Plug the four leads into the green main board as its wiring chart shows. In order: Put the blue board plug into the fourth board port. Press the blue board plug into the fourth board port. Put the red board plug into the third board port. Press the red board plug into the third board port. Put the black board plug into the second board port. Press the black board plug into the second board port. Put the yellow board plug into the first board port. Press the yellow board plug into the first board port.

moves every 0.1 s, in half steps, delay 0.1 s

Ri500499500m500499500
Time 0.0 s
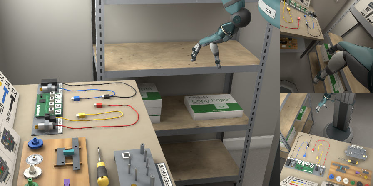C527 R567647614500600500420500560096t515488623i521606624m504606625e558516625

Rm500485501
Ri501485504m500482501
Ri502482504m499485502
Ri503481503m499483499
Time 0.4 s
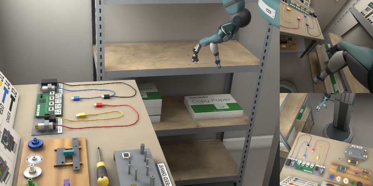C527 R567647614500600500420500560092t515488623i522598627m504591626e558516625

Ri502481501m500483498
Ri501481500m500484498
Ri499482498m500486498
Ri498482497m500487498
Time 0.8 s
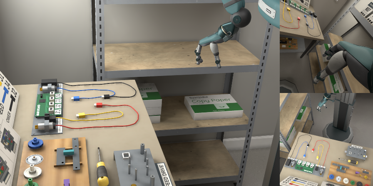C527 R567647614500600500420500560070t515488623i524572629m503572625e558516625

Ri498482495m501487497
Ri498483494m501487497
Ri498484493m501488496
Ri498488493m501489496
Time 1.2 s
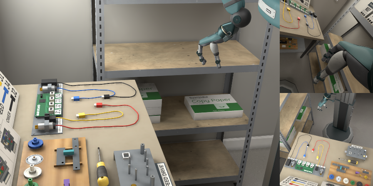C527 R567647614500600500420500560050t515488623i522550622m504555622e558516625

Ri499491494
Ri499494495 B500500502
Ri499495495 B502500506
Ri499496496 B504500513
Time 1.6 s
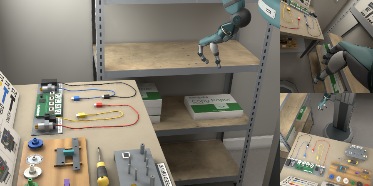C527 R567647614500600500419500559040t515488623i520538615m505547618e558516625

Ri500497496 B506500520
Ri500498496 B507500527
Ri500498496 B509500533
Ri500498496 B511500539
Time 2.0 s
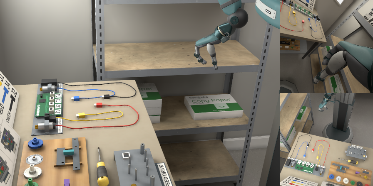C527 R562647609500600500416500554038t515488623i519534609m505547618e554516621

Ri500498495 B513501544
R498500499i500498495 B515501550
Ri499498495 B517501555
Ri499499495 B518501560
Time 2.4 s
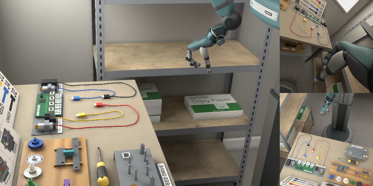C527 R553647598500600500409500542036t515488623i519531603m505547618e544516609

Ri500499495 B519501565
R501500498i500499495 B520501570
Ri500499495 B521501573
Ri500499495 B523502577
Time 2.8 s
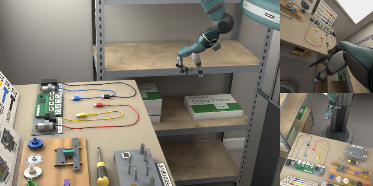C527 R543647583500600499404500527036t515488623i519530597m505547618e531516590

Ri500500495 B524502580
Ri500500495 B524502582
Ri500500495 B524502584
Ri500500495 B525502586
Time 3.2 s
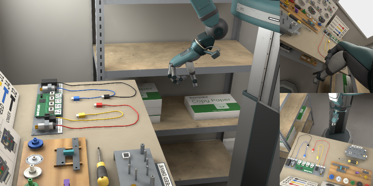C527 R534647557500600499400500501035t515488623i519529590m505547618e521517564

Ri500501495 B526502587
Ri500501495 B526502588
Ri500501495 B526502588
Ri500501495 B526502588
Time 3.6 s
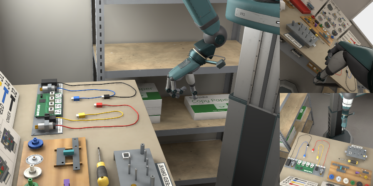C527 R531647529500600500403500475036t515488623i519530583m505547618e517517534

Ri500501495 B525502587
Ri500502496 B525502587
Ri500502496 B525502584
Ri501502496 B524502582
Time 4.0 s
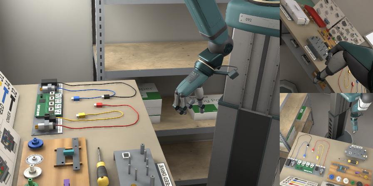C527 R536647503500600500413500452037t515488623i519532577m505547618e521517503

R501500498i501502496 B523502578
Ri501502496 B522502576
Ri500503496 B521502572
Ri500503496 B520502567
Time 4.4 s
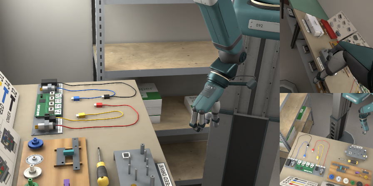C527 R546647480500600500426500433038t515488623i520535571m505547618e532517476

Ri500503496 B519502563
Ri500503497 B517502558
R500500500i501503497 B515502552
Ri501503497 B514501547
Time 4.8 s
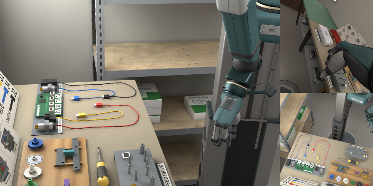C527 R557647464500600500439500420040t515488623i520539567m505547618e544517457

B512501541
B511501537
Ri500501499 B509501531
B507501524
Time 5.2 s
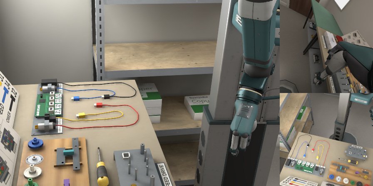C527 R566647455500600500449500414042t515488623i521541564m505547618e555517446

R499500502 B505501518
B503501512
hold
B495501502
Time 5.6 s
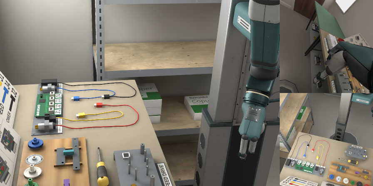C527 R569647452500600500453500412042t515488623i521542563m505547618e559517442

B485501501
R499498502 B474501502
B464501505
B455500507
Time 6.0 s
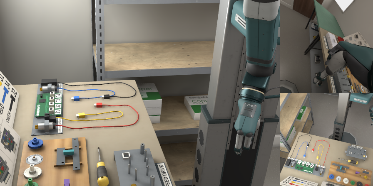C527 R567647459500600500452500412042t515488623i521542563m505547618e558516448

B447500507
B441500506
B436499505
B431499505
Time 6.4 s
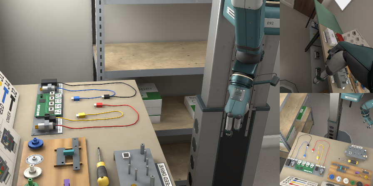C527 R565647482500600500452500412042t515488623i521542563m505547618e556516469

B430499503
B429499502
B431499502
B434499501
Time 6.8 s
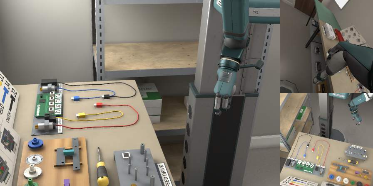C527 R563647511500600500452500412042t515488623i521542563m505547618e553516497

B439499500
B446499499
B454499499
B463499498
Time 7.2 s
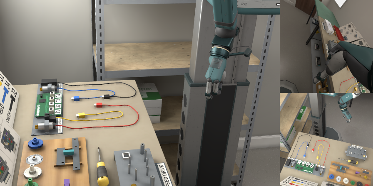C527 R561647536500600500452500412042t515488623i521542563m505547618e551516523

B472499498
B483499498
hold
hold
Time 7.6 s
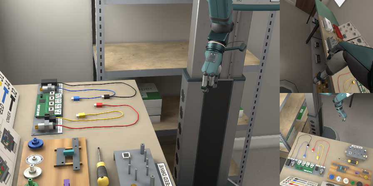C527 R559647546500600500452500412042t515488623i521542563m505547618e550516535

hold
hold
hold
R471494492500514496500 B500500500
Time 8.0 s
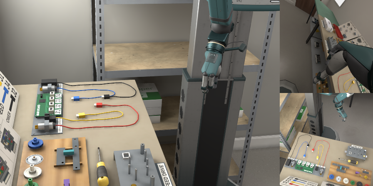C527 R559647546500600500452500412042t515488623i521542563m505547618e549516536

R441490481500530491500
R409482478499542487500
R391472485500548485500
R382464494498552484500
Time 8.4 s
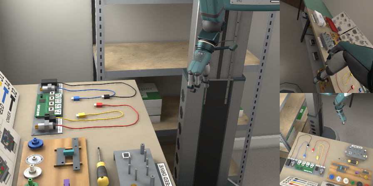C527 R546644542508600498434504425042t515488623i521542563m505547618e543509542

R379458502498552486500
R381452513498550486500
R383448523497548488500
R389444534497546488500
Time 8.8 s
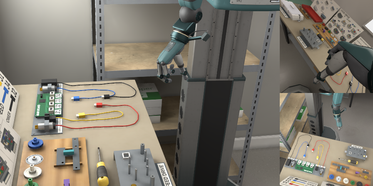C527 R522635542517598492412511454042t515488623i521542563m505547618e535494559

R394440543496546489500
R399436552496544489500
R404436558496542489500
R410432565496542489500
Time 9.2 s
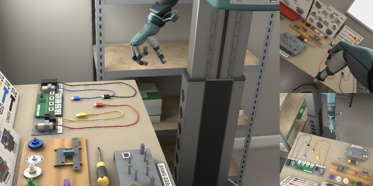C527 R501622550521596482403518485042t515488623i521542563m505547618e534482575

R417430570495542491500
R425428576495542491500
R432426579495540491500
R439424585496538494500
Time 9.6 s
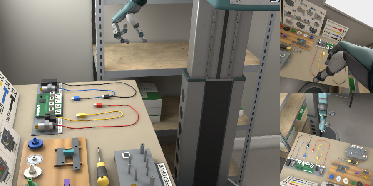C527 R485607564521594472404525514042t515488623i521542563m505547618e538473589

R446422588496538494500
R455422592494540493500
R463420593495540491500
R472420595494538493500
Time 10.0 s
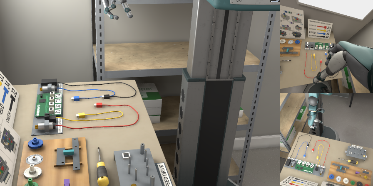C527 R474591581516591462413531539042t515488623i521542563m505547618e545466600

R479420593496536494500
R486424588496534494500
R493432580496530494500
R498442569497526497500
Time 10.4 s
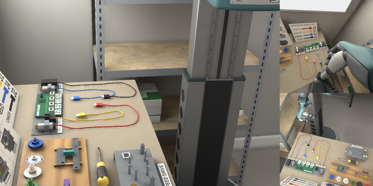C527 R470574599509589455428537559042t515488623i521542563m505547618e555461607

R501452557497522497500
R504460545497518497500
R504470535499514497500
R502484521
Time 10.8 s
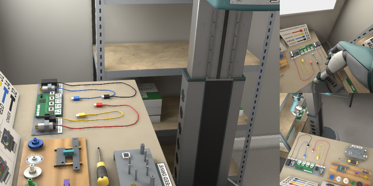C527 R471564610504588452439540568042t515488623i521542563m505547618e562458610

R500496509
hold
hold
R500500500500500500500
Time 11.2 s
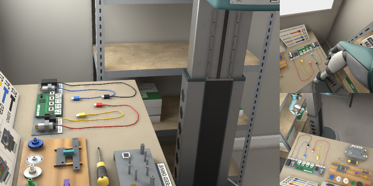C527 R471563611503588452440540569042t515488623i521542563m505547618e563458611

R500504500
R500510500e500512500
R500520500e502522501
R500528500e502530501
R500534500e500536500
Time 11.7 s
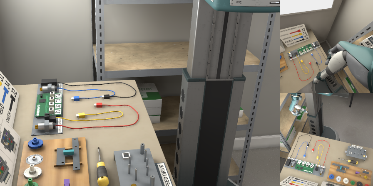C527 R471566611503588452440540569042t515488623i521542563m505547618e563460611

R500542500e500542500
R500548500e497546501
R500556500e493546501
R500550500e496544500
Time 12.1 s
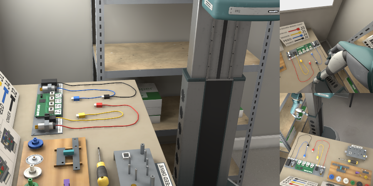C527 R471574611503588452440540569042t515488623i521542563m505547618e562468611

R500542500e500542500
R500538500e503542499
R502546501e500544500
R500544500e500544500
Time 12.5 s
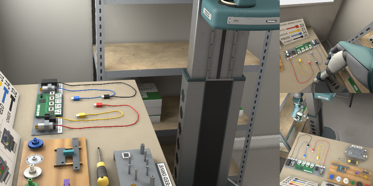C527 R471584611503588452440540569042t515488623i521542563m505547618e562478611

R500544500e500544500
R500544500e500544500
R500542500e500544500
R500544500e500544500
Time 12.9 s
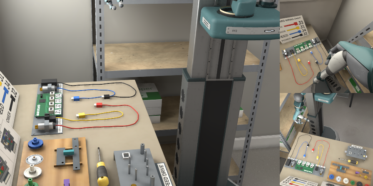C527 R471594611503588452440540569042t515488623i521542563m505547618e562487611

R500542500e500544500
R500544500e500544500
R500542500e500544500
R500544500e500544500
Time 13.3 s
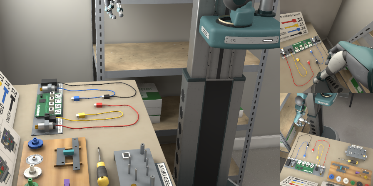C527 R471603611503588452440540569042t515488623i521542563m505547618e562496611

R500542500e500542500
R500542500e500542500
R500542500e500542500
R500544500e500544500
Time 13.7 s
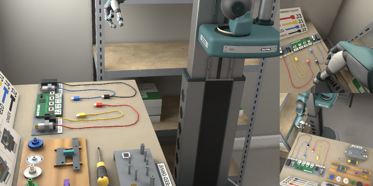C527 R471612611503588452440540569042t515488623i521542563m505547618e562505611

R500544500e500544500
R500542500e500544500
R500542500e502542501
R500542500e500544500
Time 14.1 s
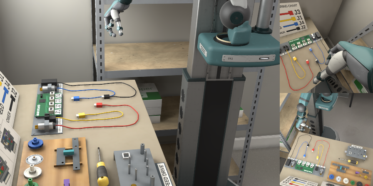C527 R471621611503588452440540569042t515488623i521542563m505547618e562514611

R502544501e500544500
R500542500e502542501
R500540500e500542500
R500540500e500542500
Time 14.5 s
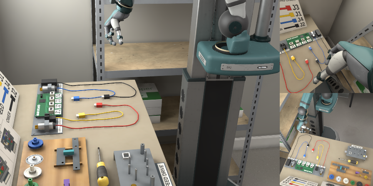C527 R471630611503588452440540569042t515488623i521542563m505547618e562523611

R500542500e500542500
R500538500e503542499
R500530500e507540499
R500520500e506528501
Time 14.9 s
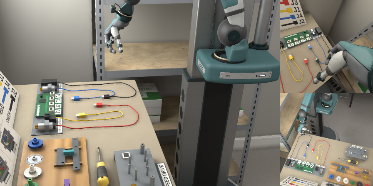C527 R471638611503588452440540569042t515488623i521542563m505547618e562532611

R500512500e502516501
hold
R500502500
hold
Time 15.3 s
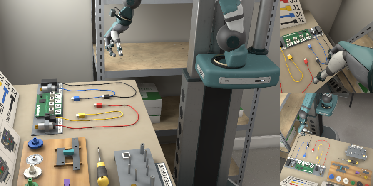C527 R471641611503588452440540569042t515488623i521542563m505547618e563536611

hold
Rt504504501
Rt515513501
Rt516522503
Rt513528503
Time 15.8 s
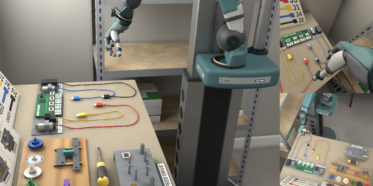C527 R471641611503588452440540569034t525496625i521542563m505547618e563536611

Rt507531501
Rt506532497
Rt506533493
Rt505527491
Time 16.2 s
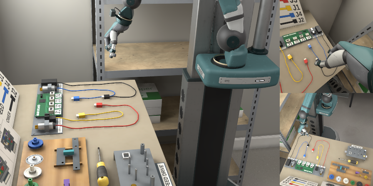C527 R471641611503588452440540569000t536533625i521542563m505547618e563536611

Rt504523488
Rt503516489
Rt503509492
Rt504504496
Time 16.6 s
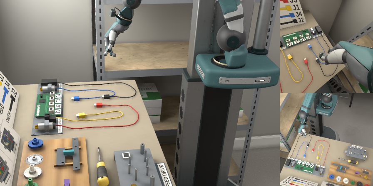C527 R471641611503588452440540569000t541561612i521542563m505547618e563536611

R498502499498502499500t503502497
R486514496495514498500
R470530493488528497500
R456544490485544495500t500501499
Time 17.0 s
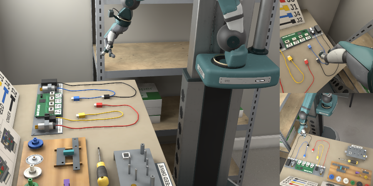C527 R469643611501586450445542572000t545563608i521542563m505547618e561537611

R448554488481554494500
R449558486479560493500
R451558487479564493500
R455554487481566494500
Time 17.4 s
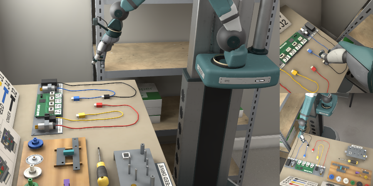C527 R458654608483579441478555581000t545564608i521542563m505547618e548543611

R459552489481566494500
R465550489484564493500
R469548491484566491500
R474544491486566492500
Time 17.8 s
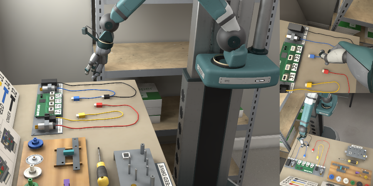C527 R448665606460574445519565574000t545564608i521542563m505547618e536550610

R478542490488566493500
R482538490488564493500
R486536492490560493500
R490530493492554492500
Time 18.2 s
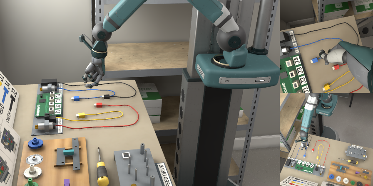C527 R443673604442572462553569550000t544564608i521542563m505547618e528557608

R493524495494548493500
R498520495495540496500
R500516496497532497500
R499510497497524497500
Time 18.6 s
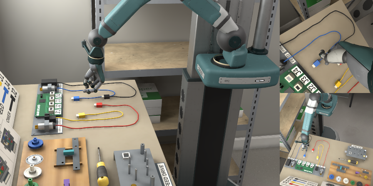C527 R442678604435574479569568527000t544564608i521542563m505547618e524562606

R499506497499516497500
hold
R500502500500502500500
hold
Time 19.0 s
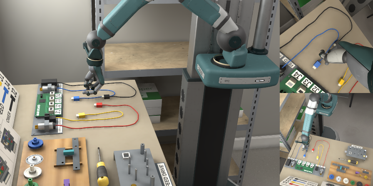C527 R442680604435574485572567519000t544564608i521542563m505547618e523563605

hold
hold
R487500494
R472502490
R466508487
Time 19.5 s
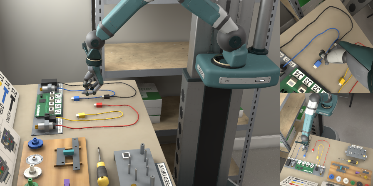C527 R440680603435574485572567519000t544564608i521542563m505547618e522564605

R468512488500498500500
R474516491
R481518494500500500500
R488520497
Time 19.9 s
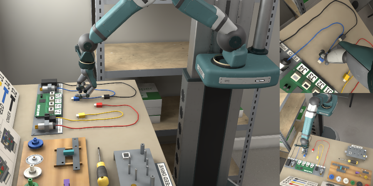C527 R433683601435575485572567520000t544564608i521542563m505547618e518570604

R494518499
R497514501500502500500
R499510502
hold
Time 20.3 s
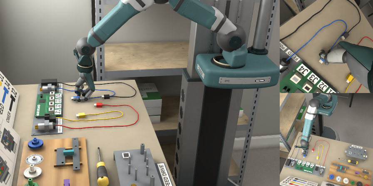C527 R432686601435575485572566519000t544564608i521542563m505547618e516573604

Rm499500500
Rm499501501
Rm499502502
Rt491500501m499503502
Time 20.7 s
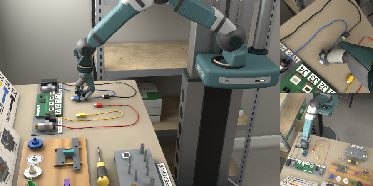C527 R432686601435575485572566519000t544564608i521542563m504545618e515573604

Rt488497504
Rm500504502
Rt494498502m501504502
Rt492498500m501504501
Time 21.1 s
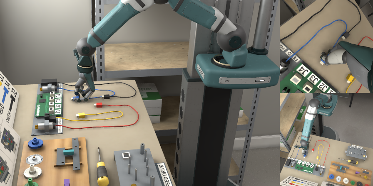C527 R432686601435575485572566519000t535562611i521542563m504546618e516573604

R499502502t489495502m501503501
Rt488493502
Rt488494502m501501500
Rt488496501
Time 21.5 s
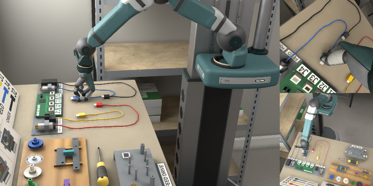C527 R432686601435575485572566519000t534559610i521542563m505547618e516573604

Rt487500499m501500500
hold
hold
R500478500500498500500
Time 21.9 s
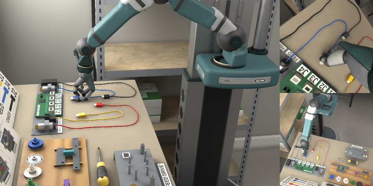C527 R432686601435575485572566519000t535558609i521542563m505546618e516573604

R499454502501494503500
R499430506501480507500
R502418510503466512500
R503414512505458518500
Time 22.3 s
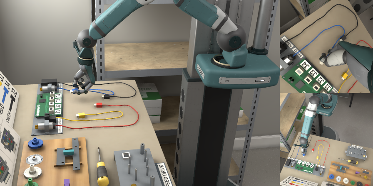C527 R432676602434573480568569526000t535558608i521542563m505546618e519568604

R504420515508454521500
R502426514511454525500
R501430513513456525500
R500436515516456524500
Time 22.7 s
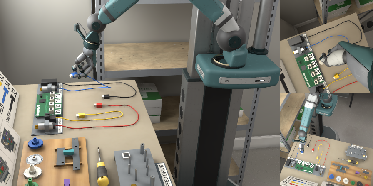C527 R433659604433564462544575550000t535558608i521542563m505546618e529556607

R501440518518456523500
R499446517520458524500
R500452515523460523500
R498458514523460521500
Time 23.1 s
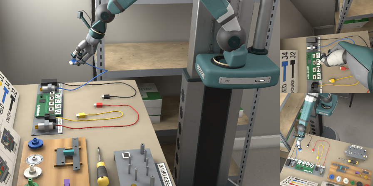C527 R433647606436559450512572569000t535558608i521542563m505546618e538548609

R497462516525460522500
R497466516529462524500
R498472514530464522500
R496476514532464523500
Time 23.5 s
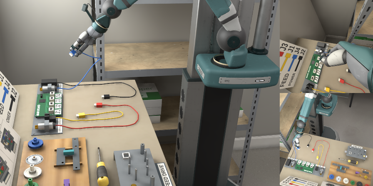C527 R433639609442559444480556580000t535558608i521542563m505546618e544545610

R494482513534466522500
R495486511535468520500
R495490511535468520500
R496494509537470521500
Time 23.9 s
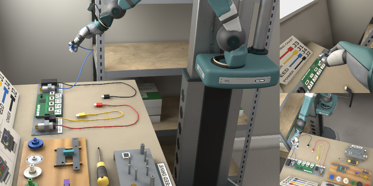C527 R432635612447565445453531582000t535558608i521542563m505546618e547543611

R494498508539470520500
R495504507539472520500
R493510506539474520500
R494514504542474519500
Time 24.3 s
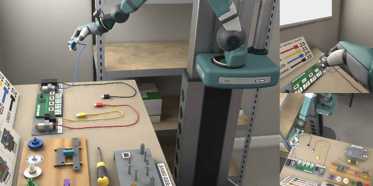C527 R431636614449572454433500574000t535558608i521542563m505546618e546543612

R492518503542476519500
R493524501544478519500
R491528500544478519500
R490532498545480517500
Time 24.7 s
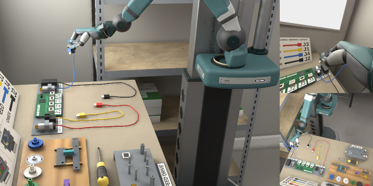C527 R429640615446578468423470557000t535558608i521542563m505546618e542546613

R491536496545480517500
R491542496547482518500
R489546495546484520500
R490550493544486519500
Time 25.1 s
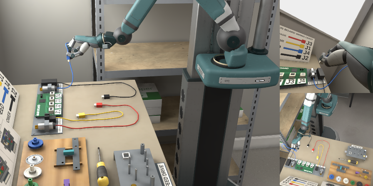C527 R427647616440579484422448535000t535558608i521542563m505546618e535551613

R488550493541488516500
R488550493537490514500
R488550493531492514500
R490548493520496509500
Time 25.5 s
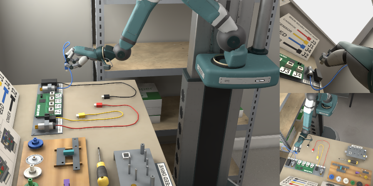C527 R424658615431572504428431506000t535558608i521542563m505546618e524561612

R489544495
R492534499502500501500
R495524498
R496512498499500502500
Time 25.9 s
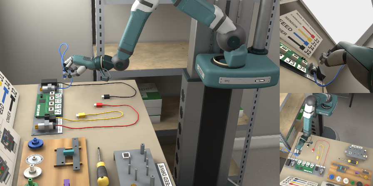C527 R422667615429570507430429501000t535558608i521542563m505546618e518570612

hold
R500500500500500500500
hold
hold
R485504489498498499500
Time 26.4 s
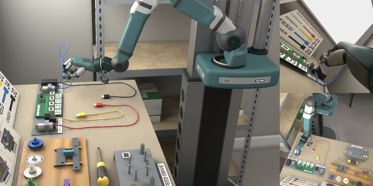C527 R421668614429570507430428501000t535558608i521542563m505546618e517571612

R471508481498496499500
R461514474496496498500
R462516472496496498500
R466520474496496498500
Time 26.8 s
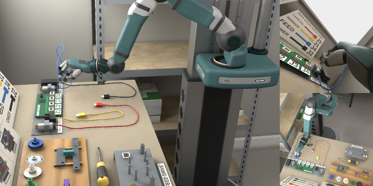C527 R416669611429570504430429501000t535558608i521542563m505546618e515574611

R472522479496498498500
R480524487496498498500
R487522490
R493516495498500499500
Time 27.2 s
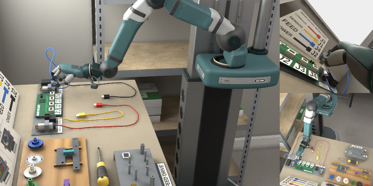C527 R410674607430571501429430501000t535558608i521542563m505546618e512580609

R499514497498500499500
hold
R500502500
hold
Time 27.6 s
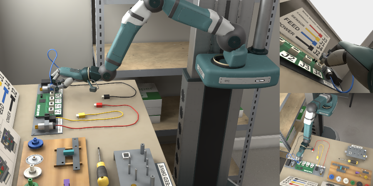C527 R409677606430572500428430502000t535558608i521542563m505546618e510583609

hold
hold
hold
hold
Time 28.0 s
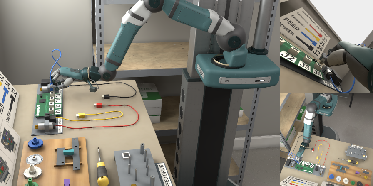C527 R409677606430572500428430502000t535558608i521542563m505546618e510583609

R500502500
R500504500
R500506500
R502506501498500499500
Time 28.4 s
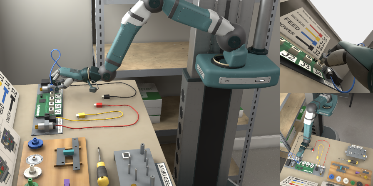C527 R409678606430572500428430502000t535558608i521542563m505546618e510583609

R502506501
R502506501
R500506500501500498500
R498506499501500494500
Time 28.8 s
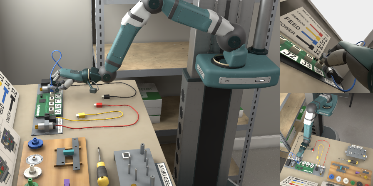C527 R409679606431572500428431502000t535558608i521542563m505547619e510584609

R498504499500500489500
R498504499500500485500
R498506499501500492500
R500506500500500504500
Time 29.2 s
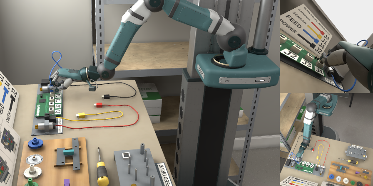C527 R409679606436577500423436502000t535558608i521542563m505547619e511582609

R503508499501500513500
R504510500500500520500
R504510500500500520500
R502510501500500515500
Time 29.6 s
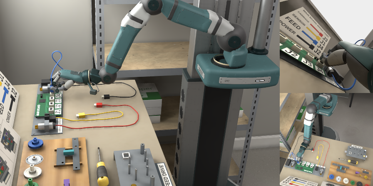C527 R410680606428570500430428502000t535559608i521542563m505547619e509585609

R500510500500500509500
R500508500
hold
hold
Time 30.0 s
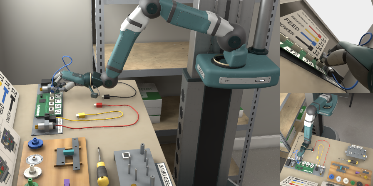C527 R410680606424565500435424502000t535559607i521542563m505547619e508589609

hold
hold
hold
R496506498500500489500
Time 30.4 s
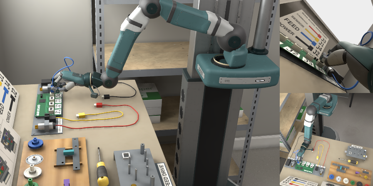C527 R410680606424565500435424502000t535559607i521542563m505547619e508589609

R495508498500500480500
R494508499500500474500
R494510499500500474500
hold
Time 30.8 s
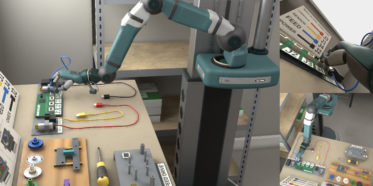C527 R409680606433575500425433502000t535560607i521542563m505548619e510585609

R499512497501500498500
R501516498500500511500
R503518499501500518500
R504518500500500520500
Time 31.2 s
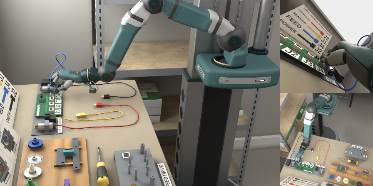C527 R409681606432573500427432502000t535560607i521542563m505548619e510584609

R503518499501500518500
R501516498501500507500
R497514497501500494500
R495512496500500485500
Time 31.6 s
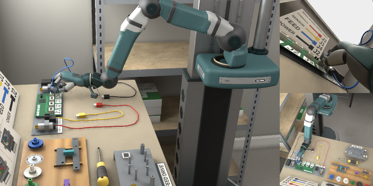C527 R410681606425567500433425502000t535561606i521542563m505549619e508589609

R495512498501500478500
R493510497502500477500
R495508498500500480500
R498510499500500491500
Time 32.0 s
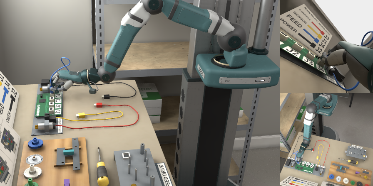C527 R409681606435576500424435502000t535560607i521542563m505548619e510585609

R500512500500500504500
R503514499501500513500
R503514499500500520500
R503514499501500518500
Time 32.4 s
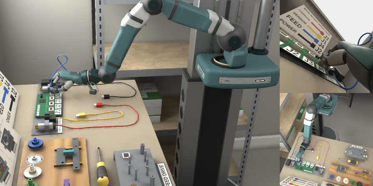C527 R409681606431572500428431502000t535560607i521542563m505548619e509585609

R503514499500500515500
R502508501500500511500
R502504501t495508499m499496499
R500504500501500503500t492513496m499494498
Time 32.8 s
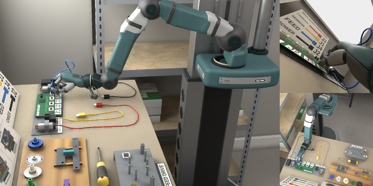C527 R410681606424565500435424502000t535560607i521542563m505549619e508590609

Rt490516492m500491496
Rt490514490m501490494
Rt490511492m502490493
Rt490506495m501490492
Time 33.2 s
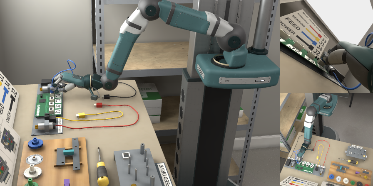C527 R410682606423564500436423502000t532566607i521543563m504547619e507591609

hold
hold
Rt498497502m500499500
Rt496497500
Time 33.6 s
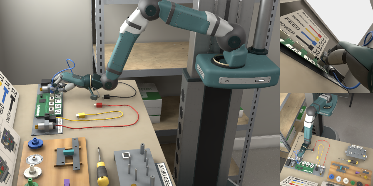C527 R409682606423564500436423502000t534564607i521543563m505546618e507591609

Rt499495501m500500501
Rt505495500m501499499
Rt504497499
Rt503500498m501498498
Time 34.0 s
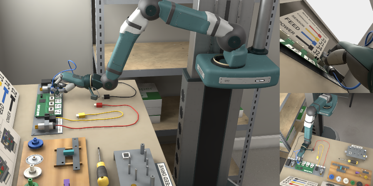C527 R410682606423564500436423502000t537560607i521542563m505547619e507591609

Rt501504496m500497497
Rt499508494m499496497
Rt498511492m499495496
hold
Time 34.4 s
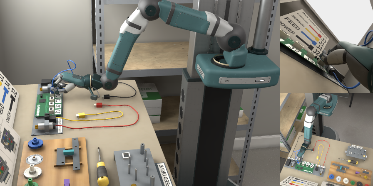C527 R410682606423564500436423502000t539565602i521542563m505546617e507591609

Rt506497505m500502502
Rt506494507
hold
Rt502497504m501504504
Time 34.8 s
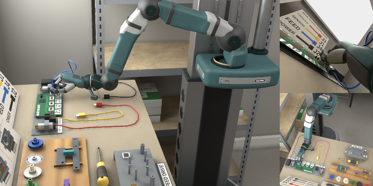C527 R410682606423564500436423502000t543565604i521542563m505545617e507591609

Rm501505504
Rt501499502m501506505
R500498500499500497500t501499501m501506504
R502496501500500496500m500504502
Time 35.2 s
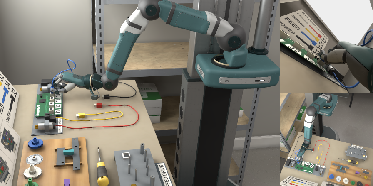C527 R410682606423564500436423502000t544563608i521542563m506549621e507591609

R505488502500500496500t500499501m498499498
R505482502500500496500m499494494
R504474502501500494500m499495496
R499466502500500491500
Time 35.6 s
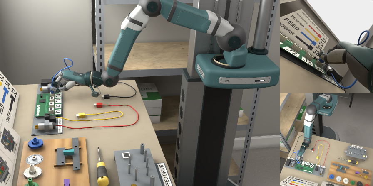C527 R411680607425567500433425502000t545562608i521542563m504549619e509587609

R493464497499500488500m500500501
R491468492499498487500
R492480492
R497492497
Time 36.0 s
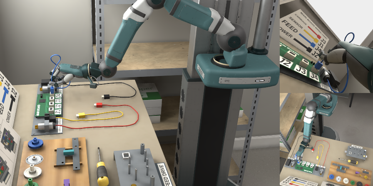C527 R409672606431573500427431502000t545562609i521542563m504546618e512579609

R500500500501500498500
hold
R500500500
hold
R495500498499500497500
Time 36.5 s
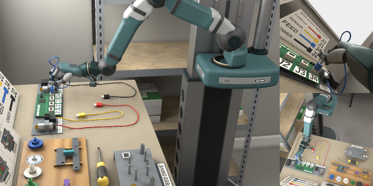C527 R409672606432573500427432502000t545561609i521542563m504547618e513578609

R490500493500500496500
R491502492499498497500
R495506491
R499508493
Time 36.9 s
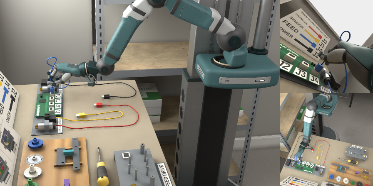C527 R408673605433575499425433502000t545561609i521542563m504547618e513578608

R502512496
R503514499
R503514499
R503514499
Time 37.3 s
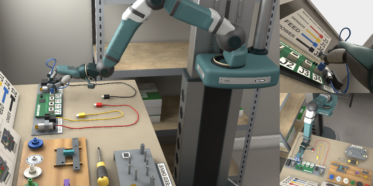C527 R408675604433574499426433501000t545561609i521542563m504547618e512580608

R503518497m501498499
R502520496m501495498
R502520495m501491497
R502520495m500490497
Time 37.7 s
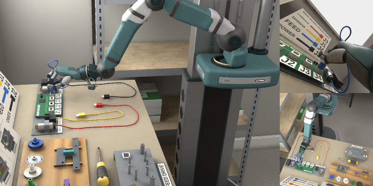C527 R408675604433574499426433501000t545561609i521542563m505550619e511581608

Rm499490498
hold
R502522496500500496500m500489497
Rm500488495
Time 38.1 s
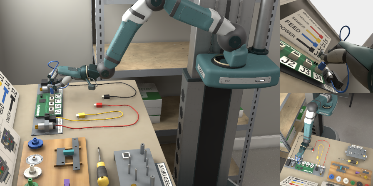C527 R408675604432573499427432501000t545561609i521542563m506549620e511581608

R501524498m501487492
Rm503486490
Rm502486490
Rm502487489
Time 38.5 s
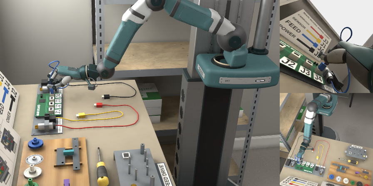C527 R408675603432573499427432501000t545561609i521542563m504548620e511581608

Rm501487489
Rm500487489
Rm500488492
Rm500489495
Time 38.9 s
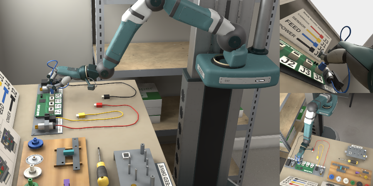C527 R408675604432574499426432501000t545561609i521542563m505547616e511581608

Rm500491499
Rm500491499
Rm500491499
Rm500491499
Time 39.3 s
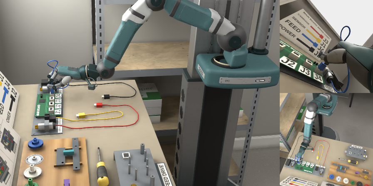C527 R408675604432574499426432501000t545561609i521542563m505547618e511581608

hold
Rm500491497
R502526496m499491494
Rm500491492
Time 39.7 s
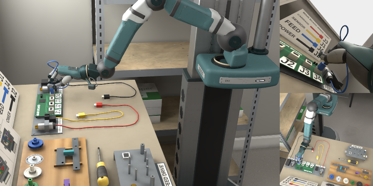C527 R408675604432574499426432501000t545561609i521542563m506547620e511581608

Rm500492493
R502526496m501491492
R502526496m502489492
R500526496m502488493
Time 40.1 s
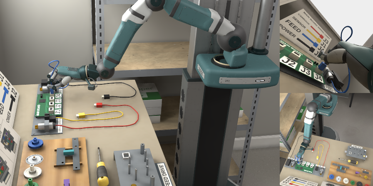C527 R408675603432574499426432501000t545561609i521542563m504549618e511581608

R499524497m502490497
Rm502491500
R503524499m501491499
Rm502491499
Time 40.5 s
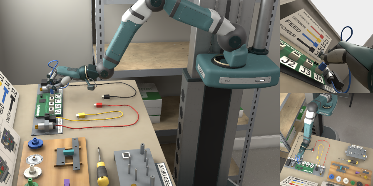C527 R408675603432574499426432500000t545561609i521542563m503547617e511582608

R502528501m502491499
hold
hold
Rm502491497
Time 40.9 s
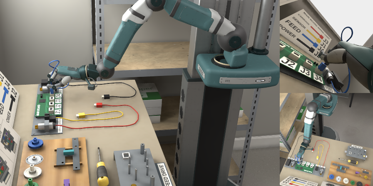C527 R408675603432573499427432500000t545561609i521542563m503547619e511581608

Rm502491495
R500524500m502491494
R498514499m501491493
R498506499m500491493
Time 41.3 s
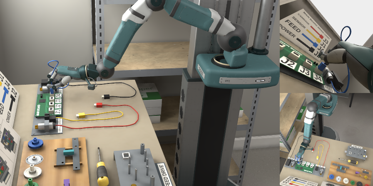C527 R408675604433574499426433501000t545561609i521542563m504546618e511581608

R499498502
R499488502m500493496
R501478503m500497499
R513468506m500504503
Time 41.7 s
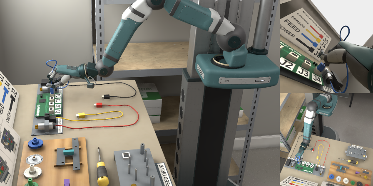C527 R407674604434575499425434501000t545561609i521542563m505539613e512580608

R527462508498502499500m500506505
R534460508486504492500m500506504
R533460510471510481500
R529464513457516473500
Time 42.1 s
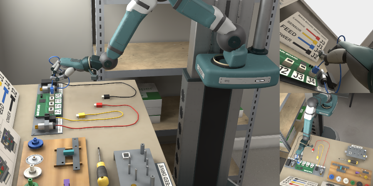C527 R413666605436577495423437507000t545561609i521542563m505545618e516572609

R528468515449520473500
R528472515446524474500
R529476513446528474500
R530476516448530475500
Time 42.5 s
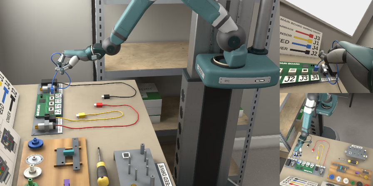C527 R419660607449582474417461539000t545561609i521542563m505546619e524561610

R532478516450532476500
R534480517450534474500
R536484518452536475500
R536486518454540475500
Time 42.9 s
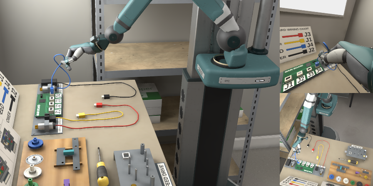C527 R426655609455577456426495567000t545561609i521542563m505546618e532554611

R538488519456542476500
R540490518456544476500
R542492519458544477500
R542494519460546476500
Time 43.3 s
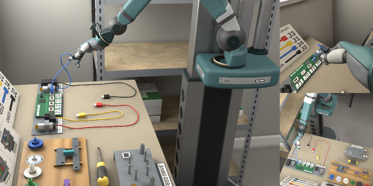C527 R434653612451568446452531582000t545561609i521542563m505546618e538549612

R542496519462548477500
R540498518465548476500
R540500518467550477500
R542504519468552477500
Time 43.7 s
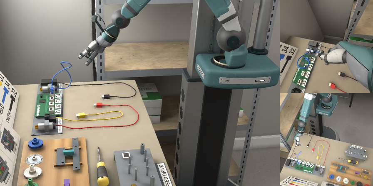C527 R443652616443562446488558580000t545561609i521542563m505546618e544545613

R542504519471552476500
R540506518474554475500
R537508516476554476500
R536512513477556477500
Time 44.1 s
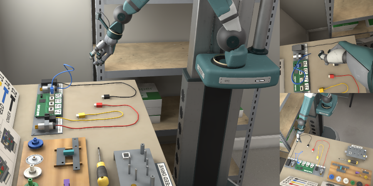C527 R452653620434562458528572563000t545561609i521542563m505546618e547543613

R534516513480556476500
R530518511483556475500
R526518509486552477500
R520516509489548480500
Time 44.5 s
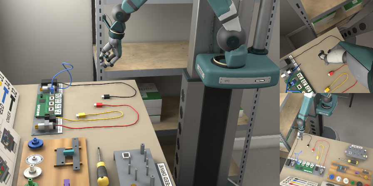C527 R458656623431569477561572535000t545561609i521542563m505546618e547543613

R516516507492542483500
R513520506496532489500
R512524503497520497500
R510526502498510499500
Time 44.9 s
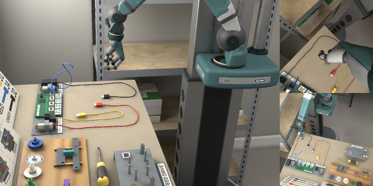C527 R462660625434575492574566513000t545561609i521542563m505546618e544545613

R505522502
R502514501500500500500
hold
R500500500
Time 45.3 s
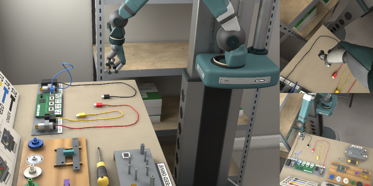C527 R463664625434575493574566510000t545561609i521542563m505546618e542546614

hold
hold
B507500500
B520500500
B536500500
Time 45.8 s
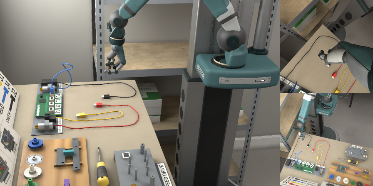C527 R463664624434575493574566510000t545561609i521542563m505546618e542546613

B548500500
B554500500
B555500500
B550500500
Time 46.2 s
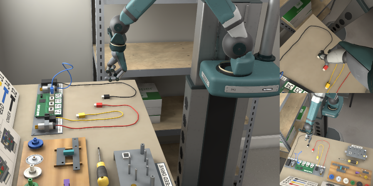C527 R465664603434575493574566511000t545561609i521542563m505546618e544546595

B540500500
B525500500
hold
hold
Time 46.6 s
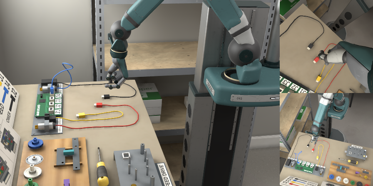C527 R467664589434575493574566511000t545561609i521542563m505546618e545546578

hold
hold
hold
hold
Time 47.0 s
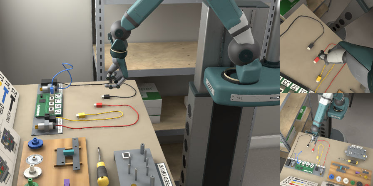C527 R466664589434575493574566511000t545561609i521542563m505546618e545546578

R499518502
R500536500
R500548500
R500550500
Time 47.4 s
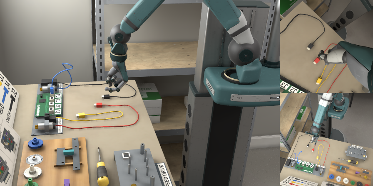C527 R466669589434575493574566511000t545561609i521542563m505546618e543548578

R500544500
R500536500
R500526500
R500520500
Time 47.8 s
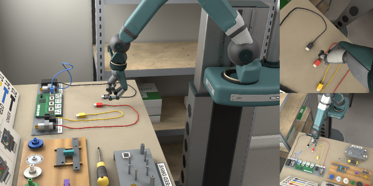C527 R466678589434575493574566511000t545561609i521542563m505546618e538552579

hold
hold
hold
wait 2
R486502496
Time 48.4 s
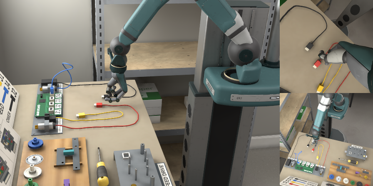C527 R466679589434575493574566511000t545561609i521542563m505546618e536553579

R472506494500498500500
R466510492
R468514493
R476518496
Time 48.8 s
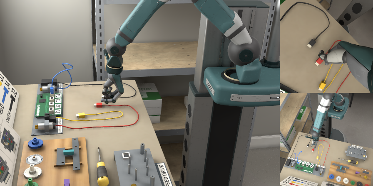C527 R461680588434575493574566511000t545561609i521542563m505546618e533556579

R482520496
R489518500
R496516500
R499514502500502500500
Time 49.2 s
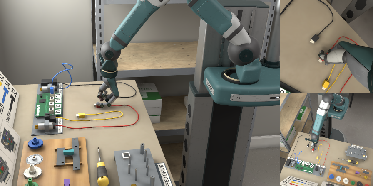C527 R457684588434575493574566511000t545561609i521542563m505546618e529560579

R499510502
R499506502
hold
Rm499502500
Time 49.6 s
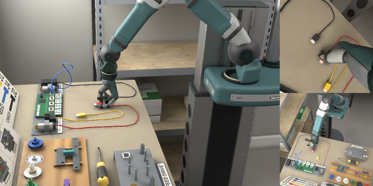C527 R457687588434575493574566511000t545561609i521542563m505545618e528561579

Rm499503501
Rt491501501m499504501
Rt488501502m499505502
Rm499505504
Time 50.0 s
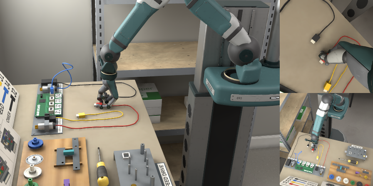C527 R457686588434575493574566510000t540562610i521542563m504546617e528561579

Rt493501500m500506505
Rt491498500m501506505
Rt489495502m501505504
Rt488494503m501503503
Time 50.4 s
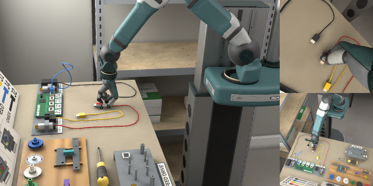C527 R457686588434575493574566511000t534560611i521542563m505547619e528561579

Rt488496501m501502501
Rt488498500m501501499
Rt487502499m501501497
Rt487507496m500502497
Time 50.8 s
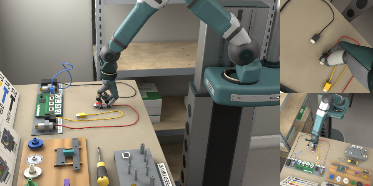C527 R457686588434575493574566510000t534557610i521542563m505546619e528561579

hold
hold
hold
R503480499500498500500
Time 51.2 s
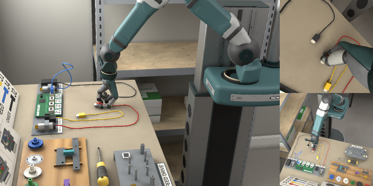C527 R457686588434575493574566510000t533561608i521542563m505547616e528561579

R502454501502494501500
R501428503503480508500
R500416504505466513500
R499414506510456517500
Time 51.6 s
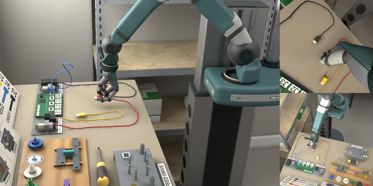C527 R457676588433573488570568519000t533562607i521542563m504549617e533556579

R498418505511454520500
R496424505515454522500
R493430501516454522500
R493436501519454521500
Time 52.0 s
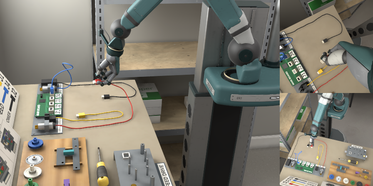C527 R457658589430565471549574545000t533562607i521542563m504549617e545546579

R491440500521456522500
R489446500522458520500
R487450499524458519500
R486456498526458520500
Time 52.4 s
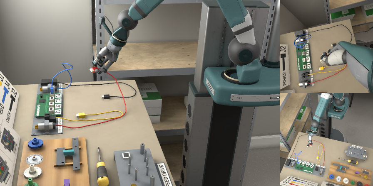C527 R455646588432560457520571568000t533562607i521542563m504550617e555541578

R486460496527458518500
R485464495529460519500
R483468495531460520500
R484474493531462518500
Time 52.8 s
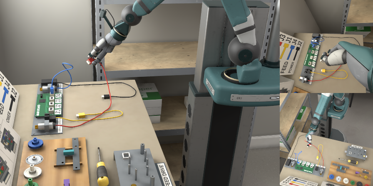C527 R452638587438560450488556582000t533562607i521542563m504550617e559539577

R484476491532462516500
R482480490534464517500
R481484489535464520500
R481490489536466518500
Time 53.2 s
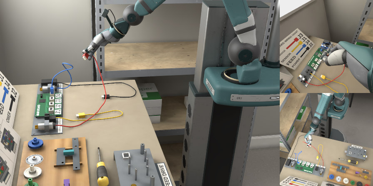C527 R448633586444566449459532586000t533562607i521542563m504550617e561538577

R481494489538468517500
R481498487538468517500
R481500487540470518500
R482504486540472518500
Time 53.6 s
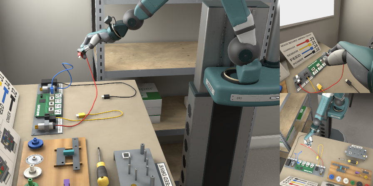C527 R444632583448573456437502578000t533562607i521542563m504550617e559539577

R480510485540472518500
R480514485542474519500
R481518483544474519500
R481522483544476519500
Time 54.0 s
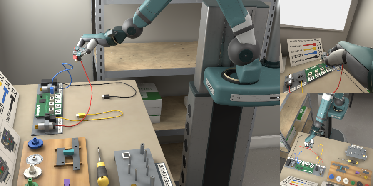C527 R440635581446578468425472559000t533562607i521542563m504550617e554541577

R481526483545478517500
R481530483545480517500
R481536483544480519500
R483540484544484519500
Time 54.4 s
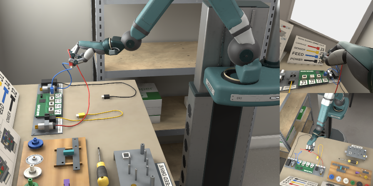C527 R436640579440578485422447533000t533562607i521542563m504550617e546546576

R483540484542486519500
R487538485538488517500
R488538488533490514500
R487540490522494510500
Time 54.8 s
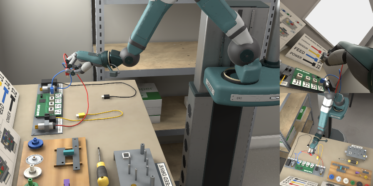C527 R432648576431572501428431507000t533562607i521542563m504550617e536553575

R485542494511496505500
R487534494
R493524497
R496510498
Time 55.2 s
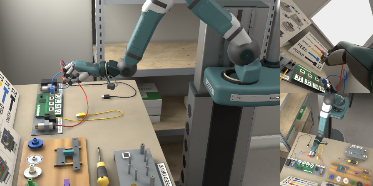C527 R429656575429570505430429500000t533562607i521542563m504550617e528561575

hold
R500500500
hold
hold
B496500500
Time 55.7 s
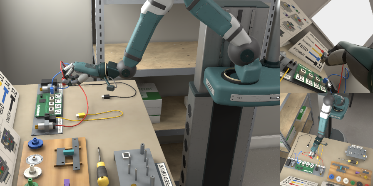C527 R429657575429570505430429500000t533562607i521542563m504550617e527562575

B483500500
B467500500
B456500500
B456500500
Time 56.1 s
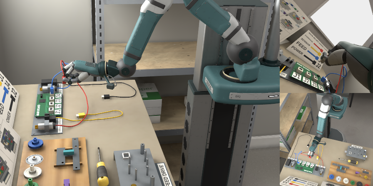C527 R429657581429570505430429500000t533562607i521542563m504550617e527562581

B465500500
R500500496502500501500 B482500500
hold
hold
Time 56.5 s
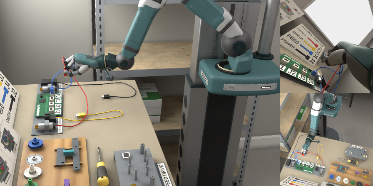C527 R427657597429570505430429500000t533562607i521542563m504550617e525562596

hold
hold
hold
hold
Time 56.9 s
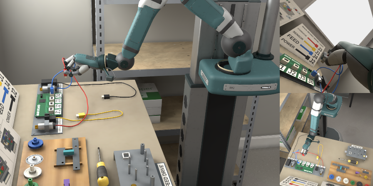C527 R427657596429570505430428500000t533562607i521542563m504550617e525562595

hold
hold
R492510492500498500500
R486520483502496501500
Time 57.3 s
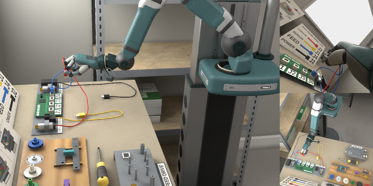C527 R427657596429570505430428499000t533562607i521542563m504550617e525562595

R479530478
R479534478501496503500
R481538483501496503500
R484542486
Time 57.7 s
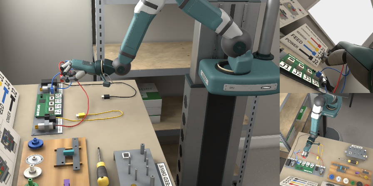C527 R423663592428569504431428497000t533562607i521542563m504550617e521568594

R486542492502498501500
R487540494503498503500
R488536497
R490534498
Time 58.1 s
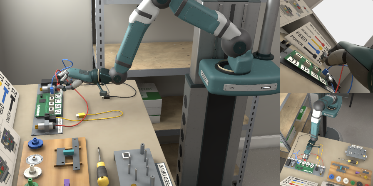C527 R420671590427568504432427495000t533562607i521542563m504550617e515576593

R488530501502500501500
R486528502
R482518505
R481510509500502500500
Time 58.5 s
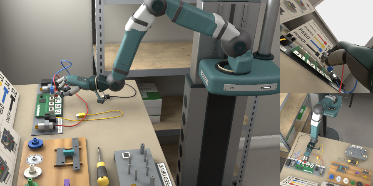C527 R417678590426568505432427494000t533562607i521542563m504550617e512583593

R484504511
R484502511
R486498511499502502500
R489496510
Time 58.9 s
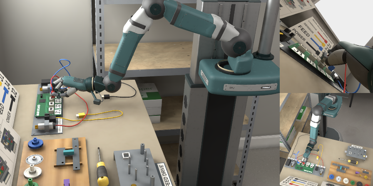C527 R414679592426568506432427495000t533562607i521542563m504550617e511585594

R494494508
R496494505
hold
R499498502500500500500
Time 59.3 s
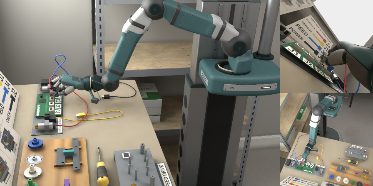C527 R412679594426567506433426496000t533562607i521542563m504550617e511586595

hold
hold
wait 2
R500502500501500498500
R501504503
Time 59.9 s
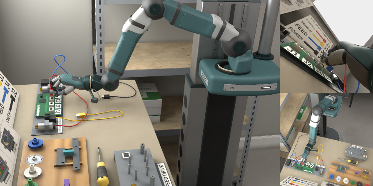C527 R412678594426567506433426496000t533562607i521542563m504550617e511586595

R501504503
R501506503
R499506502
R500506500501500498500
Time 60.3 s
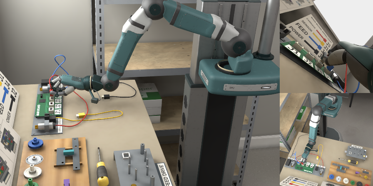C527 R412679595427568507432427496000t533562607i521542563m504550617e511586595

R500506500500500496500
R500506500500500496500
R500506500500500489500
R498504499500500485500
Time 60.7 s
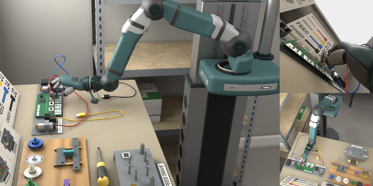C527 R412680595428569507431428496000t533563607i521542563m504550617e511586595

R500506500500500491500
R500508500499500502500
R502510501501500513500
R504510500500500520500
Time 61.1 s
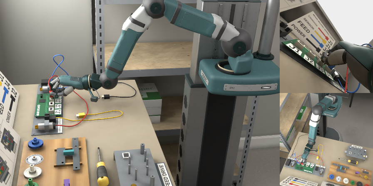C527 R412681595431572507428431496000t533563606i521542563m504551617e511585595

R504512500500500520500
R503510499500500515500
R500510500500500509500
hold
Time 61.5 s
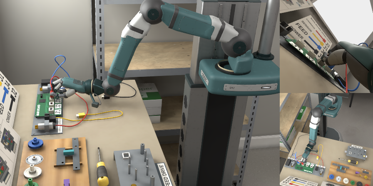C527 R412681595422563507437422496000t533564606i521543563m504551617e509591595

hold
hold
hold
hold
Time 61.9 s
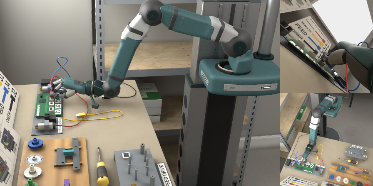C527 R412681595421561507439421496000t533564606i521543563m504551617e509592595

R498504499500500489500
R496502498501500478500
R496502498500500474500
R496504498500500476500
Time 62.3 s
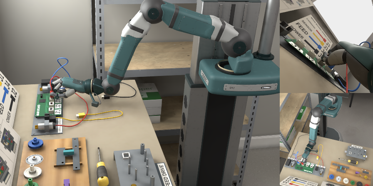C527 R412681595425566507433425496000t533564606i521543563m504551617e510589595

hold
R500508500501500498500
R503512499500500509500
R503514499501500518500
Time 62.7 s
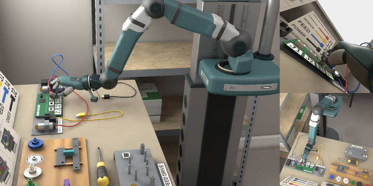C527 R412681595432573507427432496000t533564606i521543563m504551617e511585595

R503514499500500520500
R503514499501500518500
R501512498501500507500
R499510497500500496500
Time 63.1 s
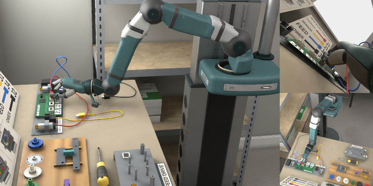C527 R412682595423563507437423496000t533564605i521543563m504551618e509591595

R499508497500500485500
R496508498501500478500
R495508498500500476500
R496508498500500480500
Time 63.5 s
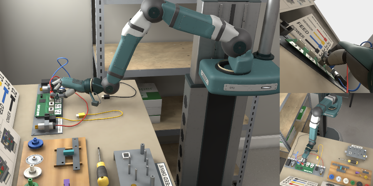C527 R412682595427568507432427496000t533564605i521543563m504552618e510588595

R497508501500500491500
R499510502500500504500
R502512501501500513500
R504514502501500518500
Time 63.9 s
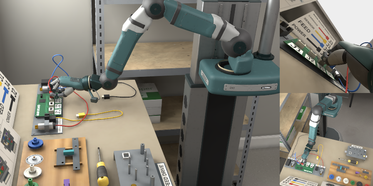C527 R412682595431572506428431496000t532564605i521543563m504552618e511586595

R504512502501500518500
R502512501502500516500
R502506501501500512500
R501502503499500506500
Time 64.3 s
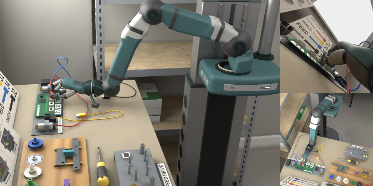C527 R412682595422562507437422496000t533564605i521543563m504552618e509591595

hold
hold
hold
R501504498501500494500
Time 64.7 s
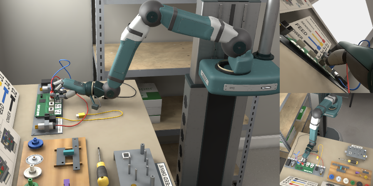C527 R412682595420560507439421496000t533564605i521543563m504551618e508593595

R499506497501500487500
R497506497501500483500
R497508497501500478500
R496508498499500478500
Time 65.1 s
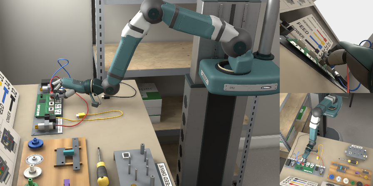C527 R412682595426567507433426496000t532564605i521543563m504552618e509590595

R496508500499500482500
R497510501501500494500
R501512503501500507500
R503514503502500516500
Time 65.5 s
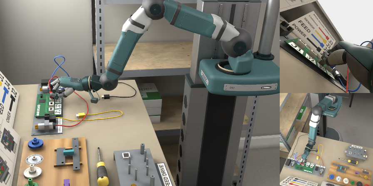C527 R412682595431572506428431496000t532564605i521543563m504552618e511586595

R504514502500500520500
R502514501499500517500
R502512501501500513500
R502508501
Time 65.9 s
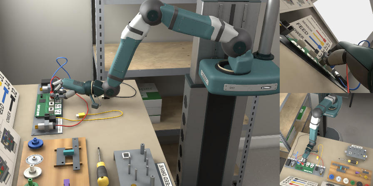C527 R412682595422562507438422496000t532564605i521543563m504552618e509591595

R501504503501500503500
hold
hold
hold
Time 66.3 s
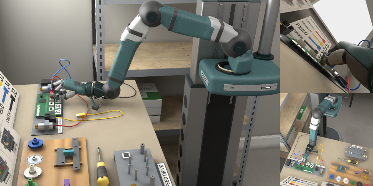C527 R412682595420560507440420495000t532564605i521543563m504552618e508593595

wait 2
Rt503499501m501491500
hold
R499504502t503499500
Rt503499500m500490497
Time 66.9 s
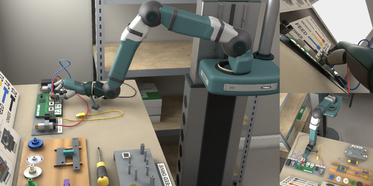C527 R412682595420560507440420496000t537563605i521542563m505548620e508593595

Rt503499500m500489495
Rt503500499m500490493
Rt502502498m500495494
Rt504502497m500508502
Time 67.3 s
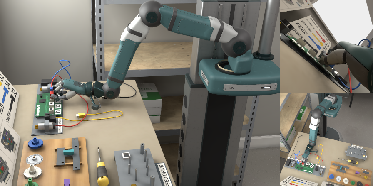C527 R412683595421560507439421496000t540563605i521542563m505538614e508593595

Rt505502497m499511505
Rm499512506
Rm499513506
Rm500513507
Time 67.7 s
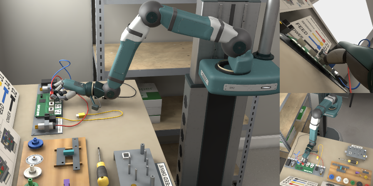C527 R412683595421560507439421496000t545565602i521542563m505545617e508593595

R498500499
R500500500499500497500m501499501
R505494502m500491496
R505486502500500496500m500490495
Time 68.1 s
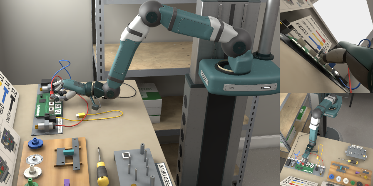C527 R412683595421561507439421496000t546565602i521542563m505555623e508593595

R504482502500500496500t504500498
R502470501501500494500t507501497m500497498
R500460500500500491500t508501496
R493458497499500488500t504500498
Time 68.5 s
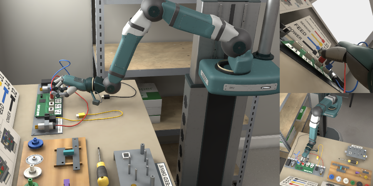C527 R413678595423564507436424496000t551566600i521542563m505547618e510588595

R490468493499498487500t495499502
R492480494
Rt496499502
hold
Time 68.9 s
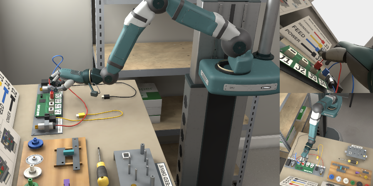C527 R412672594428569506431428496000t548565601i521542563m505546618e513580595

R500500500500500500500
Rt501500499
Rt501500500
Rt497500501
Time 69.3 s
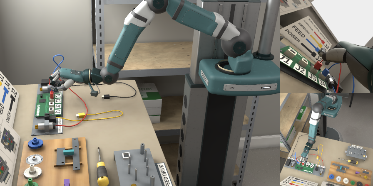C527 R412672594428569506431428496000t549565601i521542563m505546618e513580595

hold
Rt497500501
hold
R498500499
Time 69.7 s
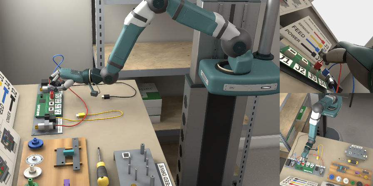C527 R412672594428569506431428496000t546565602i521542563m505546618e513580595

R493502497499500497500
R490504493500498496500
R491504492500498496500
R494506493
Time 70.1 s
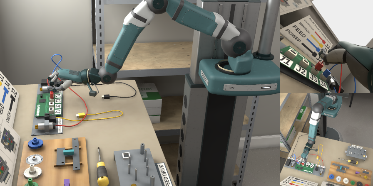C527 R410673594429571506429430496000t546565602i521542563m505546618e513580595

R500508496
R501512498
R503514499
R503516499
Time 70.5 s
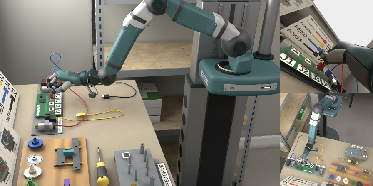C527 R410674593430571506429430495000t546565602i521542563m505547618e513581594

R503518499m500497500
R503522497m501493498
R503522497m501489495
R504522495
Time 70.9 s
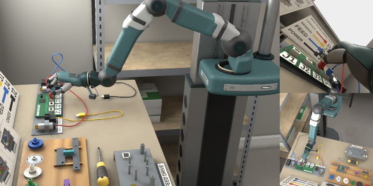C527 R410676593429570506430429495000t546565602i521542563m505552621e512583594

Rm500487492
Rm501487492
R503522499500500496500t504500498m501487492
Rt507501497
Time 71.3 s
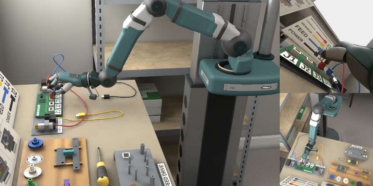C527 R410676593428570506430429495000t546565602i521542563m505550619e512583594

R503522497
Rt501500500m500488494
Rt496499502m500488495
R501516498t497499501m500489495
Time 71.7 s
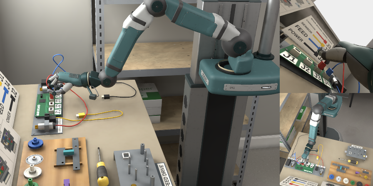C527 R410676593429570506430429495000t552566600i521542563m505550619e512583594

R498510499t504501497m500489495
R496504498m500488494
R496498500t507501496m501488494
R499490502t507501496m502489494
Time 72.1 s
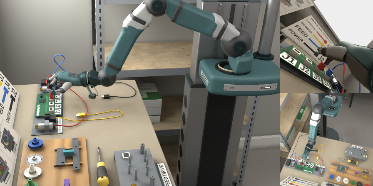C527 R410675592429571506429430495000t554566598i521542563m505545618e512582594

R503482503t507502495m501493495
R515470506t507502494m500503500
R527460508498502499500t506503494m499508504
R535458509483504488500t506503494m500508505
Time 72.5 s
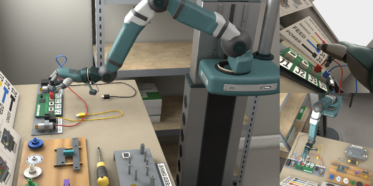C527 R411670593430571506429430496000t563568592i521542563m505539614e514579594

R535460511466510478500t506503493m500505503
R531464514453516473500t505503493
R529468513447520472500t504503494
R529472513444524473500
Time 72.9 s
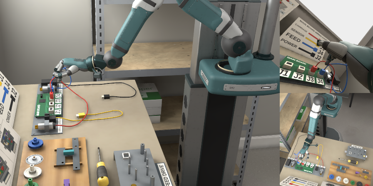C527 R419663595441580491420443519000t570572583i521542563m505546618e522566595

R531474514444526473500t501500499
R533476514444530473500t500499501
R537478514446532474500
R539480515448534475500t499499501
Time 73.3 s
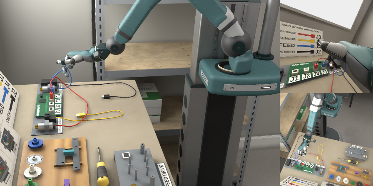C527 R426658596452582468419473553000t572573582i521542563m505546618e530557597

R541484516450536476500t499499501
R541486516451538476500
R544490515454540475500t499500501
R546492514454542475500
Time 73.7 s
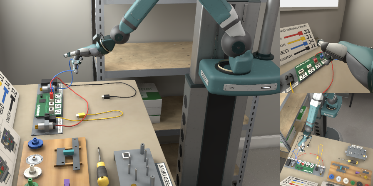C527 R435654599454574452436510576000t571572583i521542563m505546618e538550598

R548494515456546476500t500500501
R550496515458548475500
R550500515460548476500
R551506514463550475500
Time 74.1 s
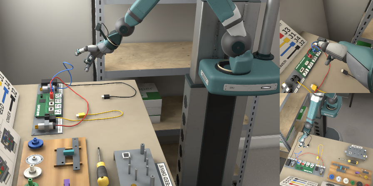C527 R445653601448566446468544584000t571572584i521542563m505546618e545545598

R551508514465552476500
R551512514469552476500
R549514513471552476500
R548520510472554475500
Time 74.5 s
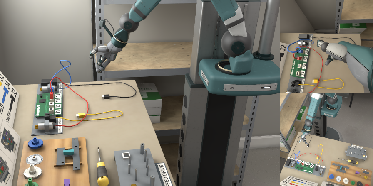C527 R455654604439562451508566574000t571572584i521542563m505546618e550542598

R546524509475556474500
R544530510477558472500
R539534511481558474500
R534538508484556476500
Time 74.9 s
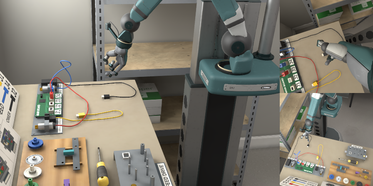C527 R465660606433567467548572550000t571572584i521542563m505546618e550542598

R531542505487554475500
R524546504491546481500
R518548504494536489500
R514548502497520497500
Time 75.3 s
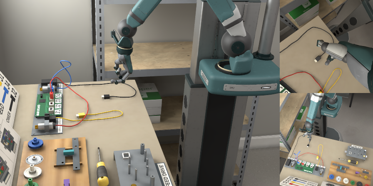C527 R471669608435574485571567522000t571572584i521542563m505546618e545545599

R510546502
R506536501500502500500
R504526502
R502514501
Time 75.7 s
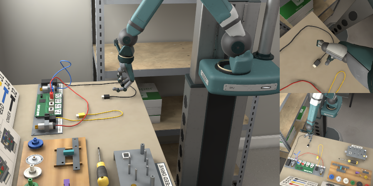C527 R473678609435575489573566517000t571572584i521542563m505546618e540549599

hold
R500500500
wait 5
Rt502501501
Rt501499505
hold
Rt500499504
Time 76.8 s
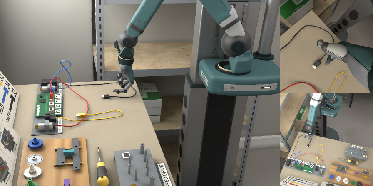C527 R473679609435575489573566517000t572572585i521542563m505546618e539550599

Rt501499502
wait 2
Rt501500499
hold
Rt501501499
Rt501501499
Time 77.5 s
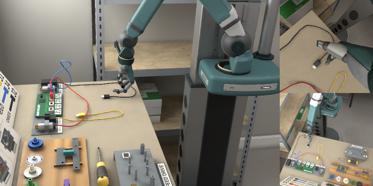C527 R473679609435575489573566517000t574571588i521542563m505546618e539550599

hold
R500496500t500501498
R500480500t501500498
R500462500t501500499
R500448500t500499500
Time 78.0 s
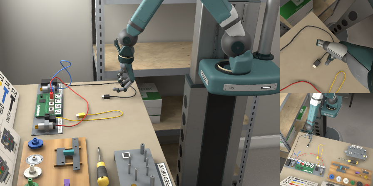C527 R473676609435575489573566517000t575571586i521542563m505546618e540549599

R500448500
R500466500t500498501
Rt500498501
R498498499t500498501
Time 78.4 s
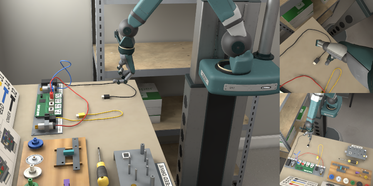C527 R473668609435575489573566517000t575570587i521542563m505546618e546545598

Rt499498501
Rt499502499
Rt505491502
Rt513482503
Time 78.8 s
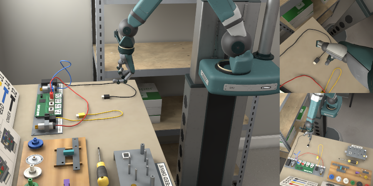C527 R473668609435575489573566517000t574570587i521542563m505546618e546545598

Rt516477503
Rt518469502
Rt514467500
Rt511465497
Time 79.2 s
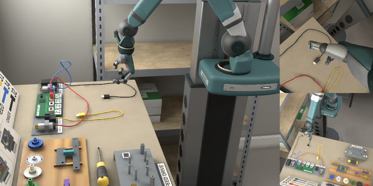C527 R473668609435575489573566517000t593540592i521542563m505546618e546545598

Rt507467494
Rt503475495
Rt500484497
Rt497491501
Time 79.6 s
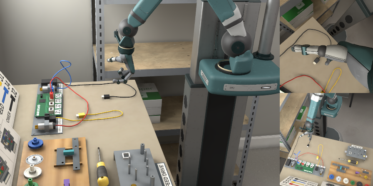C527 R473668609435575489573566517027t602502587i521542563m505546618e546545598

Rt496495504
Rt495497505
Rt499510502
Rt487516513
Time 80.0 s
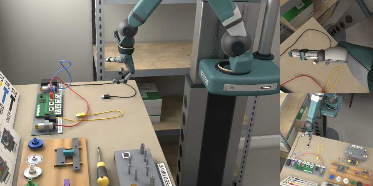C527 R473668609435575489573566517033t597496591i521542563m505546618e546545598

Rt482527517
Rt481525516
Rt480527510
Rt480527506
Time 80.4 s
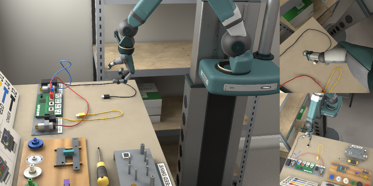C527 R473668609435575489573566517005t579524608i521542563m505546618e546545598

Rt480526502
Rt482521500
Rt484513500
Rt489508500
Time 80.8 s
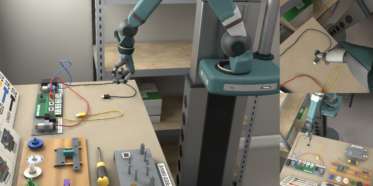C527 R473668609435575489573566517000t555553612i521542563m505546618e546545598

Rt494505499
Rt497504498
hold
R500504500t499502498
R500520500t499502498
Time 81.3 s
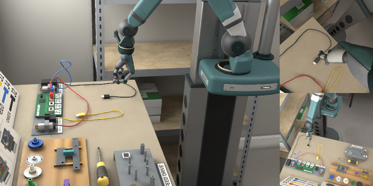C527 R473668609435575489573566517000t546560611i521542563m505546618e546545598

R500536500t499502498
R500542500t499502498
R500536500t500502498
R503530499
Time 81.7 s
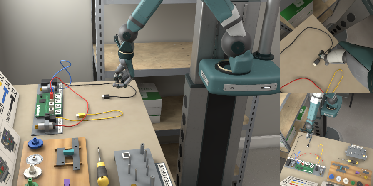C527 R473674609435575489573566517000t545563609i521542563m505546618e542547599

R502524501t500501499
R502514501
R500504500
hold
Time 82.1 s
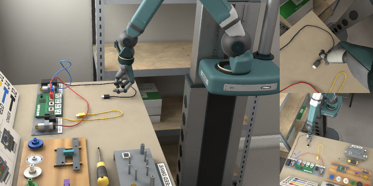C527 R473679609435575489573566517000t545564607i521542563m505546618e539550599

hold
hold
R485502495500498500500
R471506492
R465512491500498500500
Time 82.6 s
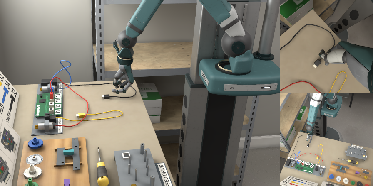C527 R471679608435575488573566517000t545564607i521542563m505546618e538550599

R466514492
R475518493
R482520496
R487520499
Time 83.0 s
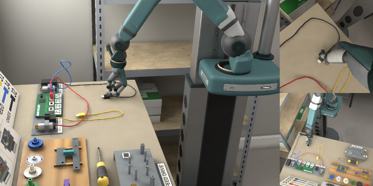C527 R465683606435575488573566518000t545564607i521542563m505546618e533554599

R493518501500502500500
R497514501
R499510502
hold
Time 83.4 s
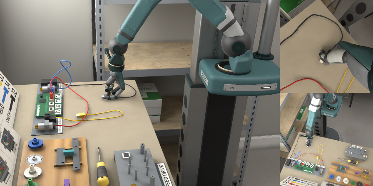C527 R463686607435575488573566517000t545564607i521542563m505546618e530557599

Rm500501501
Rm499503502
Rm499504503
Rt491499502m498505503
Rt488498504m499506504
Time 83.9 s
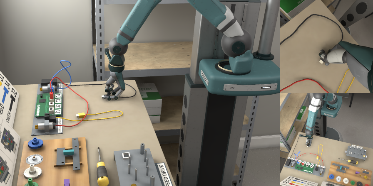C527 R463686607435575488573566517000t544564607i521542563m504545618e530557599

Rm499506503
Rt494499501m501506503
Rt492497501m501506502
Rt489494502m501505501
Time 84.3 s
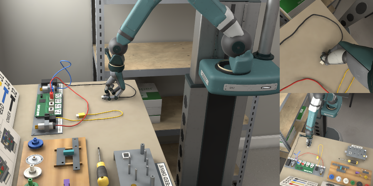C527 R463686607435575488573566517000t535562610i521542563m504547619e530557599

Rt488492503m501504501
Rt488494502m501503501
Rt488496501m501502501
Rt487500499m501501501
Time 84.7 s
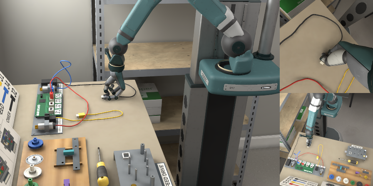C527 R463686607435575488573566517000t534558609i521542563m505547618e530557599

hold
hold
R499480502
R499454502501496503500
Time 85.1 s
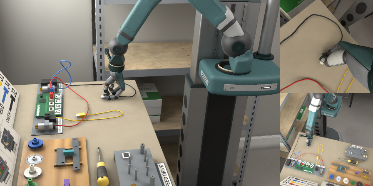C527 R463686607435575488573566517000t535558608i521542563m505547618e530557599

R498430504503480508500
R498416505506466511500
R497414507508458517500
R493418506511456520500
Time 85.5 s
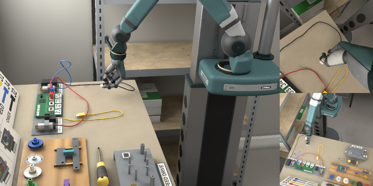C527 R463671607433571479565570530000t535558608i521542563m505547619e538550599

R492424503515456522500
R489430504516456522500
R487436505519456521500
R483442504520456520500
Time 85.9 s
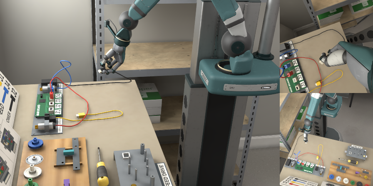C527 R461655608432564464539573555000t535558608i521542563m505547619e551542598

R482448501522458520500
R480452500523458521500
R480456500526458520500
R478462499527460518500
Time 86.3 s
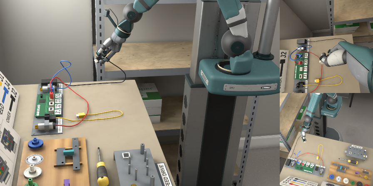C527 R457644608436561453509566574000t535558608i521542563m505547619e558539598

R477468498529460519500
R475472498529462519500
R475476498531462518500
R475480498533464519500
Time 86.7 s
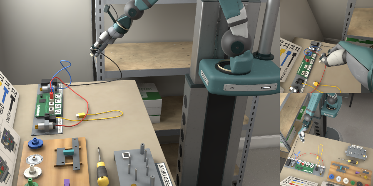C527 R452638607442563449478548585000t535558608i521542563m505547619e560538598

R474486495534464517500
R475490493534466517500
R473494492536466518500
R473500492538468519500
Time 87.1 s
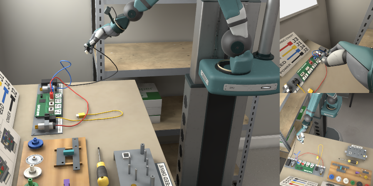C527 R447635607447569451451522584000t535558608i521542563m505547619e559538598

R473504492538470519500
R474508491538470517500
R474514489540472518500
R474518489540472518500
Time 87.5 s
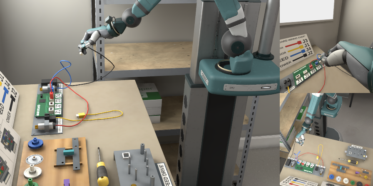C527 R442636605449576460432492573000t535558608i521542563m505547619e554540598

R474522489540474518500
R474526489542476519500
R477532488544476519500
R478538486545478517500
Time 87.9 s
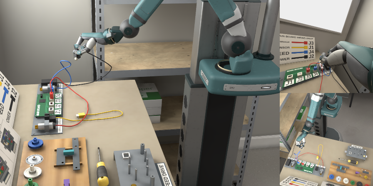C527 R436641604445580474423464552000t535558608i521542563m505547619e547544598

R478544486545480517500
R478548486544482519500
R478550486542484519500
R480552487540486518500
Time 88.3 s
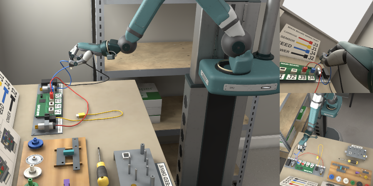C527 R431651602438578492423441525000t535558608i521542563m505547619e536552598

R483552488537490516500
R484550491531492514500
R485546494518494508500
R487544494507498505500
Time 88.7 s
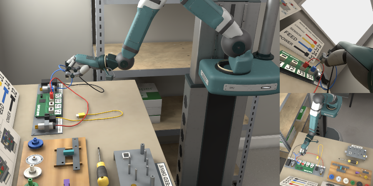C527 R427661600430571506429430503000t535558608i521542563m505547619e524563597

R491534496
R493524497
R496512498500500500500
hold
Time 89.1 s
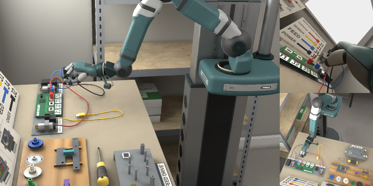C527 R425668600429570506430429502000t535558608i521542563m505547619e519570597

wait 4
R501498498
hold
hold
hold
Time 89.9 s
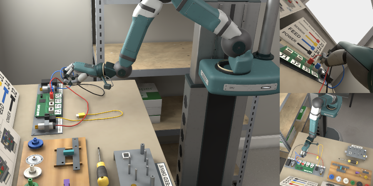C527 R425667599429570506430429502000t535558608i521542563m505547619e519570597

B504500500
B515500500
B528500500
B532500500
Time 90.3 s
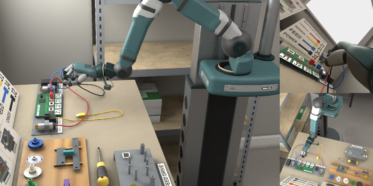C527 R425667596429570506430429502000t535558608i521542563m505547619e519570595

B523500500
hold
R499500506500500500500
hold
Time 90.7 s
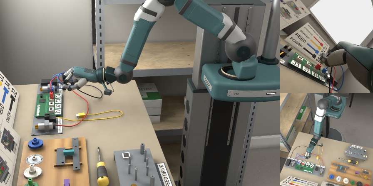C527 R426667588429570506430429502000t535558608i521542563m505547619e520570585

hold
hold
R499500502
hold
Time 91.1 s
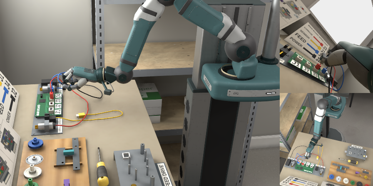C527 R426667588429570506430429501000t535558608i521542563m505547619e520570586

hold
R485504495
R468510488498498499500
R459516484
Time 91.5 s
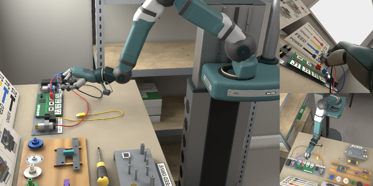C527 R424668587429570506430429501000t535558608i521542563m505547619e520571586

R459520484498498499500
R464522488498498499500
R472524490498498499500
R482524492497500497500
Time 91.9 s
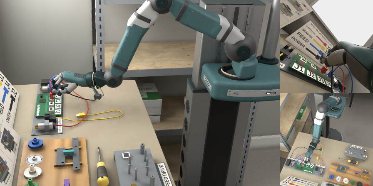C527 R416672585429571504429429501000t535558608i521542563m505547619e516577584

R489522495
R495518498498500499500
R496512498
R498506499
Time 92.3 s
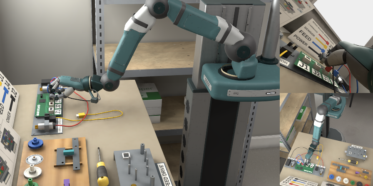C527 R413677584430572503428430502000t535558608i521542563m505547619e514581584

R500502500
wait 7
R502502501
R502506501
R501508498
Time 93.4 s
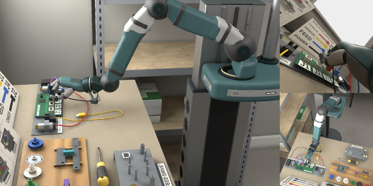C527 R413677584430572503428430502000t535558608i521542563m505547619e513582584

R501506498
R501506498
R500506500
R500506500499500497500
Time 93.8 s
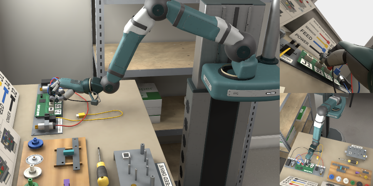C527 R414679584430572503428430502000t535558608i521542563m505547619e513583584

R500504500501500494500
R497504501500500489500
R496504500499500487500
R498506499
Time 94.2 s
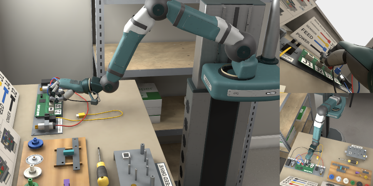C527 R413680584433574503426433502000t535559608i521542563m505548619e513583584

R500508500499500502500
R503510499501500513500
R504510500502500521500
R504510500500500520500
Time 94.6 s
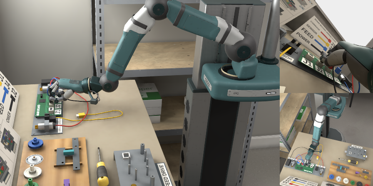C527 R413680584432574502426432503000t535559607i521542563m505548619e513583584

R502510501500500515500
R500510500500500509500
hold
hold
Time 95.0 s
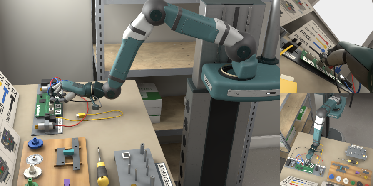C527 R414681584425566502435424502000t535559607i521542563m505549619e511588584

R498504499500500489500
R496502500500500480500
R494502499500500474500
R494504499500500474500
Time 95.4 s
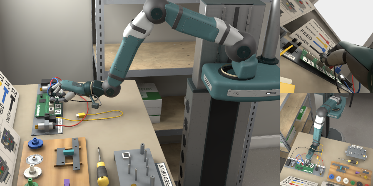C527 R414680584429570502430429502000t535559607i521542563m505549619e512586584

R496506498500500485500
R500508500500500500500
R503512499501500512500
R504514500501500518500
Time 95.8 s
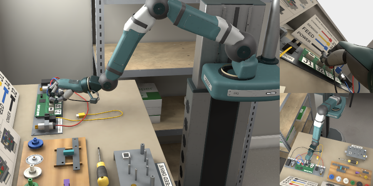C527 R413681584435576502424435503000t535560607i521542563m505549619e513582584

R503514499500500520500
R503514499501500518500
R501512498501500507500
R498510499500500496500
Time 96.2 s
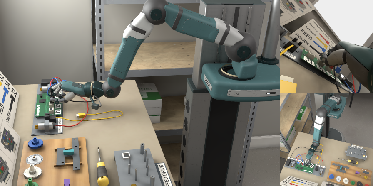C527 R414681583426567502433426502000t534560607i521542563m505549619e511588584

R496508498500500485500
R494508499501500478500
R494506499499500478500
R496508500500500480500
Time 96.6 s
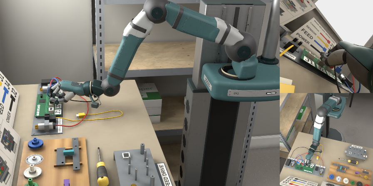C527 R414681583431572502428431502000t534560607i521542563m505549619e512585584

R497508501501500492500
R499508502500500504500
R501510503501500513500
R504510502500500520500
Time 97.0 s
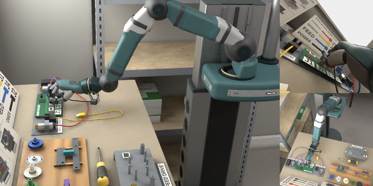C527 R413681583435576502424435503000t533560607i521542563m505550619e513583584

R504510502500500520500
R502510501502500516500
R501506503502500510500
R501502503501500507500
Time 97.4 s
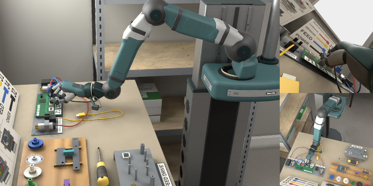C527 R414681583425566502434425502000t533560607i521542563m505550620e511589584

R498500504
hold
hold
hold
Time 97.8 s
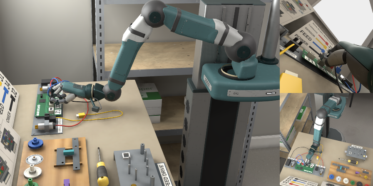C527 R414681583423564503436423502000t533560607i521542563m505550620e510590584

R499504502501500494500
R498506499499500487500
R496506498500500480500
R496506498499500478500
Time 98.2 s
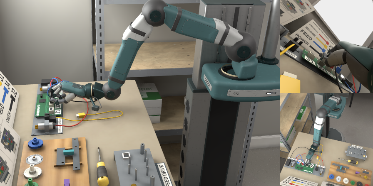C527 R414681583426567503433426502000t533560607i521542563m505550620e511588584

R496508500498500479500
R495508502500500485500
R497510503501500494500
R501512503500500504500
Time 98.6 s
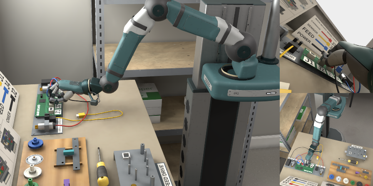C527 R413681583435576502424435503000t533560607i521542563m505550619e513584584

R503514503500500515500
R504514502502500521500
R504514502501500518500
R502512501501500513500
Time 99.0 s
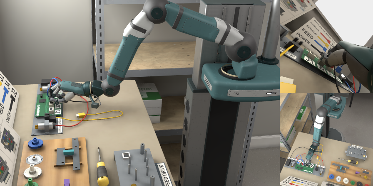C527 R414682583428569502431428502000t533560607i521542563m505551620e511587584

R501508503
R500504504501500503500
R498502504499500502500
hold
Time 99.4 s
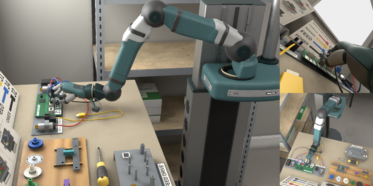C527 R414682583424565503436424502000t533560607i521542563m505551620e510590584

hold
R497494501500500491500
R497486501500500485500
R497480501500500485500
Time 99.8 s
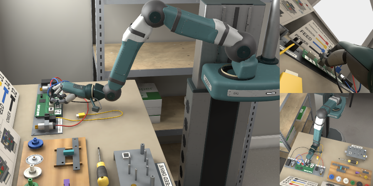C527 R414681583425566502434425502000t534559607i521542563m505551620e511589584

R499476502500500489500
R500482500
R498490499
hold
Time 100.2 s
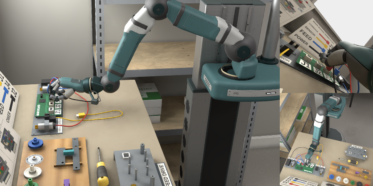C527 R414678584430572503428430502000t534558608i521542563m505550620e513583584

R500498500
hold
hold
hold
R508482501
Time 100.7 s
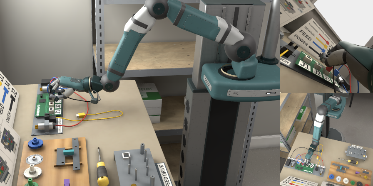C527 R413677584430572502428430502000t534558608i521542563m505550620e513582584

R515464505
R524450506496502498500
R529446508493502497500
R535444511482506492500
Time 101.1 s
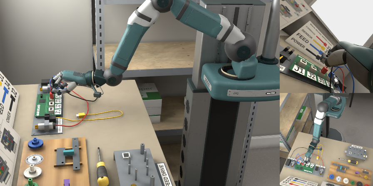C527 R417669584431572502428431504000t534558608i521542563m505550620e517576584

R537446514469510486500
R545448517460514482500
R553450519453518482500
R558454521453520482500
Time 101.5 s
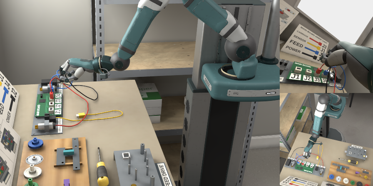C527 R426659587438577489423441525000t534558608i521542563m505550620e526562585

R561458525455522483500
R564464528455524483500
R569468528455526483500
R574472530457528483500
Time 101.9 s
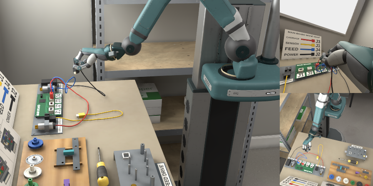C527 R440650591444578472424464554000t534558608i521542563m505550620e540550587

R578476532459530484500
R581482535459532484500
R581486535461534485500
R579490535463534486500
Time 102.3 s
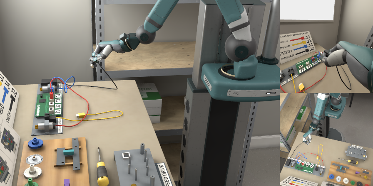C527 R456645597444573461436492577000t534558608i521542563m505550620e554541588

R575494533464536488500
R571500533462538488500
R566502529464538488500
R559506526464536487500
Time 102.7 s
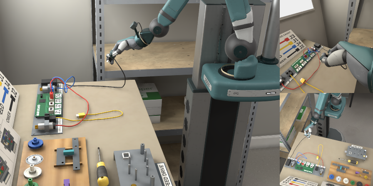C527 R472644603439567457459520589000t534558608i521542563m505550620e568536587

R540506518474528491500
hold
R503502503
hold
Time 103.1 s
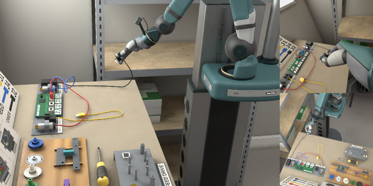C527 R478645606435563457474535590000t534558608i521542563m505550620e574534586

hold
Rt501510497m499495497
Rt502517490m500492494
Rt499519487m501489492
Rt495519484m501488491
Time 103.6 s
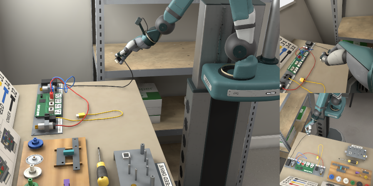C527 R478645606435563457474535590000t537564606i521542563m505548619e574534587

Rt495511490m500493495
Rt504498502m499503503
Rt507493506m499507506
Rt507492507m499507506
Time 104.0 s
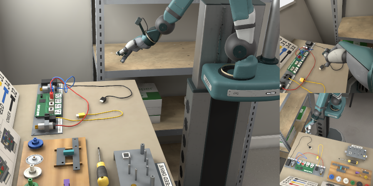C527 R478645606435563457474535590000t537574598i521544563m505538612e574534587

Rt504494504m500504503
Rt502496503
hold
Rm500501500
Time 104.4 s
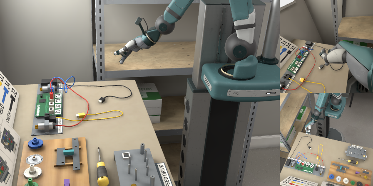C527 R478645606435563457474535590000t543566605i521542563m505546618e574534587

R500498500
R500492500
R500484500
R500476500
R500472500
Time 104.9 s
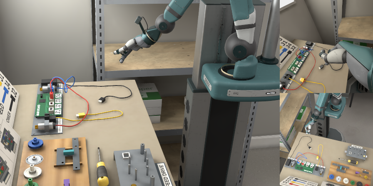C527 R478643606436563457474535590000t544565606i521542563m505546618e575534586

R500480500
hold
hold
hold
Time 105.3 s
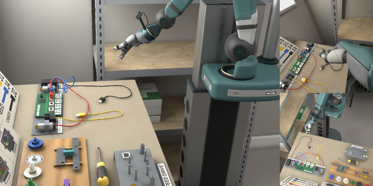C527 R478639606435563457474535590000t544565606i521542563m505546618e579533585

hold
R491518500496502494500
R481538503491504485500
R469558506486508477500
R464572506482512470500
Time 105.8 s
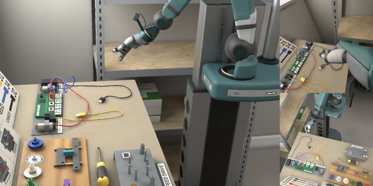C527 R477643606438565456477539589000t544565606i521542563m505546618e574534586

R464580506480514465500
R464584508479516463500
R468582508480518461500
R473574506483518460500
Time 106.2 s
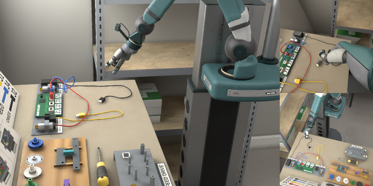C527 R469660607450572452497554584000t544565606i521542563m505546618e555541591

R481562505484518462500
R487550505488516468500
R492540503490512474500
R495530502493510477500
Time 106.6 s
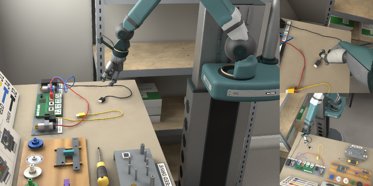C527 R465673608464577448523561576000t544565606i521542563m505546618e539551595

R497522501495508482500
R497514501497506488500
R500508500
hold
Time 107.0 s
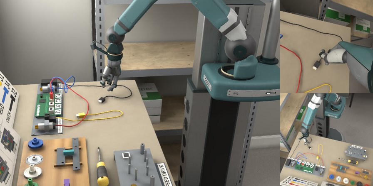C527 R465679608471580447536560571000t544565606i521542563m505546618e533557597

hold
hold
hold
R495502487500496500500
R491506472500492500500
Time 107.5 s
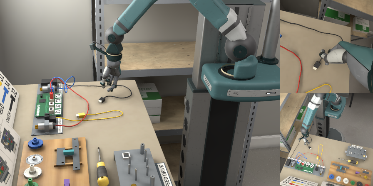C527 R465679608472580447536560571000t544565606i521542563m505546618e533557597

R489510465500490500500
R490514467500492500500
R491516476500494500500
R492520483499494502500
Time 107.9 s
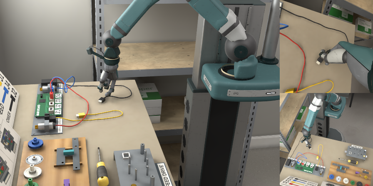C527 R463682601475580445532560573000t544565606i521542563m505546618e531559595

R495520491
R495518496500496500500
R496514498
R498510499
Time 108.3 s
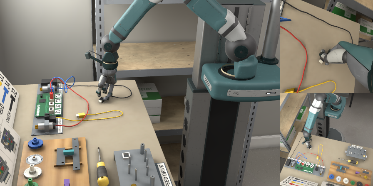C527 R462685599477580444529560574000t544565606i521542563m505546618e528561594

R500504500
hold
hold
R500502500
hold
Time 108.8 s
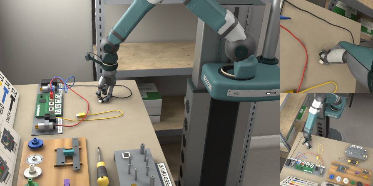C527 R461686599477580444529560574000t544565606i521542563m505546618e527562594

hold
Rm500500501
Rm500501501
Rm500501501
Rm500501501
Rm499502501
Rt492498504
Rt489497505
hold
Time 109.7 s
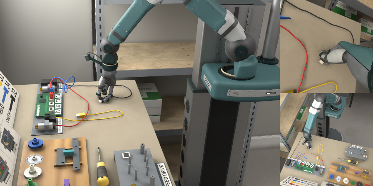C527 R461687599477580444529560574000t540564608i521542563m504546618e527562594

Rt493499501m501502500
Rt491497501
Rt489494502m501501500
Rt488493503
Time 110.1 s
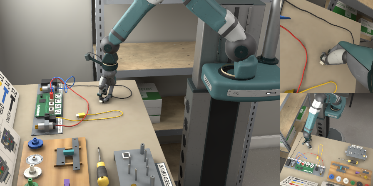C527 R462686599477580444529560574000t535561610i521542563m505547618e527562594

Rt488494502m501500501
Rt488497501m501499501
Rt487501499m500499501
hold
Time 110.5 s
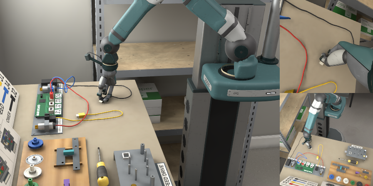C527 R462687599477580444529560574000t535558609i521542563m505546618e527562594

hold
hold
R500502500t505512494m500501498
Rt503519488m500501497
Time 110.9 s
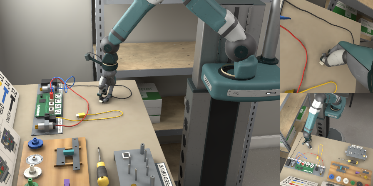C527 R461687599477580444529560574000t533559608i521542563m505546619e527562594

Rt500521484m500502497
Rt497516486m500502499
Rt497507493m500502502
Rt499499499m500501504
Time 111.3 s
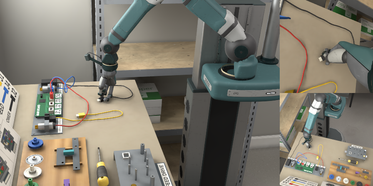C527 R461687599477580444529560574000t536575598i521544563m505546615e527562594

Rt504494504m500499503
Rt506493506m500499503
Rt506495505m500500503
Rt504496503
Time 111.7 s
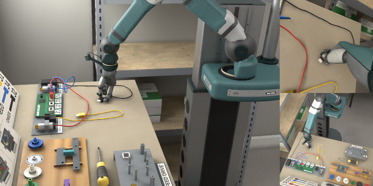C527 R461687599477580444529560574000t541568603i521542563m505545619e527562594

Rt502498502m500502500
Rm500503498
Rm500506499
R503500499t501499501m500507499
R505498498m499506500
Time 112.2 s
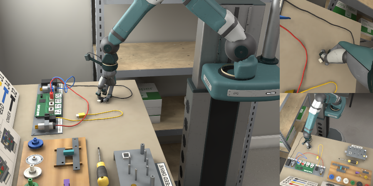C527 R461687599477580444529560574000t543565605i521542563m505546617e527562594

R504500500m499505502
Rm499502504
R499502502m500496501
R497504503m501492499
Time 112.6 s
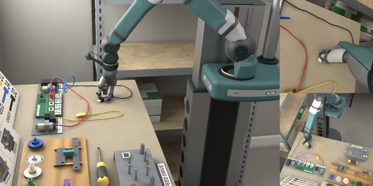C527 R462686599477580444529560574000t544565606i521542563m504549617e528562594

Rm501491499
Rm500498500
Rm500503501
Rm500505501
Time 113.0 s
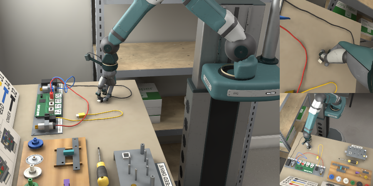C527 R462687600477580444529560574000t544565606i521542563m505541617e527562594

hold
hold
Rt489497504m499502500
Rm499503500
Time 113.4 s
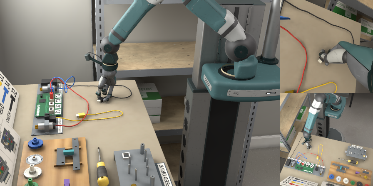C527 R462687600477580444529560574000t544565606i521542563m505545618e527562594

Rt489498503m499503501
Rt491501500m499503502
Rt489499500m500503503
Rt489497501m501502503
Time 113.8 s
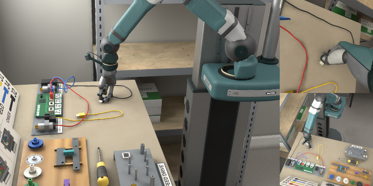C527 R461686600477580444529560574000t533562610i521542563m504547618e527562594

Rt489496501
Rt489497501m501500501
Rt489499500m501498499
Rt488502498m501498498
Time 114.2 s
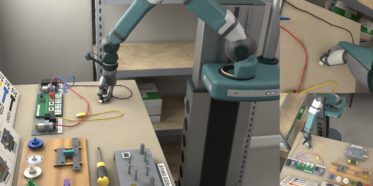C527 R462686600477580444529560574000t533560609i521542563m505547620e527562594

hold
hold
R498478499499498502500
R498452499501496503500
R498426499503486508500
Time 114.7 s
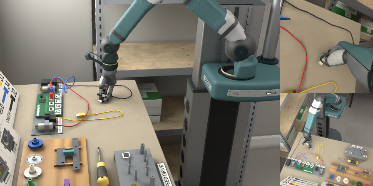C527 R461685600477580444528560574000t534559608i521542563m505547619e528561594

R496410500504476515500
R492400499507468523500
R493400497510462526500
R489402495514460528500
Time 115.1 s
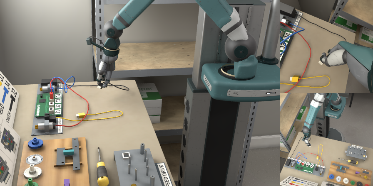C527 R460667599477579443510560579000t534559608i521542563m505547619e539551592

R485408494516460529500
R482420490518460530500
R481428487519462530500
R480438485520462529500
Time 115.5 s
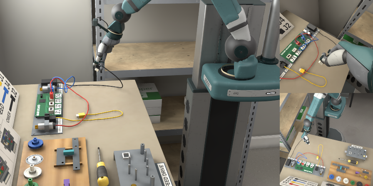C527 R458648599477581446474549583000t534559608i521542563m505547619e552542589

R479444484523462528500
R477454483525464528500
R475462482525464528500
R475470482527466527500
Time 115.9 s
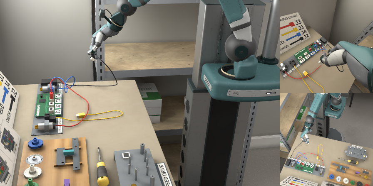C527 R453637596474584453444527578000t534559608i521542563m505547619e559539587

R475478482529466528500
R474486480531468529500
R474492480532470527500
R474502480532472527500
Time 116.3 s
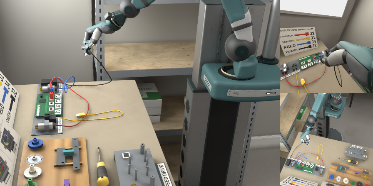C527 R448632593467587464423498564000t534559608i521542563m505547619e561538586

R474510480534472528500
R474518480535474529500
R474524480537476529500
R474536480537478529500
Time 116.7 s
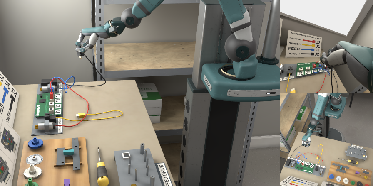C527 R442633590456587479416468543000t534559608i521542563m505547619e556540585

R474544480537480529500
R474550480537482529500
R477552483535486529500
R480552485531488524500
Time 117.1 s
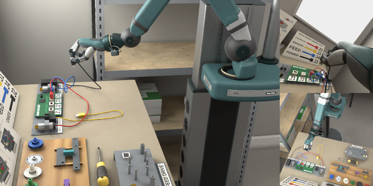C527 R435641587441580494420442518000t534559608i521542563m505547619e544546584

R481552487526492520500
R482548490518494514500
R485544494509498508500
R489532495
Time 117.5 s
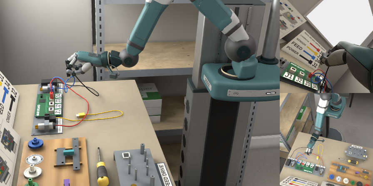C527 R431652585430571505429430500000t534559608i521542563m505547619e531557584

R493522497
R495512498500500500500
R498504499
hold
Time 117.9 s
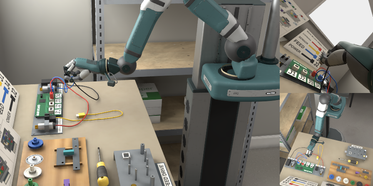C527 R429657584429570505430429499000t534559608i521542563m505547619e527562584

hold
hold
hold
R491510492499498502500
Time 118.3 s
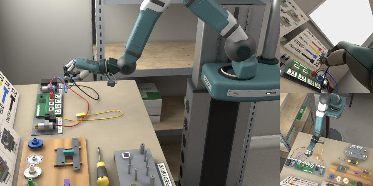C527 R429657584429570505430429499000t534559608i521542563m505547619e527562584

R482520486500498504500
R477530483502496505500
R477532483502496505500
R480536485502498505500
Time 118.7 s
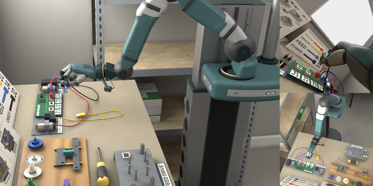C527 R425661581427568505432427497000t534559608i521542563m505547619e523566583

R483540488502498505500
R485542494502498505500
R489538495502498505500
R490536498502500505500
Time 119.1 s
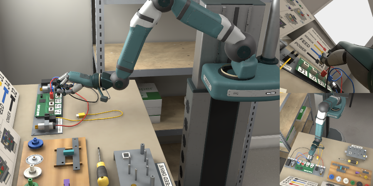C527 R422670579424565505435424495000t534559608i521542563m505547619e517575582

R489534500502500505500
R487530501
R486522502501500503500
R483514508
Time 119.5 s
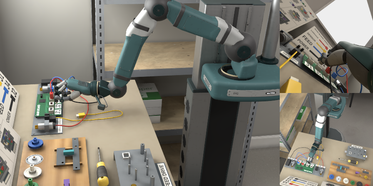C527 R419676579422563505437423494000t534559608i521542563m505547619e513583582

R482508512502502501500
R482504512
R486502511500502500500
R489498510
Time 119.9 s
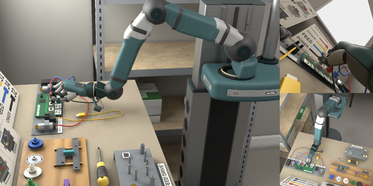C527 R415678581422562507437422494000t534559608i521542563m505547619e512586583

R492496509
R492494508500502500500
R496494505
hold
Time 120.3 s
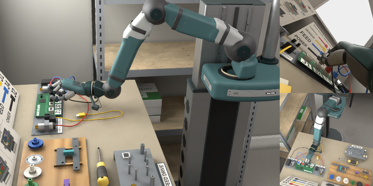C527 R413677583422562507437422495000t534559608i521542563m505547619e511587584

R500498500
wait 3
R500502500
R500504500
R499506502
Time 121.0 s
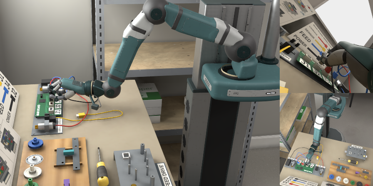C527 R413677584422562507437422495000t534559608i521542563m505547619e511587584

R500504500
R500504500
R500506500
R500506500501500498500
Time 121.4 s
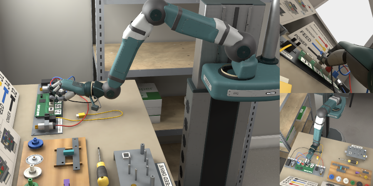C527 R413678584422562507437422495000t534559608i521542563m505547619e511588584

R500506500501500494500
R498504499500500489500
R496504500499500487500
R498506499
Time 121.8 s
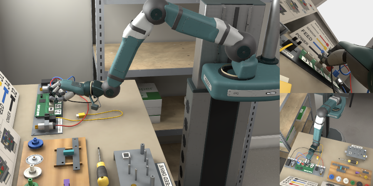C527 R413679584425566507433426495000t534560607i521542563m505548619e511587584

R502508501501500503500
R503510499501500513500
R504510500500500520500
R503510499500500515500
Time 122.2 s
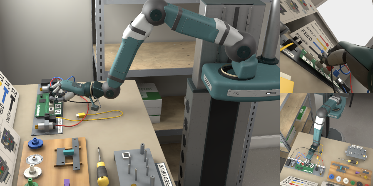C527 R413679584423563507437423495000t534560607i521542563m505548619e511588584

hold
R500506500501500503500
hold
hold
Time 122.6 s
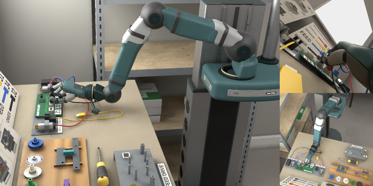C527 R413680584419558508441419495000t534561607i521542563m505548619e510591584

R498510499501500494500
R496512498499500487500
R495512498500500480500
R494512499499500478500
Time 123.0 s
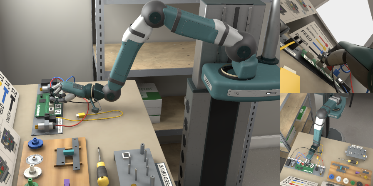C527 R413680584422563507437423495000t534561606i521542563m505549620e510590584

hold
R500514500501500498500
R503516499501500512500
R503518497501500518500
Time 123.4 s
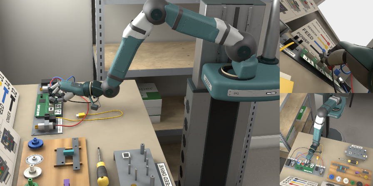C527 R413680584426566507433426495000t534562606i521542563m505549620e511587584

R503518497500500515500
R501516498500500509500
R501516498
hold
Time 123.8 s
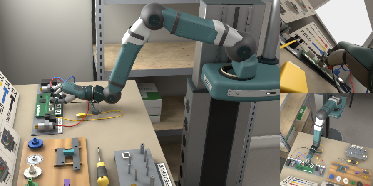C527 R413681584419558507441419495000t534563605i521542563m505550620e510592584

R497514497500500489500
R495514496500500480500
R495512498501500478500
R495512498502500481500
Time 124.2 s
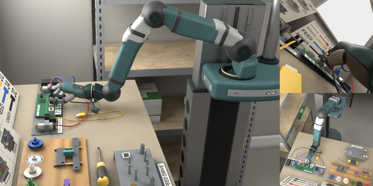C527 R413681584424564507435424496000t534563605i521542563m505550620e510590584

R496512498501500492500
R501514498501500503500
R503514499501500513500
R503516499501500518500
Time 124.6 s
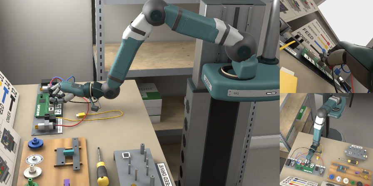C527 R413681584425566508434425495000t534562606i521542563m505549620e511588584

R503514499501500513500
R501512498501500507500
R499506497
R500502500
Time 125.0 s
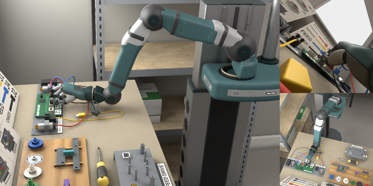C527 R413681584419558508441419495000t534562605i521542563m505550620e509593584

hold
hold
hold
Rt505504500m499494496
Rt502507498m500492494
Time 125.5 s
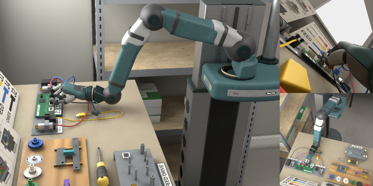C527 R413681584419559508441419495000t534562606i521542563m505549620e509593584

Rt500508497m501490493
R498500499t499507496
Rt502501499m500501502
Rt502497500m499508507
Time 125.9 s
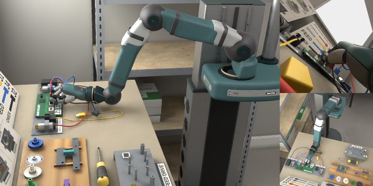C527 R413682584420559508441420495000t536567605i521543563m505540613e509593584

Rt502493501m500514509
Rt501490503m501515508
Rt502493502m502512505
Rt505500500m501503500
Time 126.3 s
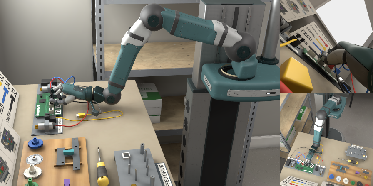C527 R413682584419559508441420495000t539561606i521542563m505553622e509593584

Rt505504499m500492494
Rm499485491
Rt502503500m499486490
Rt501501501m500487491
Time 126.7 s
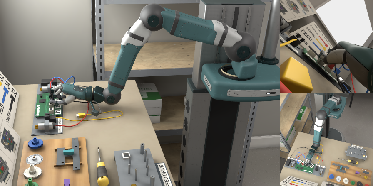C527 R413682584419559508441420495000t544561606i521542563m505549619e509593584

Rm501490494
Rt500500501m500496500
R502498501t500500501m499504506
R504496502m499509507
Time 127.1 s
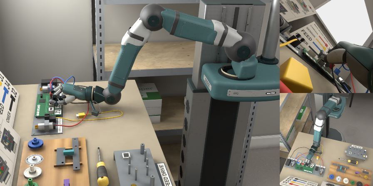C527 R413682584419559508441420495000t545562607i521542563m506536611e509593584

R505492502m499508505
R505486502
R504478502
R502470501499500497500
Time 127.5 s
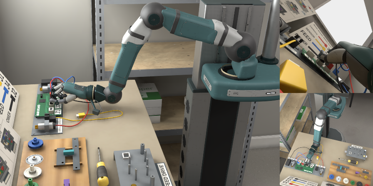C527 R414680584419559508441420495000t545562608i521542563m504545618e510591584

R499464497500500496500
R494462493500498491500
R495476491500498489500
R496488494
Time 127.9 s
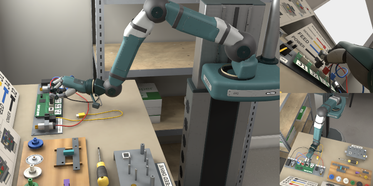C527 R414674584422562508438422495000t545562608i521542563m504545618e512584584

R500498500499500497500
hold
R500500500
hold
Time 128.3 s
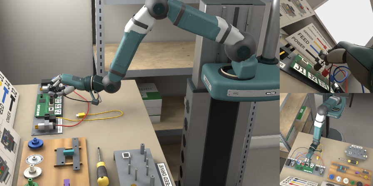C527 R413672583424564507436424495000t545562608i521542563m504545618e513582584

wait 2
R495500496501500498500
R490502493500498496500
R491502492
R494504493
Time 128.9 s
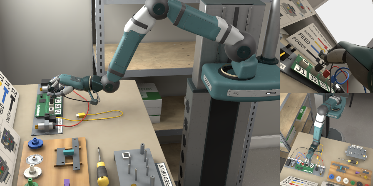C527 R412673582425565507434425495000t545562608i521542563m504545618e513582583

R500508496
R502512496
R501514498
R503514499
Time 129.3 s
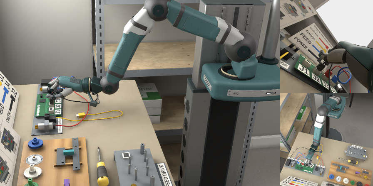C527 R412675581425566506434425494000t545562608i521542563m504546618e513583583

R503514499
R503518499m501498498
R503518497m501495496
R502520496m501491494
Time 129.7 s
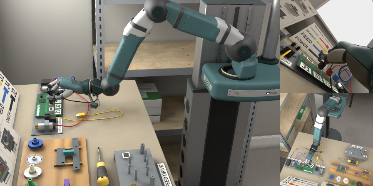C527 R412676581424565506435424494000t545562608i521542563m505551620e512585583

Rm500488494
R502518496m500489495
Rm499490497
Rm500490498
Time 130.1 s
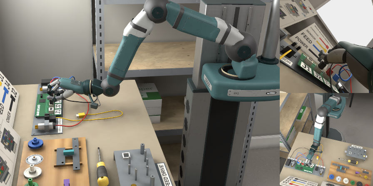C527 R413676581424564506435424494000t545562608i521542563m503550619e512585583

Rm502491499
hold
Rm503489496
R496522500m503488494
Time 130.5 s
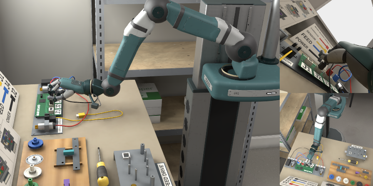C527 R413676581424564506435424494000t545562608i521542563m503549621e512585582

R493524501m502487491
R494526499m502486489
R495526498m501486489
hold
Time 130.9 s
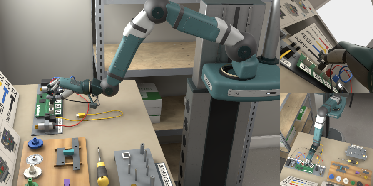C527 R412675581423564507436424494000t545562608i521542563m505547617e512586583

R502526496500500496500m499488492
R503526497m500489495
R505526498m500490497
R507526499m500491499
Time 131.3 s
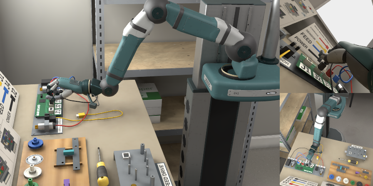C527 R411675581423564507436424494000t545562608i521542563m505547617e512586583

Rm500491499
Rm501491499
Rm501490497
Rm502489495
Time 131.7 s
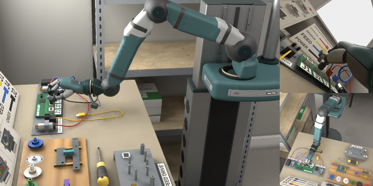C527 R413675581423564507436424493000t545562608i521542563m503548620e512585582

Rm503488492
Rm502487490
R498526499
R498518499m501487489
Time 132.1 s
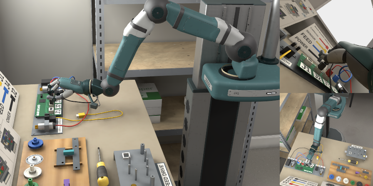C527 R412675581423564507436424494000t545562608i521542563m504548619e512586583

R501510498m500487490
R501502498
R500494500m500489493
R499486502m500493498
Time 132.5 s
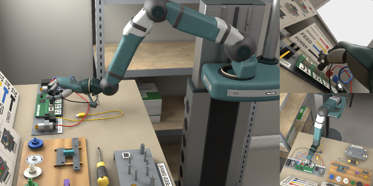C527 R412675581424565507434425494000t545562608i521542563m505540612e512585583

R500476504m500505505
R515468506m500509507
R530460507496502498500m500509505
R534458508481504487500m500505503
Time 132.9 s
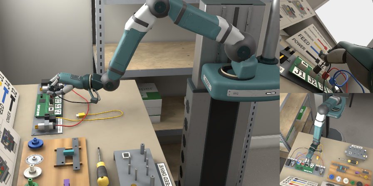C527 R414670582425566507434425494000t545562608i521542563m505542616e514580583

R529462508465506476500
R525466507453510473500
R525470507445514471500
R524474506442518472500
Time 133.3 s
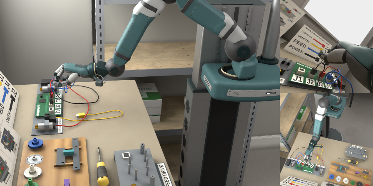C527 R420662583435576492424437517000t545562608i521542563m505546618e522568584

R524474506442522472500
R524478504444524473500
R525478502446526474500
R526482500446528474500
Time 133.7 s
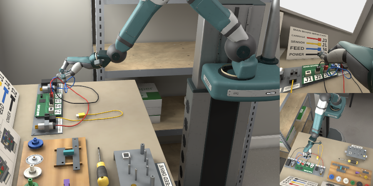C527 R426658582447579468420467551000t545562608i521542563m505546618e530558585

R527484499447532472500
R527486499449534473500
R528488497451534472500
R527490494453536473500
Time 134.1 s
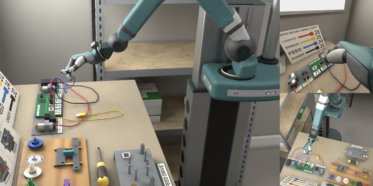C527 R431654581452572450433506574000t545562608i521542563m505546618e536552584

R527494492455538474500
R528498491456542472500
R529500489458544471500
R530504487461544470500
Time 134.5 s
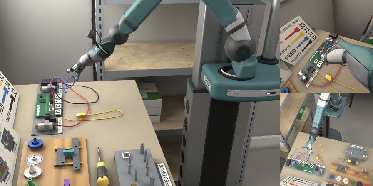C527 R437653579449563442461543581000t545562608i521542563m505546618e541548583

R528506486465546471500
R527510483467548470500
R527516483470550469500
R525522483472552468500
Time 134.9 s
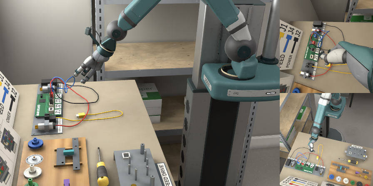C527 R443654576442560445500568574000t545562608i521542563m505546618e543547582

R524526480477552468500
R524530480481554468500
R521534481483556469500
R516540483487554470500
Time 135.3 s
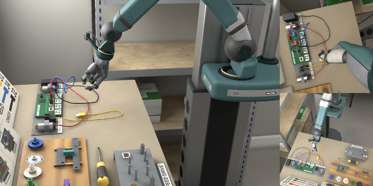C527 R448660573437565458541574553000t545562608i521542563m505546618e541549580

R514542484492550473500
R510544487495542481500
R509546489496532489500
R507548494498518495500
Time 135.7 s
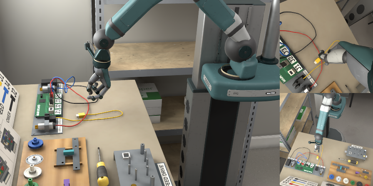C527 R451669570437574476568567530000t545562608i521542563m505546618e534554577

R504546495
R503536499
R503526499
hold
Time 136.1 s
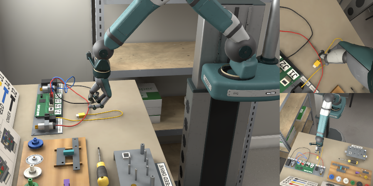C527 R451678570437575479570566527000t545562608i521542563m505546618e530558575

R500504500
R500500500
hold
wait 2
R489498495
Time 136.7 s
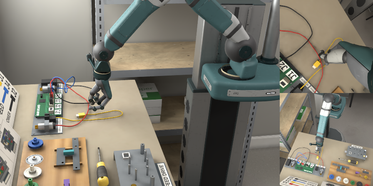C527 R452679570437575479570566527000t545562608i521542563m505546618e529559575

R478498490
R471498487500498500500
R471498487
R471498487
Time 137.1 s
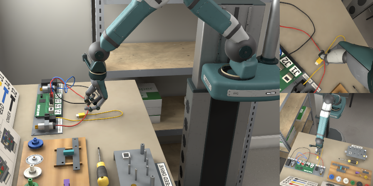C527 R447678568437575478570566527000t545562608i521542563m505546618e527561575

R471500487
R472506490500498500500
R474512489
R482518492
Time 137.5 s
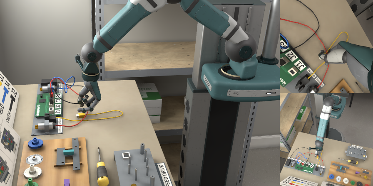C527 R441679565438575478570566528000t545562608i521542563m505546618e524565573

R491526496499500502500
R498530499
R506528501499502502500
R517518505
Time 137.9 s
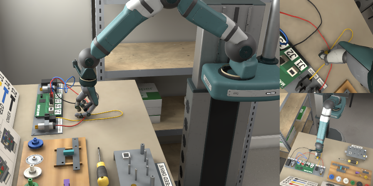C527 R439685564437575478569567528000t545562608i521542563m505546618e521569573

R527508508
R531500509
R530498511500502500500m500502501
R525490509
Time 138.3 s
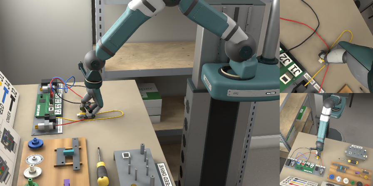C527 R444686566437574478569567527000t545562608i521542563m505544617e522568573

R517482505
R513476506
R510476507
R512478507
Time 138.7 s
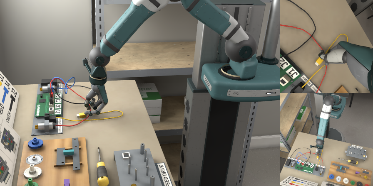C527 R448682567437574479569567527000t545562608i521542563m505546618e526563574

R514484508500502500500
R515490506
R511494505
R507496503
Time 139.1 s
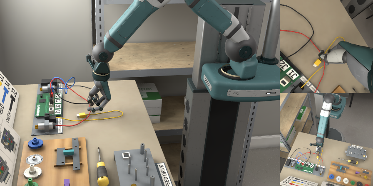C527 R451679569436574479570567526000t545562608i521542563m505546618e528560575

hold
hold
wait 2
R487502494
R472506490
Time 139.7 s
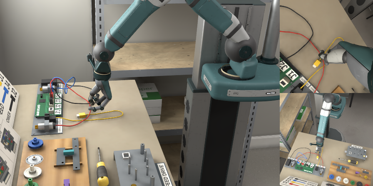C527 R452679569436574479570567526000t545562608i521542563m505546618e529559575

R466512487501498498500
R470514489
R477516492500498500500
R485520495
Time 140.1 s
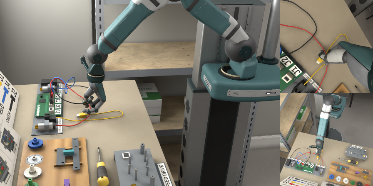C527 R445681567437575479570566527000t545562608i521542563m505546618e525564574

R490520498
R496518500
R499514502
R499510502
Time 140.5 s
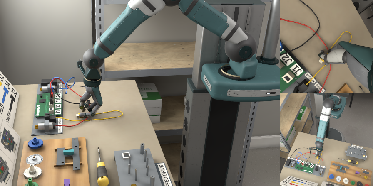C527 R443685566437575478570566527000t545562608i521542563m505546618e522568574

R499506502
hold
hold
hold
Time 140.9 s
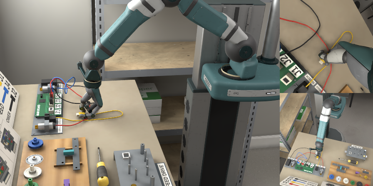C527 R443687566437575479570566527000t545562608i521542563m505544617e522568574

R498504499
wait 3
R497504501
hold
hold
R500504500
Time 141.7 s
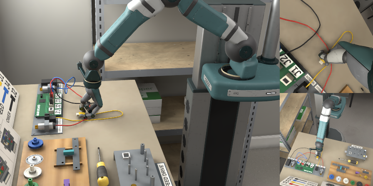C527 R443687566438575479570566527000t545562608i521542563m505544617e522569574

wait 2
R498504499
R498506499
hold
Rm500504502
Rm499507504
Rm498510505
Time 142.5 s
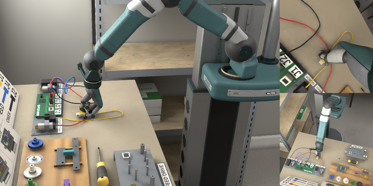C527 R443687566438575479570566527000t545562608i521542563m505543616e521569574

Rm497512506
Rm497514507
Rm498515508
Rm500515508
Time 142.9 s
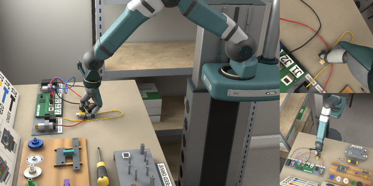C527 R443686567437575478570566527000t545562608i521542563m504546618e521569574

Rt491500502m501514507
Rt488500503m502513506
Rm502511505
Rt489499500m502510504
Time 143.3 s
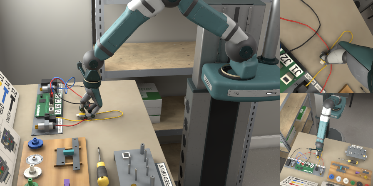C527 R443686566437575479570566527000t537562610i521542563m505547619e522569573

Rt487496502m501509503
Rt486493503m499508503
Rt485494503m498508503
Rt484495501m498508503
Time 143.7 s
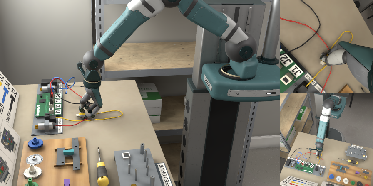C527 R443686566437575479570566527000t535559610i521542563m505546618e522569573

Rt484498500
Rt484500499
hold
hold
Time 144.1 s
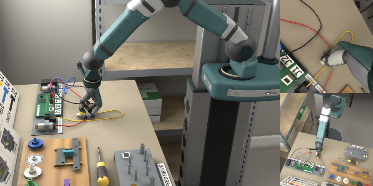C527 R443686567437575478570566527000t532561607i521542563m504547618e522569574

hold
Rt505509496m501498500
Rt502514492
Rt499517488m501497499
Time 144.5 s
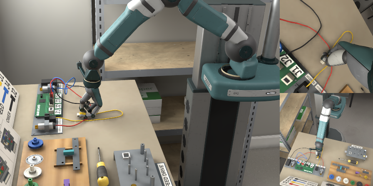C527 R443686567438575478570566527000t535563606i521542563m504545618e522569574

Rt496515488m501500501
Rt497510491m501503502
Rt498505495m501506503
Rt499498499m500510503
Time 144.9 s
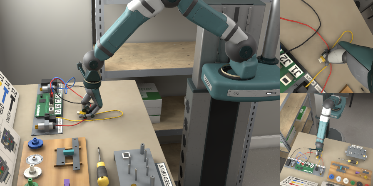C527 R443687566438575478570566527000t536572599i521544563m505543617e521569573

hold
Rt507492507m499504502
R502506501t507491507m499505504
Rt506490507m498507506
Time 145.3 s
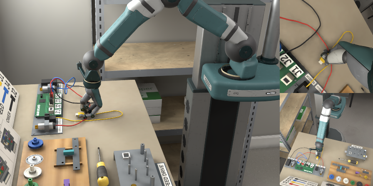C527 R443687567437575479570566527000t539567603i521542563m505544616e521569574

Rt505497502m497509507
Rt502502500m497512507
R495504491500498500500t501504499m499513506
R492502488m500513504
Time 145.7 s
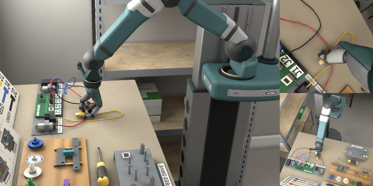C527 R443687567437575478570566527000t545562607i521542563m504545619e521569574

R500504491t499502500m501511503
R510508498m502507501
R520510504m502504500
R529508508m501503501
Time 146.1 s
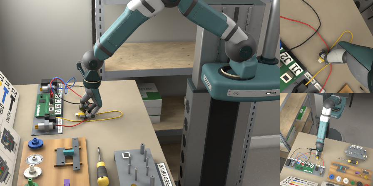C527 R443686565438575478570566528000t544565606i521542563m505548617e522568573

R532506512m500502503
R534504513500502500500m499501504
R536500513m499503504
R532496512m500504502
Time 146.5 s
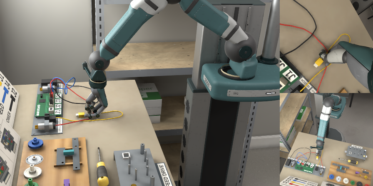C527 R449687567437575479570566527000t544565606i521542563m505542616e524565574

R519486506500498500500
R505476502
R501476503
R501478503
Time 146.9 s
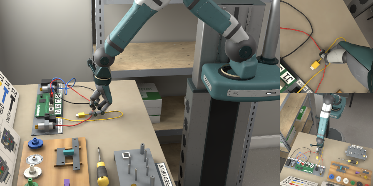C527 R452683569437575478569567528000t544565606i521542563m505546618e527562575

R501482503
R499486502500498500500
R499492502
hold
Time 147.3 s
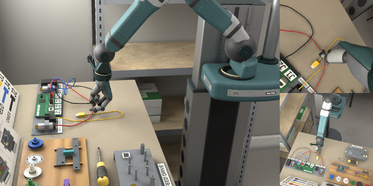C527 R452680569437575478569566528000t544565606i521542563m505546618e529559575

hold
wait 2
R485502495500502500500
R471504492
R464508488500502500500
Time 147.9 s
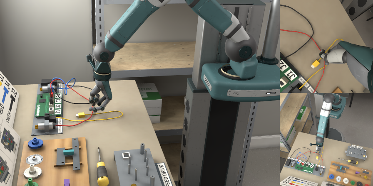C527 R451680569437575478569566528000t544565606i521542563m505546618e528560575

R465512489500502500500
R471516492500504500500
R478520495500506500500
R488520497499506502500
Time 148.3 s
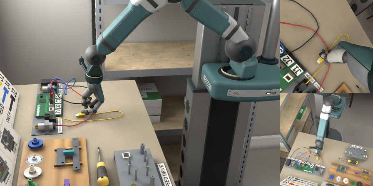C527 R444682567437575479570566526000t544565606i521542563m505546618e524565574

R494518499499504502500
R499514502500504500500
R498510504500504500500
R499506502
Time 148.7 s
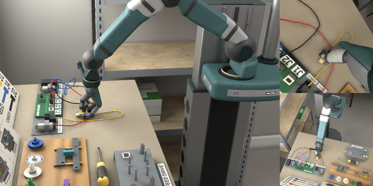C527 R442686567436575481571566524000t544565606i521542563m505546618e522569574

hold
Rm499501501
Rm499502502
Rt491499503m499503502
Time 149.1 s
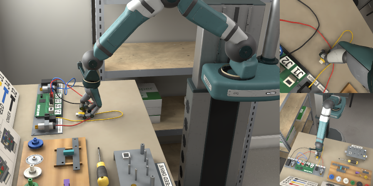C527 R442686567436575482571566523000t544565606i521542563m505545618e521569574

Rt489497504m499504502
Rt490497504m499505502
Rt492498501m500505502
Rt490497501m501505502
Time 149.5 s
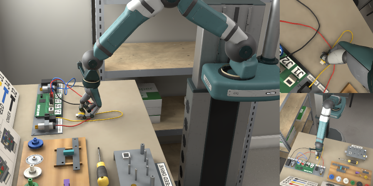C527 R442686567436575482571566523000t535563610i521542563m504546618e521569574

Rt489494502
Rt488493502
Rt488495502m501504501
Rt488498500m501503501
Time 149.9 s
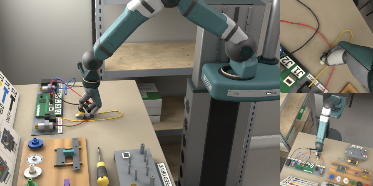C527 R442686567436575482571566523000t534560608i521542563m505547618e521569573

Rt488502498
hold
hold
hold
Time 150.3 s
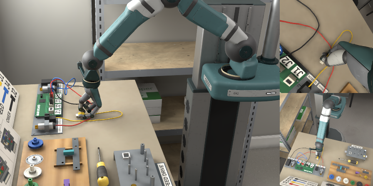C527 R442686567436575482571566523000t534560607i521542563m505546618e521569573

Rt505511494m500499500
Rt503517490
Rt500519488m499499500
Rt496516487
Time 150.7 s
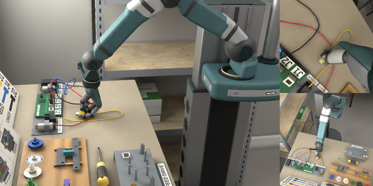C527 R442686567436575482571566523000t538570602i521543563m505545618e521569574

Rt497507493m499501501
Rt504496503m500502501
Rt507492506m501502501
Rt506492506m501503501
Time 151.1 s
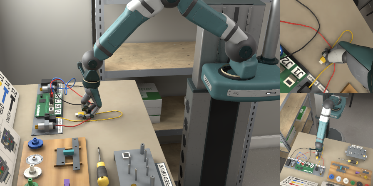C527 R442687567436575482571566523000t539572600i521543563m504545618e521569574

Rt504495504m501504501
Rt502497503m501505501
Rt501498502m500506502
Rm499507503
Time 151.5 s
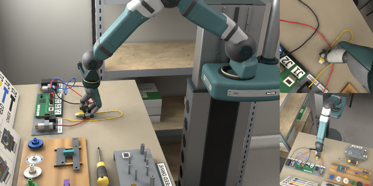C527 R442686567436575482571566523000t544566605i521542563m505546617e521569574

Rt500499501m498506504
hold
R502502496m498505504
R502502495m499503503
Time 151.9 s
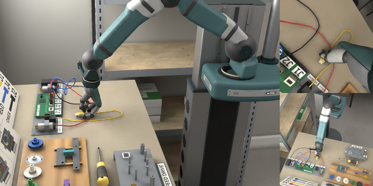C527 R442686567436575482571566523000t544565606i521542563m504547618e521569574

Rm500502503
R503504499m501500501
R502504501m501499500
R498504504m501499498
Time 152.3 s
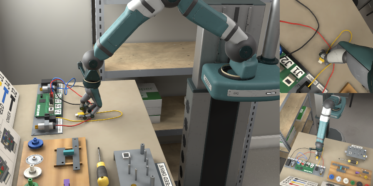C527 R442686566436575482571566523000t544565606i521542563m504547620e522569573

Rm501500497
R499502502m501502497
Rm500502499
Rm499502502
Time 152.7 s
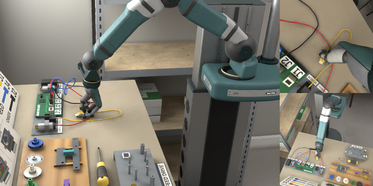C527 R442687567436575482571566523000t544565606i521542563m505545615e521569574

hold
hold
hold
Rm500502502
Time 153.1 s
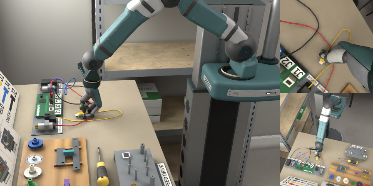C527 R442686567436575482571566523000t544565606i521542563m505545617e521569574

Rm500503503
Rt491499503m501504503
Rt488497504m501504503
Rm501505503
Rt490498501m500505502
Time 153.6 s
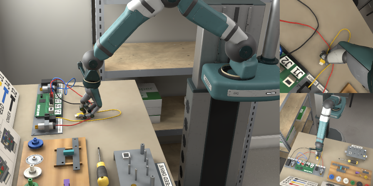C527 R442686567436575482571566523000t537564609i521542563m505546618e521569574

Rt491498501m499505501
Rt491496501
Rt494496501m498505501
Rt499497500
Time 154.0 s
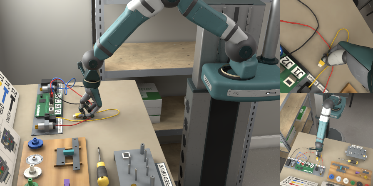C527 R442686567436575482571566523000t528560611i521542563m505546618e521569574

Rt505500498
Rt510504495m499504503
Rt508508494m501503504
Rt502505498m501502504
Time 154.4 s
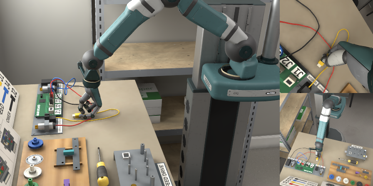C527 R442686567436575482571566523000t532559609i521542563m504547617e521569574

Rt498502501m501501503
Rt497500503m501501502
Rm501502500
Rt499500502m500502499
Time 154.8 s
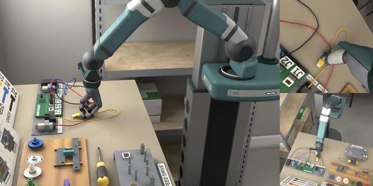C527 R442686567436575482571566523000t534563608i521542563m505545620e521569574

Rm499504498
Rt503503498
Rt508503497m499505500
Rt508503497m498505502
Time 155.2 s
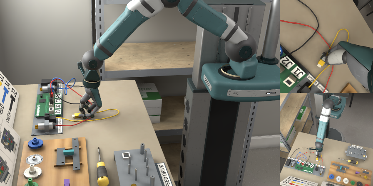C527 R442686567436575482571566523000t534562610i521542564m505546616e521569574

Rt507502498m498505504
Rm499504505
Rm500501504
Rt501500500m501500503
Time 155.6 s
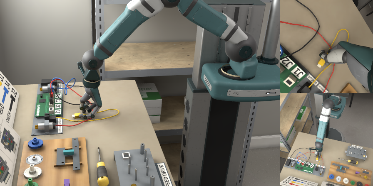C527 R442686567436575482571566523000t543565607i521542563m504547618e521569574

hold
Rm501500501
Rm501501500
Rm501503498
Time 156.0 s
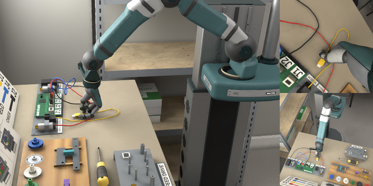C527 R442686567436575482571566523000t544565607i521542563m505545619e521569574

Rm500505499
Rm499506499
Rm499507501
R497500497500492500500m498506503
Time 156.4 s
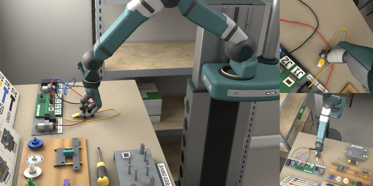C527 R442686567436575482571566523000t544565607i521542563m505546616e521569574

R494500493502486501500m498505505
R488502493502482501500m499501504
R485504494502482501500m500497502
R486506498502488501500m501495501
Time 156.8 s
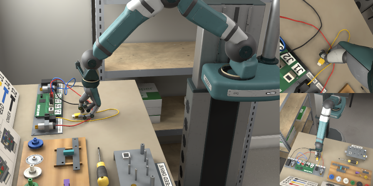C527 R441686566438575477569566529000t544565607i521542563m504549619e521569574

R489504500m501495500
R495502502m501496499
Rm501500498
R500500500m500503499
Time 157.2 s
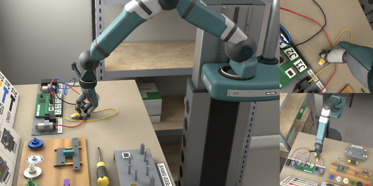C527 R439687566439575474567566533000t544565607i521542563m505543619e520571574

hold
hold
hold
hold
R500492500
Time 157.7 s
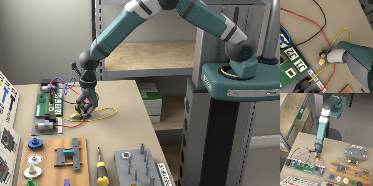C527 R439687566439575474567566533000t544565607i521542563m505545618e520571574

R500484500500498500500
R498476499500494500500m500501500
R496478498502488501500
R495492498502480501500
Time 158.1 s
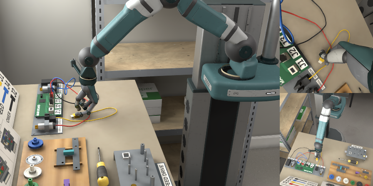C527 R439683566440575472566566535000t544565607i521542563m505546618e521569574

R495508498503474499500
R496518500503482499500
R497520501
R499516502
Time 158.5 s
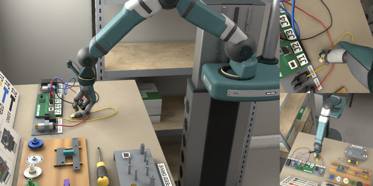C527 R438685565445576465561565545000t544565607i521542563m505546618e520570574

R500510500
R500506500500500500500
hold
Rm499502501
R500502500m499503502
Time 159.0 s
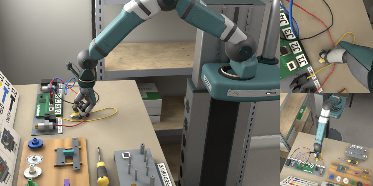C527 R438687565445576465561565545000t544565607i521542563m505545617e519572574

Rm499504503
Rm499506504
Rm500507504
R500502500500504500500m501507504
R499500502500506500500m501507503
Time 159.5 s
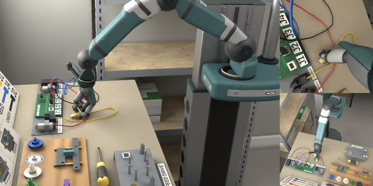C527 R438686565445576465561565545000t544565607i521542563m504546618e519572574

R499502502499508502500m502507503
R499504502499510502500m501505502
R499504502500508500500m500504501
R499506502500506500500m499503501
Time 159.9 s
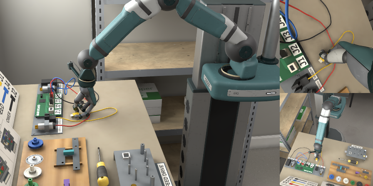C527 R438686566442575468563566541000t544565607i521542563m506547619e519572574

Rm499501500
R500504500m499501501
Rm499501502
Rm499502503
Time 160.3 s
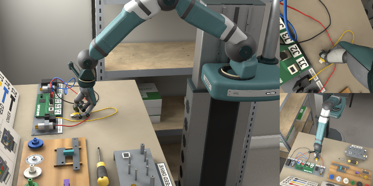C527 R438686566442575469564566539000t544565607i521542563m505546617e519572574

Rm499502504
Rm500503503
Rt491500501m501504502
Rt488497504m501505501
Rm501506500
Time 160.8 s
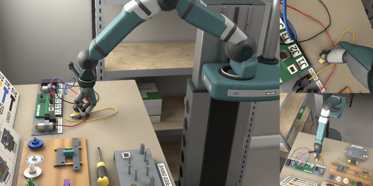C527 R438686566442575469564566539000t539565608i521542563m505545619e519572574

Rt490498501m501506499
Rt488496502
Rt487493503m500505502
Rt486492503m499505505
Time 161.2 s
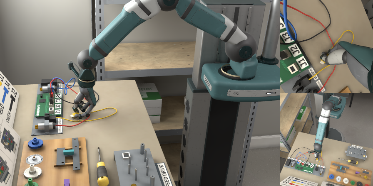C527 R437686566442575469564566539000t535561609i521542563m505547616e519572574

Rt485493502m499503504
Rt485495501m499502504
Rt485500499m499502504
hold
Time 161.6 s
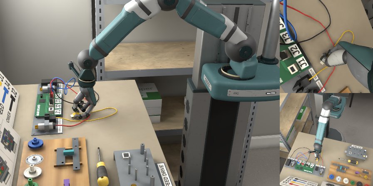C527 R438686566441575469564566539000t532559607i521542563m504545618e519572574

hold
hold
R499482502
R499458502500496500500
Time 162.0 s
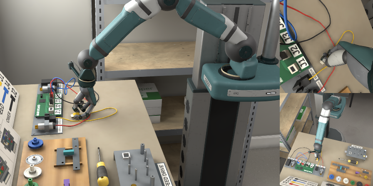C527 R438686566441575469564566539000t531560606i521542563m503546620e519572574

R499430506501482507500
R500414509502468514500
R501410513505460519500
R502414516507456523500
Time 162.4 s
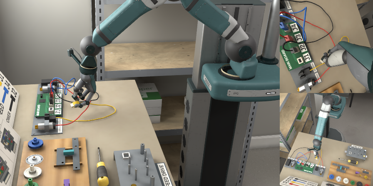C527 R437671567442571461552569550000t530562605i521542563m502550622e525563576

R501420518509456524500
R501426518513456525500
R498432519515458526500
R497438521517460527500
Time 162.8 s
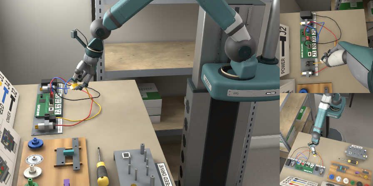C527 R438654570445565448521571567000t530562605i521542563m502550622e536552579

R499444522519460526500
R499452522522460525500
R497458521524462526500
R497462521526462525500
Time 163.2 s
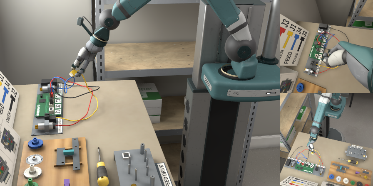C527 R438643574449563441487561578000t529562605i521542563m502552623e544546581

R497468521528464525500
R497472521531466524500
R496478520531466524500
R496484520533468523500
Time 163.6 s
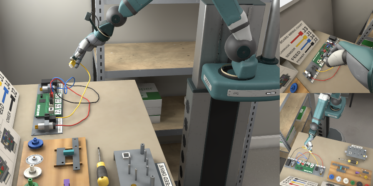C527 R437636578453567442456539581000t529562605i521542563m502552623e550543583

R496492518536470522500
R495496515536470522500
R494500515538472523500
R494506513538474523500
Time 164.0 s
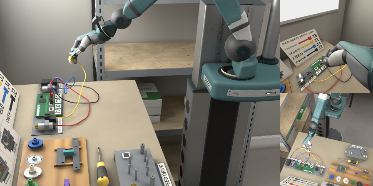C527 R436635582454573450434510575000t529562605i521542563m502552623e551542584

R494512513539476521500
R495518511541476520500
R492522509543478521500
R492528508543478521500
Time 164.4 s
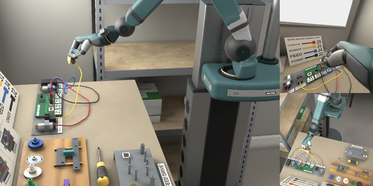C527 R435638585450579464423479559000t529562605i521542563m502552623e549544585

R491534505543480521500
R492538503543482521500
R491544500543484521500
R490550498545484522500
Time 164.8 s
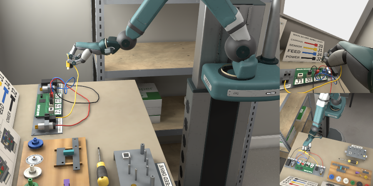C527 R433645587442580482421451537000t529562605i521542563m502552623e542548585

R488552497543486521500
R486554496540488518500
R489552495537490516500
R490552493528492515500
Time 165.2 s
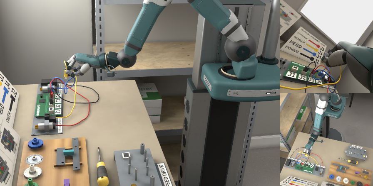C527 R430656588433574500426433511000t529562605i521542563m502552623e530558585

R489548495518496510500
R488544497509498504500
R490534498
R495524498
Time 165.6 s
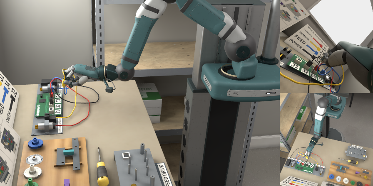C527 R427666587429570506430429501000t529562605i521542563m502552623e522568585

R496510498
hold
hold
hold
hold
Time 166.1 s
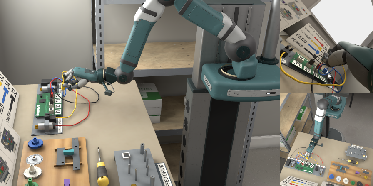C527 R427668587429570506430429501000t529562605i521542563m502552623e520570585

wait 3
R509484500
R517468501
R525456502495502498500
R529452504488504497500
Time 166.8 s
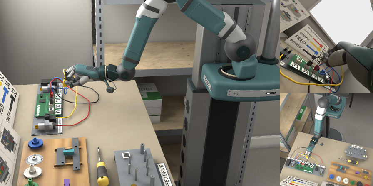C527 R429663587429570506430429501000t529562605i521542563m502552623e522567585

R527456503479504493500
R526462500471506487500
R526466500465508485500
R528466501461510485500
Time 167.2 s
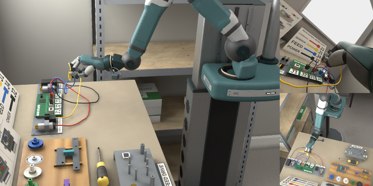C527 R435655587434575496426435516000t529562605i521542563m502552623e531557585

R529470499459512484500
R529472498460512482500
R529476498462514483500
R529480498462514483500
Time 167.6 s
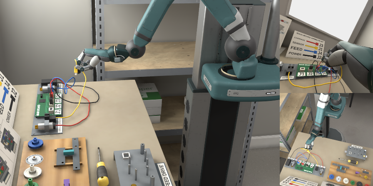C527 R441649586441578479422452539000t529562605i521542563m502552623e540549585

R530484496462516483500
R533486495462516483500
R534490493463518484500
R532492492463518484500
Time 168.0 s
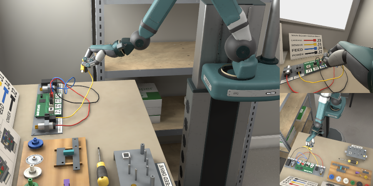C527 R448646584447576464424475560000t529562605i521542563m502552623e549543585

R532498492464520482500
R532500492464520482500
R530504491464522482500
R528506491466522483500
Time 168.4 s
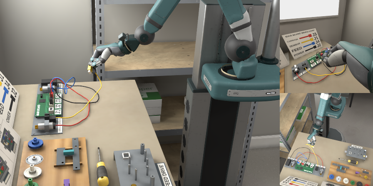C527 R455645582449571452432501574000t529562605i521542563m502552623e556540584

R526508492466524483500
R526510492469524482500
R523512493469526482500
R520514494470528483500
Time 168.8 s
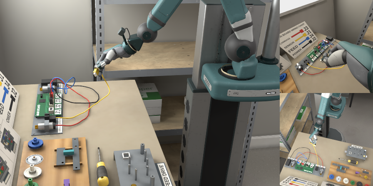C527 R460647580448565444448528581000t529562605i521542563m502552623e560538583

R517516496471528481500
R517518496473528482500
R514522498473530482500
R512524497473532482500
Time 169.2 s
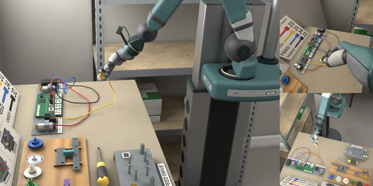C527 R464650578444559442470551581000t529562605i521542563m502552623e560538583

R510526498476532481500
R509528500478532481500
R506530501478534481500
R503532499480534480500
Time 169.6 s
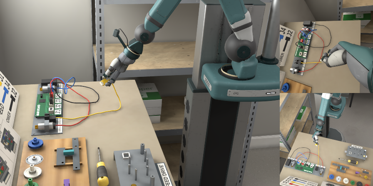C527 R466656578438557446497567574000t529562605i521542563m502552623e558539582

R501534498480534480500
R498532499482536481500
R497532501483536479500
R496530500485536480500
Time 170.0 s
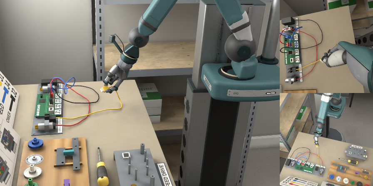C527 R466663578433559454525575561000t529562605i521542563m502552623e552542582

R495528498487536481500
R493524497488536482500
R491522496490536483500
R487522494492532483500
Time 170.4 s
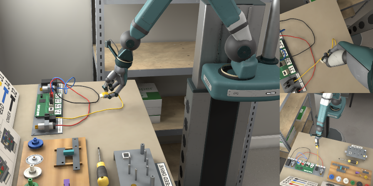C527 R464668578431564467549575544000t529562605i521542563m502552623e546545581

R482526492495526487500
R474530491496518489500
R461530485
R451528478
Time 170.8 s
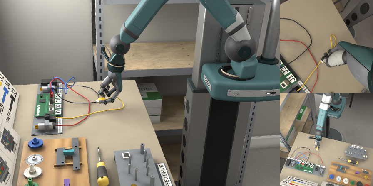C527 R460674577432570476562572531000t529562605i521542563m502552623e538550580

R449524477500498500500
R452520481500496500500
R457518483
R462518483500496500500
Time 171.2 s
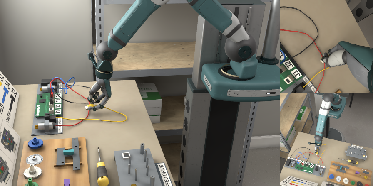C527 R449679573433570474562571532000t529562605i521542563m502552623e530558578

R467516486
R473514488
R478512490499498502500
R482510492
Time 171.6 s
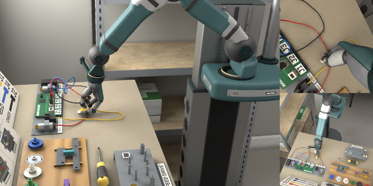C527 R442683570434570473562571533000t529562605i521542563m502552623e525564576

R484506493
R489506495
hold
hold
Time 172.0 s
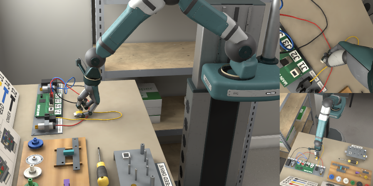C527 R439684569434570473561571534000t529562605i521542563m502552623e523567575

R500500500
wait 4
R501500503
hold
hold
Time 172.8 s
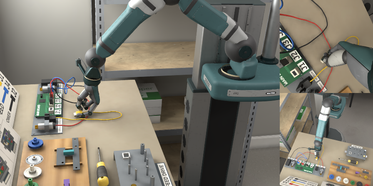C527 R439684569434570473561572534000t529562605i521542563m502552623e523567575

hold
Rt505510497m503493494
Rt504515493m503491493
Rt502516491m502489492
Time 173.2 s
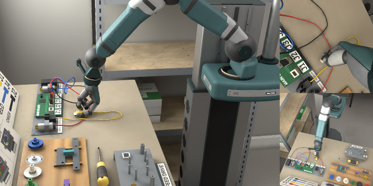C527 R439684569434570473561572534000t533564606i521543563m504550621e523567576

Rt497516489m500489491
Rt496511490
Rt504501499m500502501
Rt507496502m501507505
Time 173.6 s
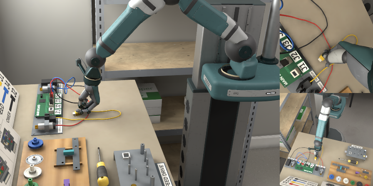C527 R439684569434570473561572534000t535572602i521544563m504538611e523567576

Rt507495503m500507505
Rt505495503m500504503
hold
Rm500501501
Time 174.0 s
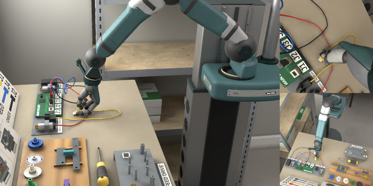C527 R439684569434570473561572534000t543566605i521542563m505545617e523567576

Rt501499501
hold
R500492500
R502482501
R509472504501500498500
R517470505501502494500
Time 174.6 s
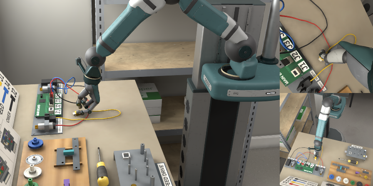C527 R440683569433570473561572534000t544565606i521542563m505546618e523566576

R525478509501502492500
R528490510501502492500
R526500509501502494500
R523502508501504494500
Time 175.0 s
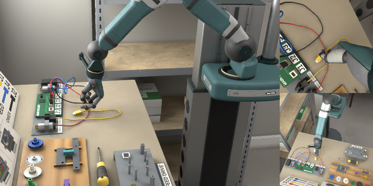C527 R444678571437573474565568533000t544565606i521542563m505546618e527562576

R519504506
R514504504
R507502503501500498500
R502502501
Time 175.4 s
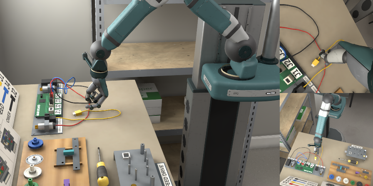C527 R448679572438574475567567532000t544565606i521542563m505546618e528561577

hold
hold
hold
R486502496
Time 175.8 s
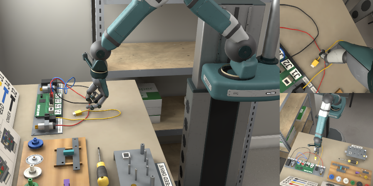C527 R449679572439575475568566532000t544565606i521542563m505546618e527561577

R471504492500498500500
R463510490500496500500
R465512491
R473516492500498500500
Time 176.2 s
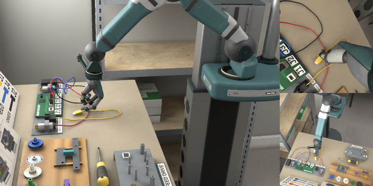C527 R443681571439575474567566533000t544565606i521542563m505546618e525564576

R480518496500498500500
R487520499
R493518501499498502500
R497514503
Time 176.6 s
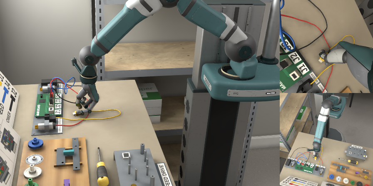C527 R439685570440575474567566534000t544565606i521542563m505546618e521569576

R499510502500498500500
R499506502
hold
Rm500501501
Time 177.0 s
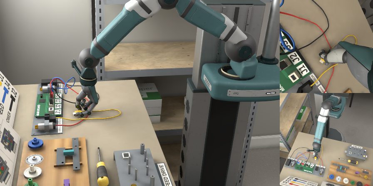C527 R439686570440575473567566535000t544565606i521542563m505545617e520571576

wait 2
R500502500m499502500
Rm499502501
Rm499503501
Rm500504502
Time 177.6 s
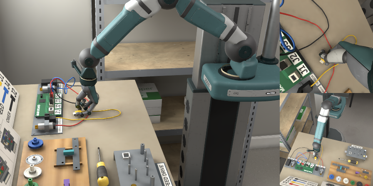C527 R439686570440575473567566535000t544565606i521542563m504546618e520571576

Rm500504502
Rm501505502
R500504500m501505503
Rm501504503
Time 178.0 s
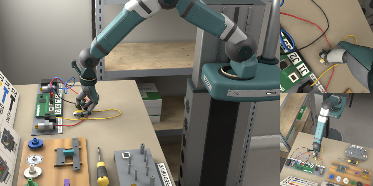C527 R439686570440575473567566535000t544565606i521542563m505546618e520571576

hold
Rt491498504m500504503
Rt489497505m499504503
Rt490498504
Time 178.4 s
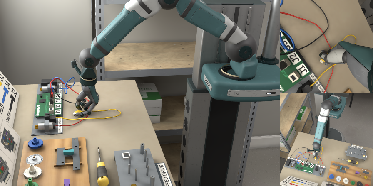C527 R439686570440575473567566535000t540564608i521542563m505546619e520571576

Rt488498501m498503501
Rt487494502
Rt486491504m499504500
Rt487491503m500504500
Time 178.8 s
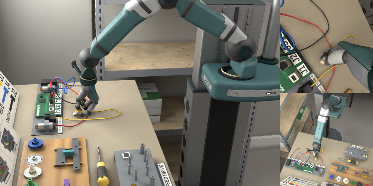C527 R439686570440575473567566535000t532562608i521542563m504546618e520571576

Rt488493502m501504500
Rt488495502
Rt489499499m501504501
hold
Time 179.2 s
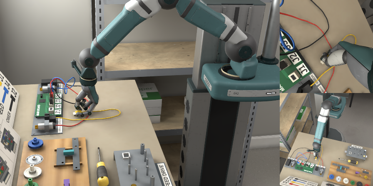C527 R439686570440575473567566535000t533561606i521542563m504546617e520571576

hold
R499500502
R499496502
R499490502
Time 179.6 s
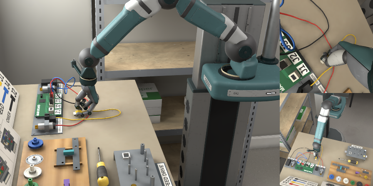C527 R439686570440575473567566535000t533561605i521542563m504548618e520571576

R500484500
R500482500
R501486498
R500492500
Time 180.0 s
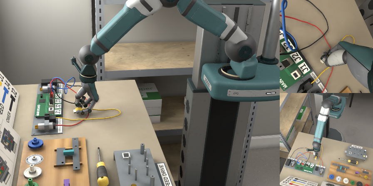C527 R439683570440575473567566535000t533562604i521542563m504549618e521569576

hold
hold
hold
R500506500
R500512500
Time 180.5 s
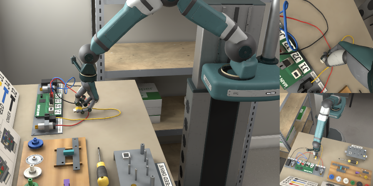C527 R439682570440575473567566535000t533562604i521542563m504550619e521569576

R500514500
R500512500
R502508501
R502506501
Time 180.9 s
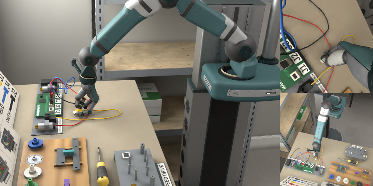C527 R439685570440575473567566535000t533562604i521542563m504550619e520570576

hold
hold
hold
Rt509495503m501493499
Rt509495506m501491498
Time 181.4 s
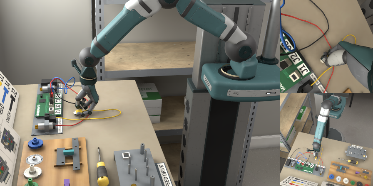C527 R439686570440575473567566535000t533562604i521542563m504550619e520570576

Rt508498504m500491498
Rt505505500m500492497
Rt501510495m500497498
Rt503506497m500503500
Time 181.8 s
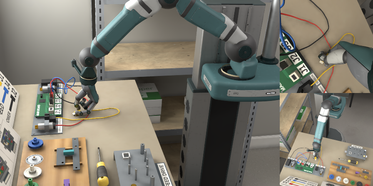C527 R439686570440575473567566535000t543560608i521542563m505539616e520570576

Rt501502499m499506502
Rt501500501m500506502
hold
hold
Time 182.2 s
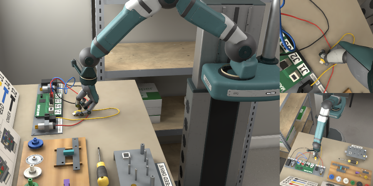C527 R439686570440575473567566535000t544565606i521542563m505545618e520570576

R501488498
R504478500
R514470504499504497500
R521472507500510496500
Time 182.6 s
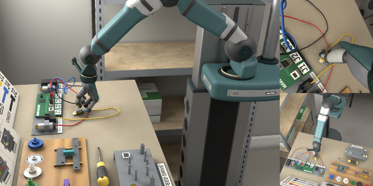C527 R439683570440575473567566535000t544565606i521542563m505546618e521569576

R525482507500510496500
R527494508501510494500
R524500506
R517502505499504497500
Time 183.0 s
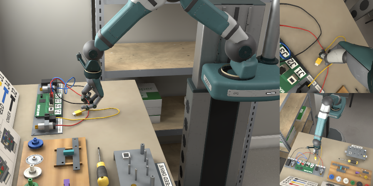C527 R445680572441577477572563530000t544565606i521542563m505546618e524565577

hold
hold
hold
hold
R502500501500500500500
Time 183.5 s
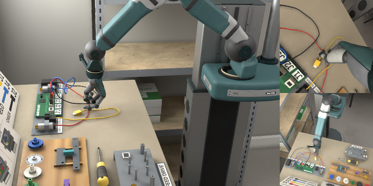C527 R446680572441578478572563529000t544565606i521542563m505546618e525564577

hold
R500500500
hold
R499500497
R487502494500496500500
R476504490501490498500
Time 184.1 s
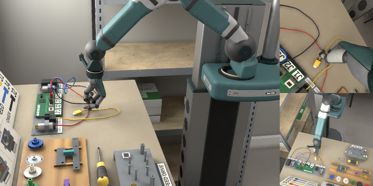C527 R446680572441578478572563529000t544565606i521542563m505546618e525564577

R472510490501486498500
R474514491500484500500
R480516496500484500500
R486518498500486500500
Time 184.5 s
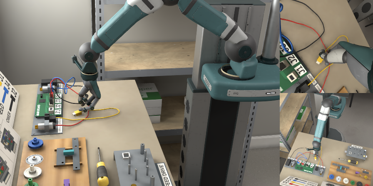C527 R441682570444578473570562536000t544565606i521542563m505546618e522568576

R491518500500488500500
R496516500500490500500
R499512502500492500500
R499508502500494500500
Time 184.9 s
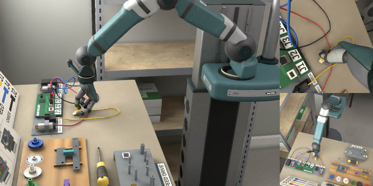C527 R439685570447579468567562542000t544565606i521542563m505546618e519572576

R499504502
hold
hold
Rt491498504m499501501
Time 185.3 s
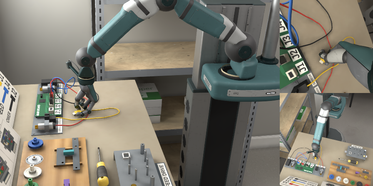C527 R439687570448579467565562544000t544565606i521542563m505546618e519573576

Rt488497504m499502501
Rt490498504m499503502
Rt492499501
Rt490497501
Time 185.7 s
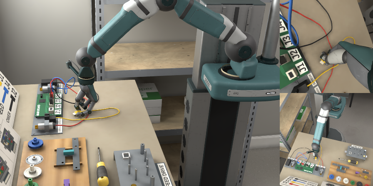C527 R439687570448579467565562544000t536563610i521542563m504546618e519573576

Rt488494503m500502501
Rt488492503m501502500
Rt488493502m501501499
hold
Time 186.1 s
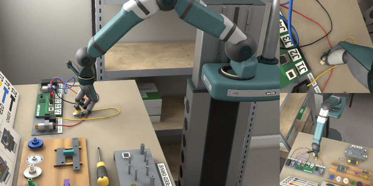C527 R439686570448579467565562544000t533561609i521542563m504547619e519572576

Rt488498500m501500499
hold
hold
R500496500
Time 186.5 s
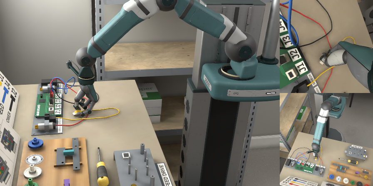C527 R439687570448579467565562544000t534559607i521542563m505546617e519573576

R500492500
R500486500
R500484500
R500484500
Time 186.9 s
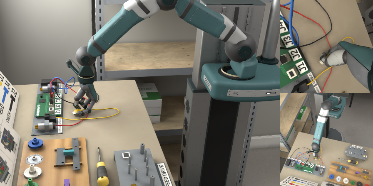C527 R439685570448579467565562544000t534559607i521542563m505547618e519572576

R500486500
R500490500
hold
hold
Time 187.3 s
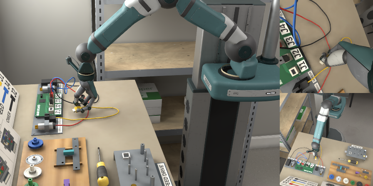C527 R439682570448579467565562544000t534559607i521542563m505547618e520570577

hold
R500476500500498500500
R499448502499494502500
R501424507500480509500
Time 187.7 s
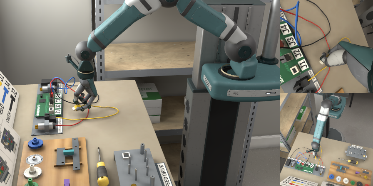C527 R439679570448579466565562545000t534559607i521542563m505547618e521569577

R501410512502466516500
R501408513504458521500
R501412513507454525500
R500420515508454527500
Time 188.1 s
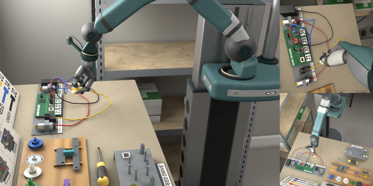C527 R439661572449573455544568559000t534559607i521542563m505547618e530558579

R499426517511454529500
R499434517514456528500
R498440519517458527500
R498448519520458529500
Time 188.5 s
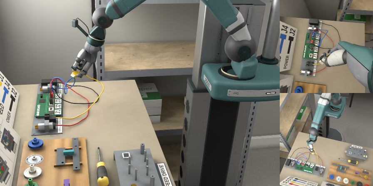C527 R439645575451567444508567574000t534559607i521542563m505547618e541548581

R498454519523458528500
R496462518525460526500
R495468517527462527500
R495474517530464526500
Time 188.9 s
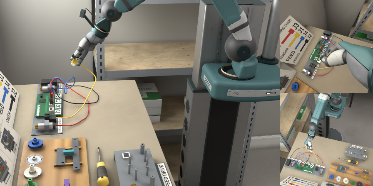C527 R439636579456568441472551581000t534559607i521542563m505547618e549543583

R496480518530464526500
R495486515533466525500
R495492515534466526500
R494500513537468525500
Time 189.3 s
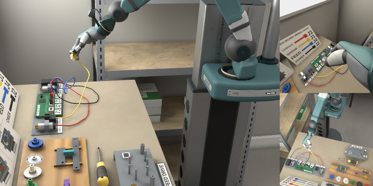C527 R438633582457573446443525579000t534559607i521542563m505547618e552541584

R494504513537470525500
R493512510540472524500
R493518510541472522500
R492522508542474523500
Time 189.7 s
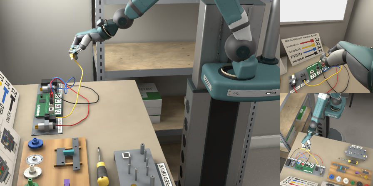C527 R436634585455579458426492566000t534559607i521542563m505547618e552542585

R491526505542476523500
R490534502544478524500
R490542502544480524500
R489548500544482524500
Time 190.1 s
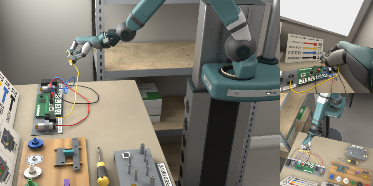C527 R434641587447581476419461545000t534559607i521542563m505547618e547545585

R490552498547482523500
R488556497547484523500
R487558494543486521500
R487558494538490519500
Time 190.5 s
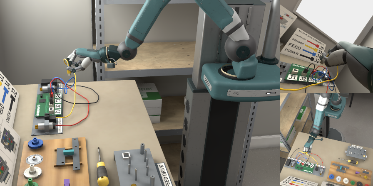C527 R431651588437577495424438518000t534559607i521542563m505547618e535553585

R487554494532492516500
R487550494519496511500
R489546495508498506500
R491538496
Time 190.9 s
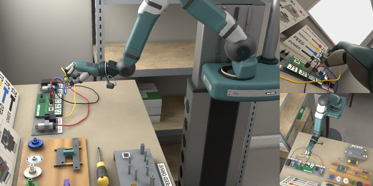C527 R428662587430571506429429501000t534559607i521542563m505547618e524564585

R495526498
R496514498500500500500
hold
R500500500
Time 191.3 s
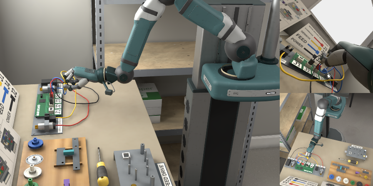C527 R427667587429570506430429500000t534559607i521542563m505547618e520570585

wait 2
B504500500
B516500500
B527500500
B530500500
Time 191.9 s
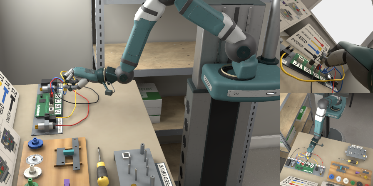C527 R427667585429570506430429501000t534559607i521542563m505547618e521570583

B520500500
hold
hold
hold
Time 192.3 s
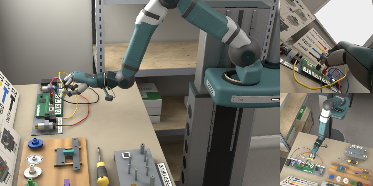C527 R428667576429570507430429500000t534559607i521542563m505547618e522570574

hold
hold
hold
R485504495500498500500
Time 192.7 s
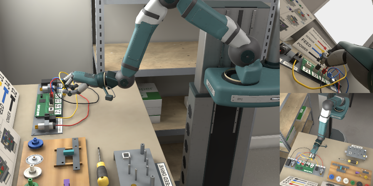C527 R428667576429570506430429501000t534559607i521542563m505547618e522570574

R466510487
R456516485
R458520486500498500500
R464522487501498498500
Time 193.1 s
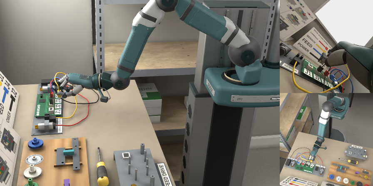C527 R422669574429570506430429500000t534559607i521542563m505547618e519573574

R471524487501498498500
R480524491
R487524494
R495518498
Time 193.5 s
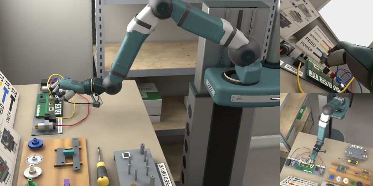C527 R416674572430571505429430498000t534559607i521542563m505547618e516579573

R498512499500500500500
R500506500
hold
R501500498
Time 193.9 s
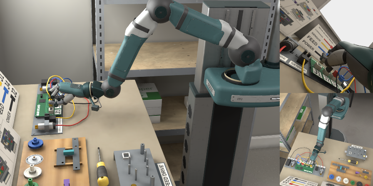C527 R415677572430571505429430498000t534559607i521542563m505547618e514582573

hold
R500500500
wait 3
R500502500
R499504502501500498500
R499506502499500497500
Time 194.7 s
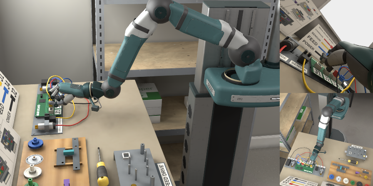C527 R415678572430571505429430498000t534559607i521542563m505547618e514582573

R499506502499500497500
R500506500
R500506500501500498500
R500506500
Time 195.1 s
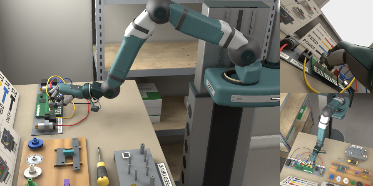C527 R415679572431572504428431499000t534559607i521542563m505547618e514583573

R500506500500500496500
R498506499500500489500
R497506501500500485500
R497506501500500491500
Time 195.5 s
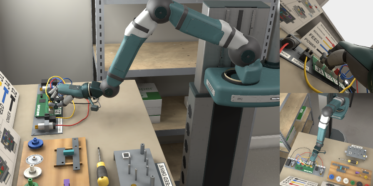C527 R415680572434575505424434498000t534559607i521542563m505548618e514582573

R500506500499500502500
R504508500501500513500
R504510500502500521500
R504512502500500520500
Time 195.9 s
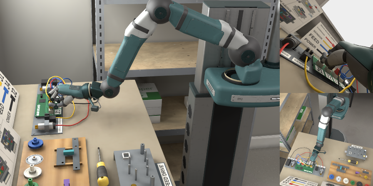C527 R415680572432573505427432498000t534559606i521542563m505549618e514583573

R502512501500500515500
R500510500500500509500
hold
hold
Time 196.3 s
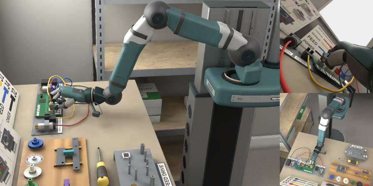C527 R415681572425566505434425498000t533560606i521542563m505549618e512588573

hold
R497504501500500489500
R496504500500500480500
R496504500500500474500
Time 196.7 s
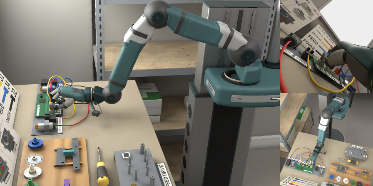C527 R415681572428569505431428498000t533560606i521542563m505550618e512587573

R496506500500500474500
R497508501
R500510500500500500500
R503514499500500511500
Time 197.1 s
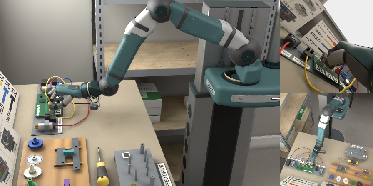C527 R415681572437577505423437498000t534560606i521542563m505550619e515582573

R504514500501500518500
R504516500500500520500
R503516499501500518500
R501514498501500507500
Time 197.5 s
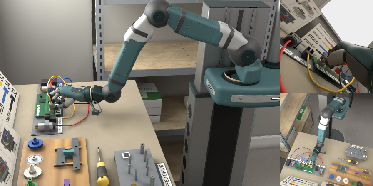C527 R415681572427568505431427499000t534561605i521542563m505550619e513586573

R499512497500500496500
R496510498500500485500
R495510498501500478500
R495510498500500476500
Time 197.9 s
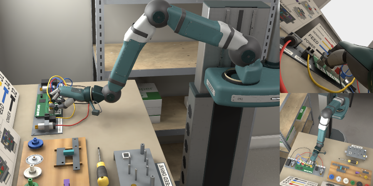C527 R415681572430571505429430499000t534561605i521542563m505551619e513586573

R496510500500500480500
R497510501501500492500
R500510500500500504500
R502512501501500513500
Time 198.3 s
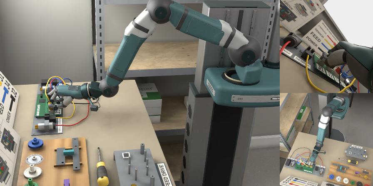C527 R415682572436577505423436498000t534560606i521542563m505550618e514583573

R504512500500500520500
R504514500501500518500
R502512501500500515500t497507500m500493498
R502508501500500511500t495511498m500491498
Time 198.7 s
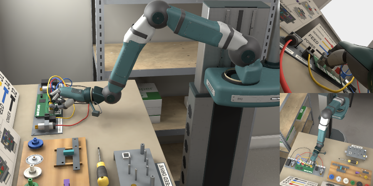C527 R415682572427568505432427498000t534560606i521542563m505551619e512587573

R499504502t492515495m500491499
R499504502t489515493
R497504501500500500500t489514490m500489496
Rt488510493m501486492
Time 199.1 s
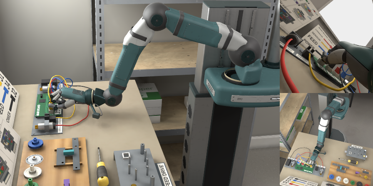C527 R415682572424565505435424498000t534566608i521543563m505551623e512589573

hold
Rt496496501m500494494
Rt497491503
R500502504t502489504
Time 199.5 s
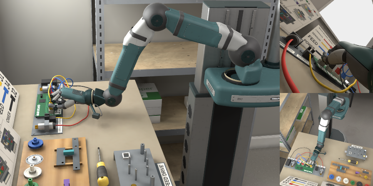C527 R415682572424565505435424498000t533564607i521543563m504549620e512589573

Rt508489502m501494493
Rt507492501m501493493
Rt506499498
Rt505507496m500498501
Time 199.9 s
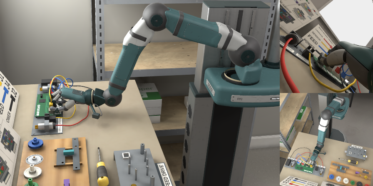C527 R415682572424565505435424498000t540554609i521542563m505542613e512589573

Rt504508497m500502504
Rt502507499m500504506
Rt500503501m500505504
Rm500507505
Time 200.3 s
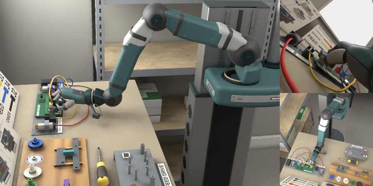C527 R415682573424565505435424498000t545562606i521542563m505543616e512589573

Rt500500502m500510506
Rm500512506
Rm499513506
Rm499501500
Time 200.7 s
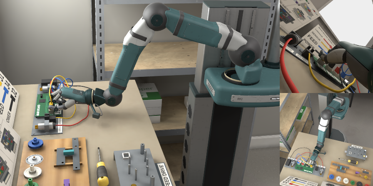C527 R415682572424565505435424498000t545562608i521542563m505553622e512589573

Rm500494497
R504496502m500491496
R504494502499500497500
R504488502500500496500m500497498
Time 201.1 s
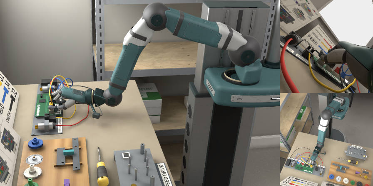C527 R416682572424565505435424498000t545562608i521542563m504548619e512589573

R504482502501500494500
R504472502501500494500
R500466500500500491500
R495464496499500488500
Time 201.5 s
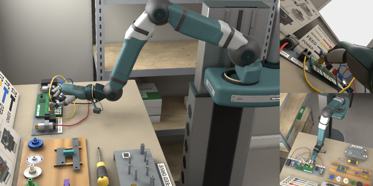C527 R416677573427568505431427498000t545562608i521542563m504546618e514584573

R492470492499498487500
R494482493
hold
hold
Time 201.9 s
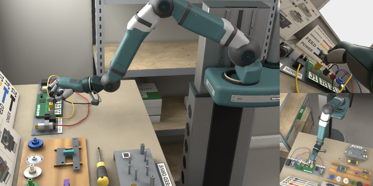C527 R415673572432573504427432498000t545562608i521542563m504546618e517577573

hold
R495500498499500497500
R490502493500498496500
R491504492500498496500
R494504493
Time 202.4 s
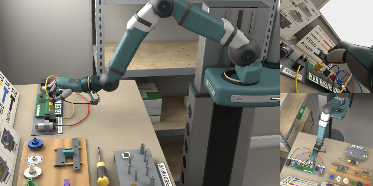C527 R414673571433574504425433498000t545562608i521542563m504546618e517577572

R498508495
R501512498
R503514499
R503514499
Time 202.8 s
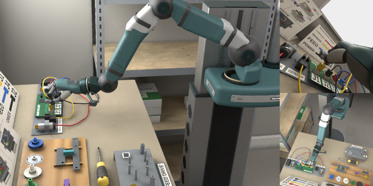C527 R414674570434575503425434498000t545562608i521542563m504546618e516579572

R505516498
R503520497m501496499
R503520497m501492498
R504522495m501490497
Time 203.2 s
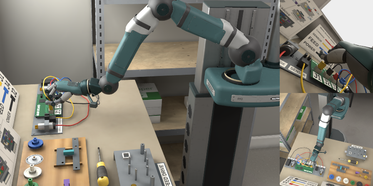C527 R414676570433574504426433498000t545562608i521542563m504551619e516580572

hold
Rm499489495
Rm497488494
hold
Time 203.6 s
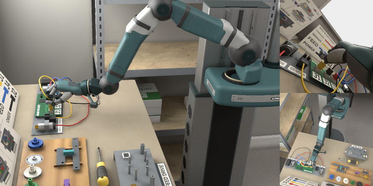C527 R414675570433574504426433498000t545562608i521542563m507550620e515580572

R502524496500500496500m499488493
hold
Rm500488493
Rm500488494
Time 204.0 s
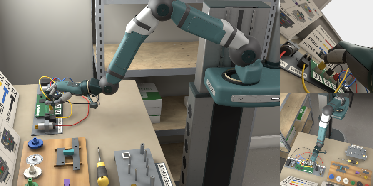C527 R414676570433574503426433497000t545562608i521542563m505550619e515580572

Rm501489495
Rm501489496
Rm501490497
hold
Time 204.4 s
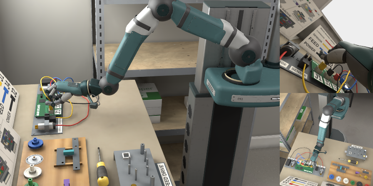C527 R414676569433574503426433497000t545562608i521542563m504549619e515580571

hold
Rm498489496
Rm498489495
Rm498488494
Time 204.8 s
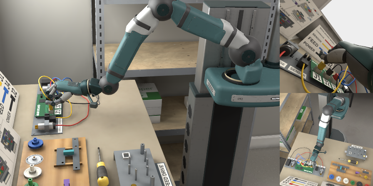C527 R414675570433574504426433497000t545562608i521542563m507549620e515580572

Rm500488493
hold
R503524499m502488492
Rm502488493
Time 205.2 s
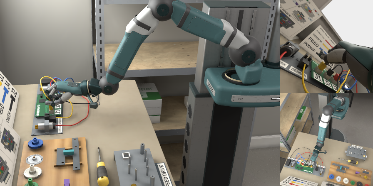C527 R414675569433574503426433497000t545562608i521542563m504548619e515580571

hold
Rm502489495
Rm501489496
Rm501490496
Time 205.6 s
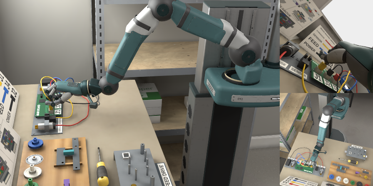C527 R414675569433574504426433497000t545562608i521542563m504548618e515580571

Rm500490496
Rm500489496
hold
Rm499489495
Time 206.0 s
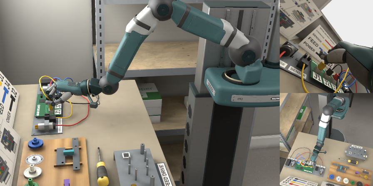C527 R414675570433574504426433497000t545562608i521542563m506548619e515580572

Rm500488493
Rm501487492
hold
Rm502487491
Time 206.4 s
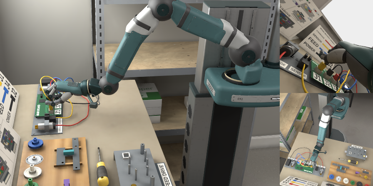C527 R414675569433574503426433497000t545562608i521542563m504547618e515580572

Rm502488492
Rm502488492
Rm501488493
Rm501489494
R504520500m501489495
R502514501m500490496
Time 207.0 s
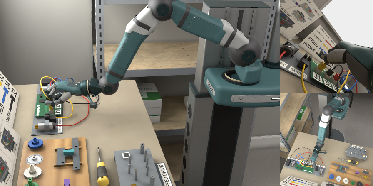C527 R414675569433574504426433497000t545562608i521542563m505547618e515580572

R499506502m500490497
R497500503m500490497
R497494503m500491496
R500486504m500495496
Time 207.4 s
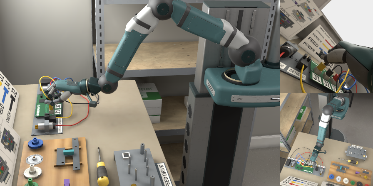C527 R413675570434575504425434498000t545562608i521542563m505544619e516579572

R511474505m500501497
R526464505499502497500m500506501
R544456509499502493500m500507503
R561446511501502487500
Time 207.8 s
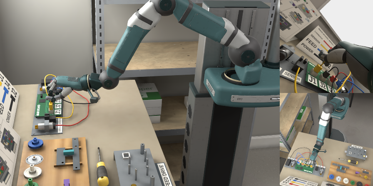C527 R416670570435576504424435498000t545562608i521542563m505542615e519574572

R571444514500502485500
R575448513498502484500
R573458512500502485500
R567464512499502487500
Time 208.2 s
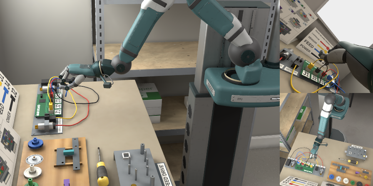C527 R430659573442581504419442500000t545562608i521542563m505546617e531558573

R557472510500502489500
R546480509499502493500
R534486506500502496500
R526490505
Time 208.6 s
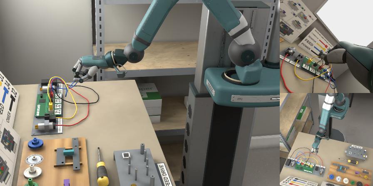C527 R442653575448585505415448501000t545562608i521542563m505546617e542549573

R516494503
hold
hold
hold
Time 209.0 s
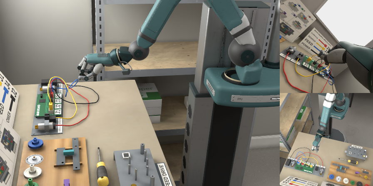C527 R446651576449586505414448502000t545562608i521542563m505546617e545546573

hold
Rt489480511i499494514m499521507
Rt473450516i500506545m499534508
Rt473439514i501545559m499545506
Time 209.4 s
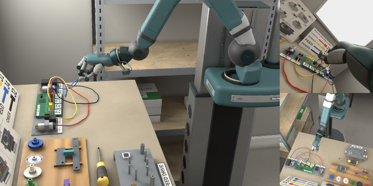C527 R446652576449586505414449502000t539552615i520537572m505557622e545547573

Rt486448505i501563545m500541501
Rt492469498i500557515m500528499
Rt496485497m500514499
Rt496493498i500509497
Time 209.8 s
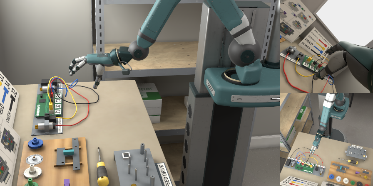C527 R446652576449586505414449502095t518493624i521601626m504604625e545547573

hold
hold
hold
hold
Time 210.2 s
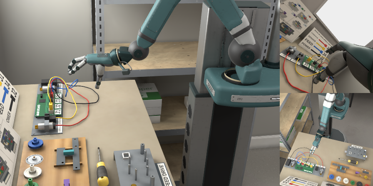C527 R446652576449586505414449502096t515488623i521601626m504606625e545547573

hold
hold
hold
hold
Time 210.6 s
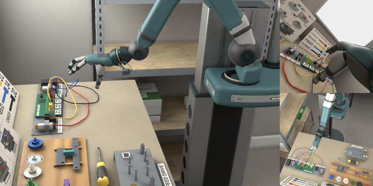C527 R446652576449586505414449502096t515488623i521601626m504606625e545547573

hold
hold
hold
hold
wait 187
done
